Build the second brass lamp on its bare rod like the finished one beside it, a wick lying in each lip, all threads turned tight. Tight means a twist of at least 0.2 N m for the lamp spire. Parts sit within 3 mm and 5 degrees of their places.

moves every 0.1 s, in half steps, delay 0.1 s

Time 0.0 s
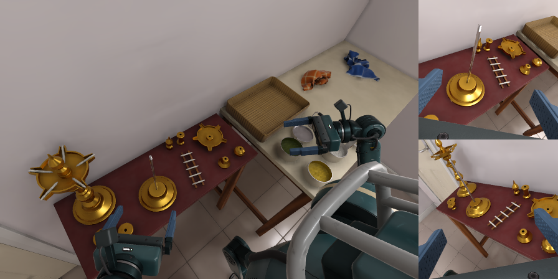C554 R575626347408538504510514599110e656665311 L483627287508548587600495493110e458655193

hold
R500496500 L500494500
R500482500e500482500 L500482500e500482500
R500466500e499464499 L500466500e501466499
R500452500e500452500 L500454500e500454500
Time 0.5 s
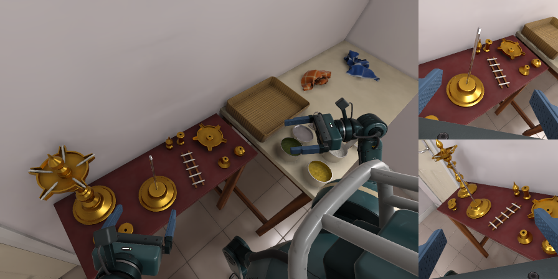C554 R575623348407538505510514599110e656663311 L483624287508548587600495493110e458654194

R500446500e503450509 L500444500e494448506
R500448500e503452509 L500448500e494450506
R500458500e500458503 L500458500e499458501
R500462500e499462499 L500462500e501462499
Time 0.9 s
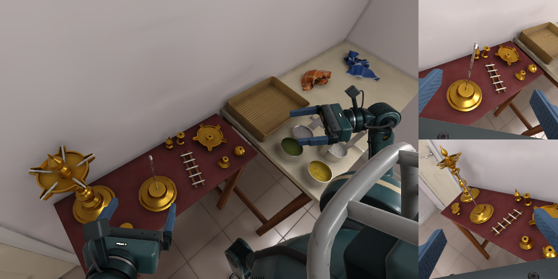C554 R575612348408538505510514599110e657653312 L483613287508548587600495493110e457644194

R500460500e499460499 L500460500e501460499
R500462500e499460496 L500462500e503462497
R500472500e497466489 L500472500e509468492
R500488500
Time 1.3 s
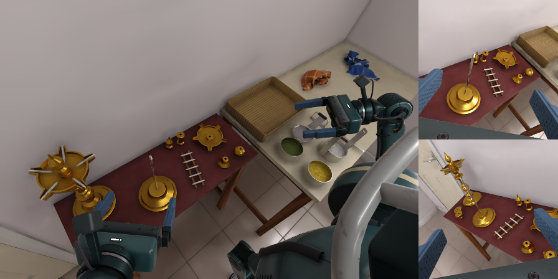C554 R575604348408538505510514599110e657644312 L483605287508548587600495493110e457635194

hold
L500500500
hold
hold
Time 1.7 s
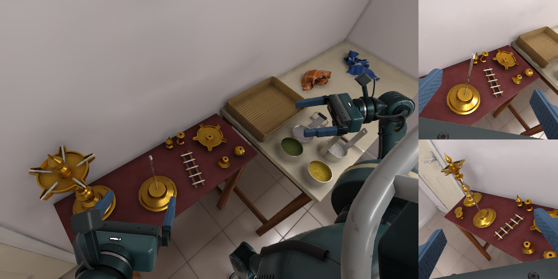C554 R575604348408538504510514599110e656642311 L483605287508548587600495493110e458633193

L506508509499502499500
R500500500 L513518521497506500500
L524536538496512499500
L535552553493516499496
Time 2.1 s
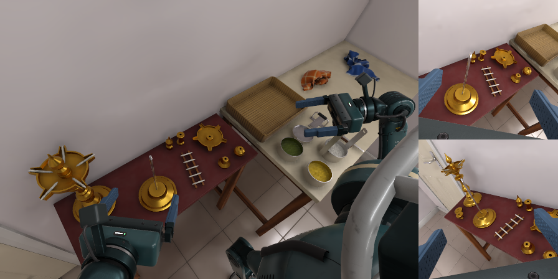C554 R575604347408538505510514599110e656642311 L484607290511549586599495490110e458634195

L545566563493520499500
L550570565496520501493
L553576565499518504500
L556576565499518504495
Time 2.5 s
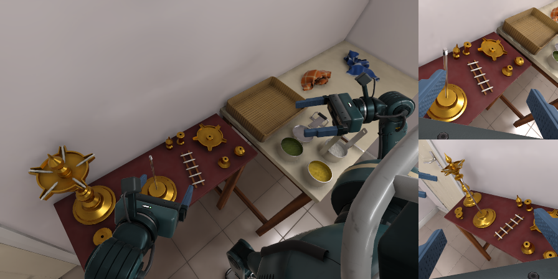C554 R575604348408538505510514599110e656642311 L494621303523553582597494477102e462640204

L556578565499518504500
L553576565499516504495
L552576567499514501500
L549576567500514500494
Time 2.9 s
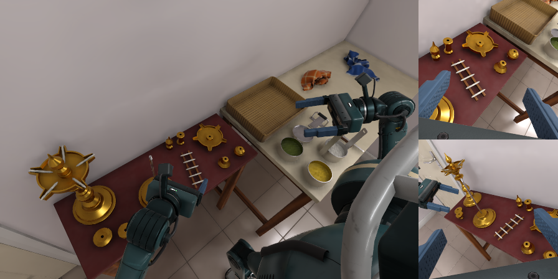C554 R575604347408538505510514599110e656642311 L505637318531554578594496465092e469647214

L550578565500516503500
L552576564500516503495
L553576565503516503500
L555576567503514503495
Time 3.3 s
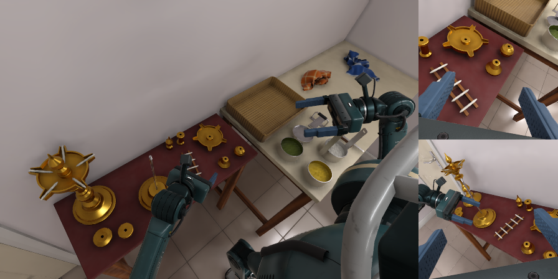C554 R575604347408538505510514599110e656642311 L517652332539555574589497455081e476651223

L553574568503512503500
L552572570501512501500
L550572568503510500500
L549570567503508500500
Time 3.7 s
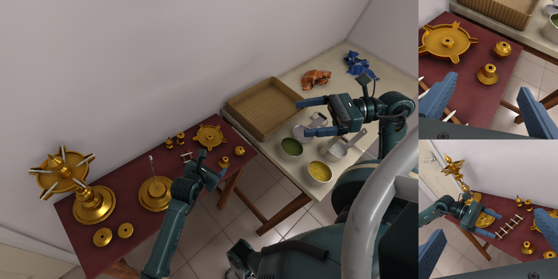C554 R575604348408538505510514599110e656642311 L528668346545554571584500446076e485653234

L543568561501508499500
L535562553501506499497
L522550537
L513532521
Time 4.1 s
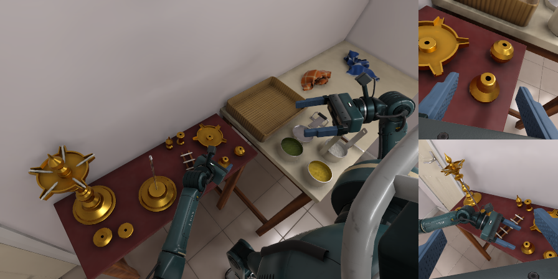C554 R575604348408538505510514599110e656642311 L537682358550553569581500442073e494652246

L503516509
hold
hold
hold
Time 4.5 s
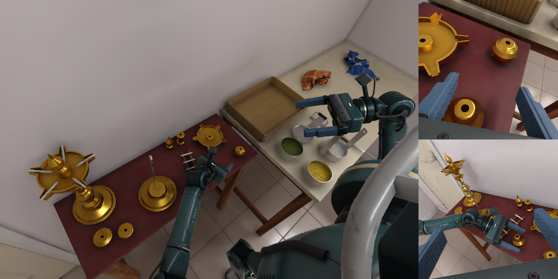C554 R575604347408538504510514599110e656642311 L538685360549553569582500442073e497651248

R494510500 L499492493501502501500
R487524501500500497500 L497484480501502504500
R476544507503500494500 L496478456501502504500
R466564508503500492494 L498476432503502503500e476524439
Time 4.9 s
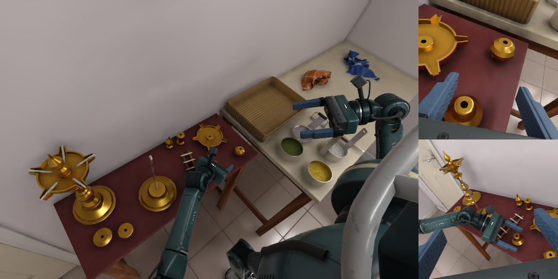C554 R574607348408539505510513599110e656643310 L538683357549553569581502441073e495652247

R457580511503500492500 L496480414e475530421
R452590511504500490491 L495482401499500499500
R450596512506500489500 L492486395
R450596512504500487494 L489484395500500497500
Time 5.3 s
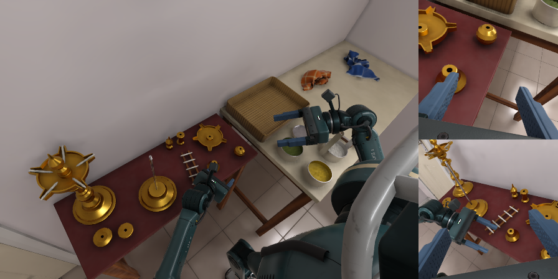C554 R564624350411544505511510599098e655646306 L537678338549553569581503441073e490657231

R450596512503500489500 L491482397500500497500
R452594514503500489493 L494480400
R450596512504500490500 L495482407499500499500
R450596512506500489494 L495486418497500497500
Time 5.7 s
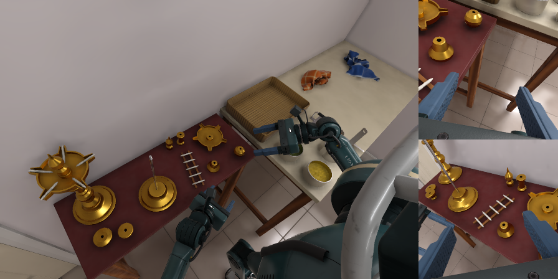C554 R554644353414551506511507599084e653648305 L535674317549553570581502441073e485659211

R452596514504500487500 L495490441
R452594514503498489495 L496494465499498499500
R450596515503498489500 L500498483
R453592512504500490500
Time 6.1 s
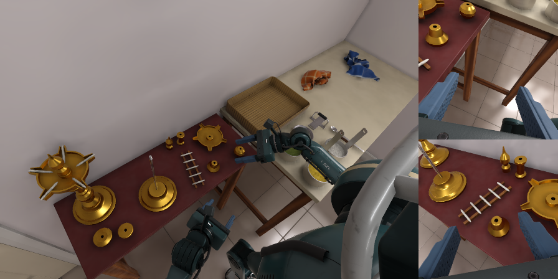C554 R543664355418557506510503599073e647651308 L534672305549553569582500442073e482658198

R457586511503500492500
R465574507503500494500
R477552505
R486532503
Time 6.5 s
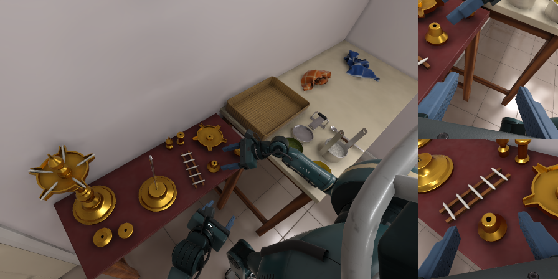C554 R534681357421561508509500600073e639656310 L534672305549553569582500442073e483658198

R494514503
R499506499
hold
R500500500
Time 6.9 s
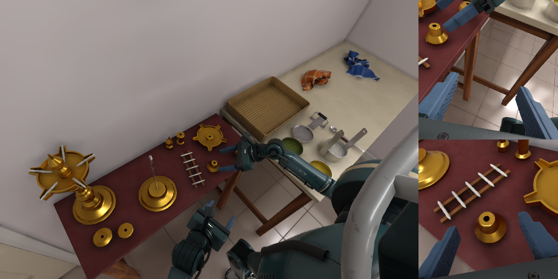C554 R533684357421561508510500600073e637657310 L534672305549553569582500442073e483658198

hold
R494508500500500497500
R486516500
R477528500
R472538500
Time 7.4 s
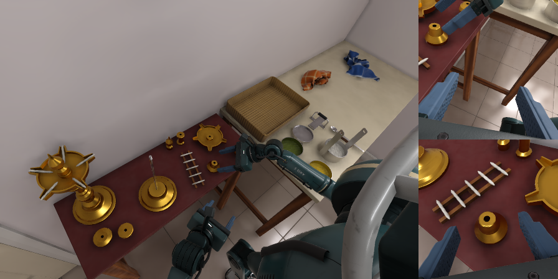C554 R532685357422562508510500600073e636658310 L534672305549553569582500442073e483658198

R475540500
R482534498e477512491
R492528500
R494522500
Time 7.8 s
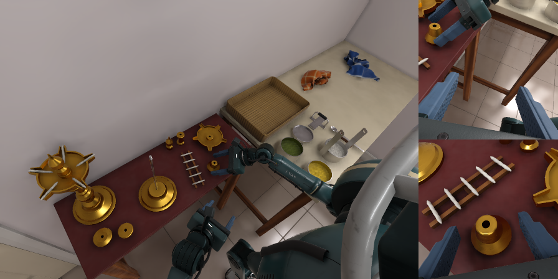C554 R527693357422562508510500600073e631661309 L534672305549553569582500442073e483658198

hold
R500502500
hold
R501500501500500500468
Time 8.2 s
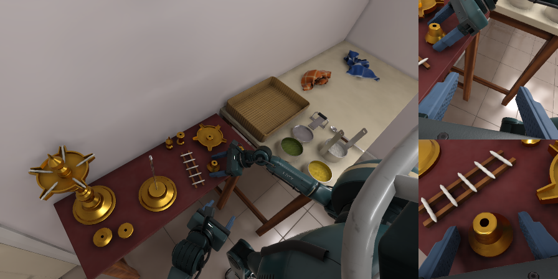C554 R526696357422562508510500600073e630661309 L534672305549553569582500442073e483658198

hold
R500500500
hold
hold
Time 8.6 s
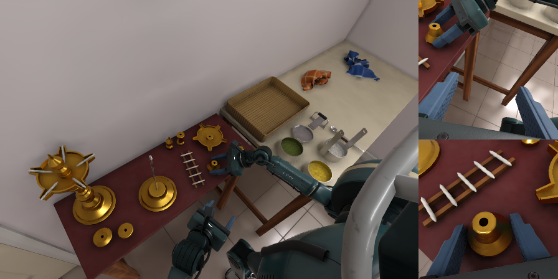C554 R526696357422562508510500600053e630661309 L534672305549553569582500442073e483658198

hold
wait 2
R500488500
R499474499
R490448499
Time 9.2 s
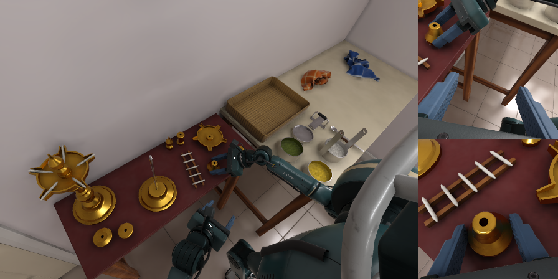C554 R526695357422562508510500600053e630661309 L534672305549553569582500442073e483658198

R479428493499498501500
R462416487499494501500
R445414481500492500500
R435414477500492500500e436506535
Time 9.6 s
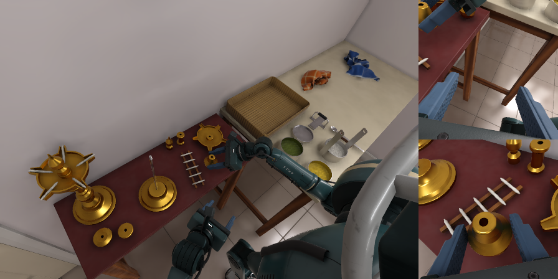C554 R520680355422562505507500600053e628661313 L534672305549553569582500442073e483658198

R432416474500490500500
R434420473500490500500
R434418470499488501500
R437416470497486500500
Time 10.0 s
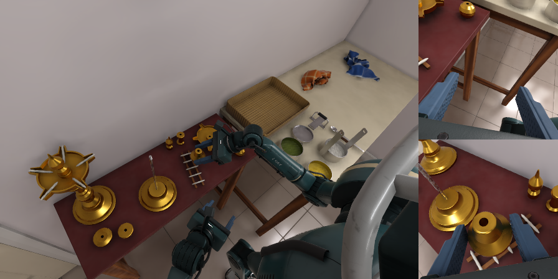C554 R506663350422563500500500600053e613661321 L534672305549553569582500442073e483658198

R439416470497486500500e415482539
R439414473497488500500e411478535
R438412474497490500500e409470533
R439414476496490501500e412462530
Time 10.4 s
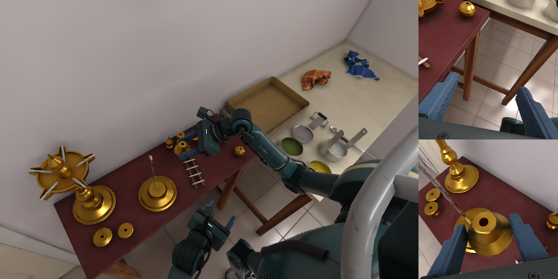C554 R493645344423563491491502600053e595657330 L534672305549553569582500442073e483658198

R439414476496492501500e412458525
R435416474497492503500
R432424471500490503500
R431446467503488503500
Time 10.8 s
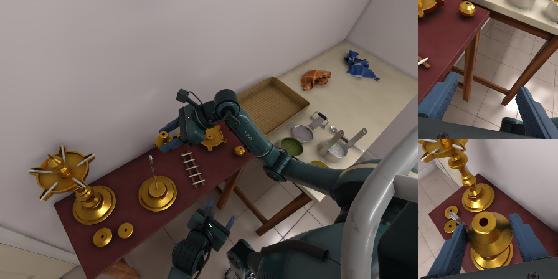C554 R480628338423562485484505599053e577648335 L534672305549553569582500442073e483658198

R435468466504488504500
R451488473506490503500
R469498483506492503500
R487500493
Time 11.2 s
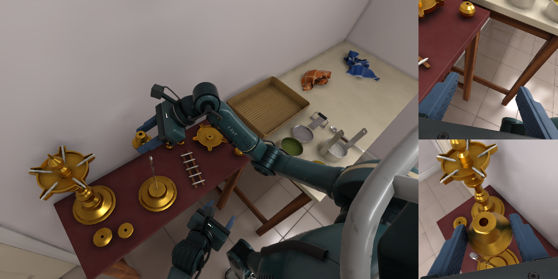C554 R468622332424562481476501597053e564641336 L534672305549553569582500442073e483658198

hold
R501498499
hold
hold
R507500496e501506493
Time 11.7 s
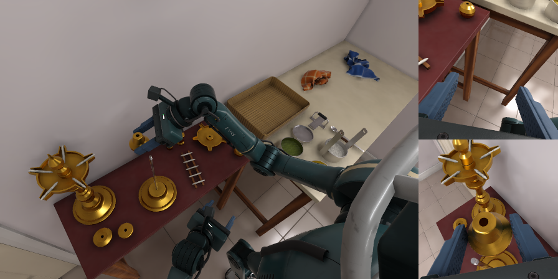C554 R467623331424562480475500597053e563640335 L534672305549553569582500442073e483658198

R516502490e506512492
R528504483
R537504478
R533504479 L500498500
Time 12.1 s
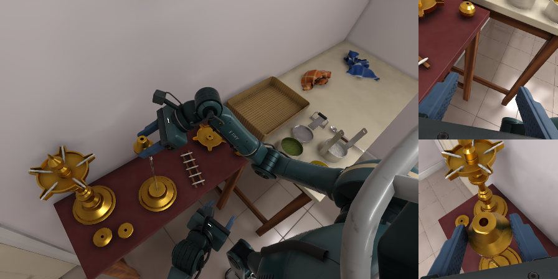C554 R471623329424561481475500597053e565643334 L534672305549553569582500442073e483658198

R521504485
R510506493
R501506496
R499508496
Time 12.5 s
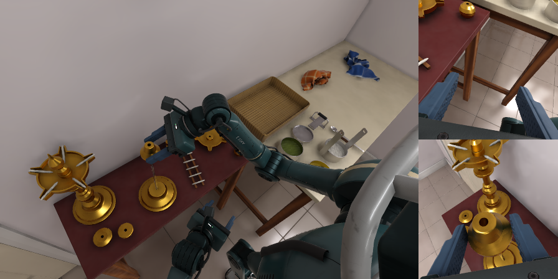C554 R475625326424562480475500597053e568645334 L534672305549553569582500442073e482658198

R499512496
R499514496
R499512499
R499510499
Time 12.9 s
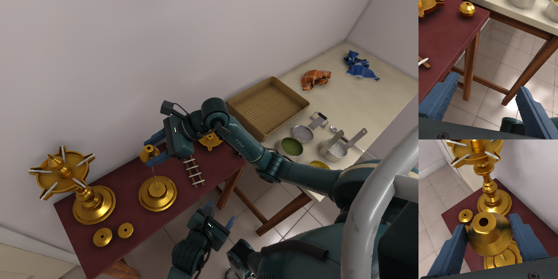C554 R474628325424562480475500597053e569647333 L534672305549553569582500442073e482658198

R500508500
hold
hold
hold
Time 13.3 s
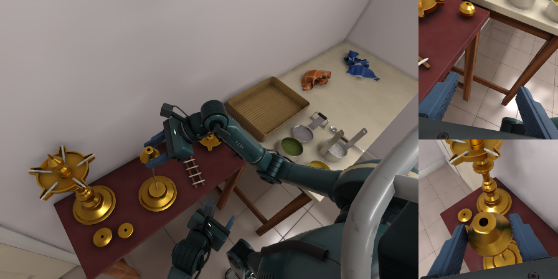C554 R474629325424561480475500597053e570648332 L534672305549553569582500442073e482658198

R501508499
R501524499
R503548500e521524482
R503570500
R503608500
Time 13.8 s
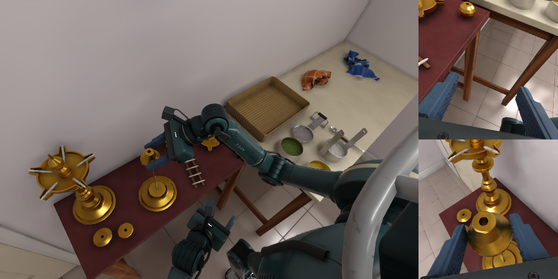C554 R474631325422559481475499597053e572650331 L534672305549553569582500442073e482658198

R499612499
R501592499
R501592499e531526472
R500592500e528522472
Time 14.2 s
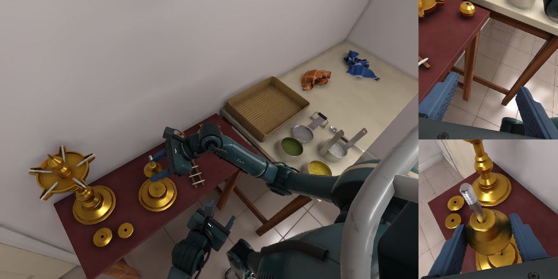C554 R474653325424561480475500597052e581657326 L534672305549553569582500442073e482658198

R503592500e527520473
R503588500
R503582500
R501562499
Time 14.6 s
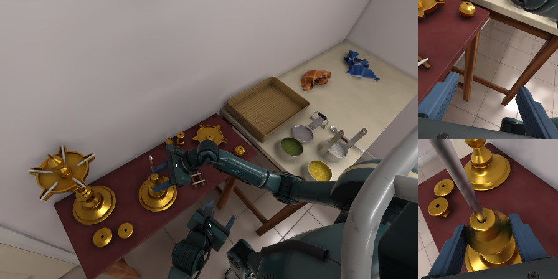C554 R474673325424561480475500597052e587661320 L534672305549553569582500442073e482658198

R503544500
R501528499
R500522500500500500517
R500512500
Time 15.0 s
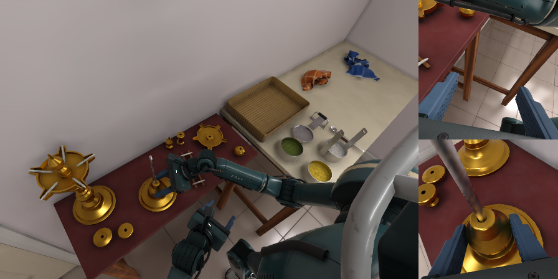C554 R474683325424561480475500597052e589662318 L534672305549553569582500442073e482658198

hold
hold
hold
hold
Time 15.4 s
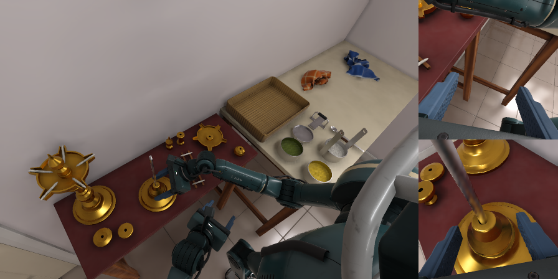C554 R474685325423561480475500597069e589662318 L534672305549553569582500442073e482658198

R511496503
R528488509
R554482520501504499500
R575478530500510497500e566504505
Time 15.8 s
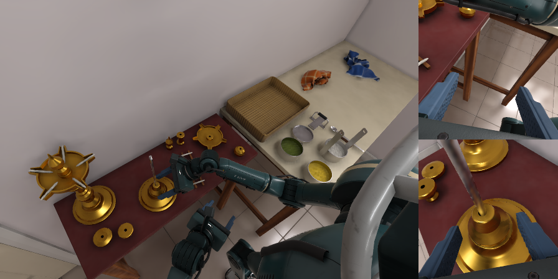C554 R478683326423561481475500597069e591662319 L534672305549553569582500442073e482658198

R592480542499516496500e579502501
R601484552500520494500e586498499
R603492559501524493500
R604496560500528494500
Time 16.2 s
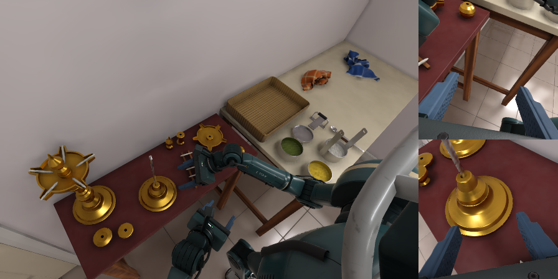C554 R498679336424564490488500599069e607663319 L534672305549553569582500442073e482658198

R601496560500530494500
R601496563501530496500
R601498563501530499500e581480474
R603498562500530500500e578480468
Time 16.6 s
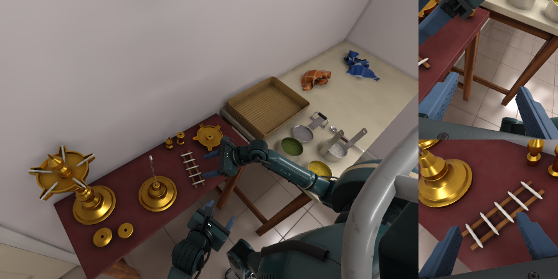C554 R520679349426566507509500600069e626659317 L534672305549553569582500442073e482658198

R603496562501530501500e574476467
R603496564503532503500
R601496563503530503500
R600498562501530504500
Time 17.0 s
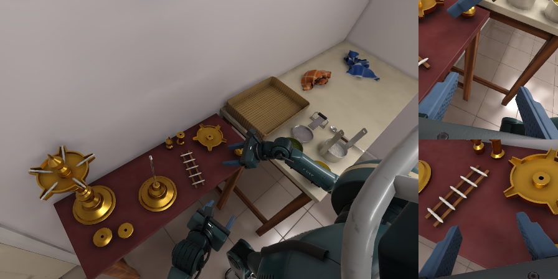C554 R541678362428565524531500595069e642654310 L534672305549553569582500442073e482658198

R586506556503526506500
R572518550503522506500
R542524537501516504500
R518526521
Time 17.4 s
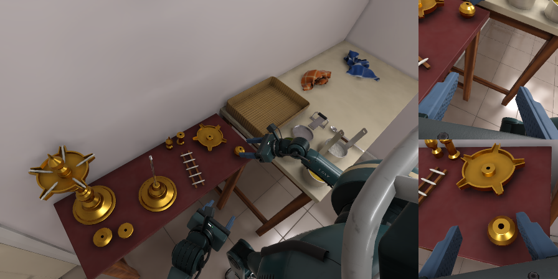C554 R558680373431562537547500588069e651650303 L534672305549553569582500442073e482658198

R503516509
R500506503501502499500
hold
R499500499500500500500
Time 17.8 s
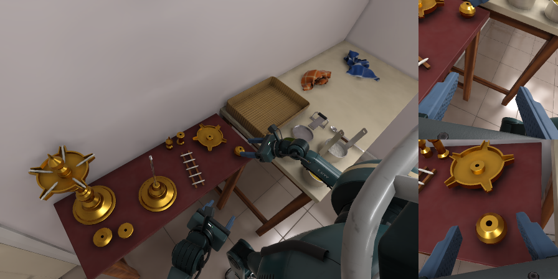C554 R559683375432562539550500587069e651650301 L534672305549553569582500442073e482658198

hold
hold
R497508503
R491518506
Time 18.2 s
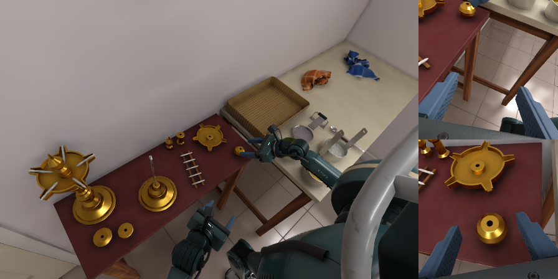C554 R559683375431562539549500587069e651650301 L534672305549553569582500442073e482658198

R483532508
R480538511
R483540508
R487534507
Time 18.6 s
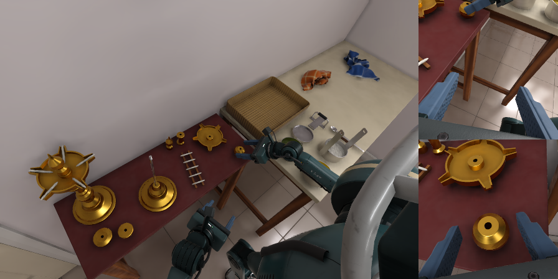C554 R556689377431562539549500587069e648653303 L534672305549553569582500442073e482658198

R493528504
R497520503
R500512500
hold
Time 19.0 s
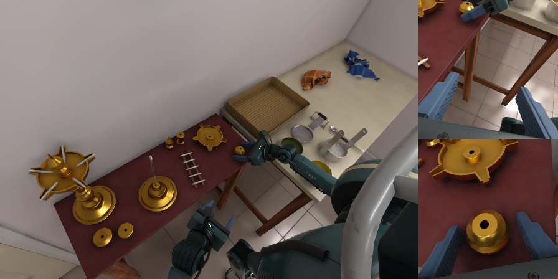C554 R554695378431562539549500587069e645655303 L534672305549553569582500442073e482658198

hold
R500500500500500500469
hold
hold
hold
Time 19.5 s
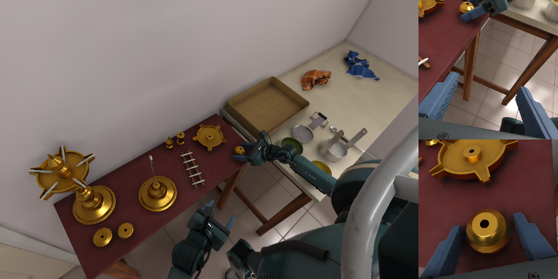C554 R554695378431562539549500587058e645655303 L534672305549553569582500442073e482658198

hold
hold
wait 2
R499486501
R496470499
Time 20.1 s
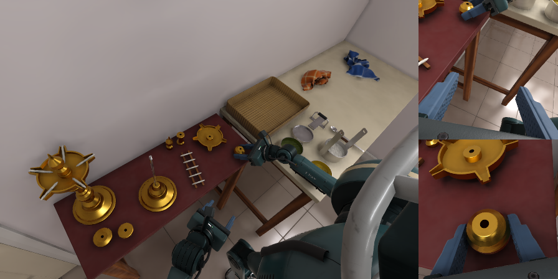C554 R554695377431562539549500587048e645655303 L534672305549553569582500442073e482658198

R482442493500498500500
R465424484499494499500
R441418474497490497500
R422426464496486499500
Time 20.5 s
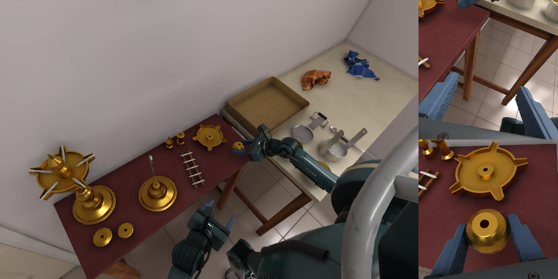C554 R549683375431563536547500588048e644655305 L534672305549553569582500442073e482658198

R411430458496484499500
R411434455497482497500
R413434457497480497500
R414430458497478497500
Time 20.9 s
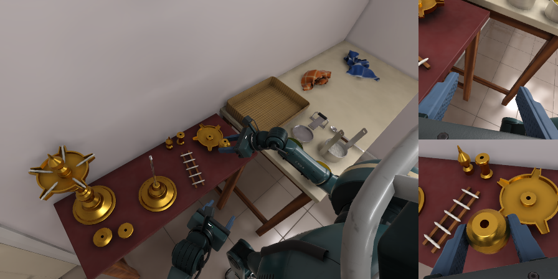C554 R531669366429566526536502593048e634657315 L534672305549553569582500442073e482658198

R414426458499476499500
R415426457500476500500e412494553
R415426457499474501500e403490547
R415428457499474501500
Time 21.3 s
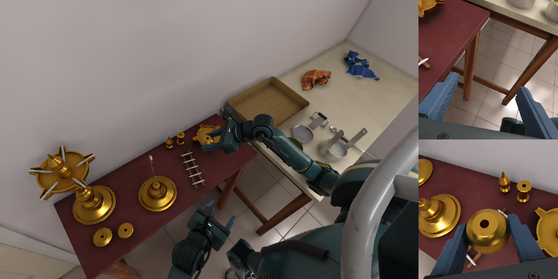C554 R513654357427567513520502598048e617657328 L534672305549553569582500442073e482658198

R413428457499474501500
R411428455499476504500
R415426457500476506500
R418424457500476506500e401464516
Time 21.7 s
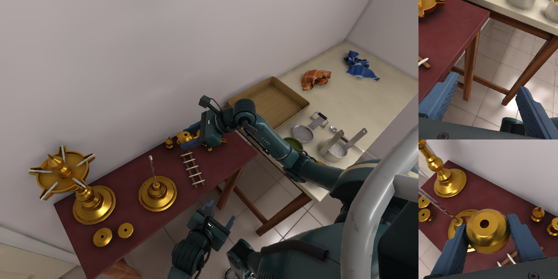C554 R495640348425566499501503600048e596652337 L534672305549553569582500442073e483658198

R417426456500476506500
R416434451503476506500
R418448451503478506500
R425462453501482507500
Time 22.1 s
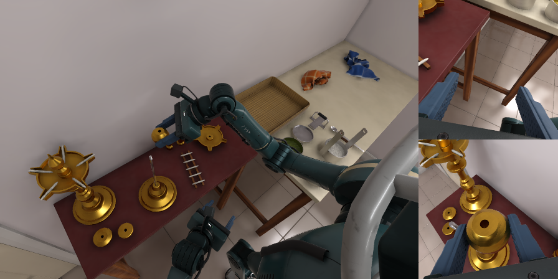C554 R477625338425564486483502599048e575643340 L534672305549553569582500442073e483658198

R444478463501488507500
R465490476501494504500
R485498490500498503500e487502490
hold
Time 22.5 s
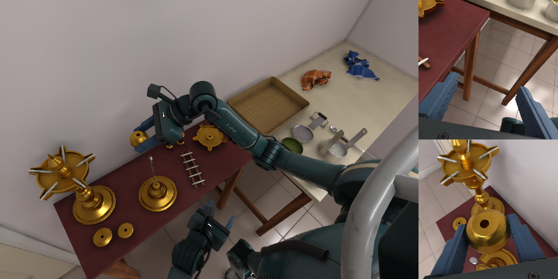C554 R467622331424562481475500597048e565638339 L534672305549553569582500442073e483658198

hold
hold
R509500494
R517500489
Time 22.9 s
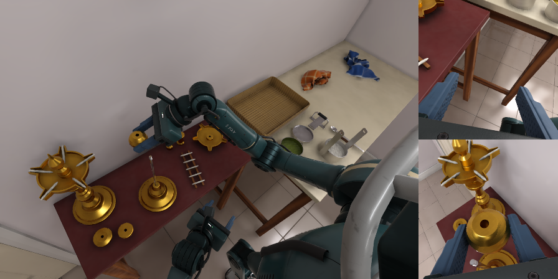C554 R466622331424562480475500597048e564638338 L534672305549553569582500442073e482658198

R528504480
R536506476
R533506479
R523502486
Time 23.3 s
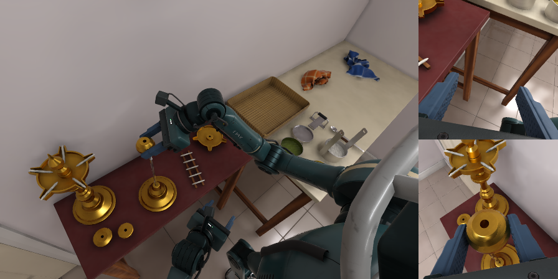C554 R473623327424562481476500597048e568641337 L534672305549553569582500442073e482658198

R510504490500498500500
R503506494
R500510497
R499510499
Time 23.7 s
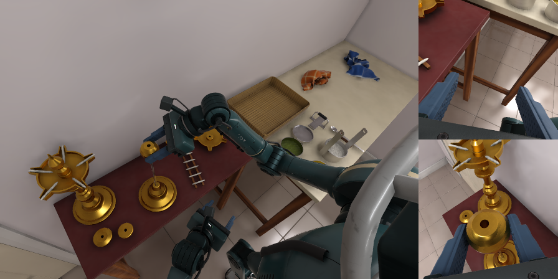C554 R474624325424562480475500597048e570643337 L534672305549553569582500442073e482658198

R499512496
R499512496
R500510497
R500508500
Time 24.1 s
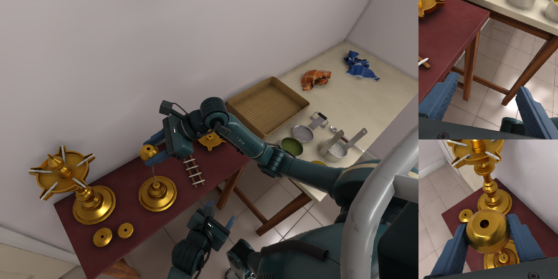C554 R474627325424562480475500597048e571645336 L534672305549553569582500442073e482658198

hold
hold
hold
R501508501e504510490
R501524501
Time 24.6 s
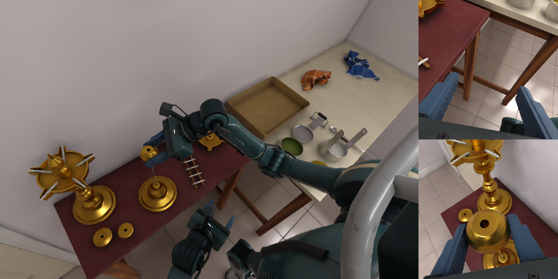C554 R474628325424562480475500597048e571645336 L534672305549553569582500442073e482658198

R501548499
R501568499
R503582500
R503588500
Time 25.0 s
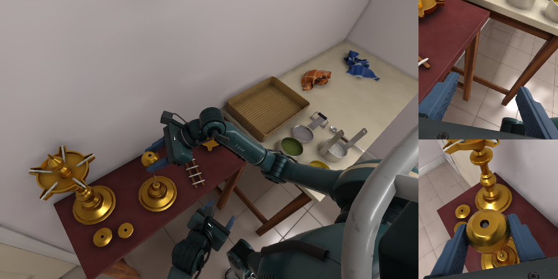C554 R474638325424562480475500597048e576650333 L534672305549553569582500442073e483658198

R501592499
R501592499e533530471
R503588500
R501578501
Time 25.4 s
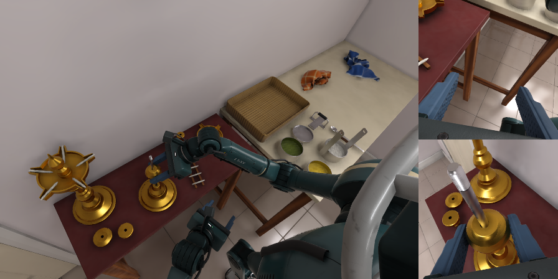C554 R474657325424562480475500597048e583656328 L534672305549553569582500442073e483658198

R501562501
R503544500 L500500500
R501530499
R500522500500502500517
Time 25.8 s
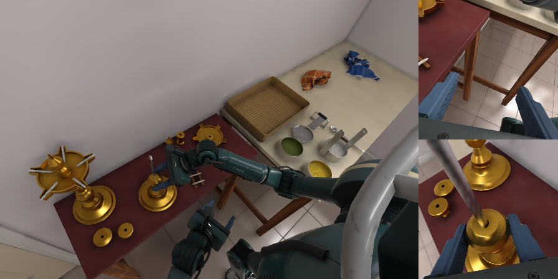C554 R474671325424562480475500597048e587659324 L534672305549553569582500442073e482658198

R500510500
hold
hold
hold
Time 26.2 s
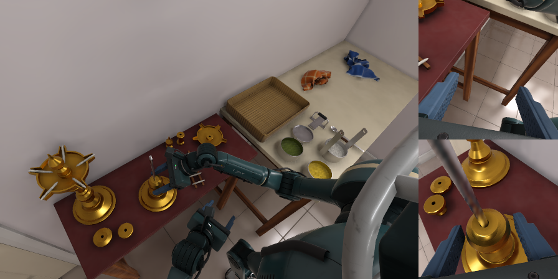C554 R474674325424561480475500597065e588659324 L534672305549553569582500442073e482658198

hold
R511496503
R523490506
R540484512
R551482517
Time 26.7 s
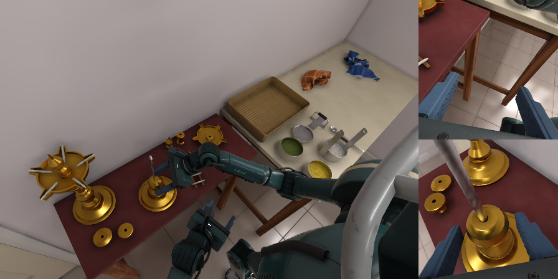C554 R476673326424562481475500597065e590659324 L534672305549553569582500442073e482658198

R548486529501502501500
R539494543503504500496
R529496567504508501500e527492516
R525498591503512503497e521490519
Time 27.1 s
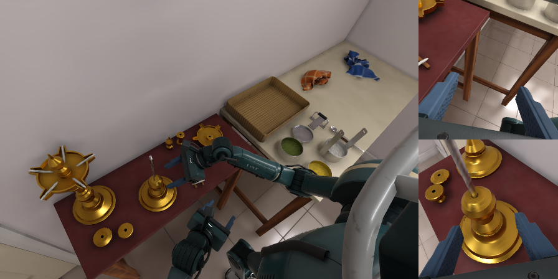C554 R486670331423562482477499597062e599659327 L534672305549553569582500442073e482658198

R520500603500514503500e515486521
R518502606500514503497e510484524
R518500606500516503500
R519496605499516501500
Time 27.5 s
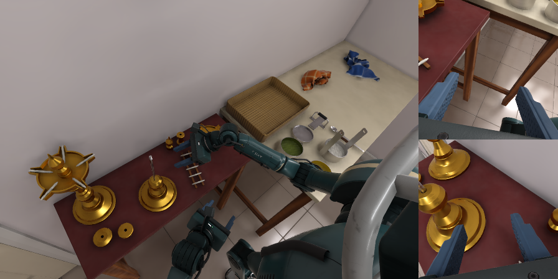C554 R490670352421560490486498599056e602656332 L534672305549553569582500442073e482657198

R520494603497516503500
R520496601499514504500
R518504592499514504500
R509512575500510503497
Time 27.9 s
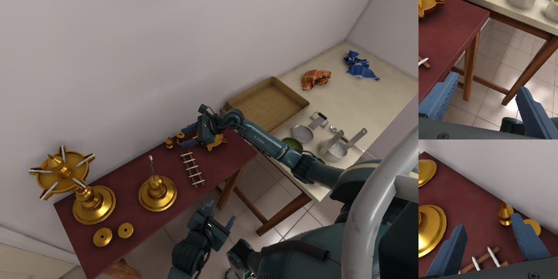C554 R494670374419558498497499600056e603652337 L534672305549553569582500442073e482658198

R502518548500508500500
R497518525500504500500
hold
R499504501
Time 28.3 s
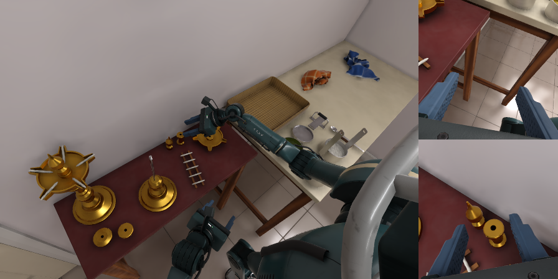C554 R495673385418558502502500600053e600650339 L534672305549553569582500442073e482658198

hold
hold
R494508500
R489518500
R480528500
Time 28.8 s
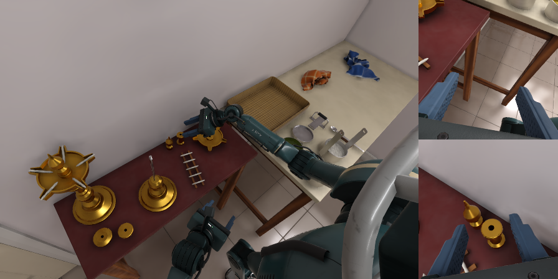C554 R495675385418558502502500600053e600650339 L534672305549553569582500442073e482658198

R476536501
R479538501
R487536501
R492528500
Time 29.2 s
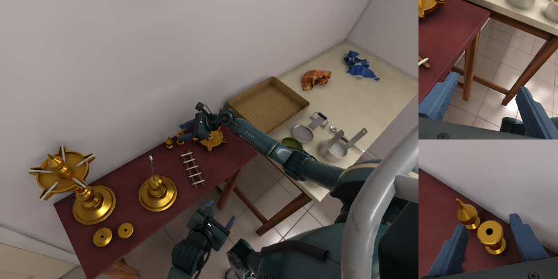C554 R490682386418558502502500600053e595651338 L534672305549553569582500442073e482658198

R496520499e489508489
R499510499e494506491
hold
hold
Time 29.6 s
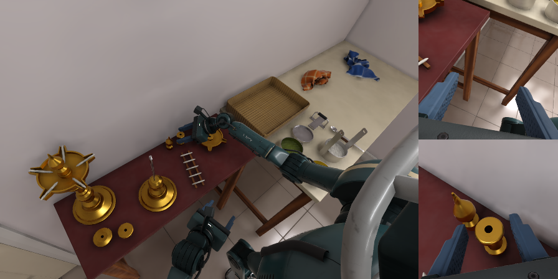C554 R489685385418558502502500600053e593652337 L534672305549553569582500442073e482658198

R500500503500500500469
hold
R500500500
hold
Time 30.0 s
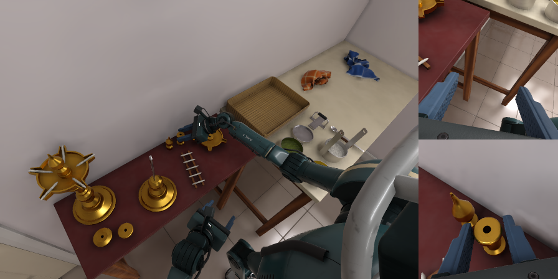C554 R489685386418557502502500600034e592652337 L534672305549553569582500442073e482658198

hold
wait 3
R500488500
R500472497
R500442492
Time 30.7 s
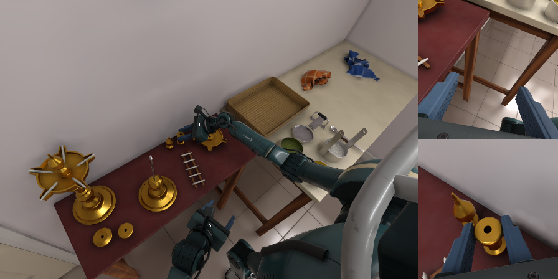C554 R489684385418558502502500600033e593652337 L534672305549553569582500442073e482658198

R503422480500498500500
R502412459500494500500
R495412441500490500500
R482414431500488500500e496496504
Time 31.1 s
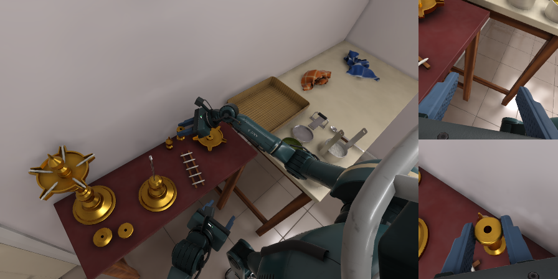C554 R490668379419558500500500600033e597650339 L534672305549553569582500442073e482658198

R471414430500488500500e476492504
R464414432500488500500e465488510
R464416435500488500500e459482512
R465416433501486501500
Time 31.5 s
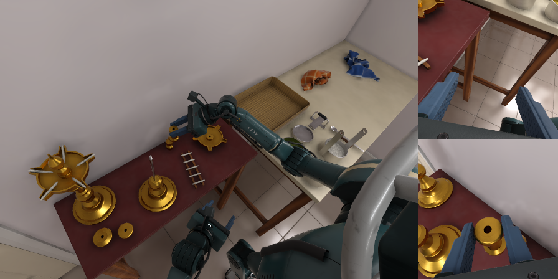C554 R484651365419559494492499600033e593648341 L534672305549553569582500442073e482658198

R467412429501488501500
R471416430500490500500
R469414429499490501500
R468416430499490501500
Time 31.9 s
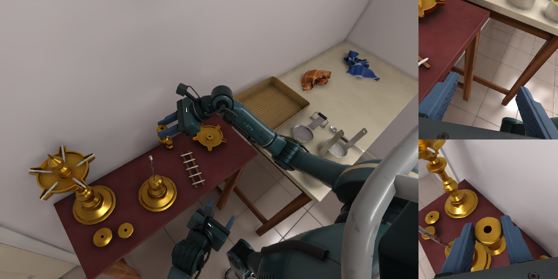C554 R477633350420559487483499599033e584644343 L534672305549553569582500442073e482658198

R469418432499490501500
R472422438499492501500e438468497
R474430445499492501500
R480450460
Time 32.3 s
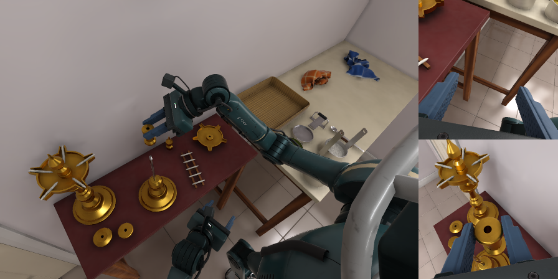C554 R471616336421558482477500597033e571637344 L534672305549553569582500442073e482658198

R489470477
R496486490
R499494496499498501500
hold
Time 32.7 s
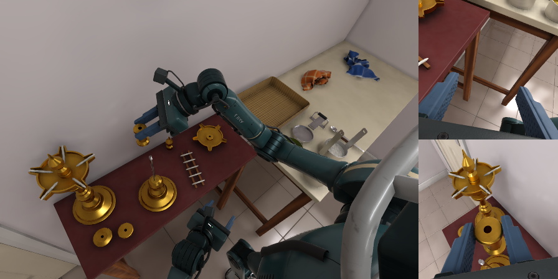C554 R469610332421558480476500597033e565633344 L534672305549553569582500442073e482658198

hold
R504502496
R511506489
R520512480
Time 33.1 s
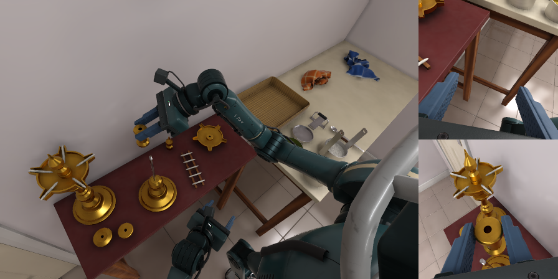C554 R470611331421557479475500597033e566633343 L534672305549553569582500442073e482658198

R526516475
R524514476
R516510482
R507508490
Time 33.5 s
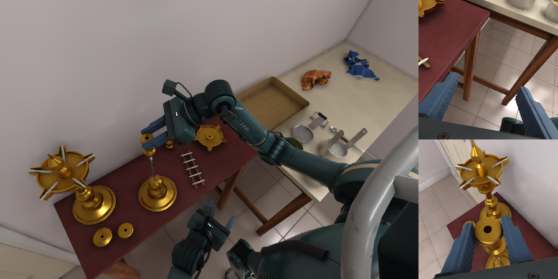C554 R474614326420557479475500597033e569637343 L534672305549553569582500442073e482658198

R500508494
R497510497
R497512497
R497512497
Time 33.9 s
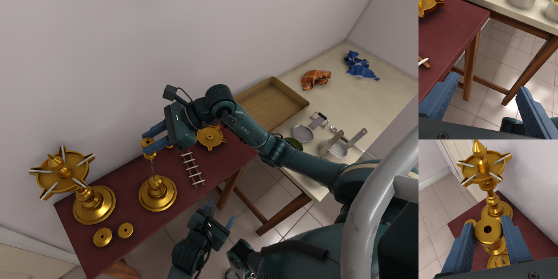C554 R474616325421557479475500597033e570638342 L534672305549553569582500442073e482658198

R500512497
R501510499
R500508500
R500504500
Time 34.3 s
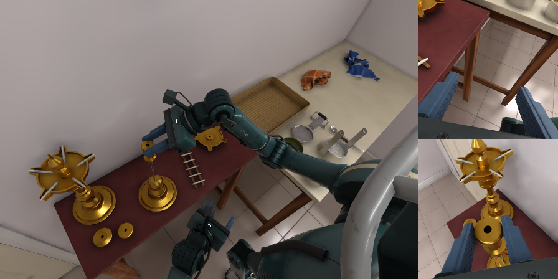C554 R474618325421557479475500597033e571640341 L534672305549553569582500442073e482658198

R500502500
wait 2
R500510500
R500524500
R500548500e520528483
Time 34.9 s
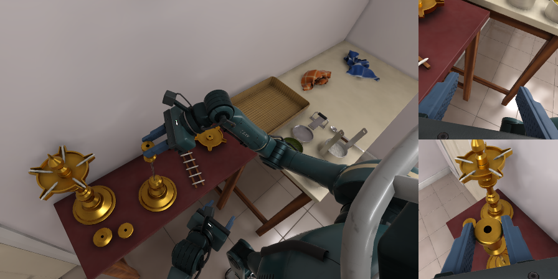C554 R474620325421557479475500597033e572640341 L534672305549553569582500442073e482658198

R503572500e528536478
R501610501e540544475
R499598501500500497490e540538475
R501588499501500499490
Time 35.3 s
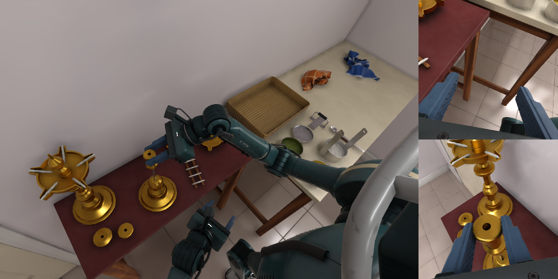C554 R474633325420557479475500597032e578647337 L534672305549553569582500442073e482658198

R501582499500500500490
R503566500
R501546501
R500528500
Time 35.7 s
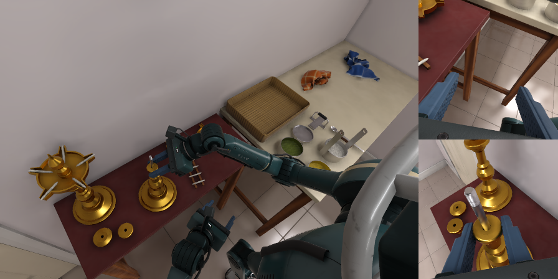C554 R474650325421557479475500597032e585653333 L534672305549553569582500442073e482657198

R500520500500500500517
R500512500
hold
hold
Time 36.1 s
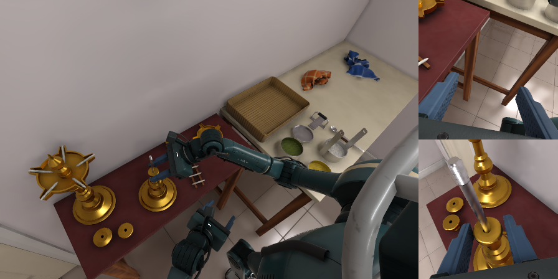C554 R474655325420557479475500597043e586654332 L534672305549553569582500442073e482657198

hold
hold
R511494503 L489500497
R524488507 L473500493
R541484513 L448502487500498500500
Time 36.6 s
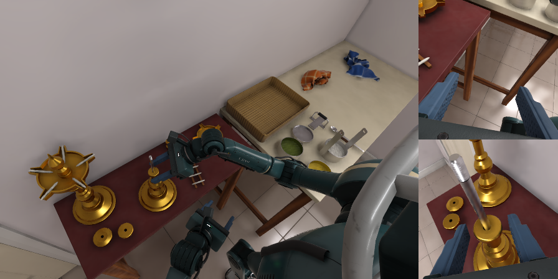C554 R476654325421557479475500597049e587654332 L532672305549553569582500442073e482657197

R554482520 L427504482499494501500
R555490536 L407506477497494500500
R549500553500498500500 L398504474497494500500
R550512571499496499500e549488519 L394504472499494501500
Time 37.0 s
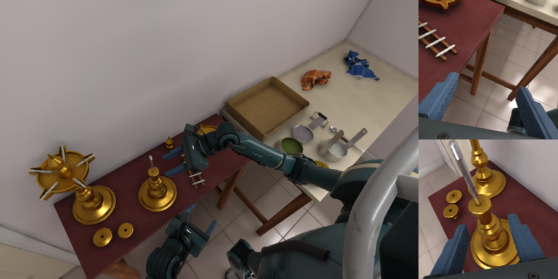C554 R486651331421557479475500597049e596653335 L516673301546554570583500445073e475651190

R555516584 L396504474499494501503
R555516584500498500500 L393506474499492501500
R548514574501498501500 L393506474500492500500
R534510554 L394506472500494500500
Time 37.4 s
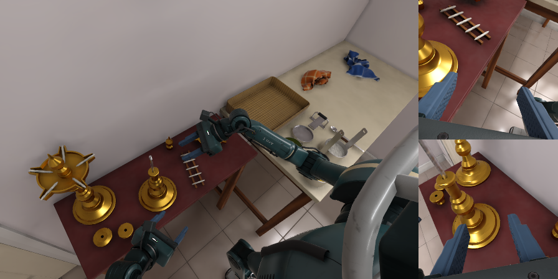C554 R497655348421557478473500596049e607650339 L494674295542555572586500449076e468641182

R520506534 L394506472499494501500
R510502516 L397506472497494500500
L397506472497494500500
R500500500 L397504472500494500500
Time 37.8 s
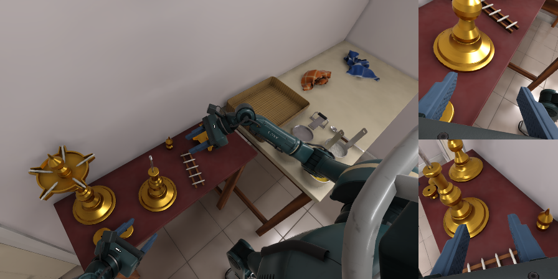C554 R501656354421557477472500596049e611648341 L472676289539556573588499453076e465635177

L394504472500492500500
L396508474499492501500
L397510475499494501500
L412518482499494501500
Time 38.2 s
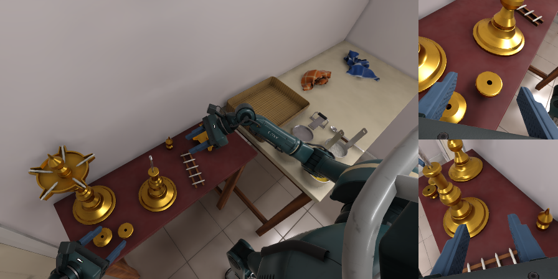C554 R501656354421557478472500596049e611648341 L449677284535557574590500457076e464633177

L434524490
L460528497
L480524503500498500500
L496516504
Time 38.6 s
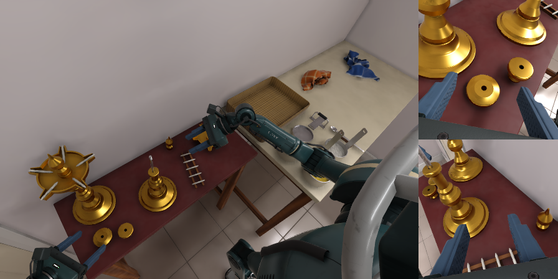C554 R501656354421557478472500596049e611648341 L437682282534557575591500459076e463634182

hold
L500502500
hold
hold
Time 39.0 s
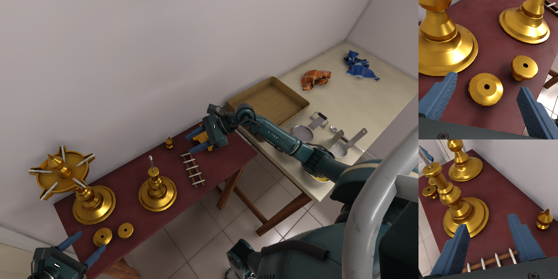C554 R501656354421557478472500596049e611648341 L436684282533557575592500460076e463635183

L504508507
L508518514
L513532521
L514540526
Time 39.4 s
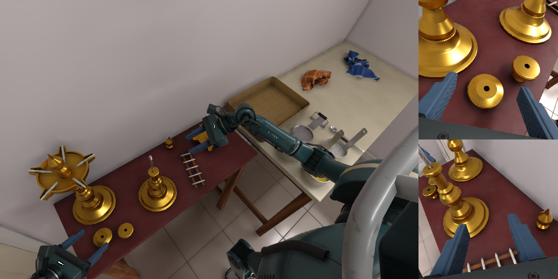C554 R501656354421557478472500596049e611648341 L438686284533557575592500460076e463637184

L514540523
L508536517
L506530509
L504522504
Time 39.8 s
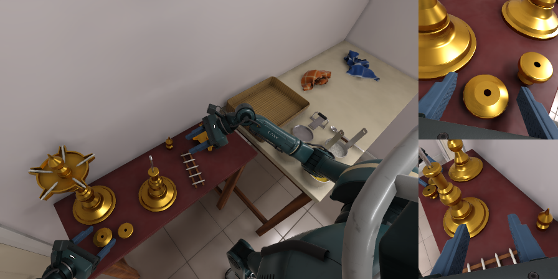C554 R501656354421557478472500596049e611648341 L440694289533557575592500460076e465641190

L501514501
hold
hold
L499500499499500501469
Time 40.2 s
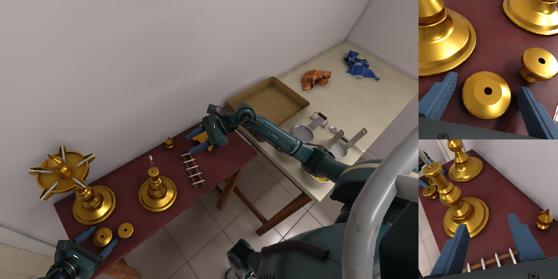C554 R501656354421557478472500596049e611648341 L440697289533557575592500460076e465642191

hold
hold
hold
hold
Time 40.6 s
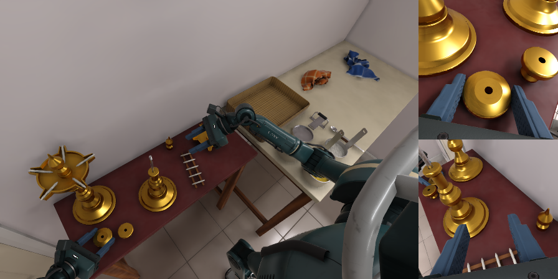C554 R501656354421557478472500596049e611648341 L440697289533558575592500460057e465642191

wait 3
L500486503
L500470503
L504440507501496499500
L510418513500492497500
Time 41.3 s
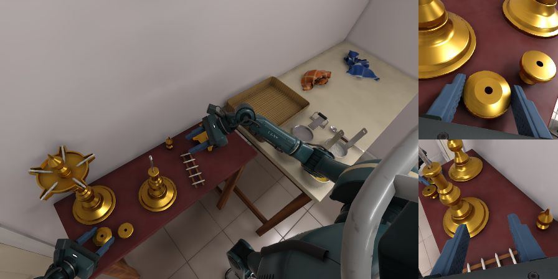C554 R501656354421557477472500596049e611648341 L440694289533558575592500460057e465641190

L521404527499488496500
L531400537497484494500
L541402541497480494500
L545402543499478496500
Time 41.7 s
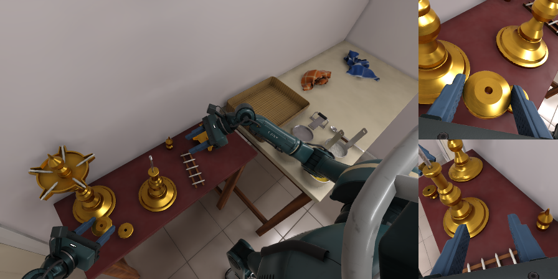C554 R501656354421557477472500596049e611648341 L445676294528558576595497468057e461634185

L549408544500478497500
L551408548500480497500
L546410555500484497500
L542412563501488496500
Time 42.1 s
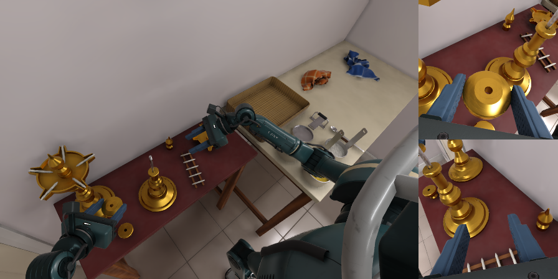C554 R501656354421557478472500596049e611648341 L454656303517559579598495482057e457628186

L533410565503490494500
L526408567501490496500
L524406567500488497500
L525416568500488500500
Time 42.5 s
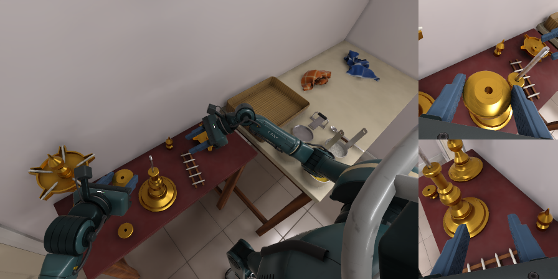C554 R501656354421557478472500596049e611648341 L462637316512558581599493490057e453626200

L529440570501488504500
L531466568501490510500
L525492551503492511500
L518504533504496510500
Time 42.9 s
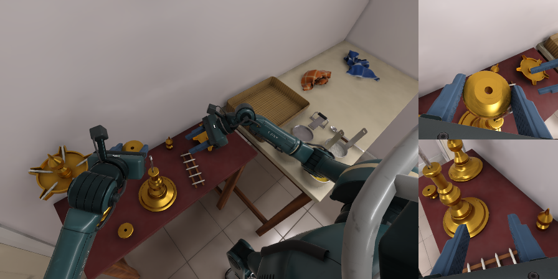C554 R501656354421557478472500596049e611648341 L468625331504558581600495499057e453623219

L508506511
L503502503500500503500
hold
hold
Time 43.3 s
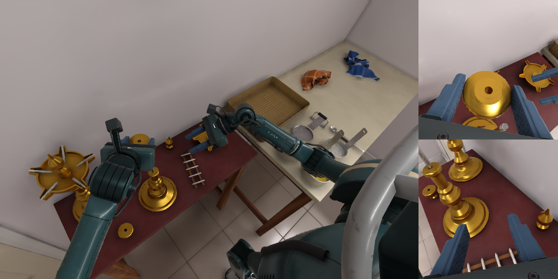C554 R501656354421557478472500596049e611648341 L470625335500557582600500500057e454624223

L506498492
L513498485
L523496472
L529496466
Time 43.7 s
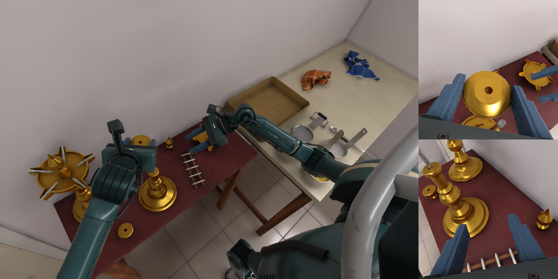C554 R501656354421557477472500596049e611648341 L471625334499557582600500500057e454624222

L527496471
L519500479
L510502490
L504506499
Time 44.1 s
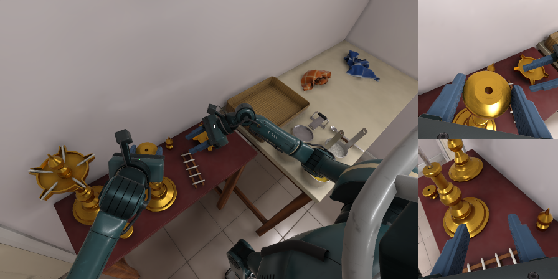C554 R501656354421557477472500596049e611648341 L476625328499557582600500500057e454625219

L504510504
L504512504
L504512504
L503512503
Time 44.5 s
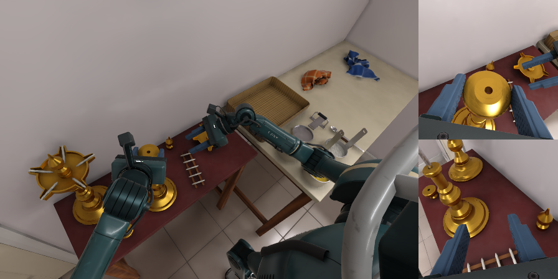C554 R501656354421557478472500596049e611648341 L477627328499557582600500500057e454626219

L501512501
L501510499
L499508499
hold
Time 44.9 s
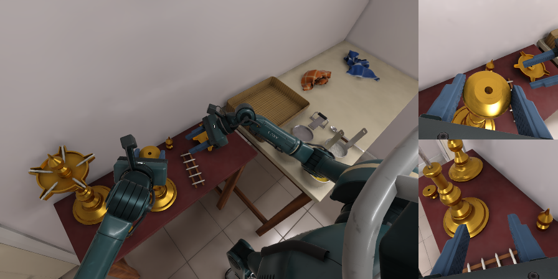C554 R501656354421557478472500596049e611648341 L478629328499557582600500500057e455627218

L500498500
hold
L500500500
L500508500
L501518499
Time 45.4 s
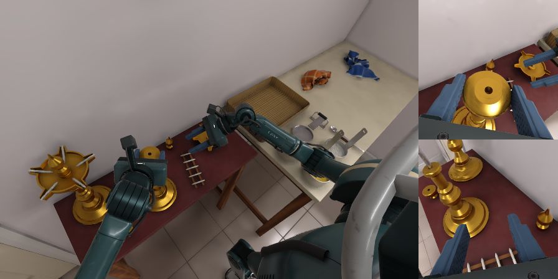C554 R501656354421557478472500596049e611648341 L478630328499557582600500500057e455628218

L501538499
L499554499
L499564499
L500564500
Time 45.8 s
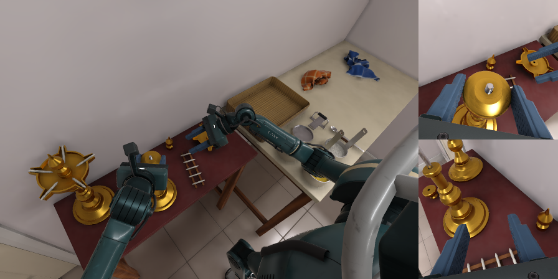C554 R501656354421557478472500596049e611648341 L478637328500557582600500500057e456631216

L501552499
L501534499
L499522499
L500518500500500500516
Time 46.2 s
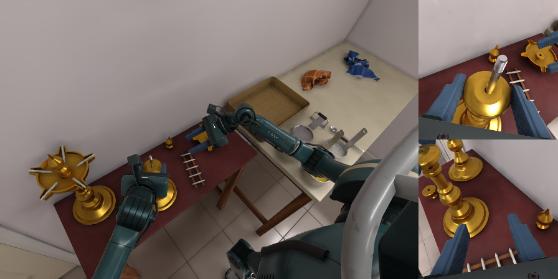C554 R501656354421557478472500596049e611648341 L478648328499557582600500501057e459636213

L500510500
hold
hold
hold
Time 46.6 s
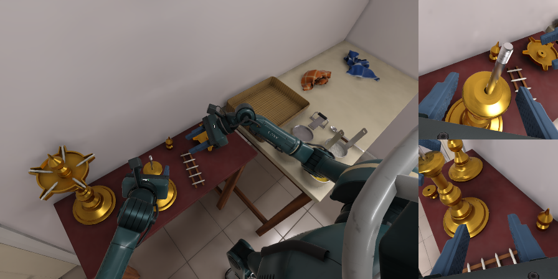C554 R501656354421557478472500596049e611648341 L478650328499557582600500501073e460637213

hold
L500496489
L499492473
L498492449
L495502432500498500500
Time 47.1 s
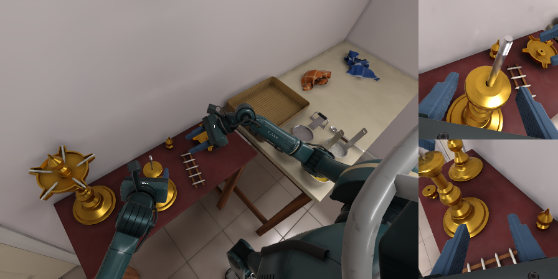C554 R501656354421557477472500596049e611648341 L478649324499557582600500501073e459636210

L485528428
L475556432497496500497
L461568429496496499500
L451566425496496499500
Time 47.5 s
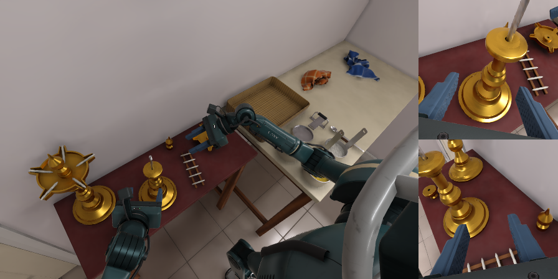C554 R501656354421557477472500596049e611648341 L474657310498558581600500503070e459635194

L445564419496494499500e503462415
L447562420496494501500
L450562429496496501500
R500500500 L458562443497496500500
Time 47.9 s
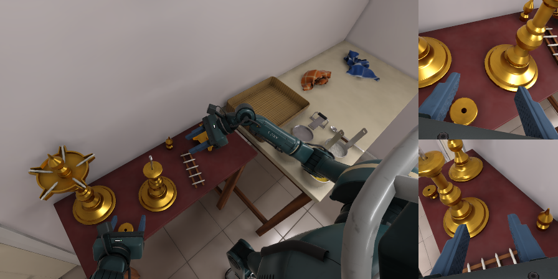C554 R501656354421557477472500596049e611648341 L463670293495560580600500507070e461629177

L472550469
L487536490
L497518500497500500500
L500508500
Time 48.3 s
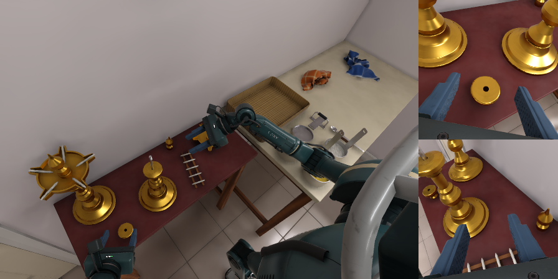C554 R501656354421557478472500596049e611648341 L458680288494561579600500508070e462627172

hold
hold
L500506506
L501516513
L500530520
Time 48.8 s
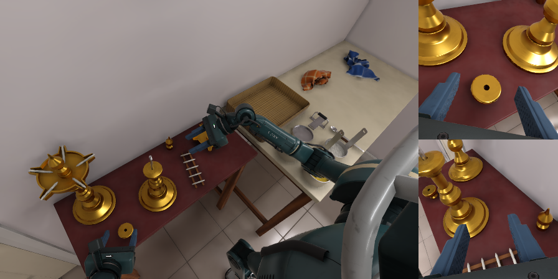C554 R501656354421557478472500596049e611648341 L458680288494562578600500508070e462627172

L500540523
L500540520
L500536514
L500528508
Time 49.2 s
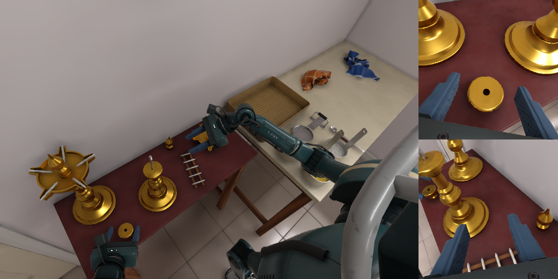C554 R501656354421557478472500596049e611648341 L458688292494562578600500508070e464633177

L501520504
L500510503
hold
hold
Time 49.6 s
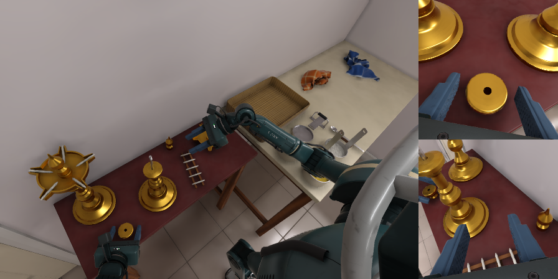C554 R501656354421557478472500596049e611648341 L458692294494562578600500508070e465636179

L500500500500500500466
hold
hold
hold
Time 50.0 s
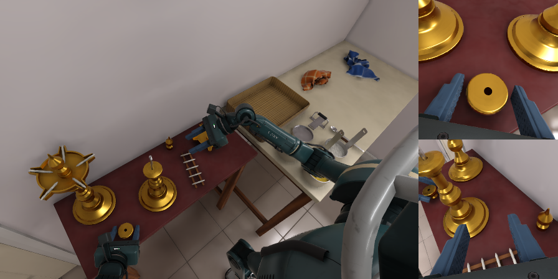C554 R501656354421557478472500596049e611648341 L458692294494562578600500508055e465636179

hold
hold
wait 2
L500486500
L500470500
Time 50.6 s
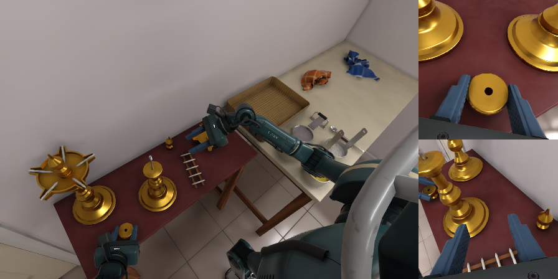C554 R501656354421557478472500596049e611648341 L458692294494562578600500508046e465636179

L500440511e484476498
L503418520e480474506
L507402535e477478517
L510400547501502499500e477486534
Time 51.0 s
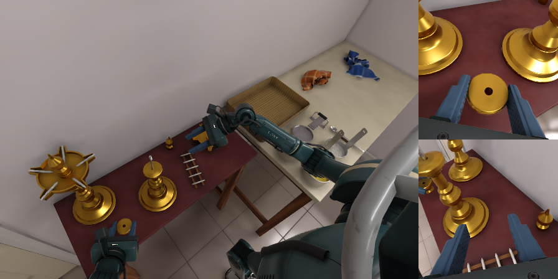C554 R501656354421557478472500596049e611648341 L458681296494562578600500508046e462632179

L512398558e477492548
L509400561e477494559
L509400561e478490566
L508400559e478484569
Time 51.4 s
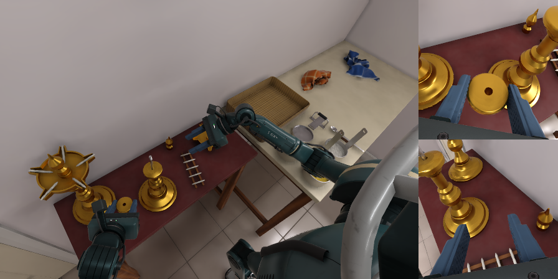C554 R501656354421557478472500596049e611648341 L460661306495562578600500507046e457630189

L507400558503502500500e480478573
L507400555e481474575
L509400555501504499500e482468576
L514402557500504500500
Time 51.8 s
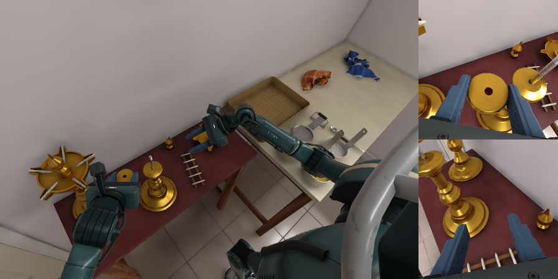C554 R501656354421557478472500596049e611648341 L462640319496561579600500506046e453626204

L526418558501506501500
L538440555501506501500
L538464541
L528480526500502500500
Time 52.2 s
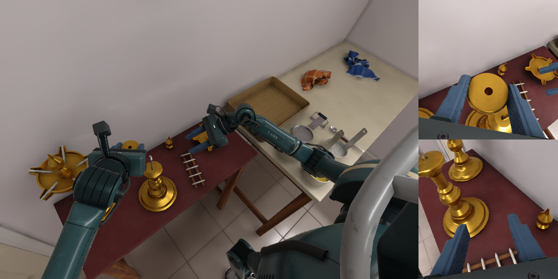C554 R501656354421557478472500596049e611648341 L467623331499561579600500502046e451619220

L513492510
hold
L500500500
hold
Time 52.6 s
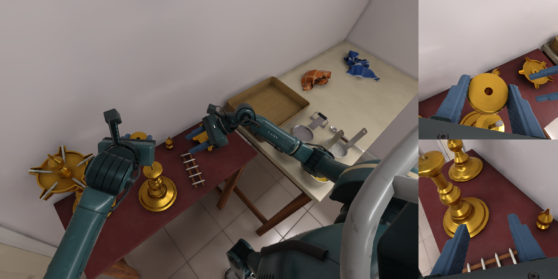C554 R501656354421557478472500596049e611648341 L470621334499562579600500501046e452618225

L501500499
L506498494
L513498487
L521498479
L528498472
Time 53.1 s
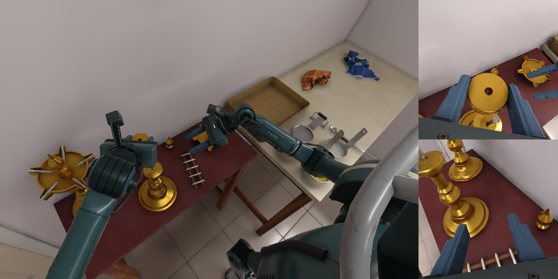C554 R501656354421557477472500596049e611648341 L472621332499562579600500501046e452618225

L526496475
L517498483
L507502493
L504506499
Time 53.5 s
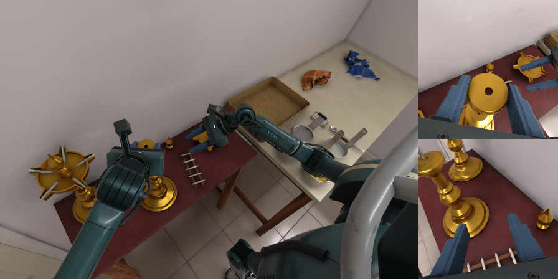C554 R501656354421557477472500596049e611648341 L477621328499561579600500501046e452619222

L504510501
L506512503
L503514503
L501514501
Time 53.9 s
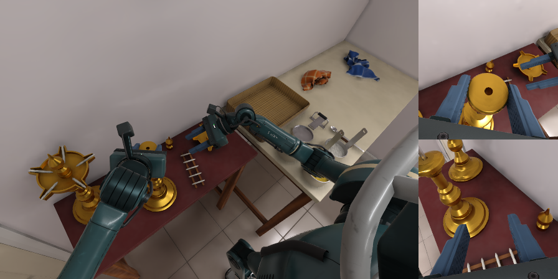C554 R501656354421557478472500596049e611648341 L477623328499562579600500501046e452620222

L500512500
L500508500
hold
hold
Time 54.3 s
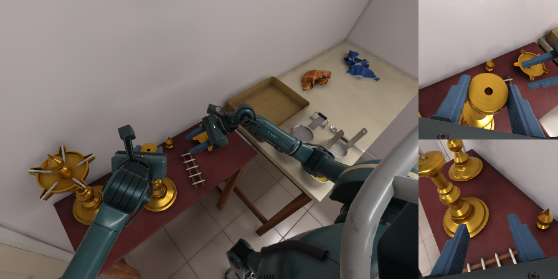C554 R501656354421557478472500596049e611648341 L477625329499562579600500501046e452622221

hold
L501510499
L501524499
L499546499
L499558499
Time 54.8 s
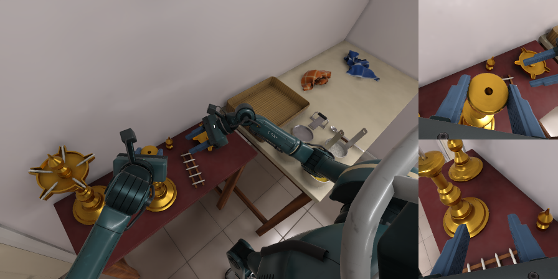C554 R501656354421557478472500596049e611648341 L478629328499561579600500501046e453623221

L499558499
L500544500
L500532500
L500522500499500501518
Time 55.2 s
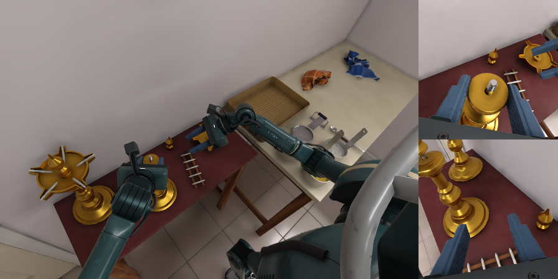C554 R501656354421557478472500596049e611648341 L478640328500561579600499501046e455628217

L500512497
L501504499500500500500
L500502500
hold
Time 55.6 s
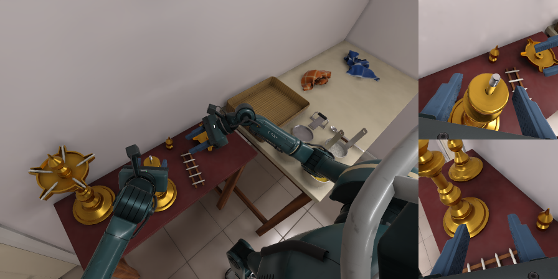C554 R501656354421557478472500596049e611648341 L478642328499562579600500501064e456630217

hold
hold
R507504507500502500500 L500494489
R515510518501506499500 L500488475
R529518538500512497500 L499476450
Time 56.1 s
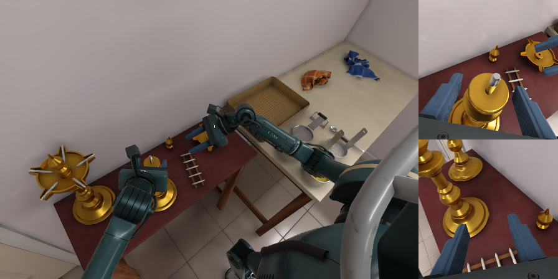C554 R501656354421557478473500596049e612648341 L478642328499562579600500501064e455629216

R542526554500518497500 L496464431
R555534567500524497500e545498486 L488454416e481462423
R560538575501526499500e547500482 L481448412
R564540580501526499500e545498483 L475448415
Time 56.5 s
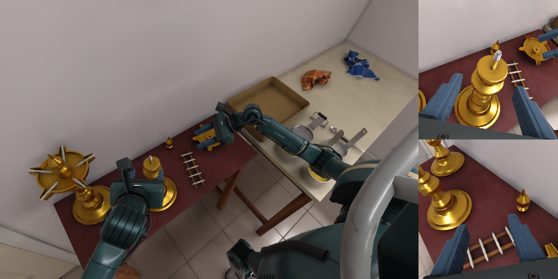C554 R510661365420559488485500599049e619648340 L476635314499561579600500501064e452625204

R563540578500526500497 L475456426
R563540581500528500500 L479466445
R559540577501526501500 L488480467
R545546563501522501500 L494490486
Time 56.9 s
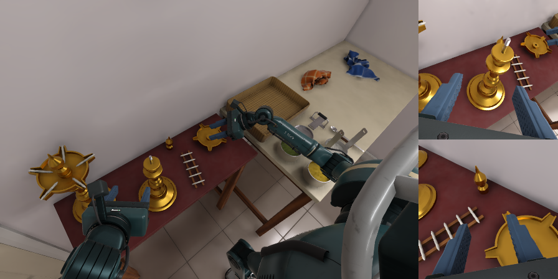C554 R523670382419559503504500600046e628647336 L472626299499562579600500501064e451616188

R527548547500516503500
R508540528
R498528513500504500500
R497514503
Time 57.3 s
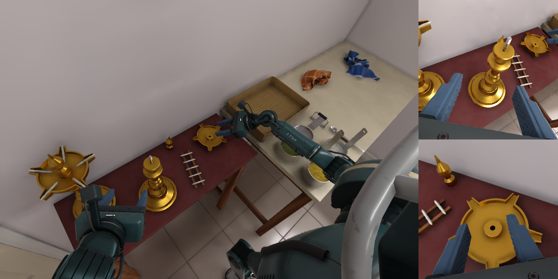C554 R529679392419557513516500599046e629649334 L471624297499562579600500501064e451615186

hold
R500502500
hold
R497502500
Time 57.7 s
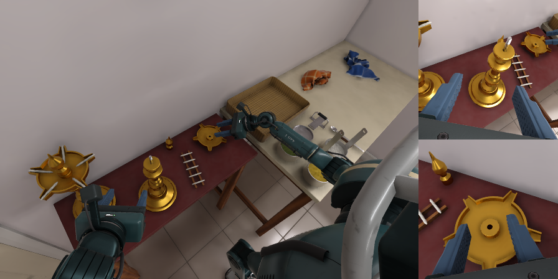C554 R529681393419558513517500599046e628649334 L471624297499562579600500501064e451615186

R493506499
R486516500
R476528501
R470538501
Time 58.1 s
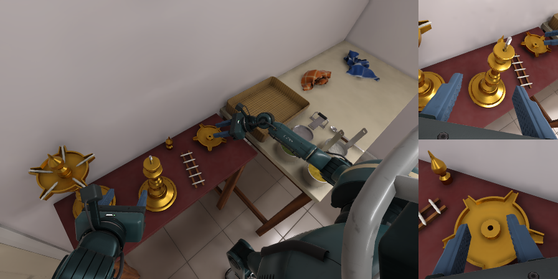C554 R527682393419558513517500599046e626650334 L471624297499562579600500501064e451615186

R473538501
R480534500
R489528500
R494522500
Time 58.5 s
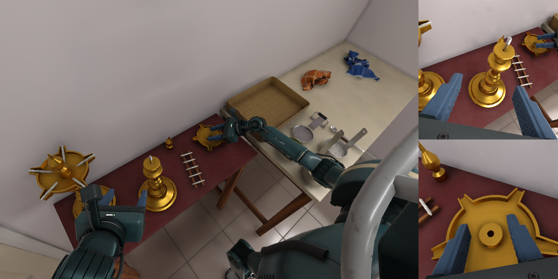C554 R522690393419558513516500599046e620652333 L471624297499562579600500501064e451615186

R499512501
hold
hold
R500500500500500500473
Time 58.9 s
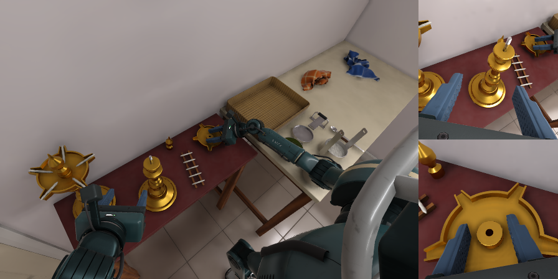C554 R521693393419558513516500599046e619653333 L471624297499562579600500501064e451615186

hold
hold
hold
hold
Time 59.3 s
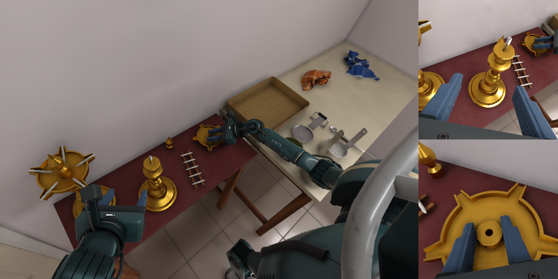C554 R521693393419557513516500599031e619653333 L471624297499562579600500501064e451615186

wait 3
R500488500
R499474499e506498500
R492444491501498501500e508494506
R482426479500496500500e510488510
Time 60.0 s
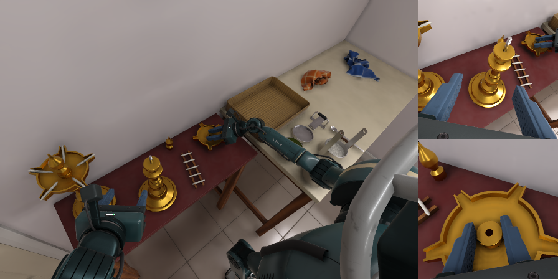C554 R521690393420558513516500599031e619653333 L471625297499562579600500501064e451615186

R469412463500494500500e506486514
R459412450497492500500
R454416439497488500500
R451420436499488501500
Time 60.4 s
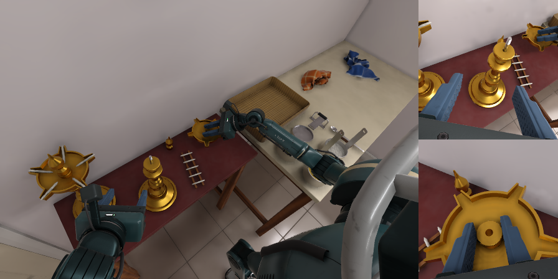C554 R514672384420559509512501599031e620650336 L471624297499562579600500501064e451615186

R448422433499488501500
R448422433499488501500
R451424433500488500500
R451420433500488500500e448494515
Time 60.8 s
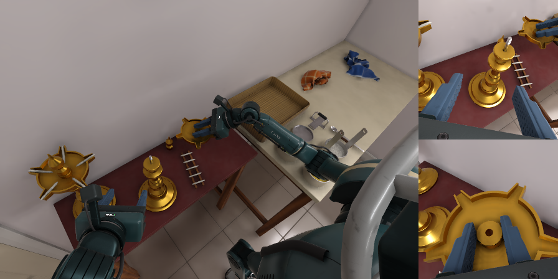C554 R504656370419559501503502600031e614649340 L471625297499562579600500501064e451615186

R454416439499488501500
R454414442499488501500
R454416442499486501500
R452420437499486501500
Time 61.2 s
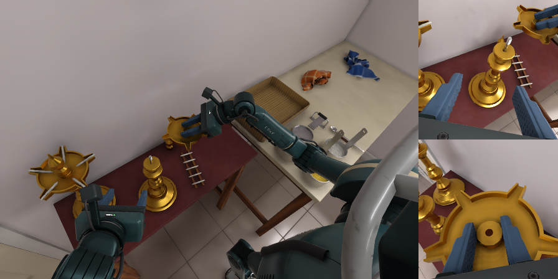C554 R494640357420559494494502600031e603646344 L471624297499562579600500501064e451615186

R450426429499486501500
R448432425500486503500
R447440420501486504500e424482497
R450450420503486503500e425484490
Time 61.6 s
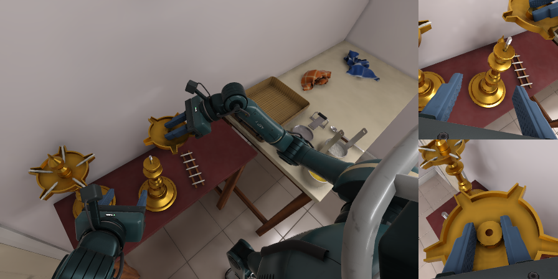C554 R484625342420558486484502599031e588641347 L471625297499562579600500501064e451615186

R455462423503488503500
R461478435501490501500
R475496455501494501500
R485508473501496501500
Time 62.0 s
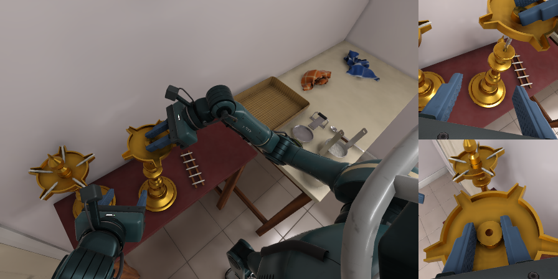C554 R474618327421558480476500597031e574638344 L471624297499562579600500501064e451615186

hold
R499502496
R500498500
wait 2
R504500501
R508502503
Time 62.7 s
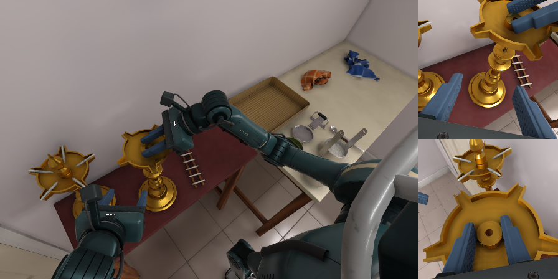C554 R473620325421558480475500597031e572638343 L471624297499562579600500501064e451615186

R511502503
R511502503
R506504500
R501506499
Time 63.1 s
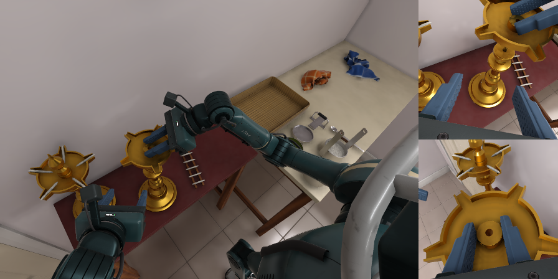C554 R475621326421558480475500597031e574639343 L471624297499562579600500501064e451615186

R497510497
R497512497
R499512496
R500510497
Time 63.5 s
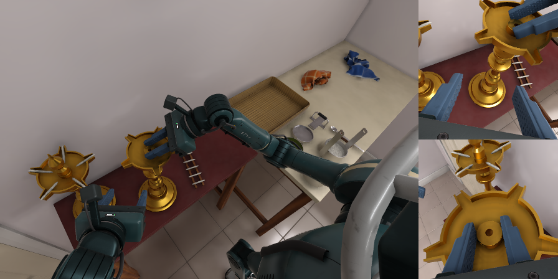C554 R474623325421558480475500597031e575640343 L471624297499562579600500501064e451615186

R500508497
R500508500
R501504501
hold
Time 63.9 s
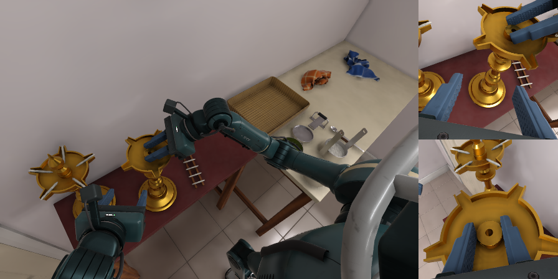C554 R474626325421558480475500597031e576641342 L471624297499562579600500501064e451615186

hold
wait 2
R501508499
R501518499
R501526499
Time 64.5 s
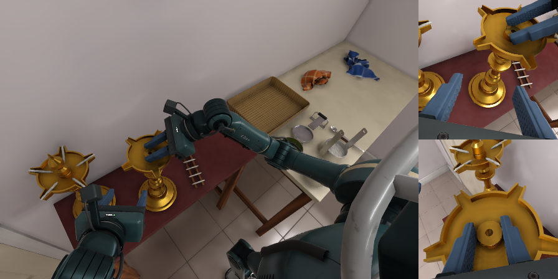C554 R474626325421558480475500597031e576642342 L471624297499562579600500501064e451615186

R500526500
R501528501
R501518501500500500516
R501510499
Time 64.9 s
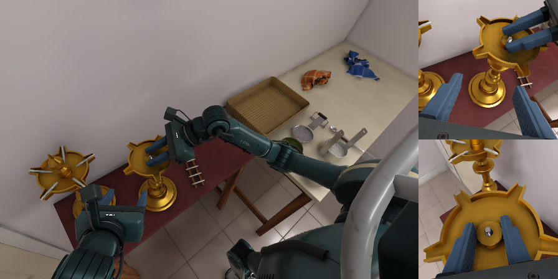C554 R474632325421558480475500597031e579644341 L471625297499562579600500501064e451615186

R501506499500500500500
hold
hold
hold
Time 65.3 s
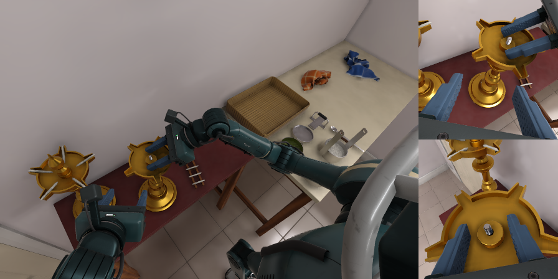C554 R474634325421557479475500597047e580645340 L471624297499562579600500501064e451615186

R500488500
R501474501
R510464504
R521462510500502500500e499490510
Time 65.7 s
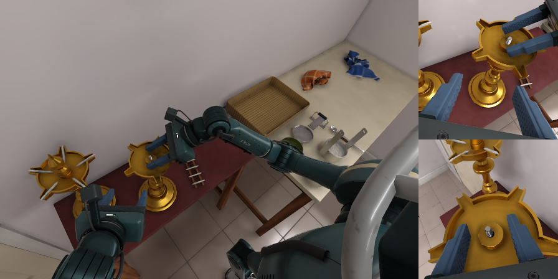C554 R475631325421557480475500597047e579644341 L471624297499562579600500501064e451615186

R542466529496504499500
R558476550492508497500
R557496578489516497500
R545516594486522497500
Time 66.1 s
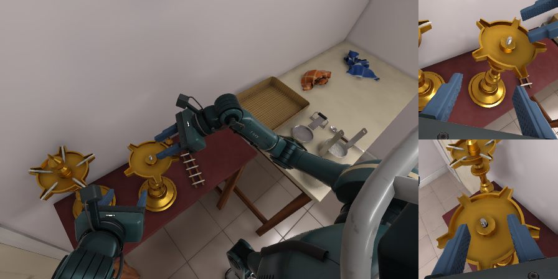C554 R483624331421558481478503598047e583642345 L471624297499562579600500501064e451615186

R526544592492524497500
R511566582499524499503e537522486
R498588569504524499500e530532473
R492598561507524501500
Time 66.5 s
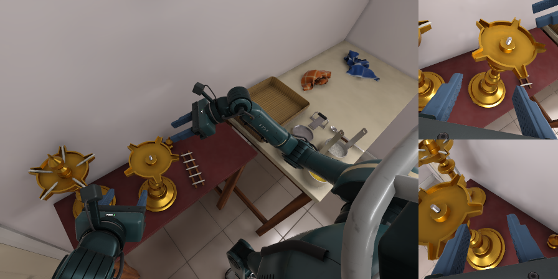C554 R489632349419558490495509599049e594644345 L471624297499562579600500501064e451615186

R491602559508526503500
R492600564507528501500
R492596564507526501500
R492594561507524504500
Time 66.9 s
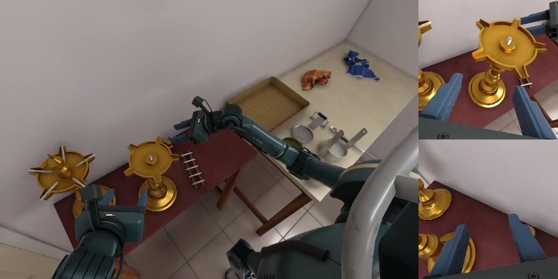C554 R487653363418557508513505599050e598651338 L471624297499562579600500501064e451615186

R491592557508522506500
R490582547507518504500
R488560528504510501500
R489538514501506501500
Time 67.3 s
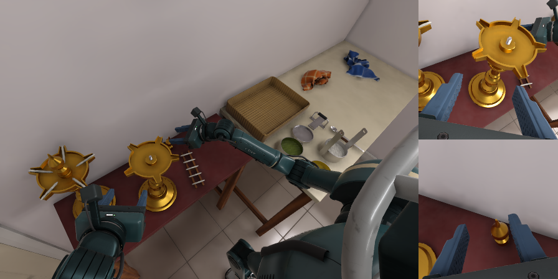C554 R485672375419554523528501596050e598655333 L471624297499562579600500501064e451615186

R494516506
R499506501
R500500500
hold
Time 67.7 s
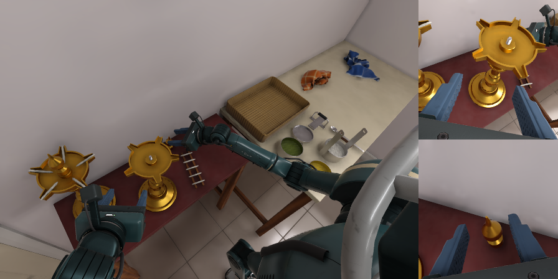C554 R484677377419553526530500595050e596656331 L471624297499562579600500501064e451615186

hold
hold
R496506501
R489516503
R480528506
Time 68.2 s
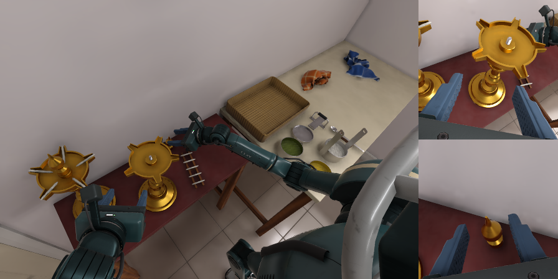C554 R483678377419553526530500595050e596656331 L471624297499562579600500501064e451615186

R476536507
R479538507
R484534504
R493526504
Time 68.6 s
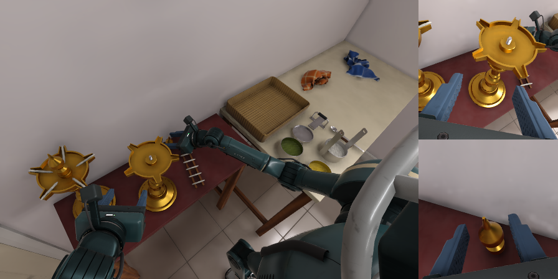C554 R478685378419553525530500595050e591656331 L471624297499562579600500501064e451615186

R497520503
R499512501
hold
hold
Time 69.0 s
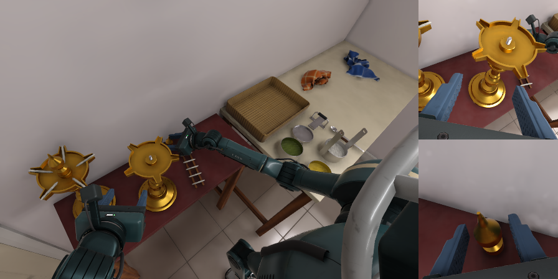C554 R477689378419553526530500595050e589656331 L471624297499562579600500501064e451615186

R501500499500500500468
hold
hold
hold
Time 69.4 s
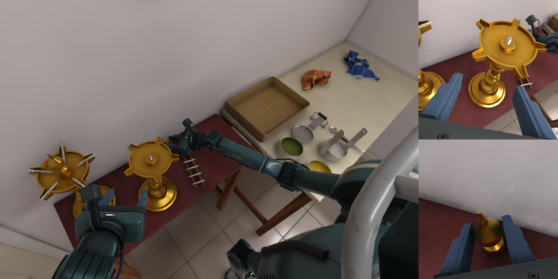C554 R478689378419553526530500595031e589656330 L471624297499562579600500501064e451615186

hold
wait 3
R500488500
R500474500
R501446493501498499500
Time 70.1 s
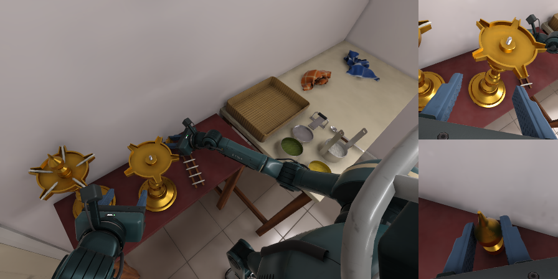C554 R478687378419553525530500595030e589656330 L471625297499562579600500501064e451615186

R506424483501494499500
R512408469501490499500
R516406459501488499500
R517404449503486497500
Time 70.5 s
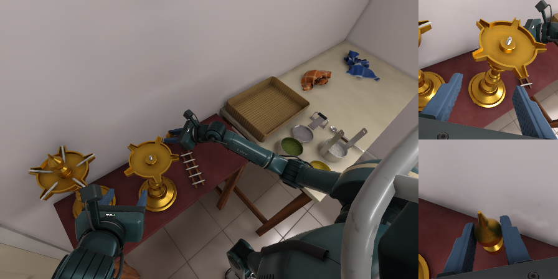C554 R480672374419554522526499597030e592655333 L471624297499562579600500501064e451615186

R519406445501484496500
R517406444500482497500e504484521
R513402445499482499500e494482523
R510398451499480499500e487474530
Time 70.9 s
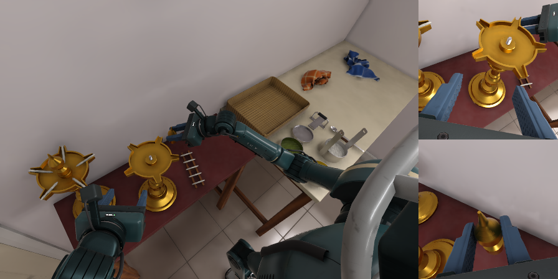C554 R484652362418556514515497599030e596652337 L471624297499562579600500501064e451615186

R510396456500480497500e481466535
R512396455503478500500e477462534
R507400451504476501500
R493410439503476503500
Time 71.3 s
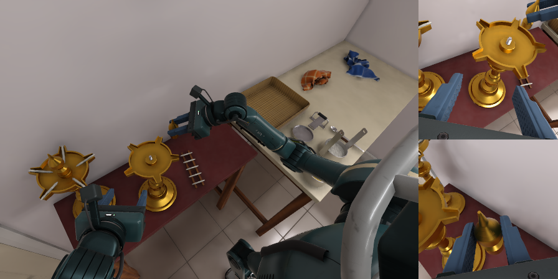C554 R487631352418557502500496600030e592646343 L471624297499562579600500501064e451615186

R478420429500476503500
R462434419497478503500
R451448416494480503500
R450472423493484504500
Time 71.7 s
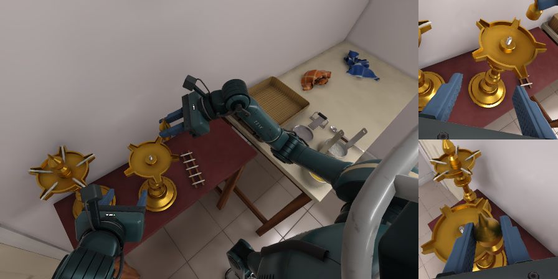C554 R481616337418556488483496599030e582639347 L471624297499562579600500501064e451615186

R455490437493488504500e454504476
R471508459496492504500
R483516477497496503500
R494512491499498501500
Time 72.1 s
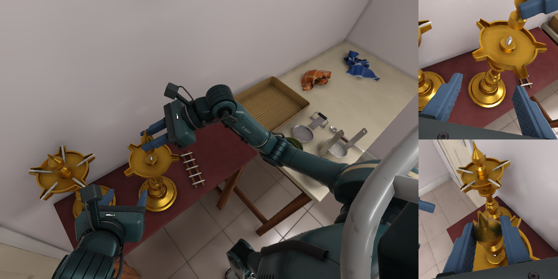C554 R473615325418553479475499597030e571638343 L471625297499562579600500501064e451615186

hold
hold
hold
R503502503
R506506503501500499500
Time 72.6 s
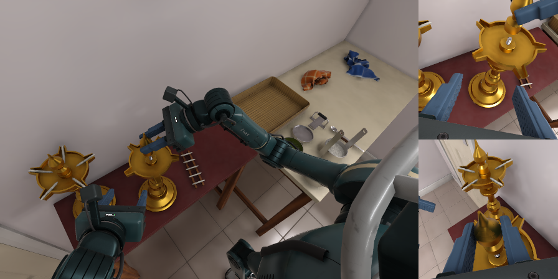C554 R473616325418553479475500597030e572639342 L471624297499562579600500501064e451615186

R508508503500500497500
R510508501500500497500
R506508500
R500508497
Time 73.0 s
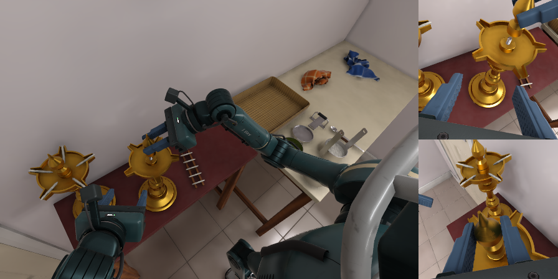C554 R474618326419555479475500597030e573640342 L471624297499562579600500501064e451615186

R497510497
R497512497
R497514497
R497512497
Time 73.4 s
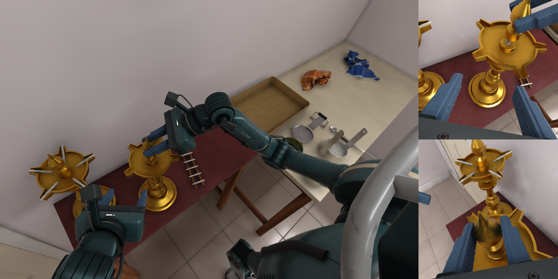C554 R474620325419555479475500597030e574641342 L471624297499562579600500501064e451615186

R500510497
R501508499
R501504501
hold
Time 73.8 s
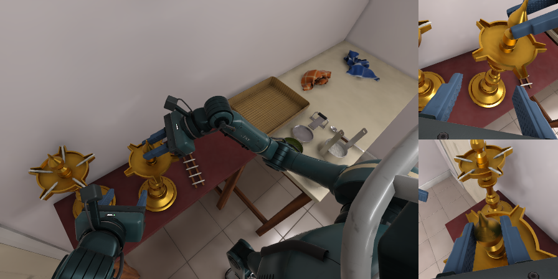C554 R474622325419554479475500597030e575642341 L471624297499562579600500501064e451615186

R500500500
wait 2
R500504500
R500510500500500500516
hold
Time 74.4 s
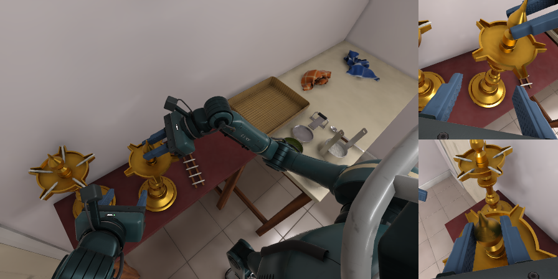C554 R474623325419554479475500597030e575642341 L471624297499562579600500501064e451615186

R500506500
hold
hold
hold
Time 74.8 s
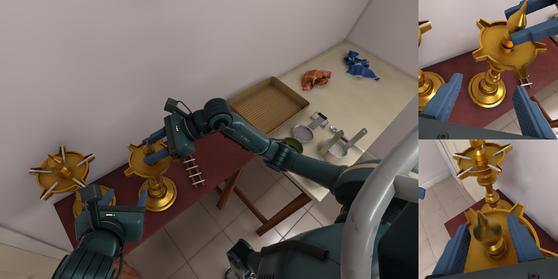C554 R474624325419554479475500597046e575643341 L471624297499562579600500501064e451615186

R511494503501500499500 L499510499500502500500
R523488506506498500500 L496524496500506500500
R532478510516490499500 L492546491501510499500
R537472512528480497500 L489568489503514500500
R528470512535474496500 L485586484504520499500
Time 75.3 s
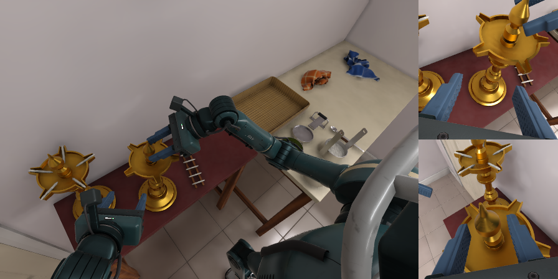C554 R478622326420556480472495596046e578641343 L470629296502561579600500497064e452616182

R516474507540470495500 L485592484504522499500
R506478506542468495500 L483588483504520499500
R501482504542466495500 L486578486506518500500
R499484504540466495500 L490554490504512501500
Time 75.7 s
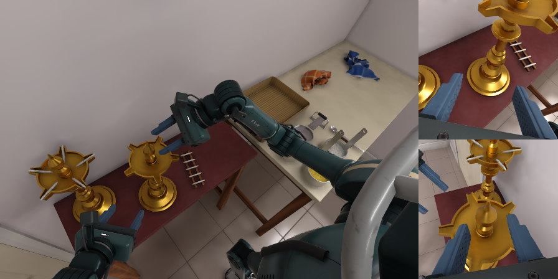C554 R482616328426564481453470583046e577632350 L467648293515559579598499483064e456618174

R496484501538464493500e474460511 L494534494501508501500
R493486501538464493500 L497514497
R493486499538462493500
R493488499537462492500 L500500500
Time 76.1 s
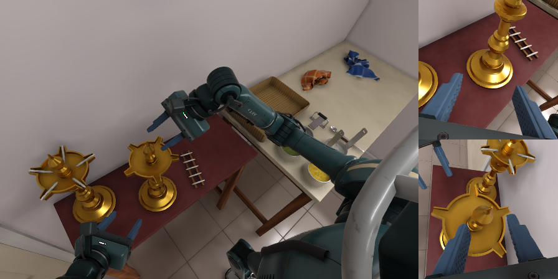C554 R481613328434573483433452557046e572623353 L465656292520557580597500476064e458619173

R493488499535460490497
R493490499533460490500
R493488499531458489500
R492490497530458487500
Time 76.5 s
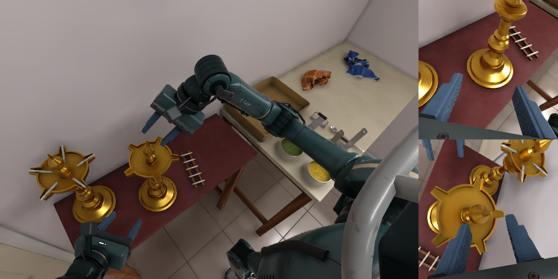C554 R480611328444581485418447521043e567613354 L465656292519557580597500476064e458619173

R493492496530458487500
R496494496530458487500
R497492497527456487500
R496492499526454486500e480448494
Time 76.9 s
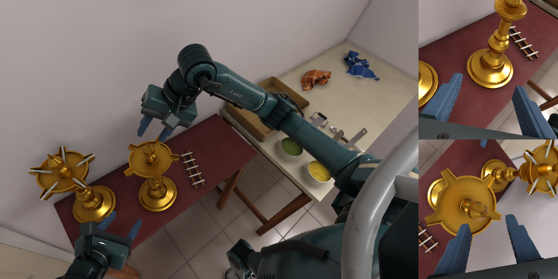C554 R478609327456589489413454483043e561604353 L465656292519557580597500476064e458619173

R497494497523454486500e486438497
R499494499521454487500e490436499
R499494499520452486500
R499494499517452486500e483458486
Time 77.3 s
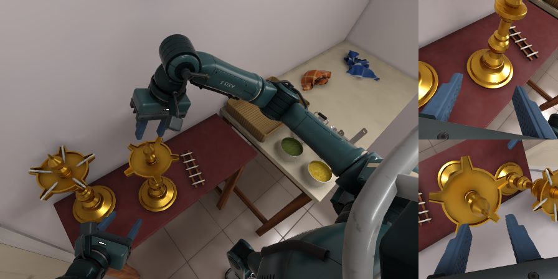C554 R478608327469595492420469448043e557592352 L465656292519557580597500476064e458619173

R497496497516450487500e485454484 Le497498500
R497496497516450487500e483454483
R497494497514450486500e482454479
R497498497511450486500e480462477
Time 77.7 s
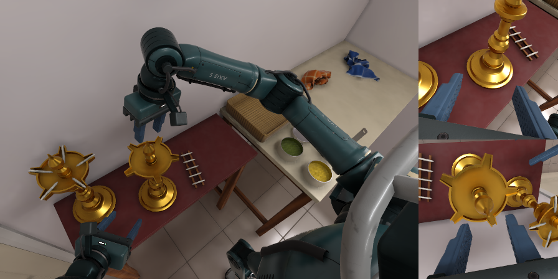C554 R477607326481598495442485420043e554583349 L465656292519557580597500476064e457618173

R496500496510450485500e483464474
R496506496509450486500
R497512497507452487500
R499518499506464489500 L500500500
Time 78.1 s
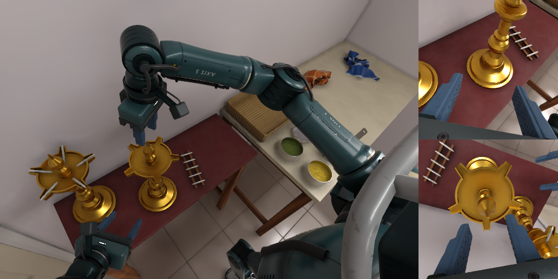C554 R476607326493600498474496404043e550576344 L465656292519557580597500476064e457618173

R499520499503476492500
R500514500501488496500
R500506500
hold
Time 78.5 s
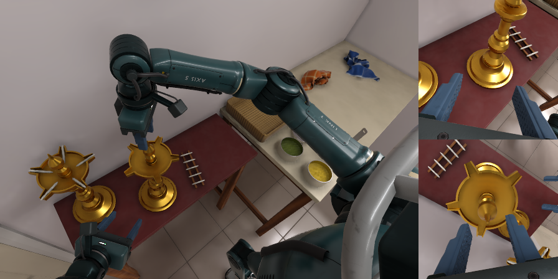C554 R476610325500600500493500400043e547576341 L465656292519557580597500476064e457618173

hold
R500508500
R500520500
R501538501
R500550500
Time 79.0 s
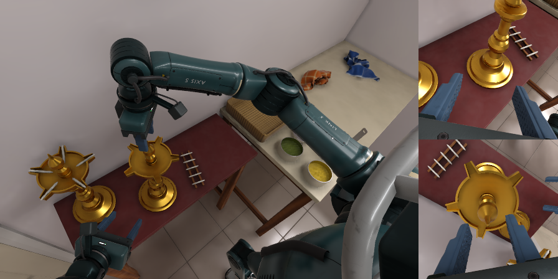C554 R476612325500600500493500400043e547577342 L465656292519557580597500476064e457618173

R500552500
R501544501
R501532501
R500522500
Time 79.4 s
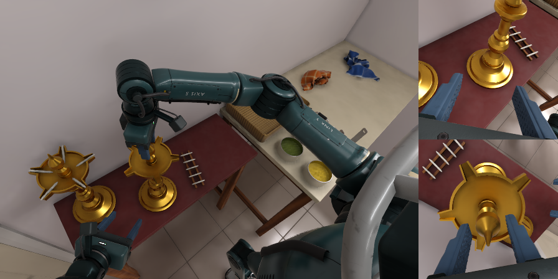C554 R476622325500600500493500400043e548583344 L465656292519557580597500476064e457618173

R499512499
hold
R500500500
R500500500500500500475
hold
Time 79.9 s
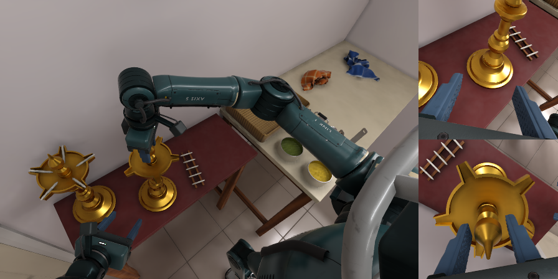C554 R476626325500600500493500400043e548585344 L465656292519557580597500476064e457618173

hold
hold
hold
hold
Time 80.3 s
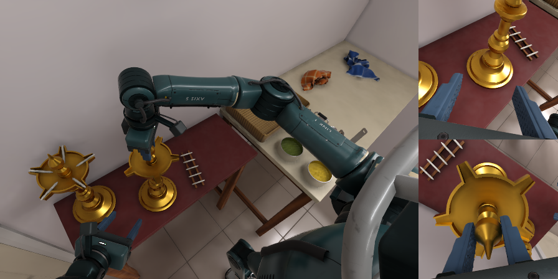C554 R476626325500600500493500400030e548585344 L465656292519557580597500476064e457618173

R500500500500508500490
R500500500500544500500
R500500500500586500500
R500500500499608499500
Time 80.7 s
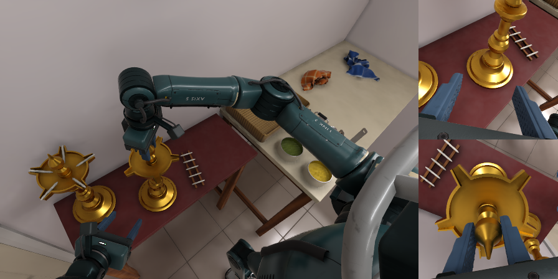C554 R476626325500600500472500404030e548585344 L465656292519557580597500476064e457618173

R500500500499610499500
R500500500500612500500
R500500500500612500500
R500500500500612497500
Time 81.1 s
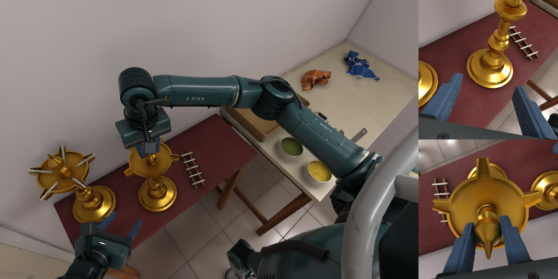C554 R476626325499600500412500453030e548584344 L465656292519557580597500476064e457618173

R500500500500612497500
R500500500500612497500
R500500500500612497500
R500500500500612497500
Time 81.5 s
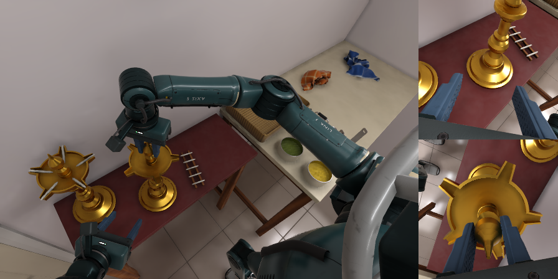C554 R476626325499600500405499532030e548584344 L466656292519557580597500476064e457618173

R500500500500612497500
R500500500499612499500
R500500500499612499500
R500500500499612499500
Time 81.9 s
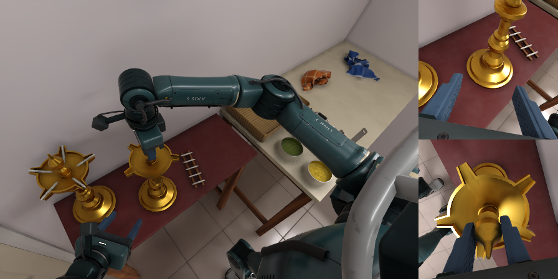C554 R476626325499600501457499590030e548584344 L465656292519557580597500476064e457618173

R500500500499612499500
R500500500497612500500
R500500500497612500500
R500500500497612500500
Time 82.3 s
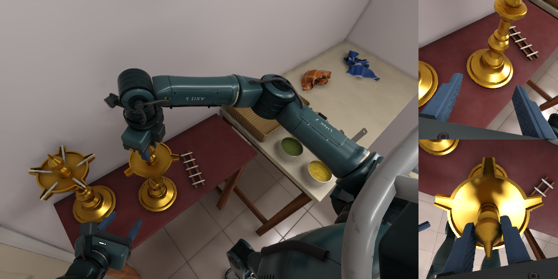C554 R476626325500600501537499593030e548583344 L465656292519557580597500476064e457618173

R500500500497610500500
R500500500497612500500
R500500500500612500500
R500500500500612500500
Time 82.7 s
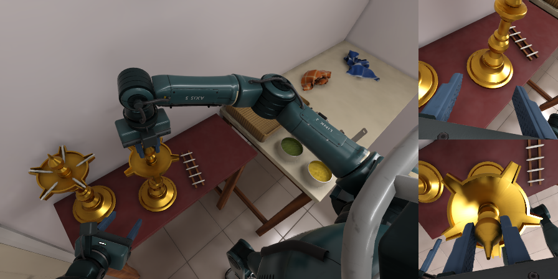C554 R476626325501600500593499538030e548583344 L465656292519557580597500476064e457618173

R500500500500612500500
R500500500500612500500
R500500500500610500500
R500500500500612500500
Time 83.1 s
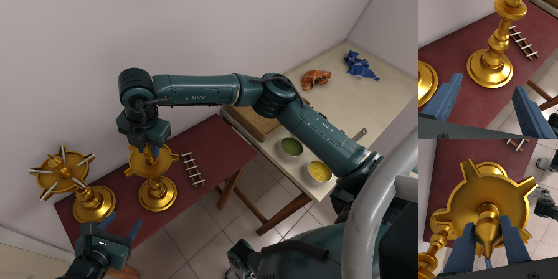C554 R476626325500600500591500459030e548582344 L465656292519557580597500476064e457618173

R500498500499604499500
R500498500499568499500
hold
hold
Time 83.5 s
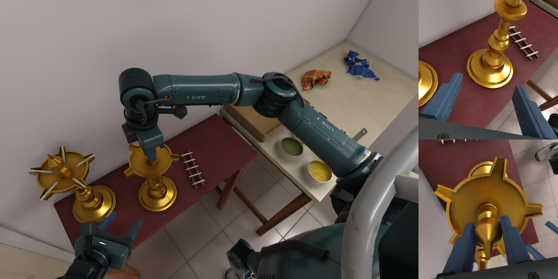C554 R476626325500600500552500415030e549582344 L465656292519557580597500476064e457618173

hold
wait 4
R500496500500500500512
hold
R500498500499500499500
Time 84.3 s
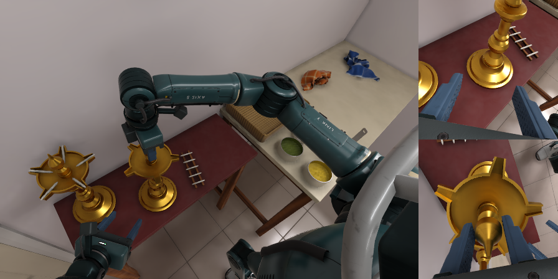C554 R476625325499600500552501415039e549582344 L465656292519557580597500476064e457618173

hold
R501502499500476500500
R501502499500432500500
R500500500500398500500
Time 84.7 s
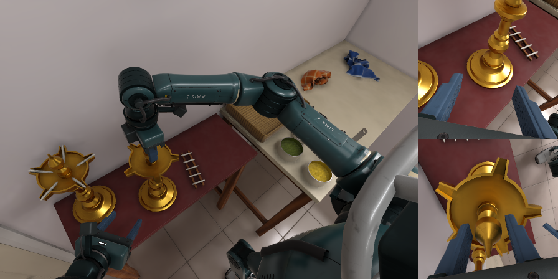C554 R476626325500600500562500422042e548582344 L465656292519557580597500476064e457618173

R500500500500386500500
R500500500500384500500
R500500500499384501500
R500500500500384503500
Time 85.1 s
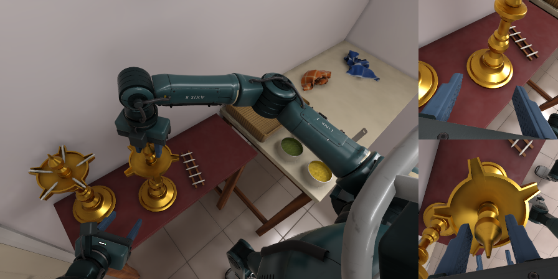C554 R476626325501600500600499492042e548582344 L466656292519557580597500476064e457618173

R500500500500384503500
R500500500500386500500
R500500500500386500500
R500500500501384501500
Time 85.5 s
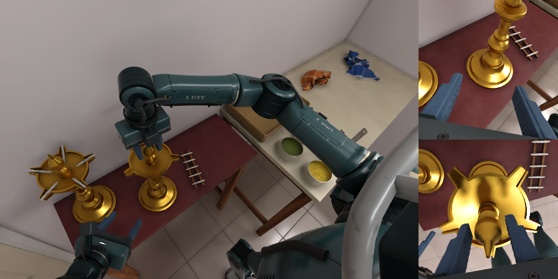C554 R476625325500600500573500569042e548583344 L466656292519557580597500476064e457618173

R500500500500386503500
R500500500500386500500
R500502500500386500500
R500500500500384500500
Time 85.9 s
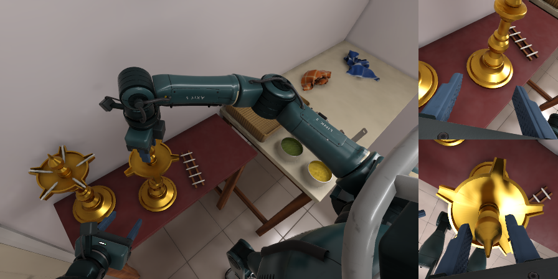C554 R476626325500600500499500600042e548583344 L466656292519557580597500476064e457618173

R500500500499384501500
R500500500499386501500
R500500500500386503500
R500500500500384503500
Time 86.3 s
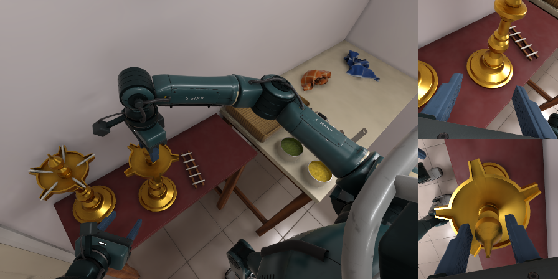C554 R476626325500600500425500566042e548583344 L465656292519557580597500476064e457618173

R500500500500386500500
R500500500500384500500
R500500500500384500500
R500500500500384500500
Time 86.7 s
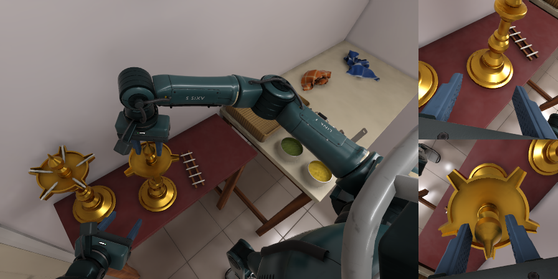C554 R476626325500600500401500489042e548584344 L465656292519557580597500476064e457618173

R500500500500386500500
R500500500499384501500
R500500500499386501500
R500500500500386503500
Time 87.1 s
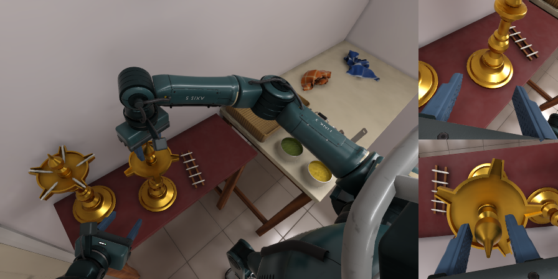C554 R476626325500600500441500419042e548584344 L465656292519557580597500476064e457618173

R500500500501384501500
R500500500500412500500
R500500500500454500500
hold
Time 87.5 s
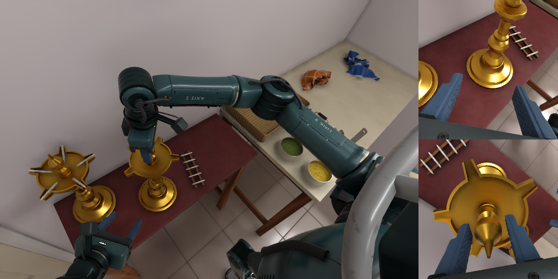C554 R476626325500600500508500400042e548584344 L465656292519557580597500476064e457618173

hold
R500500500500502500476
hold
hold
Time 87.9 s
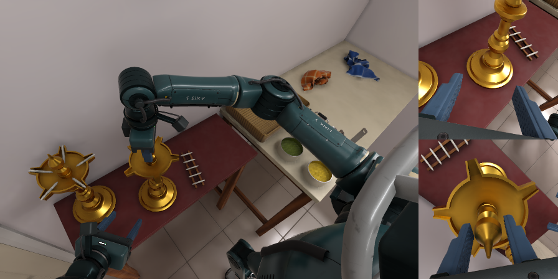C554 R476626325500600500509500400035e548584344 L465656292519557580597500476064e457618173

R500500500
hold
hold
R500500500500524500500
R500500500500568500500
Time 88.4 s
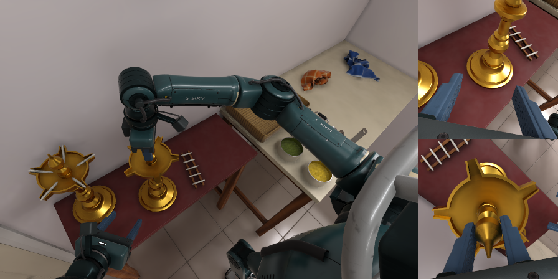C554 R476626325500600500508500400030e548584344 L465656292519557580597500476064e457618173

R500500500501602499500
R500500500500614497500
R500500500500616497500
R500500500501616499500
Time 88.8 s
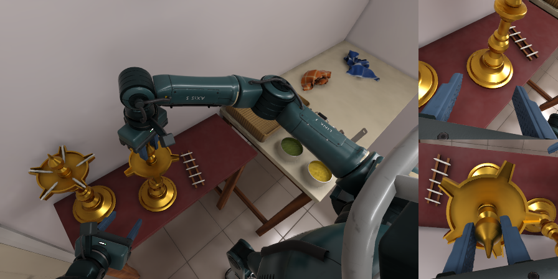C554 R476626325500600500440500420030e548584344 L466656292519557580597500476064e457618173

R500500500501614499500
R500500500501614499500
R500500500500616497500
R500500500500614497500
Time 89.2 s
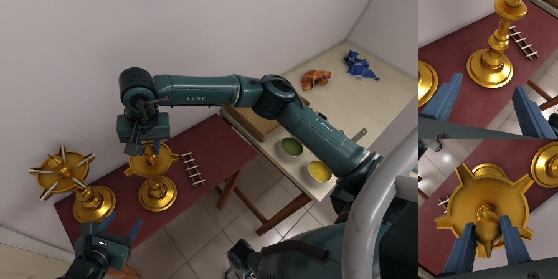C554 R476626325499600500400499490030e548584344 L466656292519557580597500476064e457618173

R500500500500614497500
R500500500500614497500
R500500500500616497500
R500500500499616496500
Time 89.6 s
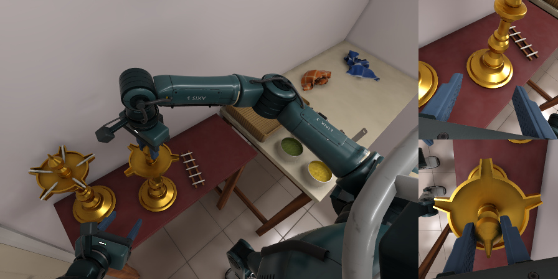C554 R476626325499600501426499567030e549583344 L466656292519557580597500476064e457618173

R500500500497614497500
R500500500497616497500
R500500500497616500500
R500500500497616500500
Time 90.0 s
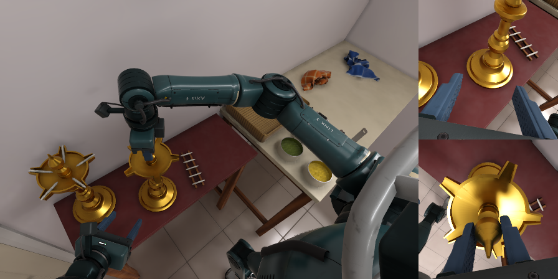C554 R476626325500600501500499600030e548582344 L466656292519557580597500476064e457618173

R500500500497616500500
R500500500497616500500
R500500500497614500500
R500500500497614500500
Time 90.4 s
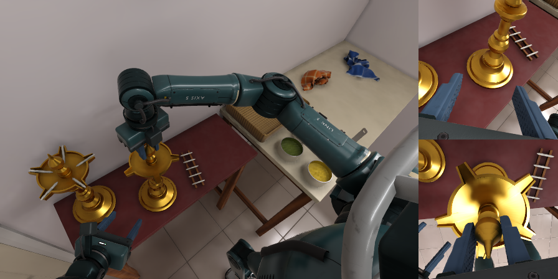C554 R476626325500600501574499567030e548582344 L465656292519557580597500476064e457618173

R500500500497614500500
R500500500500614500500e501506501
R500500500500616500500
R500500500500614500500
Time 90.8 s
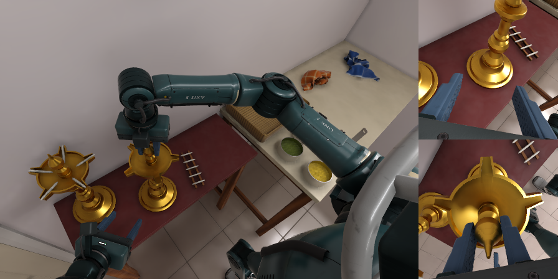C554 R476626325500600500600500491030e548582344 L465656292519557580597500476064e457618173

R500500500500616500500
R500500500499616499500
R500500500499590499500
R500500500499546499500
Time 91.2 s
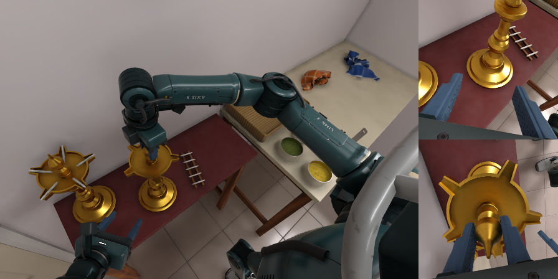C554 R476626325500600500562500421030e549582344 L466656292519557580597500476064e457618173

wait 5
R500502500
hold
hold
R500502500499500499512
hold
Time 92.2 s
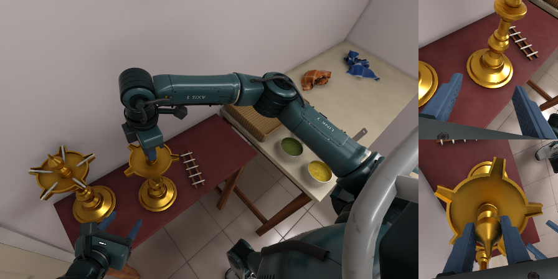C554 R476626325500600500552500415030e549582344 L466656292519557580597500476064e457618173

hold
R500500500500500500500
R500498500500476500500
R500500500500432500500
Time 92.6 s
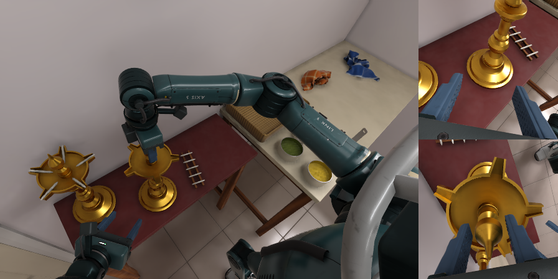C554 R476626325500600500552500415042e549582344 L465656292519557580597500476064e457618173

R500500500500398500500
R500500500501386501500
R500500500500386503500
R500500500499386501500
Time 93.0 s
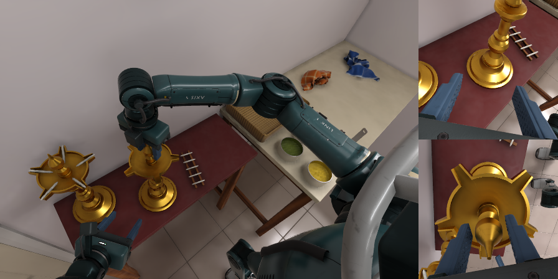C554 R476626326500600500592500462042e548582344 L465656292519557580597500476064e457618173

R500500500500384500500
R500500500500384500500
R501500499500384500500
R500500500501386501500
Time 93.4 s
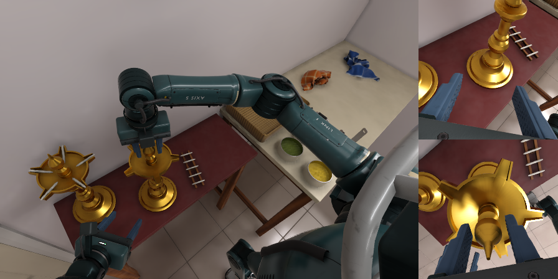C554 R476626326500600500590500543042e548583344 L465656292519557580597500476064e457618173

R500500500500384503500
R500500500499386501500
R500500500500386500500
R500500500501384501500
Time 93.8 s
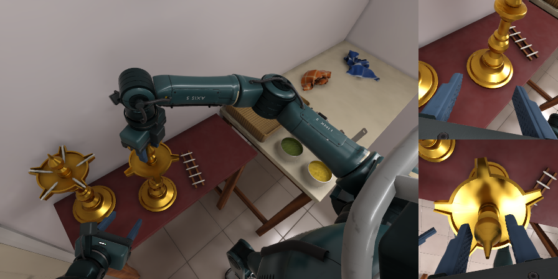C554 R476626325500600500530500596042e548583344 L465656292519557580597500476064e457618173

R500500500501384501500
R500500500500386500500
R500500500500386500500
R500500500499386501500
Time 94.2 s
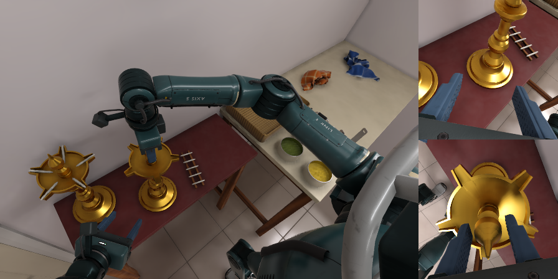C554 R476626325500600501449500586042e548583344 L466656292519557580597500476064e457618173

R500500500499384501500
R500500500500384500500
R500500500500386500500
R500500500500386500500
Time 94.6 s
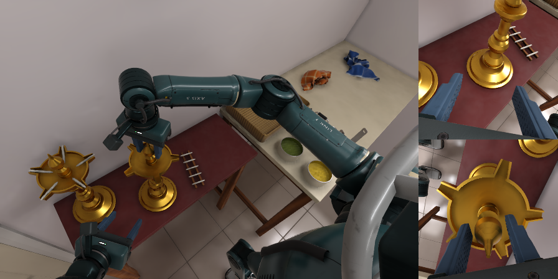C554 R476626325500600500402500520042e548584344 L466656292519557580597500476064e457618173

R500500500499384501500
R499500499499384501500
R500500500500386503500
R500500500501386501500
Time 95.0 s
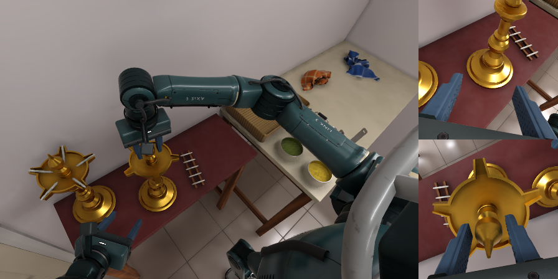C554 R476626325500600500419500441042e548584344 L465656292519557580597500476064e457618173

R500500500501386501500
R500500500500386500500
R500500500500410500500
R500500500500454500500
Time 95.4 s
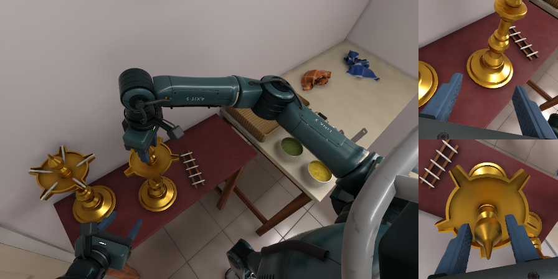C554 R476626325500600500489500401042e548584344 L465656292519557580597500476064e457618173

hold
hold
R500500500500500500476
hold
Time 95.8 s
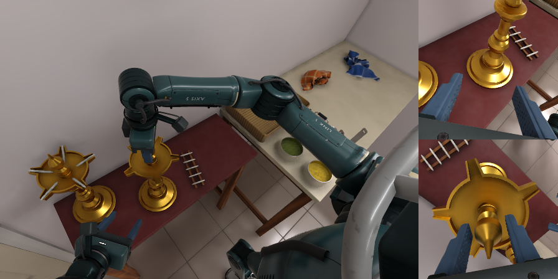C554 R476626325500600500509500400042e548584344 L465656292519557580597500476064e457618173

hold
hold
hold
hold
R500500500500526500500
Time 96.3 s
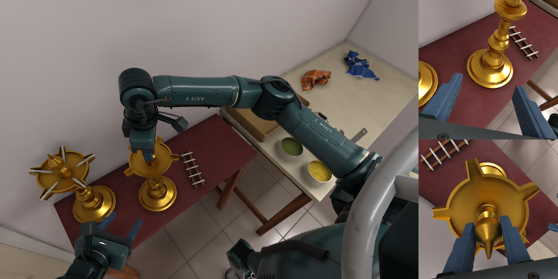C554 R476626325500600500510500400030e548584344 L465656292519557580597500476064e457618173

R500500500500570500500
R500500500500602500500
R500500500500612497500
R500500500500614497500
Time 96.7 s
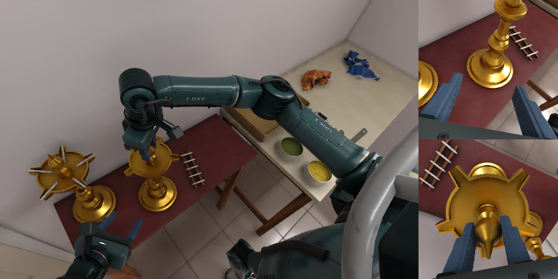C554 R476626325500600500468500405030e548584344 L465656292519557580597500476064e457618173

R500500500501614499500
R500500500501614499500
R500500500501616499500
R500500500500616497500
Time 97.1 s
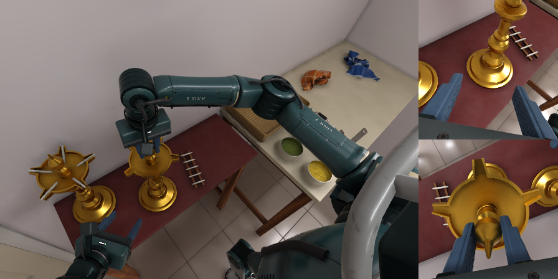C554 R476626325499600500408499460030e548584344 L466656292519557580597500476064e457618173

R500500500500616497500
R500500500500616497500
R500500500500614497500
R500500500499614496500
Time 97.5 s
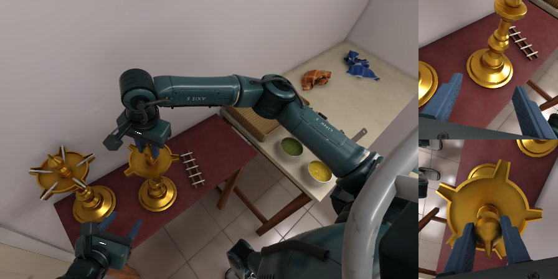C554 R476626325499600500409499541030e549583344 L466656292519557580597500476064e457618173

R500500500497614497500
R500500500499616499500
R500500500499616499500
R500500500499616499500
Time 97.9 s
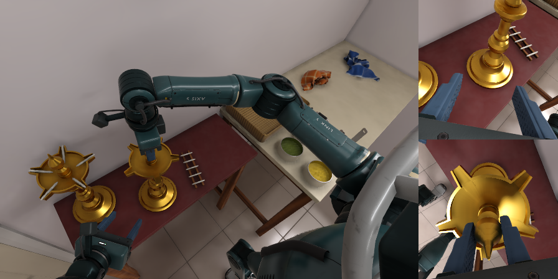C554 R476626325500600501468499595030e548583344 L465656292519557580597500476064e457618173

R500500500499614499500
R500500500497616500500
R500500500497614500500
R500500500499614501500
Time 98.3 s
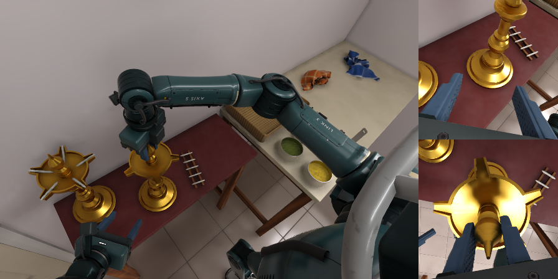C554 R476626325500600501549499587030e548582344 L465656292519557580597500476064e457618173

R500500500500614500500e501506501
R500500500500616500500
R500500500500616500500
R500500500500616500500
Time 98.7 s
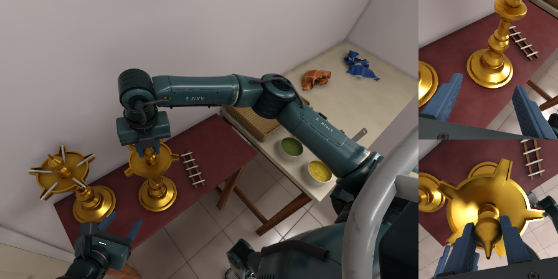C554 R476626325500600500597500522030e548583344 L465656292519557580597500476064e457618173

R500500500499614499500
R500500500499614499500
R500500500499614499500
R500500500499590499500
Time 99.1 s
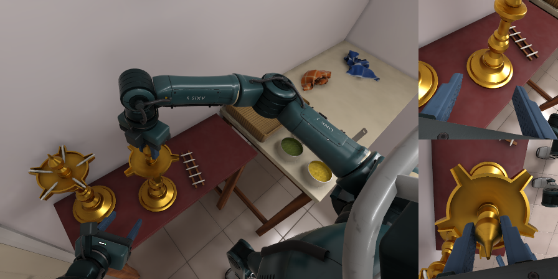C554 R476626325500600500582500443030e549582344 L466656292519557580597500476064e457618173

R500500500499546499500
hold
hold
R500500500499500499512
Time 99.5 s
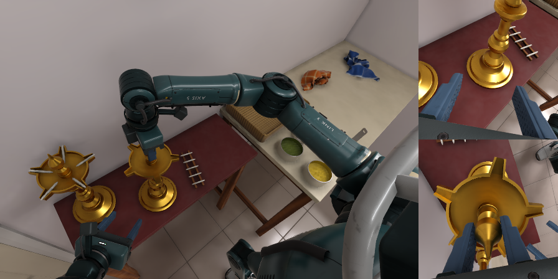C554 R476626325500600500552501415030e549582344 L466656292519557580597500476064e457618173

hold
hold
hold
R500500500500492500500
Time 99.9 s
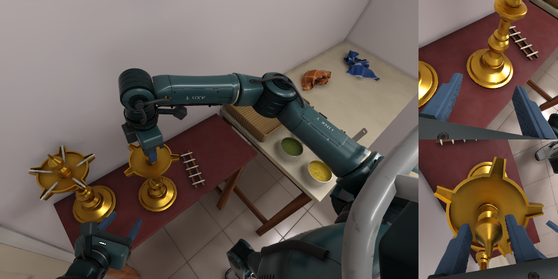C554 R476626325500600500552500415042e548582344 L465656292519557580597500476064e457618173

R500500500500454500500
R500500500500412500500
R500500500500390500500
R500500500500386503500
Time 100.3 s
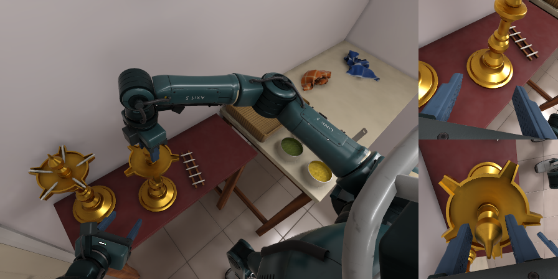C554 R476626325500600500577500436042e548582344 L465656292519557580597500476064e457618173

R500500500500384503500
R500500500500384500500
R500500500500386500500
R500500500500386500500
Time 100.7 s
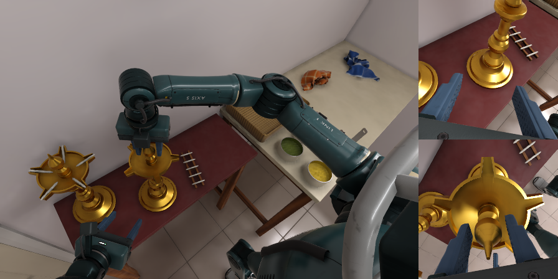C554 R476626326500600500599500513042e548583344 L466656292519557580597500476064e457618173

R500500500501386501500
R500500500500386503500
R500502500499386501500
R500502500500386500500
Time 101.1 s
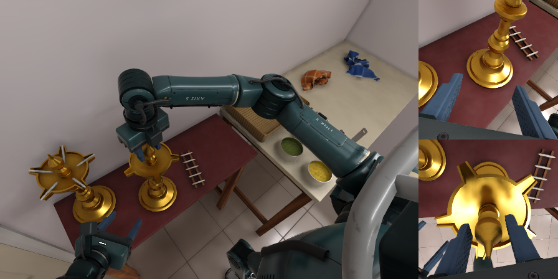C554 R476626325500600500557500582042e548583344 L465656292519557580597500476064e457618173

R500500500500384500500
R500500500501386501500
R500500500500386503500
R500500500499386501500
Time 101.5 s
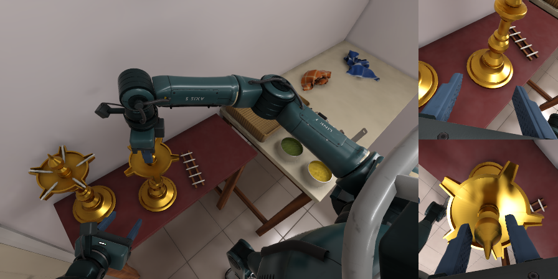C554 R476626325500600500478500597042e548583344 L465656292519557580597500476064e457618173

R500500500500386500500
R500500500500386500500
R500500500500386500500
R500500500500386500500
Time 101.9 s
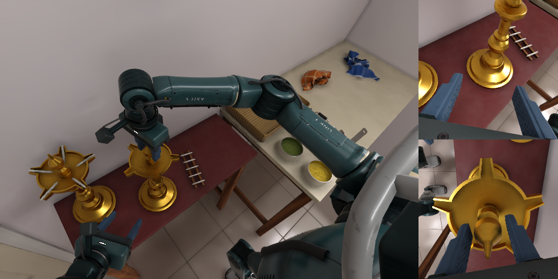C554 R476626325500600500413500549042e548584344 L465656292519557580597500476064e457618173

R500500500500384503500
R500500500499384501500
R500500500500384500500
R500500500500384500500
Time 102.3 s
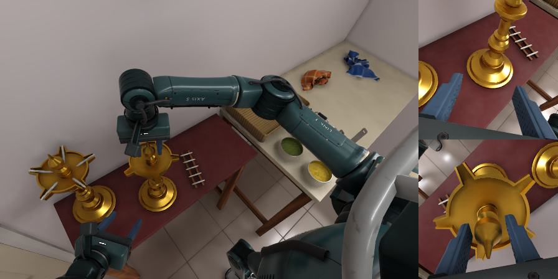C554 R476627326500600500405500469042e548584344 L466656292519557580597500476064e457618173

R500500500500386503500
R500500500499386501500
R500500500500386500500
R500500500500392500500
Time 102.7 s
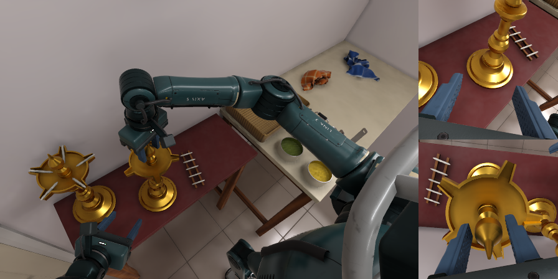C554 R476627326500600500459500409042e548584344 L466656292519557580597500476064e457618173

R500500500501432501500
R500500500500474500500
hold
R500498500500500500476
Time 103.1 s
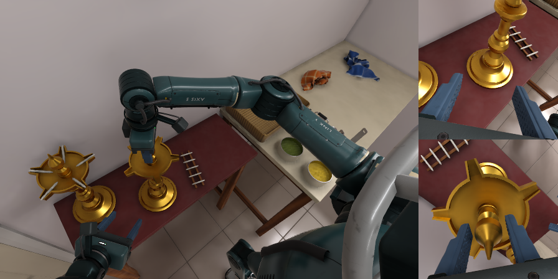C554 R476627325500600500510500400042e548584344 L466656292519557580597500476064e457618173

hold
R500500500
hold
hold
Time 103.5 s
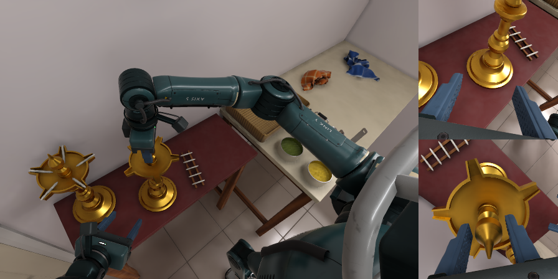C554 R476626325500600500510500400042e548584344 L466656292519557580597500476064e457618173

hold
hold
hold
R500500500500508500490
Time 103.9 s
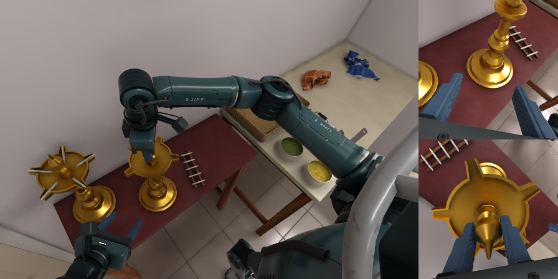C554 R476626325500600500510500400030e548584344 L465656292519557580597500476064e457618173

R500500500500546500490
R500500500500588500500
R500500500500610500500
R500500500501614499500
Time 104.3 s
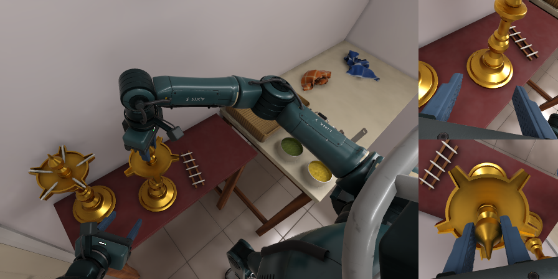C554 R476626325500600500468500405030e548584344 L465656292519557580597500476064e457618173

R500500500500614497500
R500500500500616497500
R500500500501616499500
R500500500501616499500
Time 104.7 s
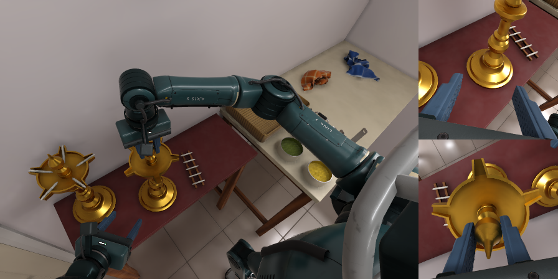C554 R476627325500600500408499460030e548584344 L466656292519557580597500476064e457618173

R500500500500616497500
R500500500500614497500
R500500500500614497500
R500500500500616497500
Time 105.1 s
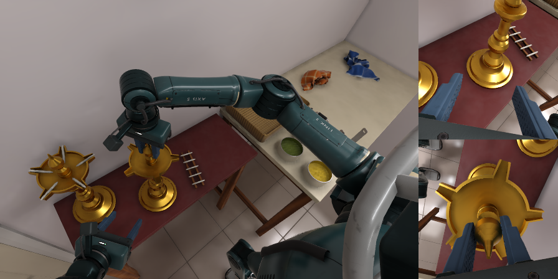C554 R476627325499600500409499541030e549584345 L466656292519557580597500476064e457618173

R500500500499616496500
R500500500497614497500
R500500500497614497500
R500500500499614499500
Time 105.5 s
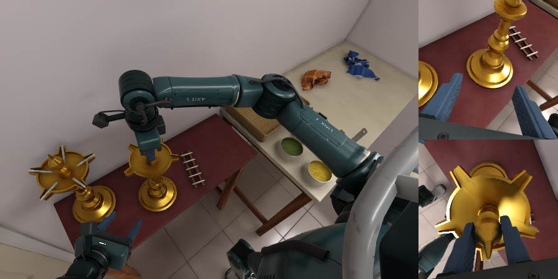C554 R476627325499600501469499595030e548583344 L466656292519557580597500476064e457618173

R500500500497614500500
R500500500497616500500
R500500500497616500500
R500500500497614500500
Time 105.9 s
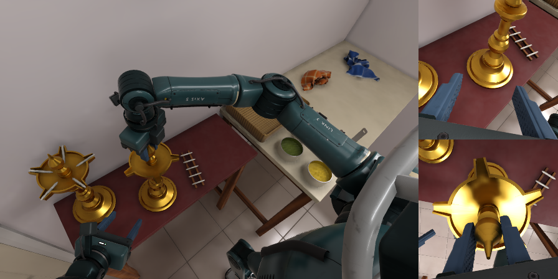C554 R476627325500600501550499587030e548583344 L465656292519557580597500476064e457618173

R500500500497614500500e497506500
R500500500497616500500
R500500500499614501500
R500500500500616500500
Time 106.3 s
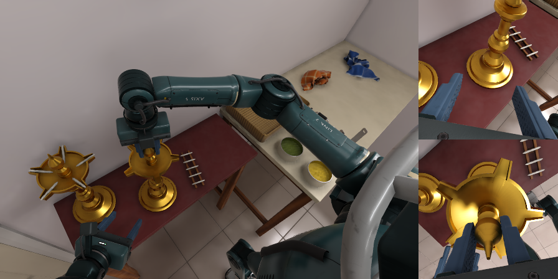C554 R476627325501600500598499522030e548583344 L465656292519557580597500476064e457618173

R500500500500614500500
R500500500500614500500
R500500500500614500500
R500500500500608500500
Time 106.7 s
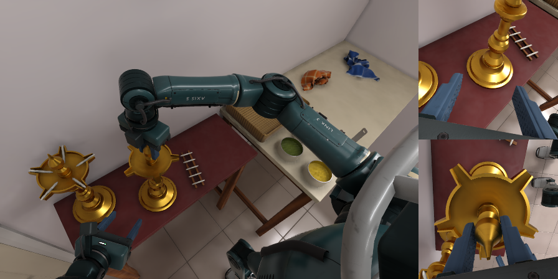C554 R476627325500600500582500443030e549583344 L465656292519557580597500476064e457618173

R500500500499570499500
hold
hold
hold
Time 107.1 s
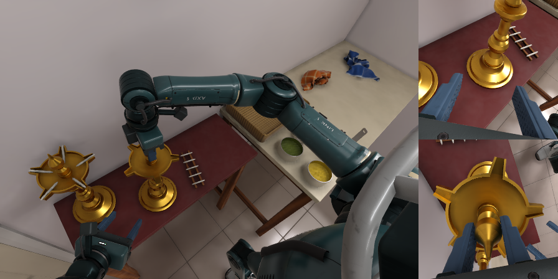C554 R476627325499600500552500415030e549582344 L466656292519557580597500476064e457618173

R500500500499500499512
hold
hold
R500500500500500500500
R500500500500476500500
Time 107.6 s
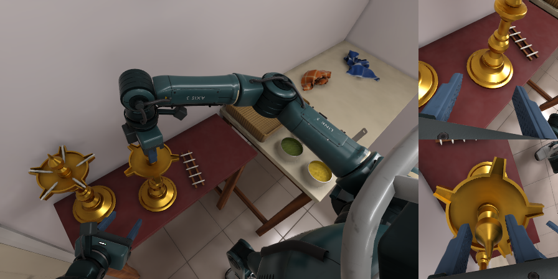C554 R476627325500600500552500415042e549582344 L465656292519557580597500476064e457618173

R500500500500434500500
R500500500500402500500
R500500500501390501500
R500500500501390501500
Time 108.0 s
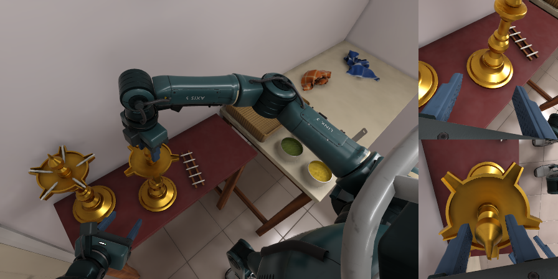C554 R476627325500600500582500442042e548582344 L465656292519557580597500476064e457618173

R500500500500390500500
R500500500500390500500
R500500500499390501500
R501500499499390501500
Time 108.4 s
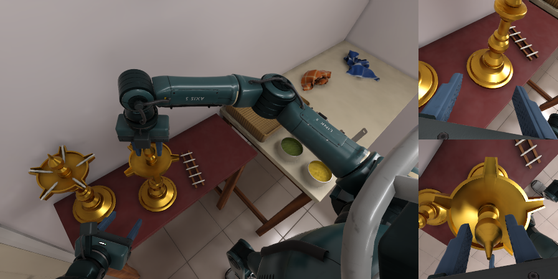C554 R476627326500600500598500518042e548583344 L465656292519557580597500476064e457618173

R500500500500390500500
R500500500501390501500
R500500500501388501500
R500500500500390500500
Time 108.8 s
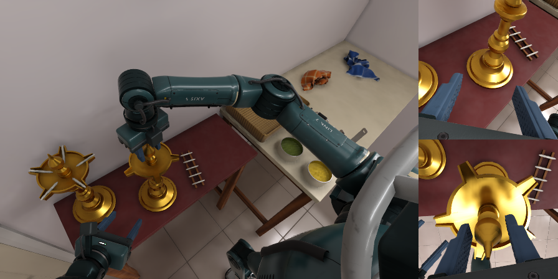C554 R476627325500600500555500583042e548583344 L465656292519557580597500476064e457618173

R500500500500390500500
R500500500499390501500
R500500500499390501500
R500500500500412500500
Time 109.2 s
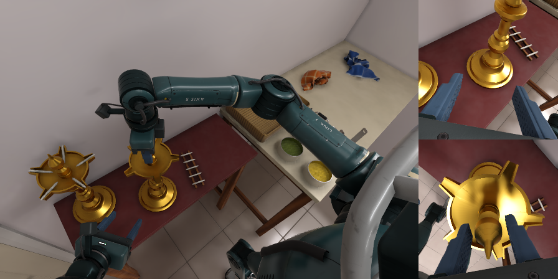C554 R476627325500600500479500598042e548584344 L465656292519557580597500476064e457618173

R500500500500456500500
hold
hold
R500500500500502500476
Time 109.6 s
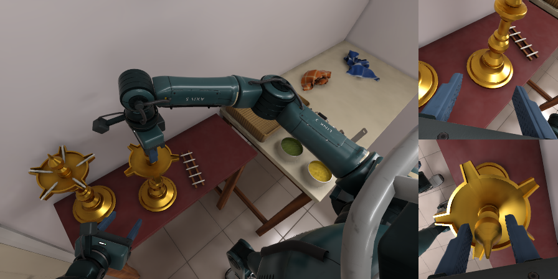C554 R476627325500600500443500582042e548584344 L465656292519557580597500476064e457618173

hold
hold
hold
hold
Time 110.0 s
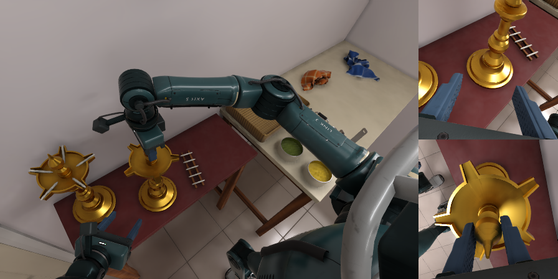C554 R476627325500600500443500582031e548584344 L465656292519557580597500476064e457618173

hold
R500502500500520500500
R500502500500556500500
R500502500500584500500
R500502500501594499500
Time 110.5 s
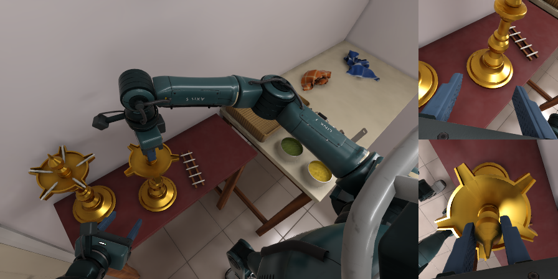C554 R476627325500600500459500591030e548584344 L466656292519557580597500476064e457618173

R500504500501596499500
R500504500501596499500
R500504500500596500500
R500504500500596500500
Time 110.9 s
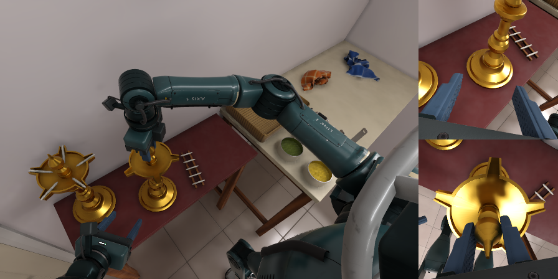C554 R476627325500600500526500597030e548583344 L466656292519557580597500476064e457618173

R500506500500596497500
R500506500500596497500
R500506500500588497500
R500506500501578499500
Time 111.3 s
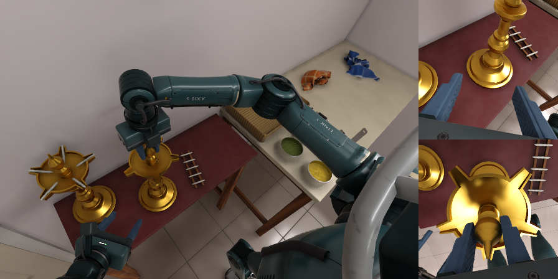C554 R476627325500600500582500557030e548583344 L466656292519557580597500476064e457618173

R500506500500570497500
R500506500500568497500
R500506500500568497500
R500506500500568497500
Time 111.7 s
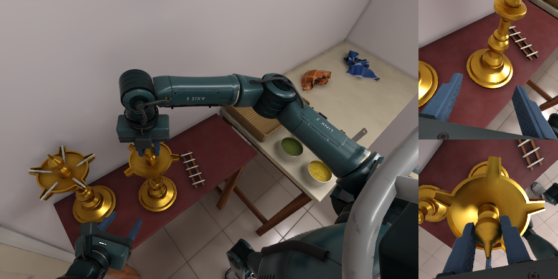C554 R476627325500600500600500508030e548583344 L466656292519557580597500476064e457618173

R500506500499568499500
R500506500499568499500
R500508500500570500500
R500508503501570499500
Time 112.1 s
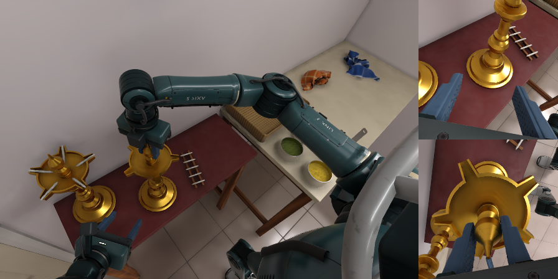C554 R476627325500600499592500461031e549582344 L466656292519557580597500476064e457618173

R500508503500572497500
R501508501500572497500
R500506500500558500500
R501506501
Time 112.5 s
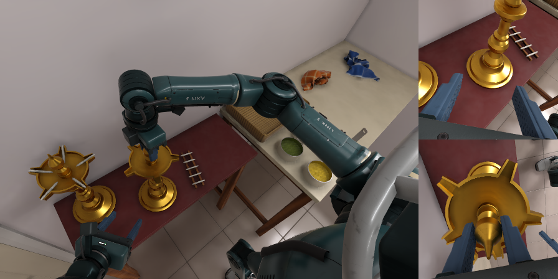C554 R476627325500600500563500422031e548582344 L466656292519557580597500476064e457618173

R501506501499510499500
hold
hold
R501500501500504500515
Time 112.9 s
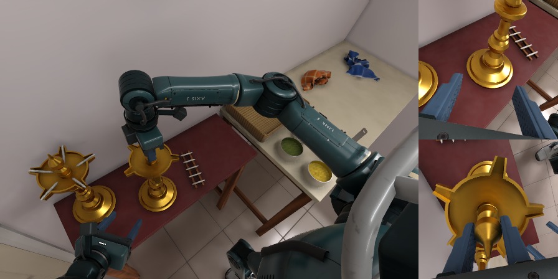C554 R476627325500600500553500415030e549582344 L466656292519557580597500476064e457618173

R501492501
R501470501
R504450501499500499500
R510448507
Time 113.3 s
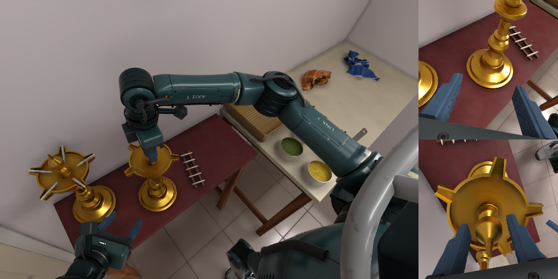C554 R476625326500600500552500415045e549581344 L466656292519557580597500476064e457618173

R521460519500500500500
R535488533e538488530
R548516543499500501494e555500544
R555544553499500504500
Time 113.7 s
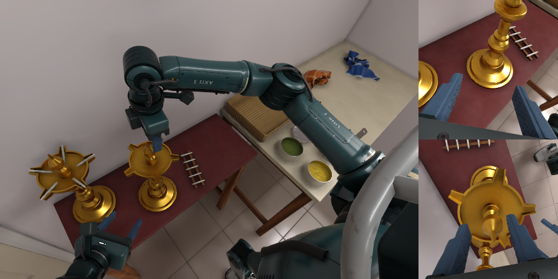C554 R480617329500600500552500415045e553576347 L465656292519557580597500476064e457618173

R555564556499500504490
R546578555499502504500
R536586551496504504495
R521592547496506507500
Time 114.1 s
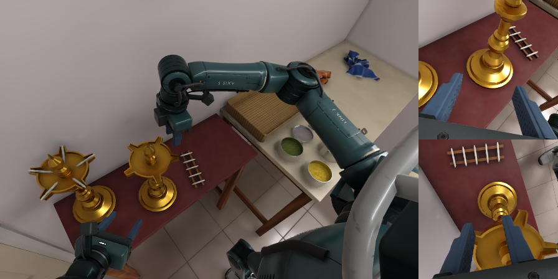C554 R491629340497600499552501414035e567583357 L466656292519557580597500476064e457618173

R510598541496506510495
R508604534496506510500
R510604530496508510495
R513602527496508510500
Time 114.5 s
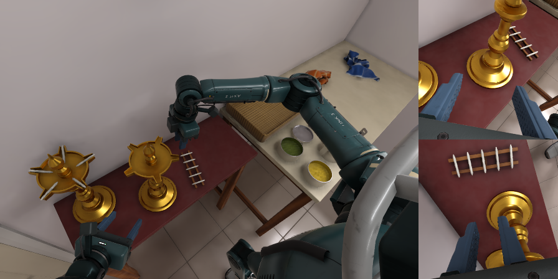C554 R495650349490599495548500412025e575594361 L465656292519557580597500476064e457618173

R515602527496508510496
R517602528496506510500
R515600530496506510500
R513592527497504508500
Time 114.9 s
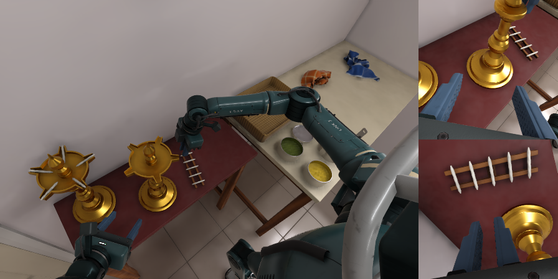C554 R498671355483598492543500410016e581605362 L465656292519557580597500476064e457618173

R511580520497504506500
R507558513499502504500
R504536507
R500516503
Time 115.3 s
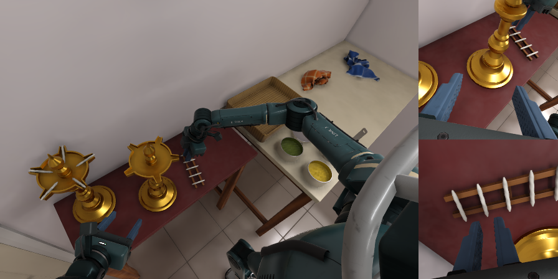C554 R500688359478597490541500409016e584614361 L465656292519557580597500476064e457618173

R500506500
hold
hold
R499506499
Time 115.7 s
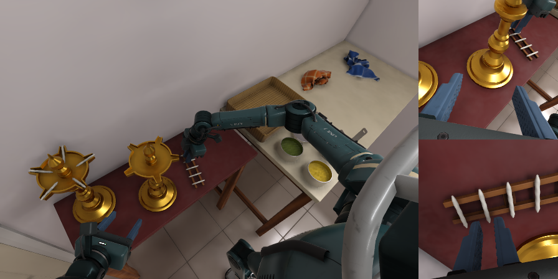C554 R500690359478597490541500409016e584615360 L465656292519557580597500476064e457618173

R497514497500498500500
R497520497
R499522499500498500500
R500520500
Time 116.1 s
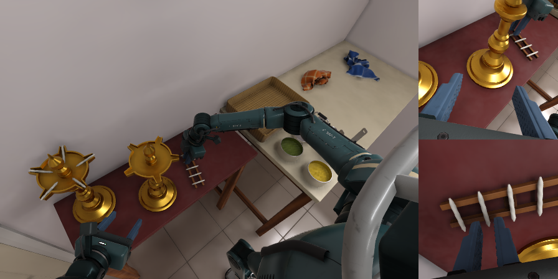C554 R499693359478597490542500409016e583616360 L465656292519557580597500476064e457618173

R500518500
hold
hold
hold
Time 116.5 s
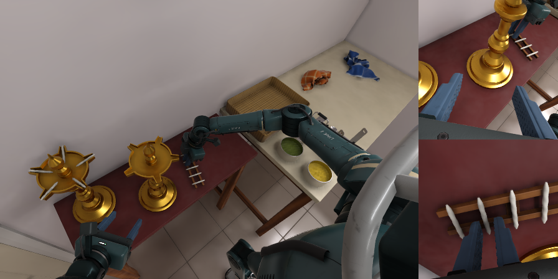C554 R499696359478597490542500409016e582618359 L465656292519557580597500476064e457618173

R500500500500500500497
hold
R500500500500500500497
hold
R500500500500500500497
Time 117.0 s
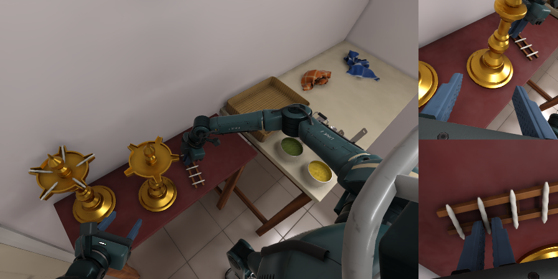C554 R499696359478597490542500409010e582618359 L465656292519557580597500476064e457618173

hold
R500500500500500500497
hold
hold
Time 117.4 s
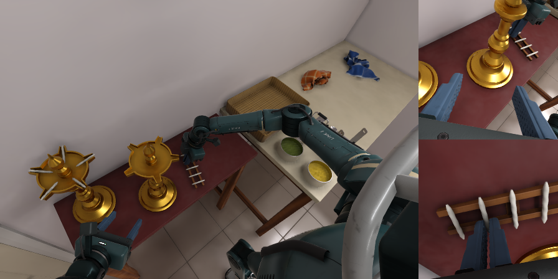C554 R499696359478597490542500409005e582618359 L465656292519557580597500476064e457618173

R500500500500500500507
hold
hold
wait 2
R500488500
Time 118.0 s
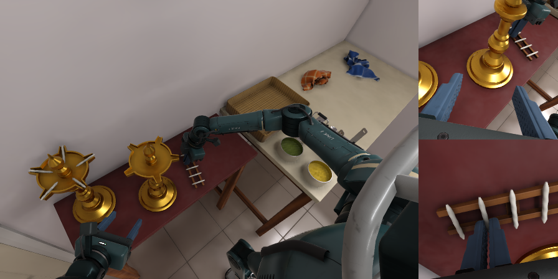C554 R499696359478597490542500409005e582618359 L465656292519557580597500476064e457618173

R500474500500498500500
R497452497500496500500e503470511
R496434493501492499500
R493414487504482496500
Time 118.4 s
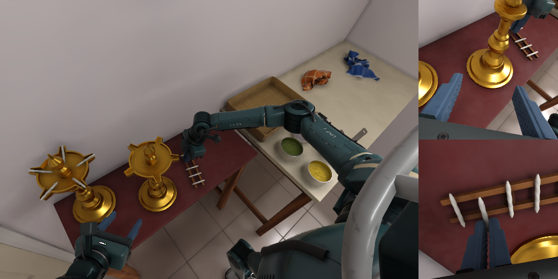C554 R499689359478597490544500410005e583615360 L466656292519557580597500476064e457618173

R490402479506474494500
R486398474507468496500
R483398472507466496500
R482400470507466493500
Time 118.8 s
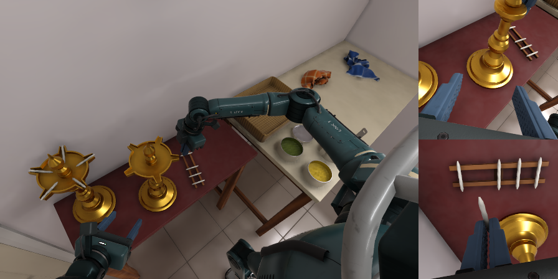C554 R497669354483598491561503421005e581605362 L465656292519557580597500476064e457618173

R480400472507468493500
R482402473506470494500
R483400474503474494500
R483400474503474494500
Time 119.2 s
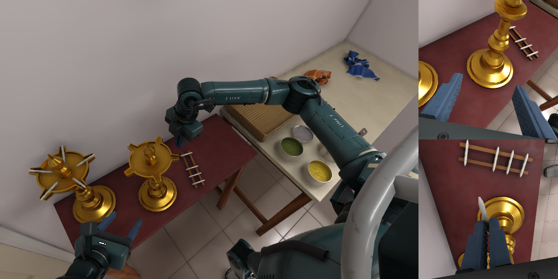C554 R493648349489599493577504437005e575595361 L465656292519557580597500476064e457618173

R482404473503470494500
R468422464504462496500
R449442457504454496500
R442470456504454496500
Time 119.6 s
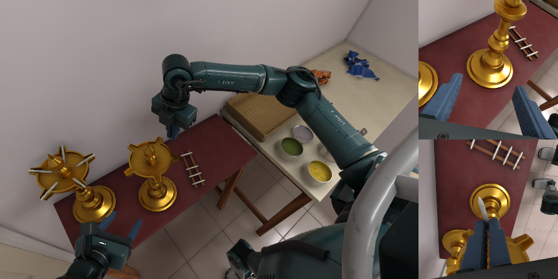C554 R488629342495600493591502458005e567585357 L466656292519557580597500476064e457618173

R447496463503462497500
R466514477501476499500
R483520489501488499500
R494514497
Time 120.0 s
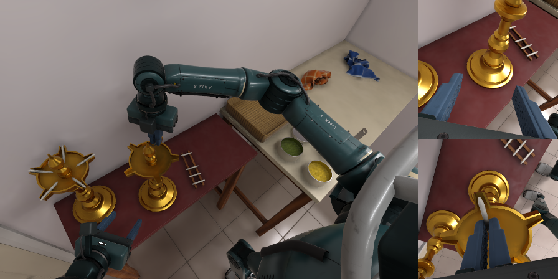C554 R479628335499600495598500480005e554583349 L465656292519557580597500476064e457618173

R497506500500498500500
hold
hold
R501508501
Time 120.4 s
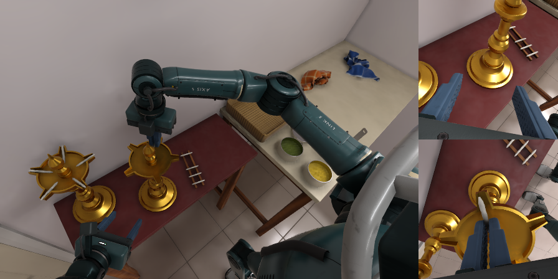C554 R478630335499600495598500482005e553584348 L465656292519557580597500476064e457618173

R501516501
R501522501
R501520501
R501518501
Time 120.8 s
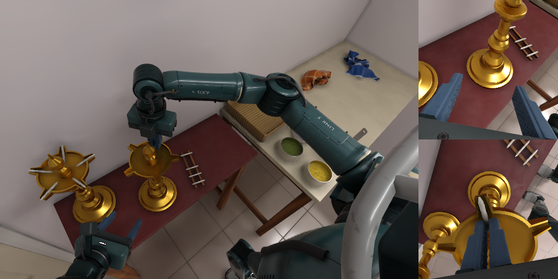C554 R478633335500600495598499482005e553585348 L465656292519557580597500476064e457618173

R500514500500500500510
R500508500500500500509
hold
hold
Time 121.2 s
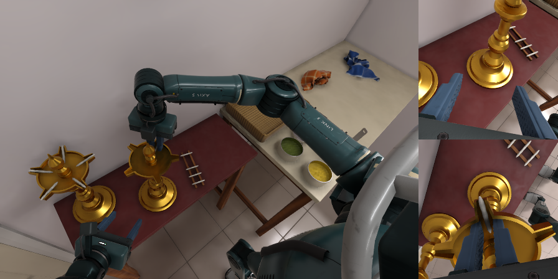C554 R478635336499600495598500482014e553586349 L465656292519557580597500476064e457618173

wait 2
R500488500
R501474501500502500500
R504456507500506500500
R510450518500514500500
R522466540503532497500
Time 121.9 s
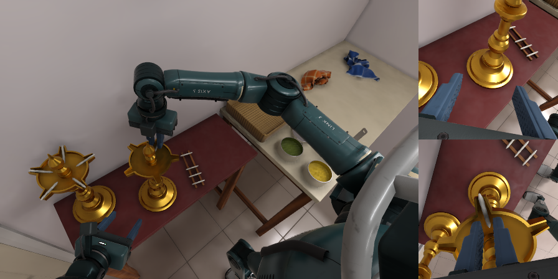C554 R479630336499600495598500480014e553584349 L465656292519557580597500476064e457618173

R535494558503546494500
R543530570504558493500
R546558572504562493500
R542584560506554492500
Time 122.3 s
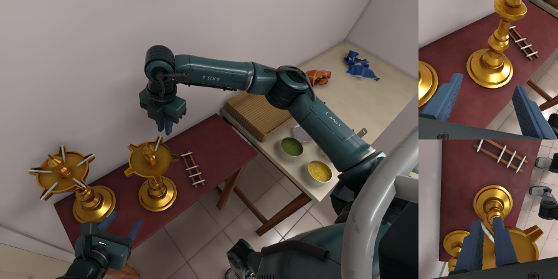C554 R485628347501600497587498451014e559583353 L466656292519557580597500476064e457618173

R534598543509544492500
R529606533510534490500
R528604534510526490500
R528604537509522489500
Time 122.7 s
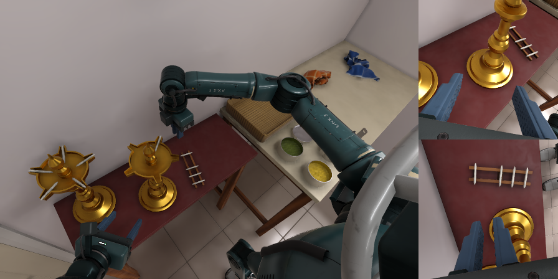C554 R493648357506600501566497425014e565591357 L465656292519557580597500476064e457618173

R529602538509522492503
R528602537507522493500
R528602534509520494500
R522598528507518496500
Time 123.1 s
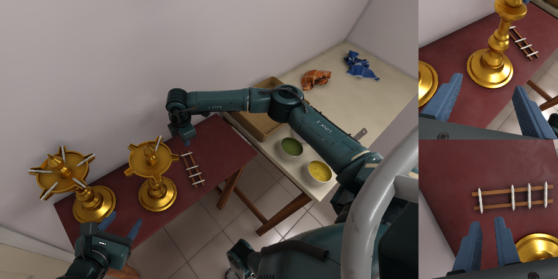C554 R499670365514599505552497415017e565601356 L465656292519557580597500476064e457618173

R518588521507514496500
R511562514504508499500
R506540506501504499500
hold
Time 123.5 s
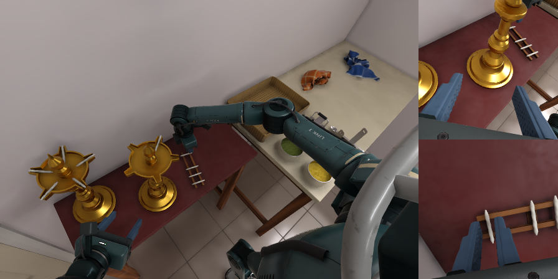C554 R503688370517598508543500410017e564610354 L465656292519557580597500476064e457618173

R500506500
R500500500501500501500
R500500500
hold
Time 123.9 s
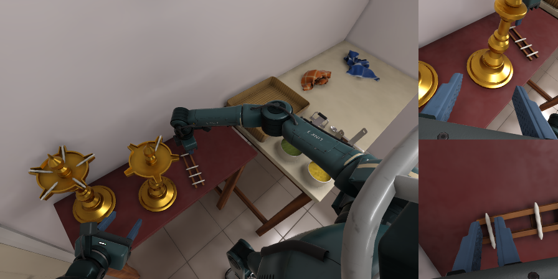C554 R503690370517598508542500409017e563611353 L465656292519557580597500476064e457618173

hold
R500506500
R501514501
R501522501
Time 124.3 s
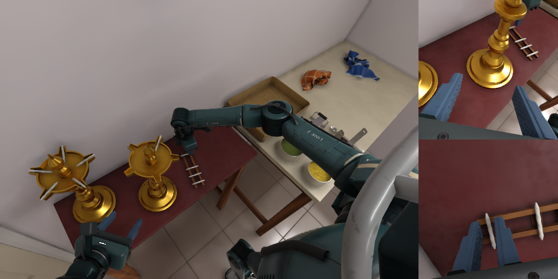C554 R503691370517598508542500409017e563611353 L465656292519557580597500476064e457618173

R500524503
R500522500500498500500
R500516500
R500508500
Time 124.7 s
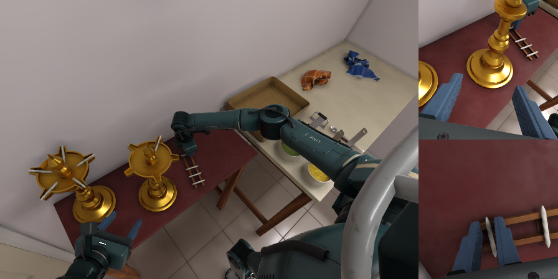C554 R503696370517598508543500410017e562614352 L465656292519557580597500476064e457618173

hold
hold
R500500500500500500497
hold
R500500500500500500497
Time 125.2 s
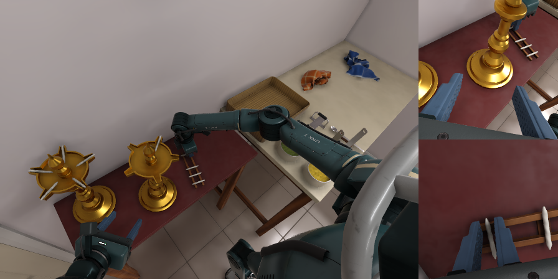C554 R503696370517598508543500410014e562614351 L465656292519557580597500476064e457618173

hold
R500500500500500500497
hold
R500500500500500500497
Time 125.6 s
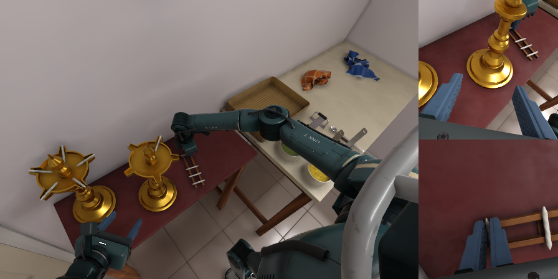C554 R503696370517598508543500410006e562614351 L465656292519557580597500476064e457618173

hold
hold
R500500500500500500507
hold
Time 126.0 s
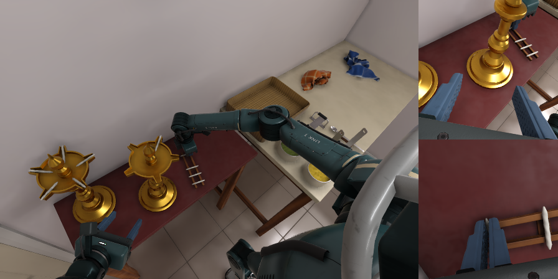C554 R503696370517598508543500410004e562614351 L465656292519557580597500476064e457618173

hold
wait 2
R500488500
R500472500
R492444497
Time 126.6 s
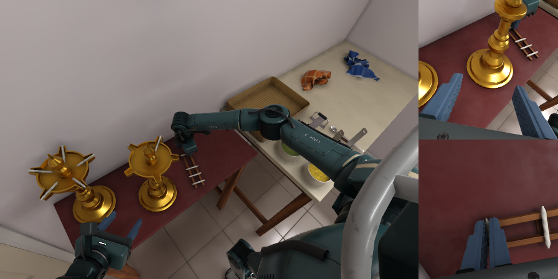C554 R503695370517598508543500410005e562614352 L465656292519557580597500476064e457618173

R483422494497500500500e497454511
R472404488497498500500
R465398484497496500500
R461396480497496503500
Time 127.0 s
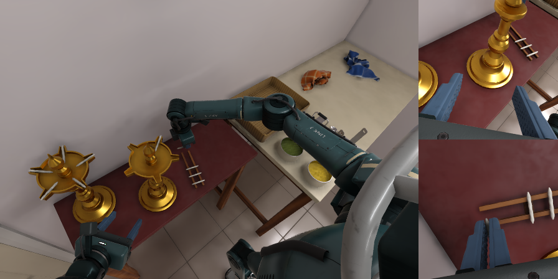C554 R499678369517598507544499410005e562605354 L465656292519557580597500476064e457618173

R458398480497498503500
R455402477497498503500
R452402474497496503500
R451402470497496503500
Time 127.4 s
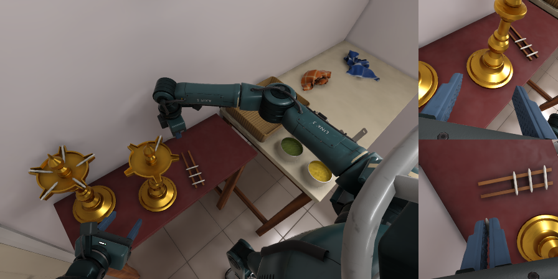C554 R490656364514599506546499411005e557595352 L465656292519557580597500476064e457618173

R449406466497498506500
R447414457499498507500
R445420447499500507500
R444434432497500508500
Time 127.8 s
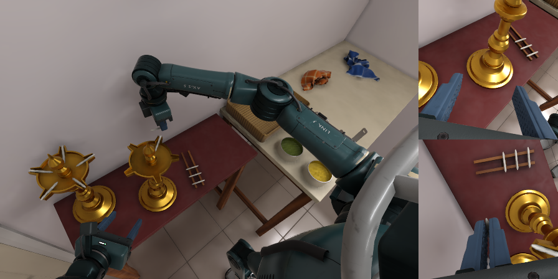C554 R479637356511599505547499412005e549586345 L466656292519557580597500476064e457618173

R440450419499498510500
R446470408497494508500
R453484401496490507500
R470490401496482507500
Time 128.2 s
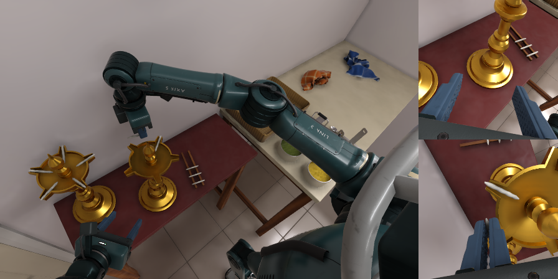C554 R467627339505600503550500413005e541581335 L465656292519557580597500476064e457618173

R487492407496474504500
R510498428496472504500
R526508449497474503500
R526518475497484503500
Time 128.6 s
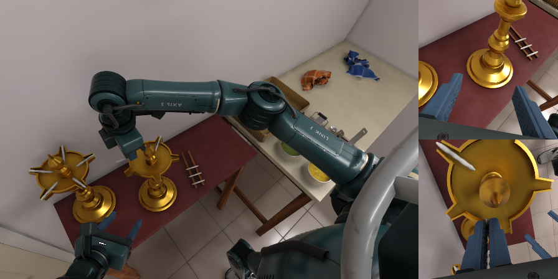C554 R466626321501600501564500423005e539580333 L465656292519557580597500476064e457618173

R516522490497492500500
R506516497
hold
hold
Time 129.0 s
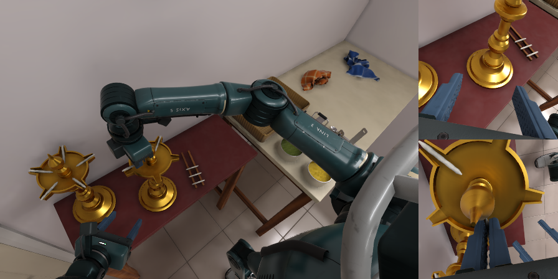C554 R469630319500600500569500427005e542582337 L465656292519557580597500476064e457618173

hold
R499508501
R499516501
R499520501
R499520501
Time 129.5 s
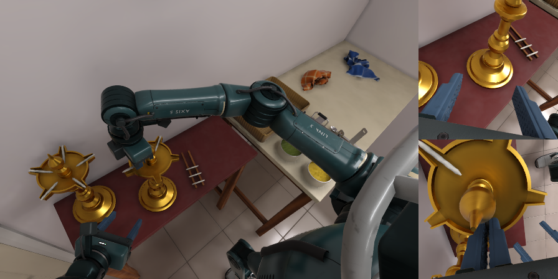C554 R469632319500600500569499427005e542583337 L465656292519557580597500476064e457618173

R499518499
R499514499501500501510
R500508500501500501509
R501502501500500500500
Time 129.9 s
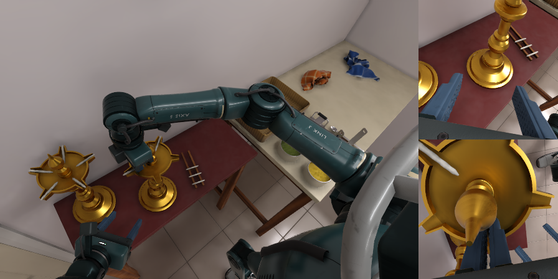C554 R469635318500600500569500427010e542585337 L465656292519557580597500476064e457618173

hold
hold
hold
R500488500
R499472499500498500500
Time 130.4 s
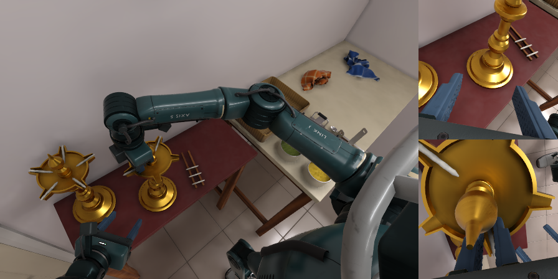C554 R469635319500600500569500427014e542585337 L465656292519557580597500476064e457618173

R500448492500494500500
R506434483500486500500
R514440469499468501500
R523462458500452503500
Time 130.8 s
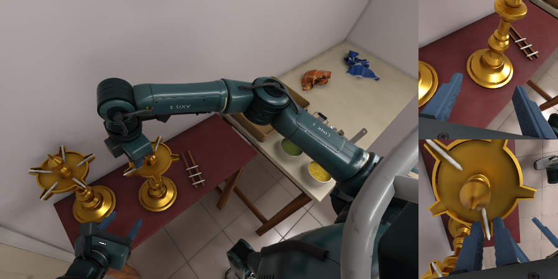C554 R470624316500600500574500433014e542580336 L465656292519557580597500476064e457618173

R538488459501436504500
R558506468500426506500
R575524488500420508500
R588536506501420510500
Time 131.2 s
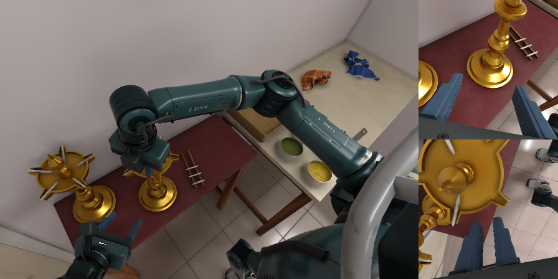C554 R479622309496600500597503475014e546578341 L465656292519557580597500476064e457618173

R589546525503422509500
R589552539503422506500
R579556549503422506500
R569562556503420506500
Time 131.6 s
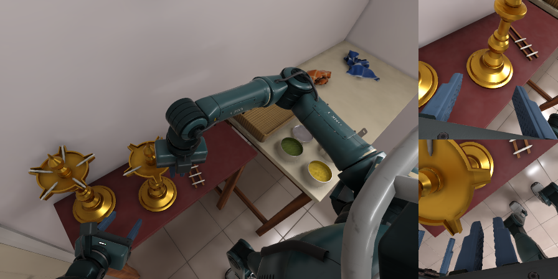C554 R498632315491600498594509532014e563585356 L465656292519557580597500476064e457618173

R555570558504420504500
R541578558506418506500
R524584555507418507500
R514590554507418507500
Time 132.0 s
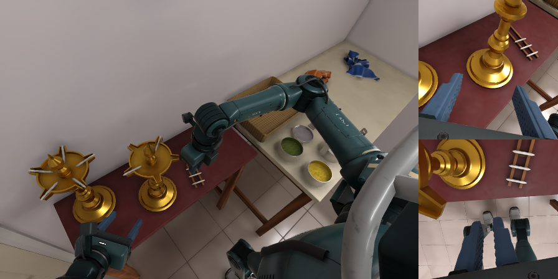C554 R508647327489599495560511579014e580594363 L465656292519557580597500476064e457618173

R505594551508420509500
R500598548510420510503
R494600542510420510500e511532497
R493602541510424510500
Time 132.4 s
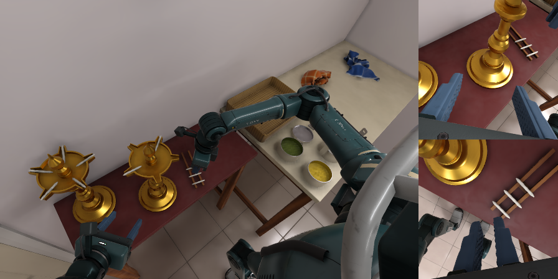C554 R509667337486599493506508600017e588603364 L466656292519557580597500476064e457618173

R491594534510434510500
R493586527508446509500
R494562517506466506500
R496540507503482503500
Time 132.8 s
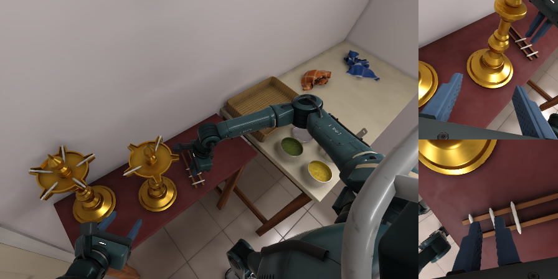C554 R507687343483598492462501593017e587611362 L465656292519557580597500476064e457618173

R497516503
R499504501
hold
hold
R499506499
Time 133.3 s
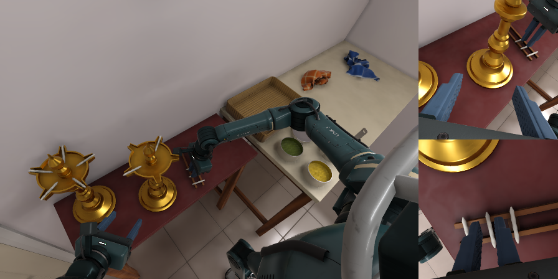C554 R507690344483598492458500591017e587613362 L465656292519557580597500476064e457618173

R499514499
R497522497
R496524499
R499522499
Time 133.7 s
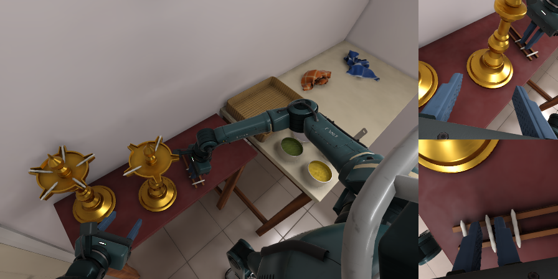C554 R506693344483598492458500591017e586614361 L466656292519557580597500476064e457618173

R500516500
R500508500
hold
hold
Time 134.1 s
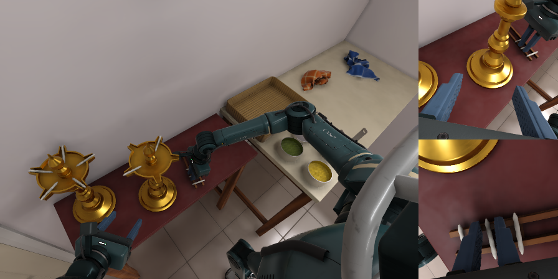C554 R506696344483598492458500591017e585616360 L465656292519557580597500476064e457618173

R500500500500500500497
hold
R500500500500500500497
hold
R500500500500500500497
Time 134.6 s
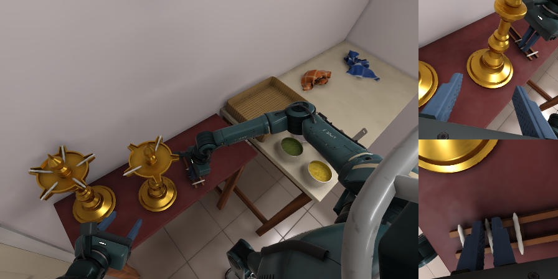C554 R506696344483598492458500591011e585616360 L465656292519557580597500476064e457618173

hold
R500500500500500500497
hold
hold
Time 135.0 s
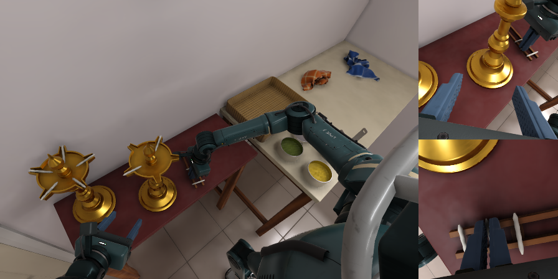C554 R506696344483598492458500591005e585616360 L465656292519557580597500476064e457618173

R500500500500500500507
hold
hold
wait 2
R500488500
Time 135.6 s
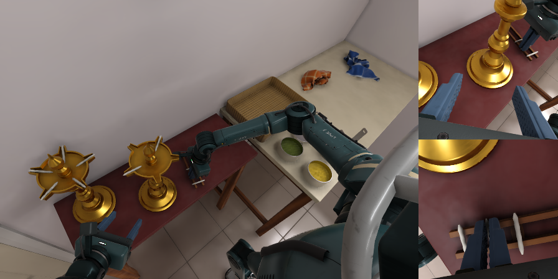C554 R506696344483598492458500591005e585616360 L465656292519557580597500476064e457618173

R500470500
R501442501500504500500
R501418504499508499500
R501398504497516497500
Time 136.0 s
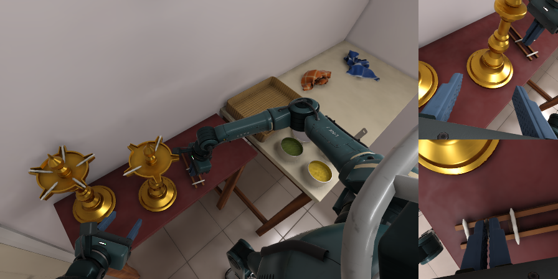C554 R506688344483598492460500591005e586613361 L465656292519557580597500476064e457618173

R500390503497524494500e504444513
R490386496499524490500
R482386490500520489500
R476390487503514489500
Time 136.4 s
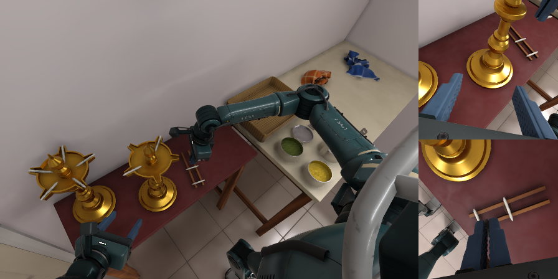C554 R505664344486599494474503597005e587602364 L466656292519557580597500476064e457618173

R475388488504510490500
R472388486503506492500
R468392481503504492500
R459404467503504492500
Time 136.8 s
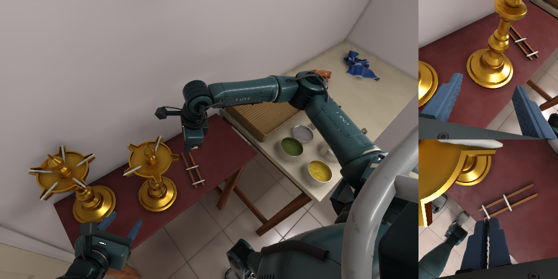C554 R500641341493600497481501598005e578591362 L466656292519557580597500476064e457618173

R449420452503506492500
R448454442503506492500
R452484443503506494500
R468510462
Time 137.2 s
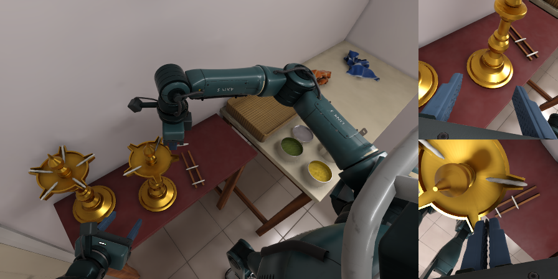C554 R490627331499600500485500599005e563582355 L465656292519557580597500476064e457618173

R482520481500502500500
R493518493
hold
hold
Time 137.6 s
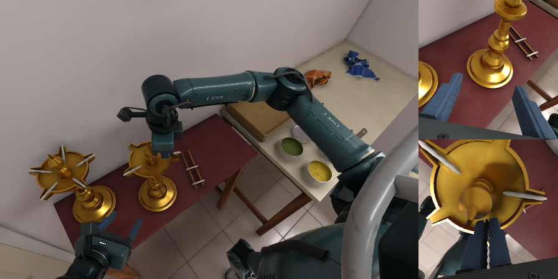C554 R486630327500600500487500599005e557583352 L466656292519557580597500476064e457618173

hold
R501506501
R503514500500502500500
R501520499
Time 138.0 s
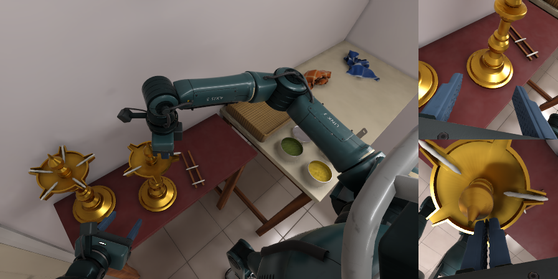C554 R486631327499600500487500599005e557583352 L465656292519557580597500476064e457618173

R500522500
R500518500
R500514500500500500510
R500506500500500500509
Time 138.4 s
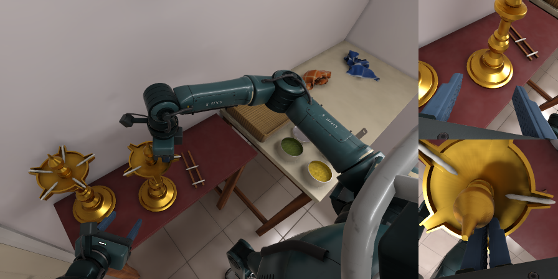C554 R487635327500600500487500599005e558585352 L465656292519557580597500476064e457618173

R500502500
hold
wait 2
R500488500
R501474501
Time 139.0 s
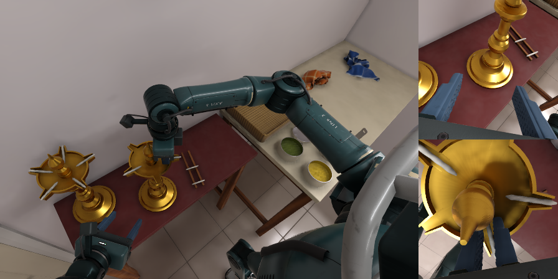C554 R487635327500600500487500599014e558586352 L465656292519557580597500476064e457618173

R504458507
R511454517
R527470536500500497500
R539498551
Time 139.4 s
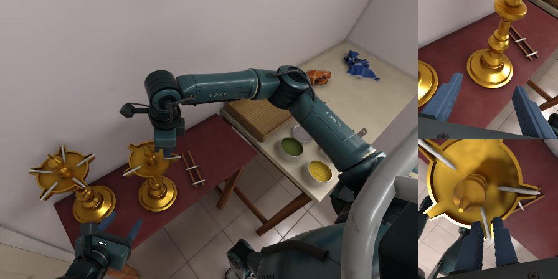C554 R488627329500600500487500599014e559582353 L465656292519557580597500476064e457618173

R548530565
R550556568
R549574564501500499500e556530529
R543586555e547530522
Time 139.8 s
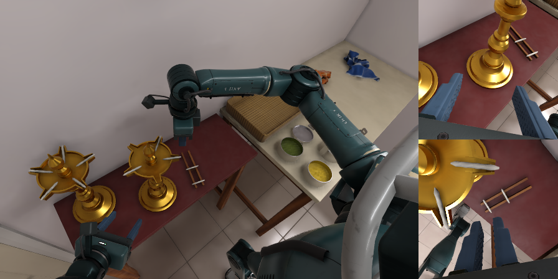C554 R498635343501600500487500599014e569585359 L466656292519557580597500476064e457618173

R535594544503500497500e535540516
R528602534501500496500e525546509
R524606527500498494500
R522608526501494493500
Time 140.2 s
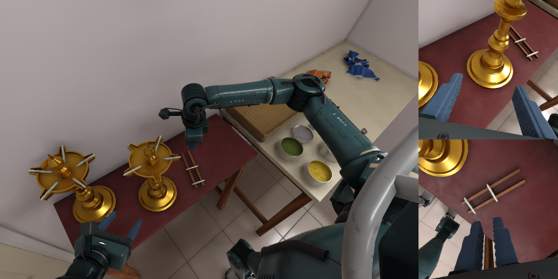C554 R505655351503600501487500599014e577593362 L465656292519557580597500476064e457618173

R520608520504484487500
R517606514506474480500
R511598506506466477500
R507586499506462477500
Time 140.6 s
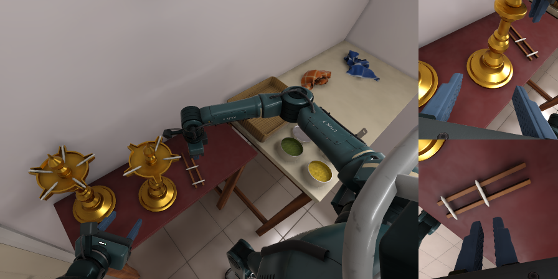C554 R509678355514599505473499596014e575603361 L465656292519557580597500476064e457618173

R503562497504472484500
R500538497
R499518499501496499500
hold
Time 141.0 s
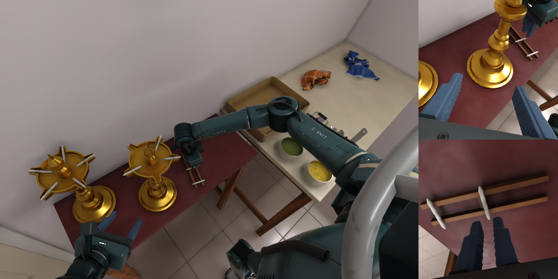C554 R510690355522597510458500591014e568609356 L465656292519557580597500476064e457618173

R500500500
hold
hold
R500506500
R501514501
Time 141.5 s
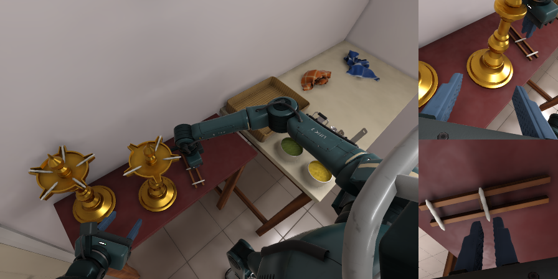C554 R510690355522597510457500590014e568610356 L465656292519557580597500476064e457618173

R503522500
R501524501
R500522500
R500516500
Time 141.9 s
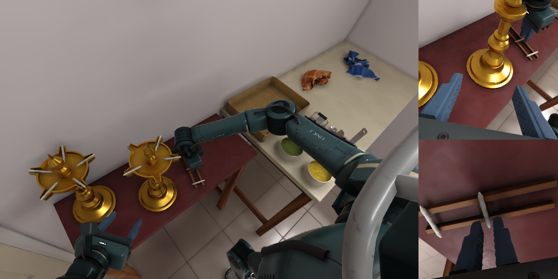C554 R510694355522597510458500591014e567612355 L465656292519557580597500476064e457618173

R500510500
hold
hold
R500500500500500500497
hold
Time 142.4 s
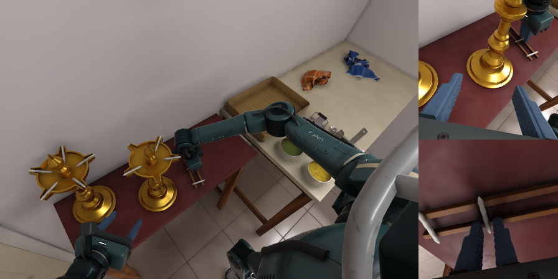C554 R510696355522597510457500590014e567613354 L465656292519557580597500476064e457618173

R500500500500500500497
R500500500500500500497
hold
R500500500500500500497
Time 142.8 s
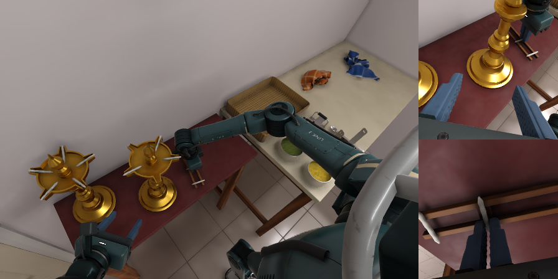C554 R510696355522597510457500590006e567613354 L465656292519557580597500476064e457618173

hold
hold
hold
hold
R500488500500500500507
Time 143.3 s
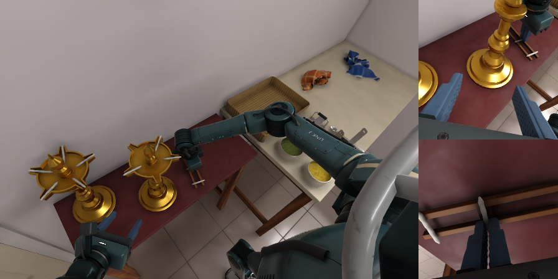C554 R510696355522597510457500590004e567613354 L465656292519557580597500476064e457618173

R499472501
R496448507500502503500
R490430513499504504500
R479414524497510506500
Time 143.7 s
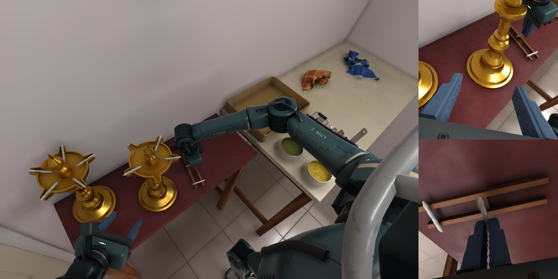C554 R509689356521597510458499591005e568610356 L465656292519557580597500476064e457618173

R466406531499514507500
R459402527500516508500
R456404515500518508500
R452402502500520508500
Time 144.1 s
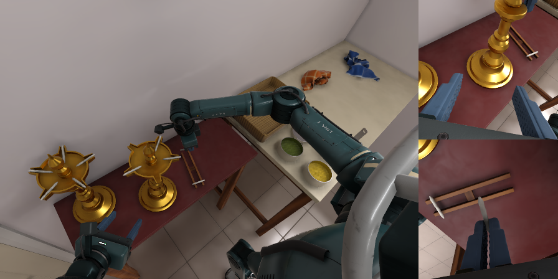C554 R502669361516598508468498595005e568601358 L465656292519557580597500476064e457618173

R452404491501520507500
R451404484503522509500
R449406480504526507500
R446410474503530506500
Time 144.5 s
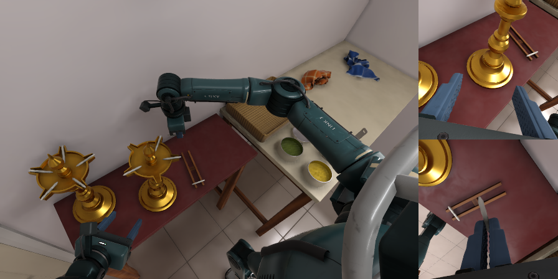C554 R492648359512599506483496598005e562592355 L465656292519557580597500476064e457618173

R441412468503536506500
R437420459503542506500
R437432447501548507500
R438452429499550507500
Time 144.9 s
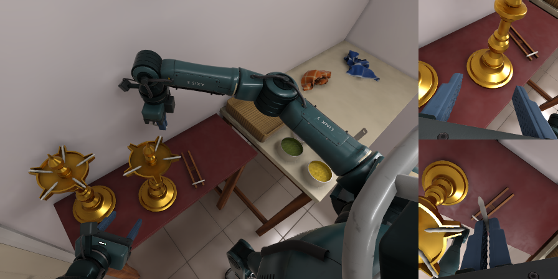C554 R479631352509599505512494599005e551584347 L466656292519557580597500476064e457618173

R448470416496546507500
R460494416494540506500
R469512429493532504500
R482526453494520503500
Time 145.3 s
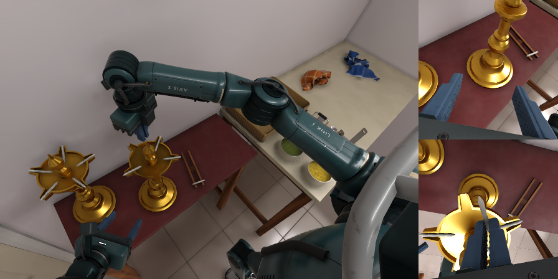C554 R469626335505600500542498591005e542580337 L465656292519557580597500476064e457618173

R490526476
R497516491499502501500
hold
hold
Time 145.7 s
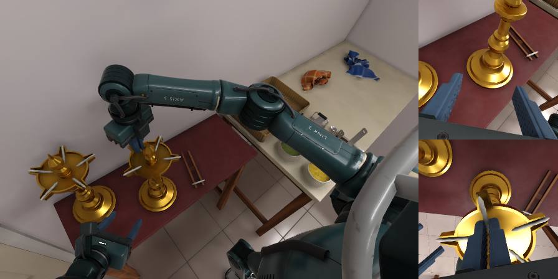C554 R468630330504600498548500588005e540583335 L465656292519557580597500476064e457618173

hold
R500508503
R500516503
R500520503
R500520500
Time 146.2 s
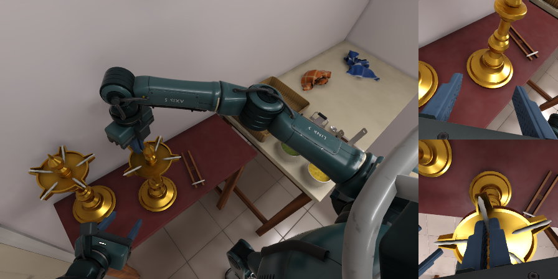C554 R468632330504600498548500588005e540584335 L465656292519557580597500476064e457618173

R500518500
R500514500500500500510
R500508500500500500509
R500502500
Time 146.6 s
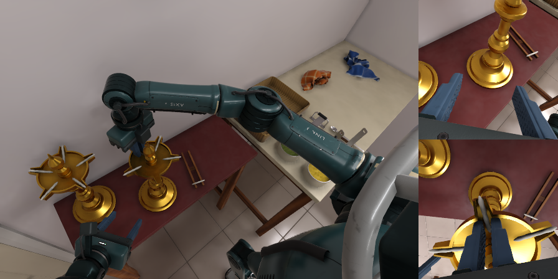C554 R468635331504600498548500588014e540586336 L465656292519557580597500476064e457618173

hold
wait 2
R500488500
R500474500
R499454504500498500500
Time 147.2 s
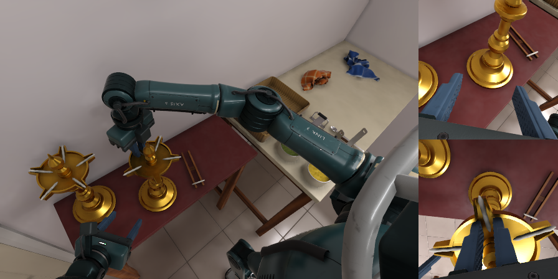C554 R468634331504600498548500588014e540586336 L465656292519557580597500476064e457618173

R499444510499494501500
R501456524497484503500
R511478537499474504500
R536498548499472507500
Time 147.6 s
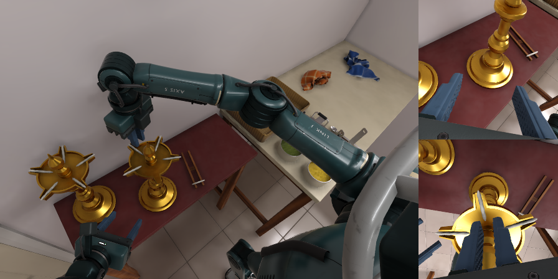C554 R468624334503600497541502591014e540581335 L465656292519557580597500476064e457618173

R562508551499472510500
R583518544499476510500
R592530533500482508500
R589546522499486507500
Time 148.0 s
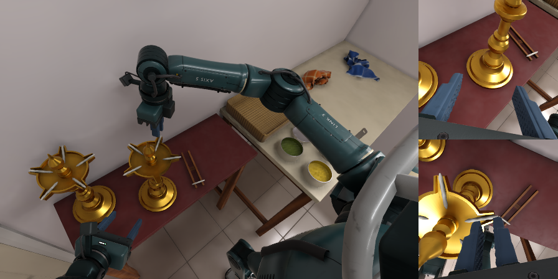C554 R481627344497600496523504597014e555582350 L466656292519557580597500476064e457618173

R582566512499488507500e597534553
R569580505499490507500e583540539
R559592498497490506500e568546526
R547596493497488506500e556544517
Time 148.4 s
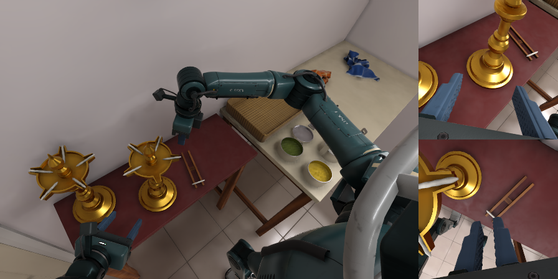C554 R498641346492600495514506599014e575590361 L466656292519557580597500476064e457618173

R541600490497486506500e551546512
R537602486499480507500
R533602482501472507500
R526604478504462510500
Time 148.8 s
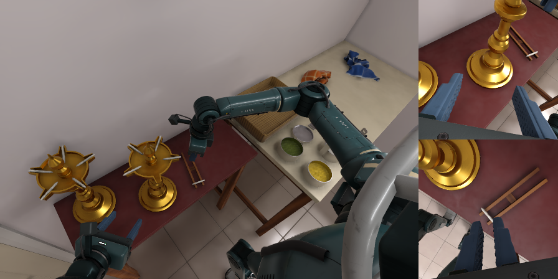C554 R506662343488599492501508600014e585600364 L466656292519557580597500476064e457618173

R519602473507454510500
R513594473508450509500
R506580475507454507500
R503560483506468506500
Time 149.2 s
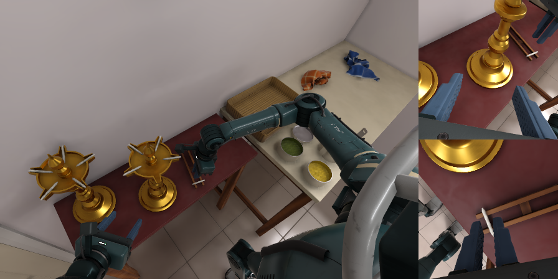C554 R510683338484598492468502595014e589609363 L465656292519557580597500476064e457618173

R501538493503484503500
R500516497501494501500
hold
R500500500
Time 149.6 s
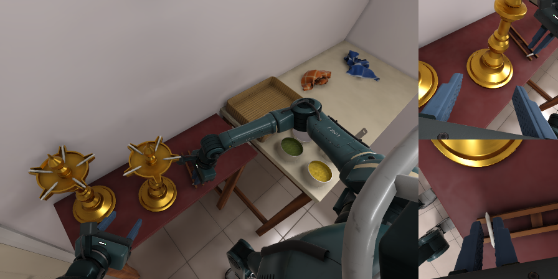C554 R510690336483598492457500590014e588613362 L465656292519557580597500476064e457618173

hold
R500502500
R499508499500502500500
R499516499
R499520499500502500500
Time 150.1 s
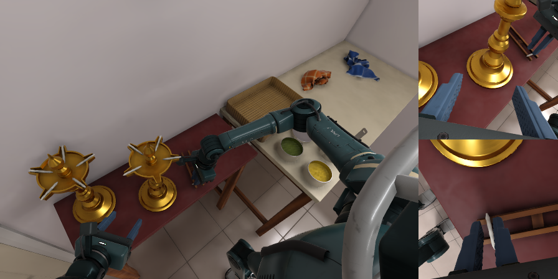C554 R510691336483598492458500591014e588614362 L465656292519557580597500476064e457618173

R499522499
R499522499
R500518500
hold
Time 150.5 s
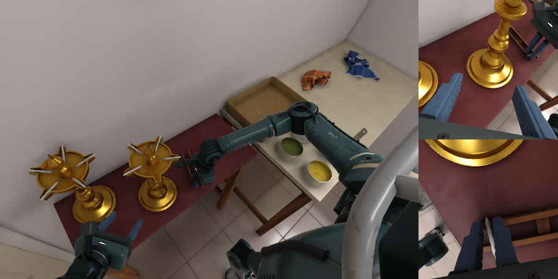C554 R510696336483598492458500591014e587616361 L465656292519557580597500476064e457618173

hold
R499500501500500500497
hold
R500500500500500500497
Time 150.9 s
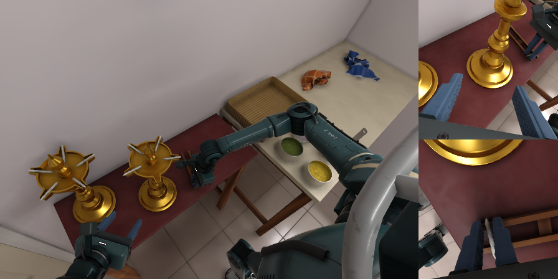C554 R510696336483598492458500591011e587617361 L465656292519557580597500476064e457618173

R500500500500500500497
hold
R500500500500500500497
hold
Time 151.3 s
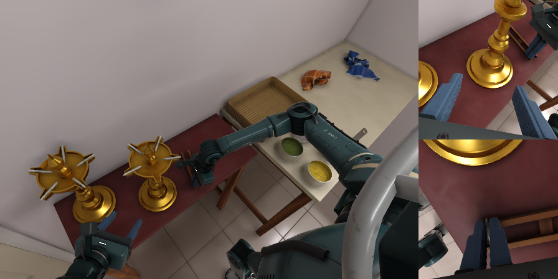C554 R510696336483598492458500591005e587617360 L465656292519557580597500476064e457618173

hold
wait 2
R500488500500500500507
R500472500500502500500
R503446503499512499500e508470511
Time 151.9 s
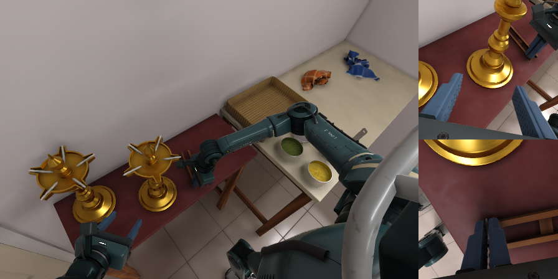C554 R510695336483598492458500591005e587616361 L465656292519557580597500476064e457618173

R507426504494524497500e514462514
R504410501492542494500e513460513
R499402493489558494500e507462510
R487398479490560493500
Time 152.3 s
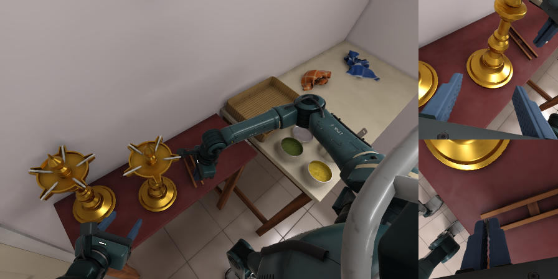C554 R511681336483598492475503597005e590610363 L466656292519557580597500476064e457618173

R480398466490554493500
R475400457492548494500
R472400455493546496500
R472400452493548493500
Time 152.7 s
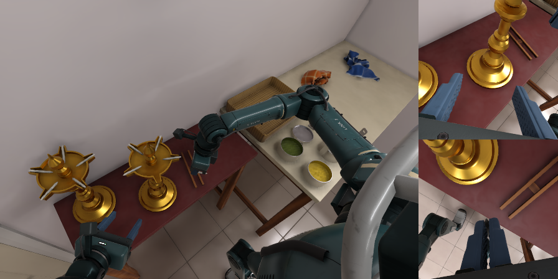C554 R507660330484598492515510598005e586602364 L465656292519557580597500476064e457618173

R472402452493554490500
R468404453494564489500
R461410457496572487500
R442424470499572484500
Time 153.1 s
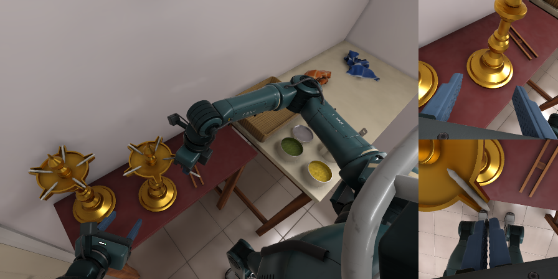C554 R501639321487599494552512584005e574593361 L465656292519557580597500476064e457618173

R425444484502566482500
R422472495503552486500
R431496501504536490500
R453514504503520494500
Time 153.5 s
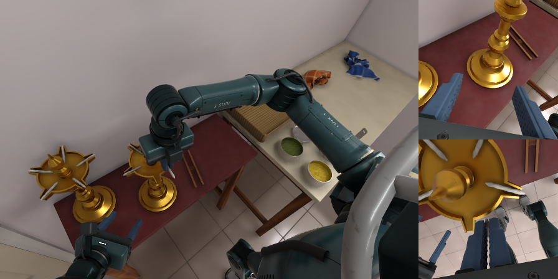C554 R487627316497600498586503551005e556584351 L465656292519557580597500476064e457618173

R476522504503510497500
R491518503
hold
hold
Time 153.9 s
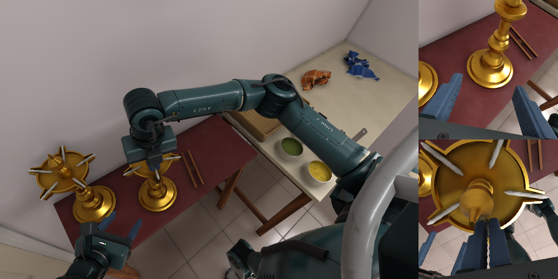C554 R481630317500600500591500542005e550584346 L465656292519557580597500476064e457618173

hold
R500508500
R500516500
R500520500
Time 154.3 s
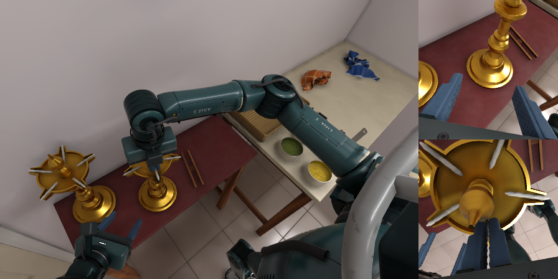C554 R481631317500600500591500543005e550584346 L465656292519557580597500476064e457618173

R501520499
R501518499
R500514500500500500510
R500508500500500500509
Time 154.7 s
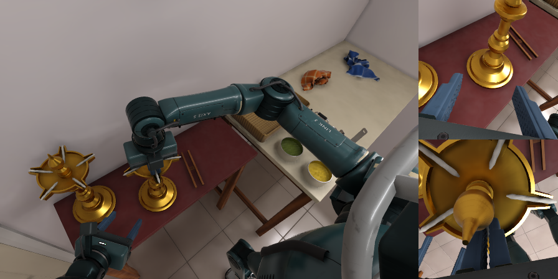C554 R481635316500600500591500542005e550587346 L465656292519557580597500476064e457618173

hold
hold
hold
hold
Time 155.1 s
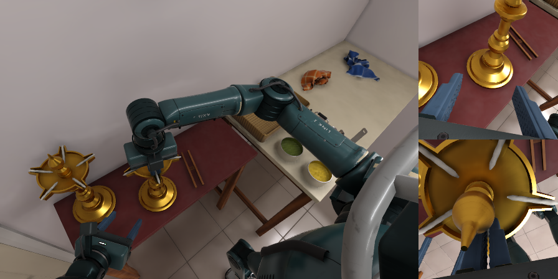C554 R481636317500600500591500542006e550587346 L465656292519557580597500476064e457618173

R500500500
hold
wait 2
R500488500 L492500491
R500472500 L480500480
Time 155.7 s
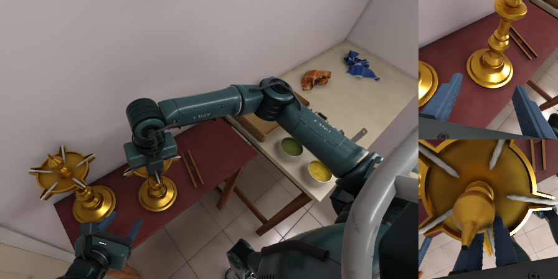C554 R481635316500600500591500542014e550587346 L465656292519557580597500476064e457618173

R507448496 L465498462
R517432489499498499510 L455498452
R540424478 L459500456
R564430468500500500517e532458519 L473500470
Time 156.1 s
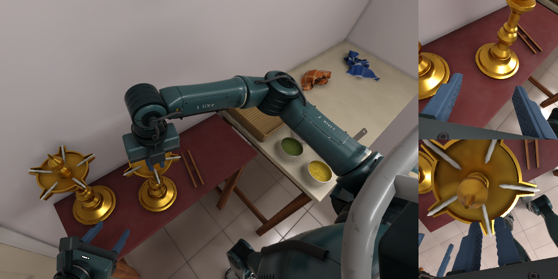C554 R483624315500600500590500543022e550582346 L458656284519558580597500476064e459614167

R578436471e546448524 L486500486
R582436478500500500513e554442523
R582432486e561436519
R584428491499500499507e565436515
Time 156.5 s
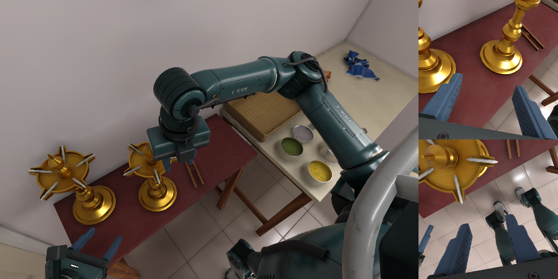C554 R500610310499600500590500543046e559572350 L455656281519557580597500476064e460611165

R576430492e559444509
R567436493e557444503
R547454496e544456499 L500500500
R528472497
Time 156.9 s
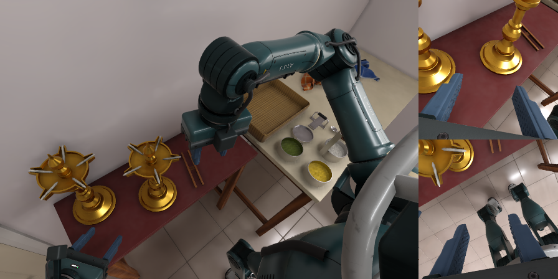C554 R515596308500600500590500543050e572559353 L455656281519557580597500476064e460611165

R513488499
hold
hold
R500500500
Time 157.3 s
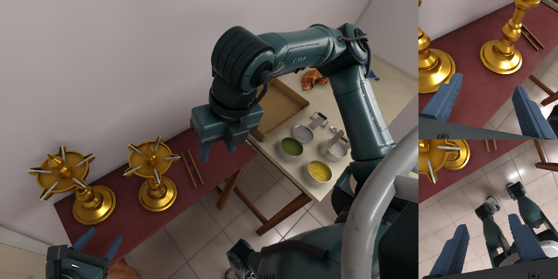C554 R517594308500600500590500543050e576556352 L455656281519558579597500476064e460611165

hold
hold
hold
hold
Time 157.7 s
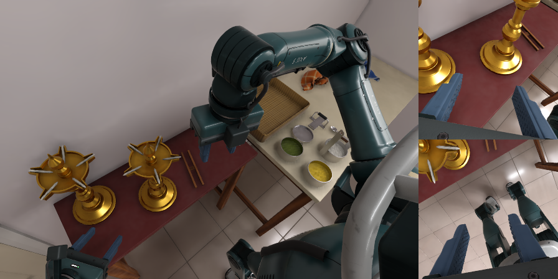C554 R517594308500600500590500543050e576556352 L455656281519558579597500476064e460611165

hold
hold
hold
hold
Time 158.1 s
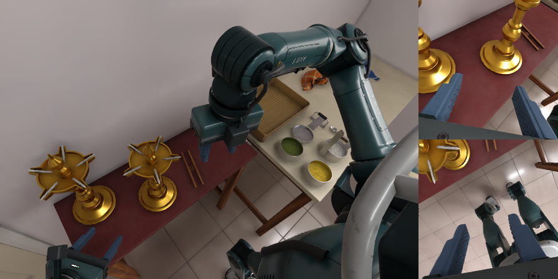C554 R517594308500600500590500543050e576556352 L455656281519558579597500476064e460611165

done
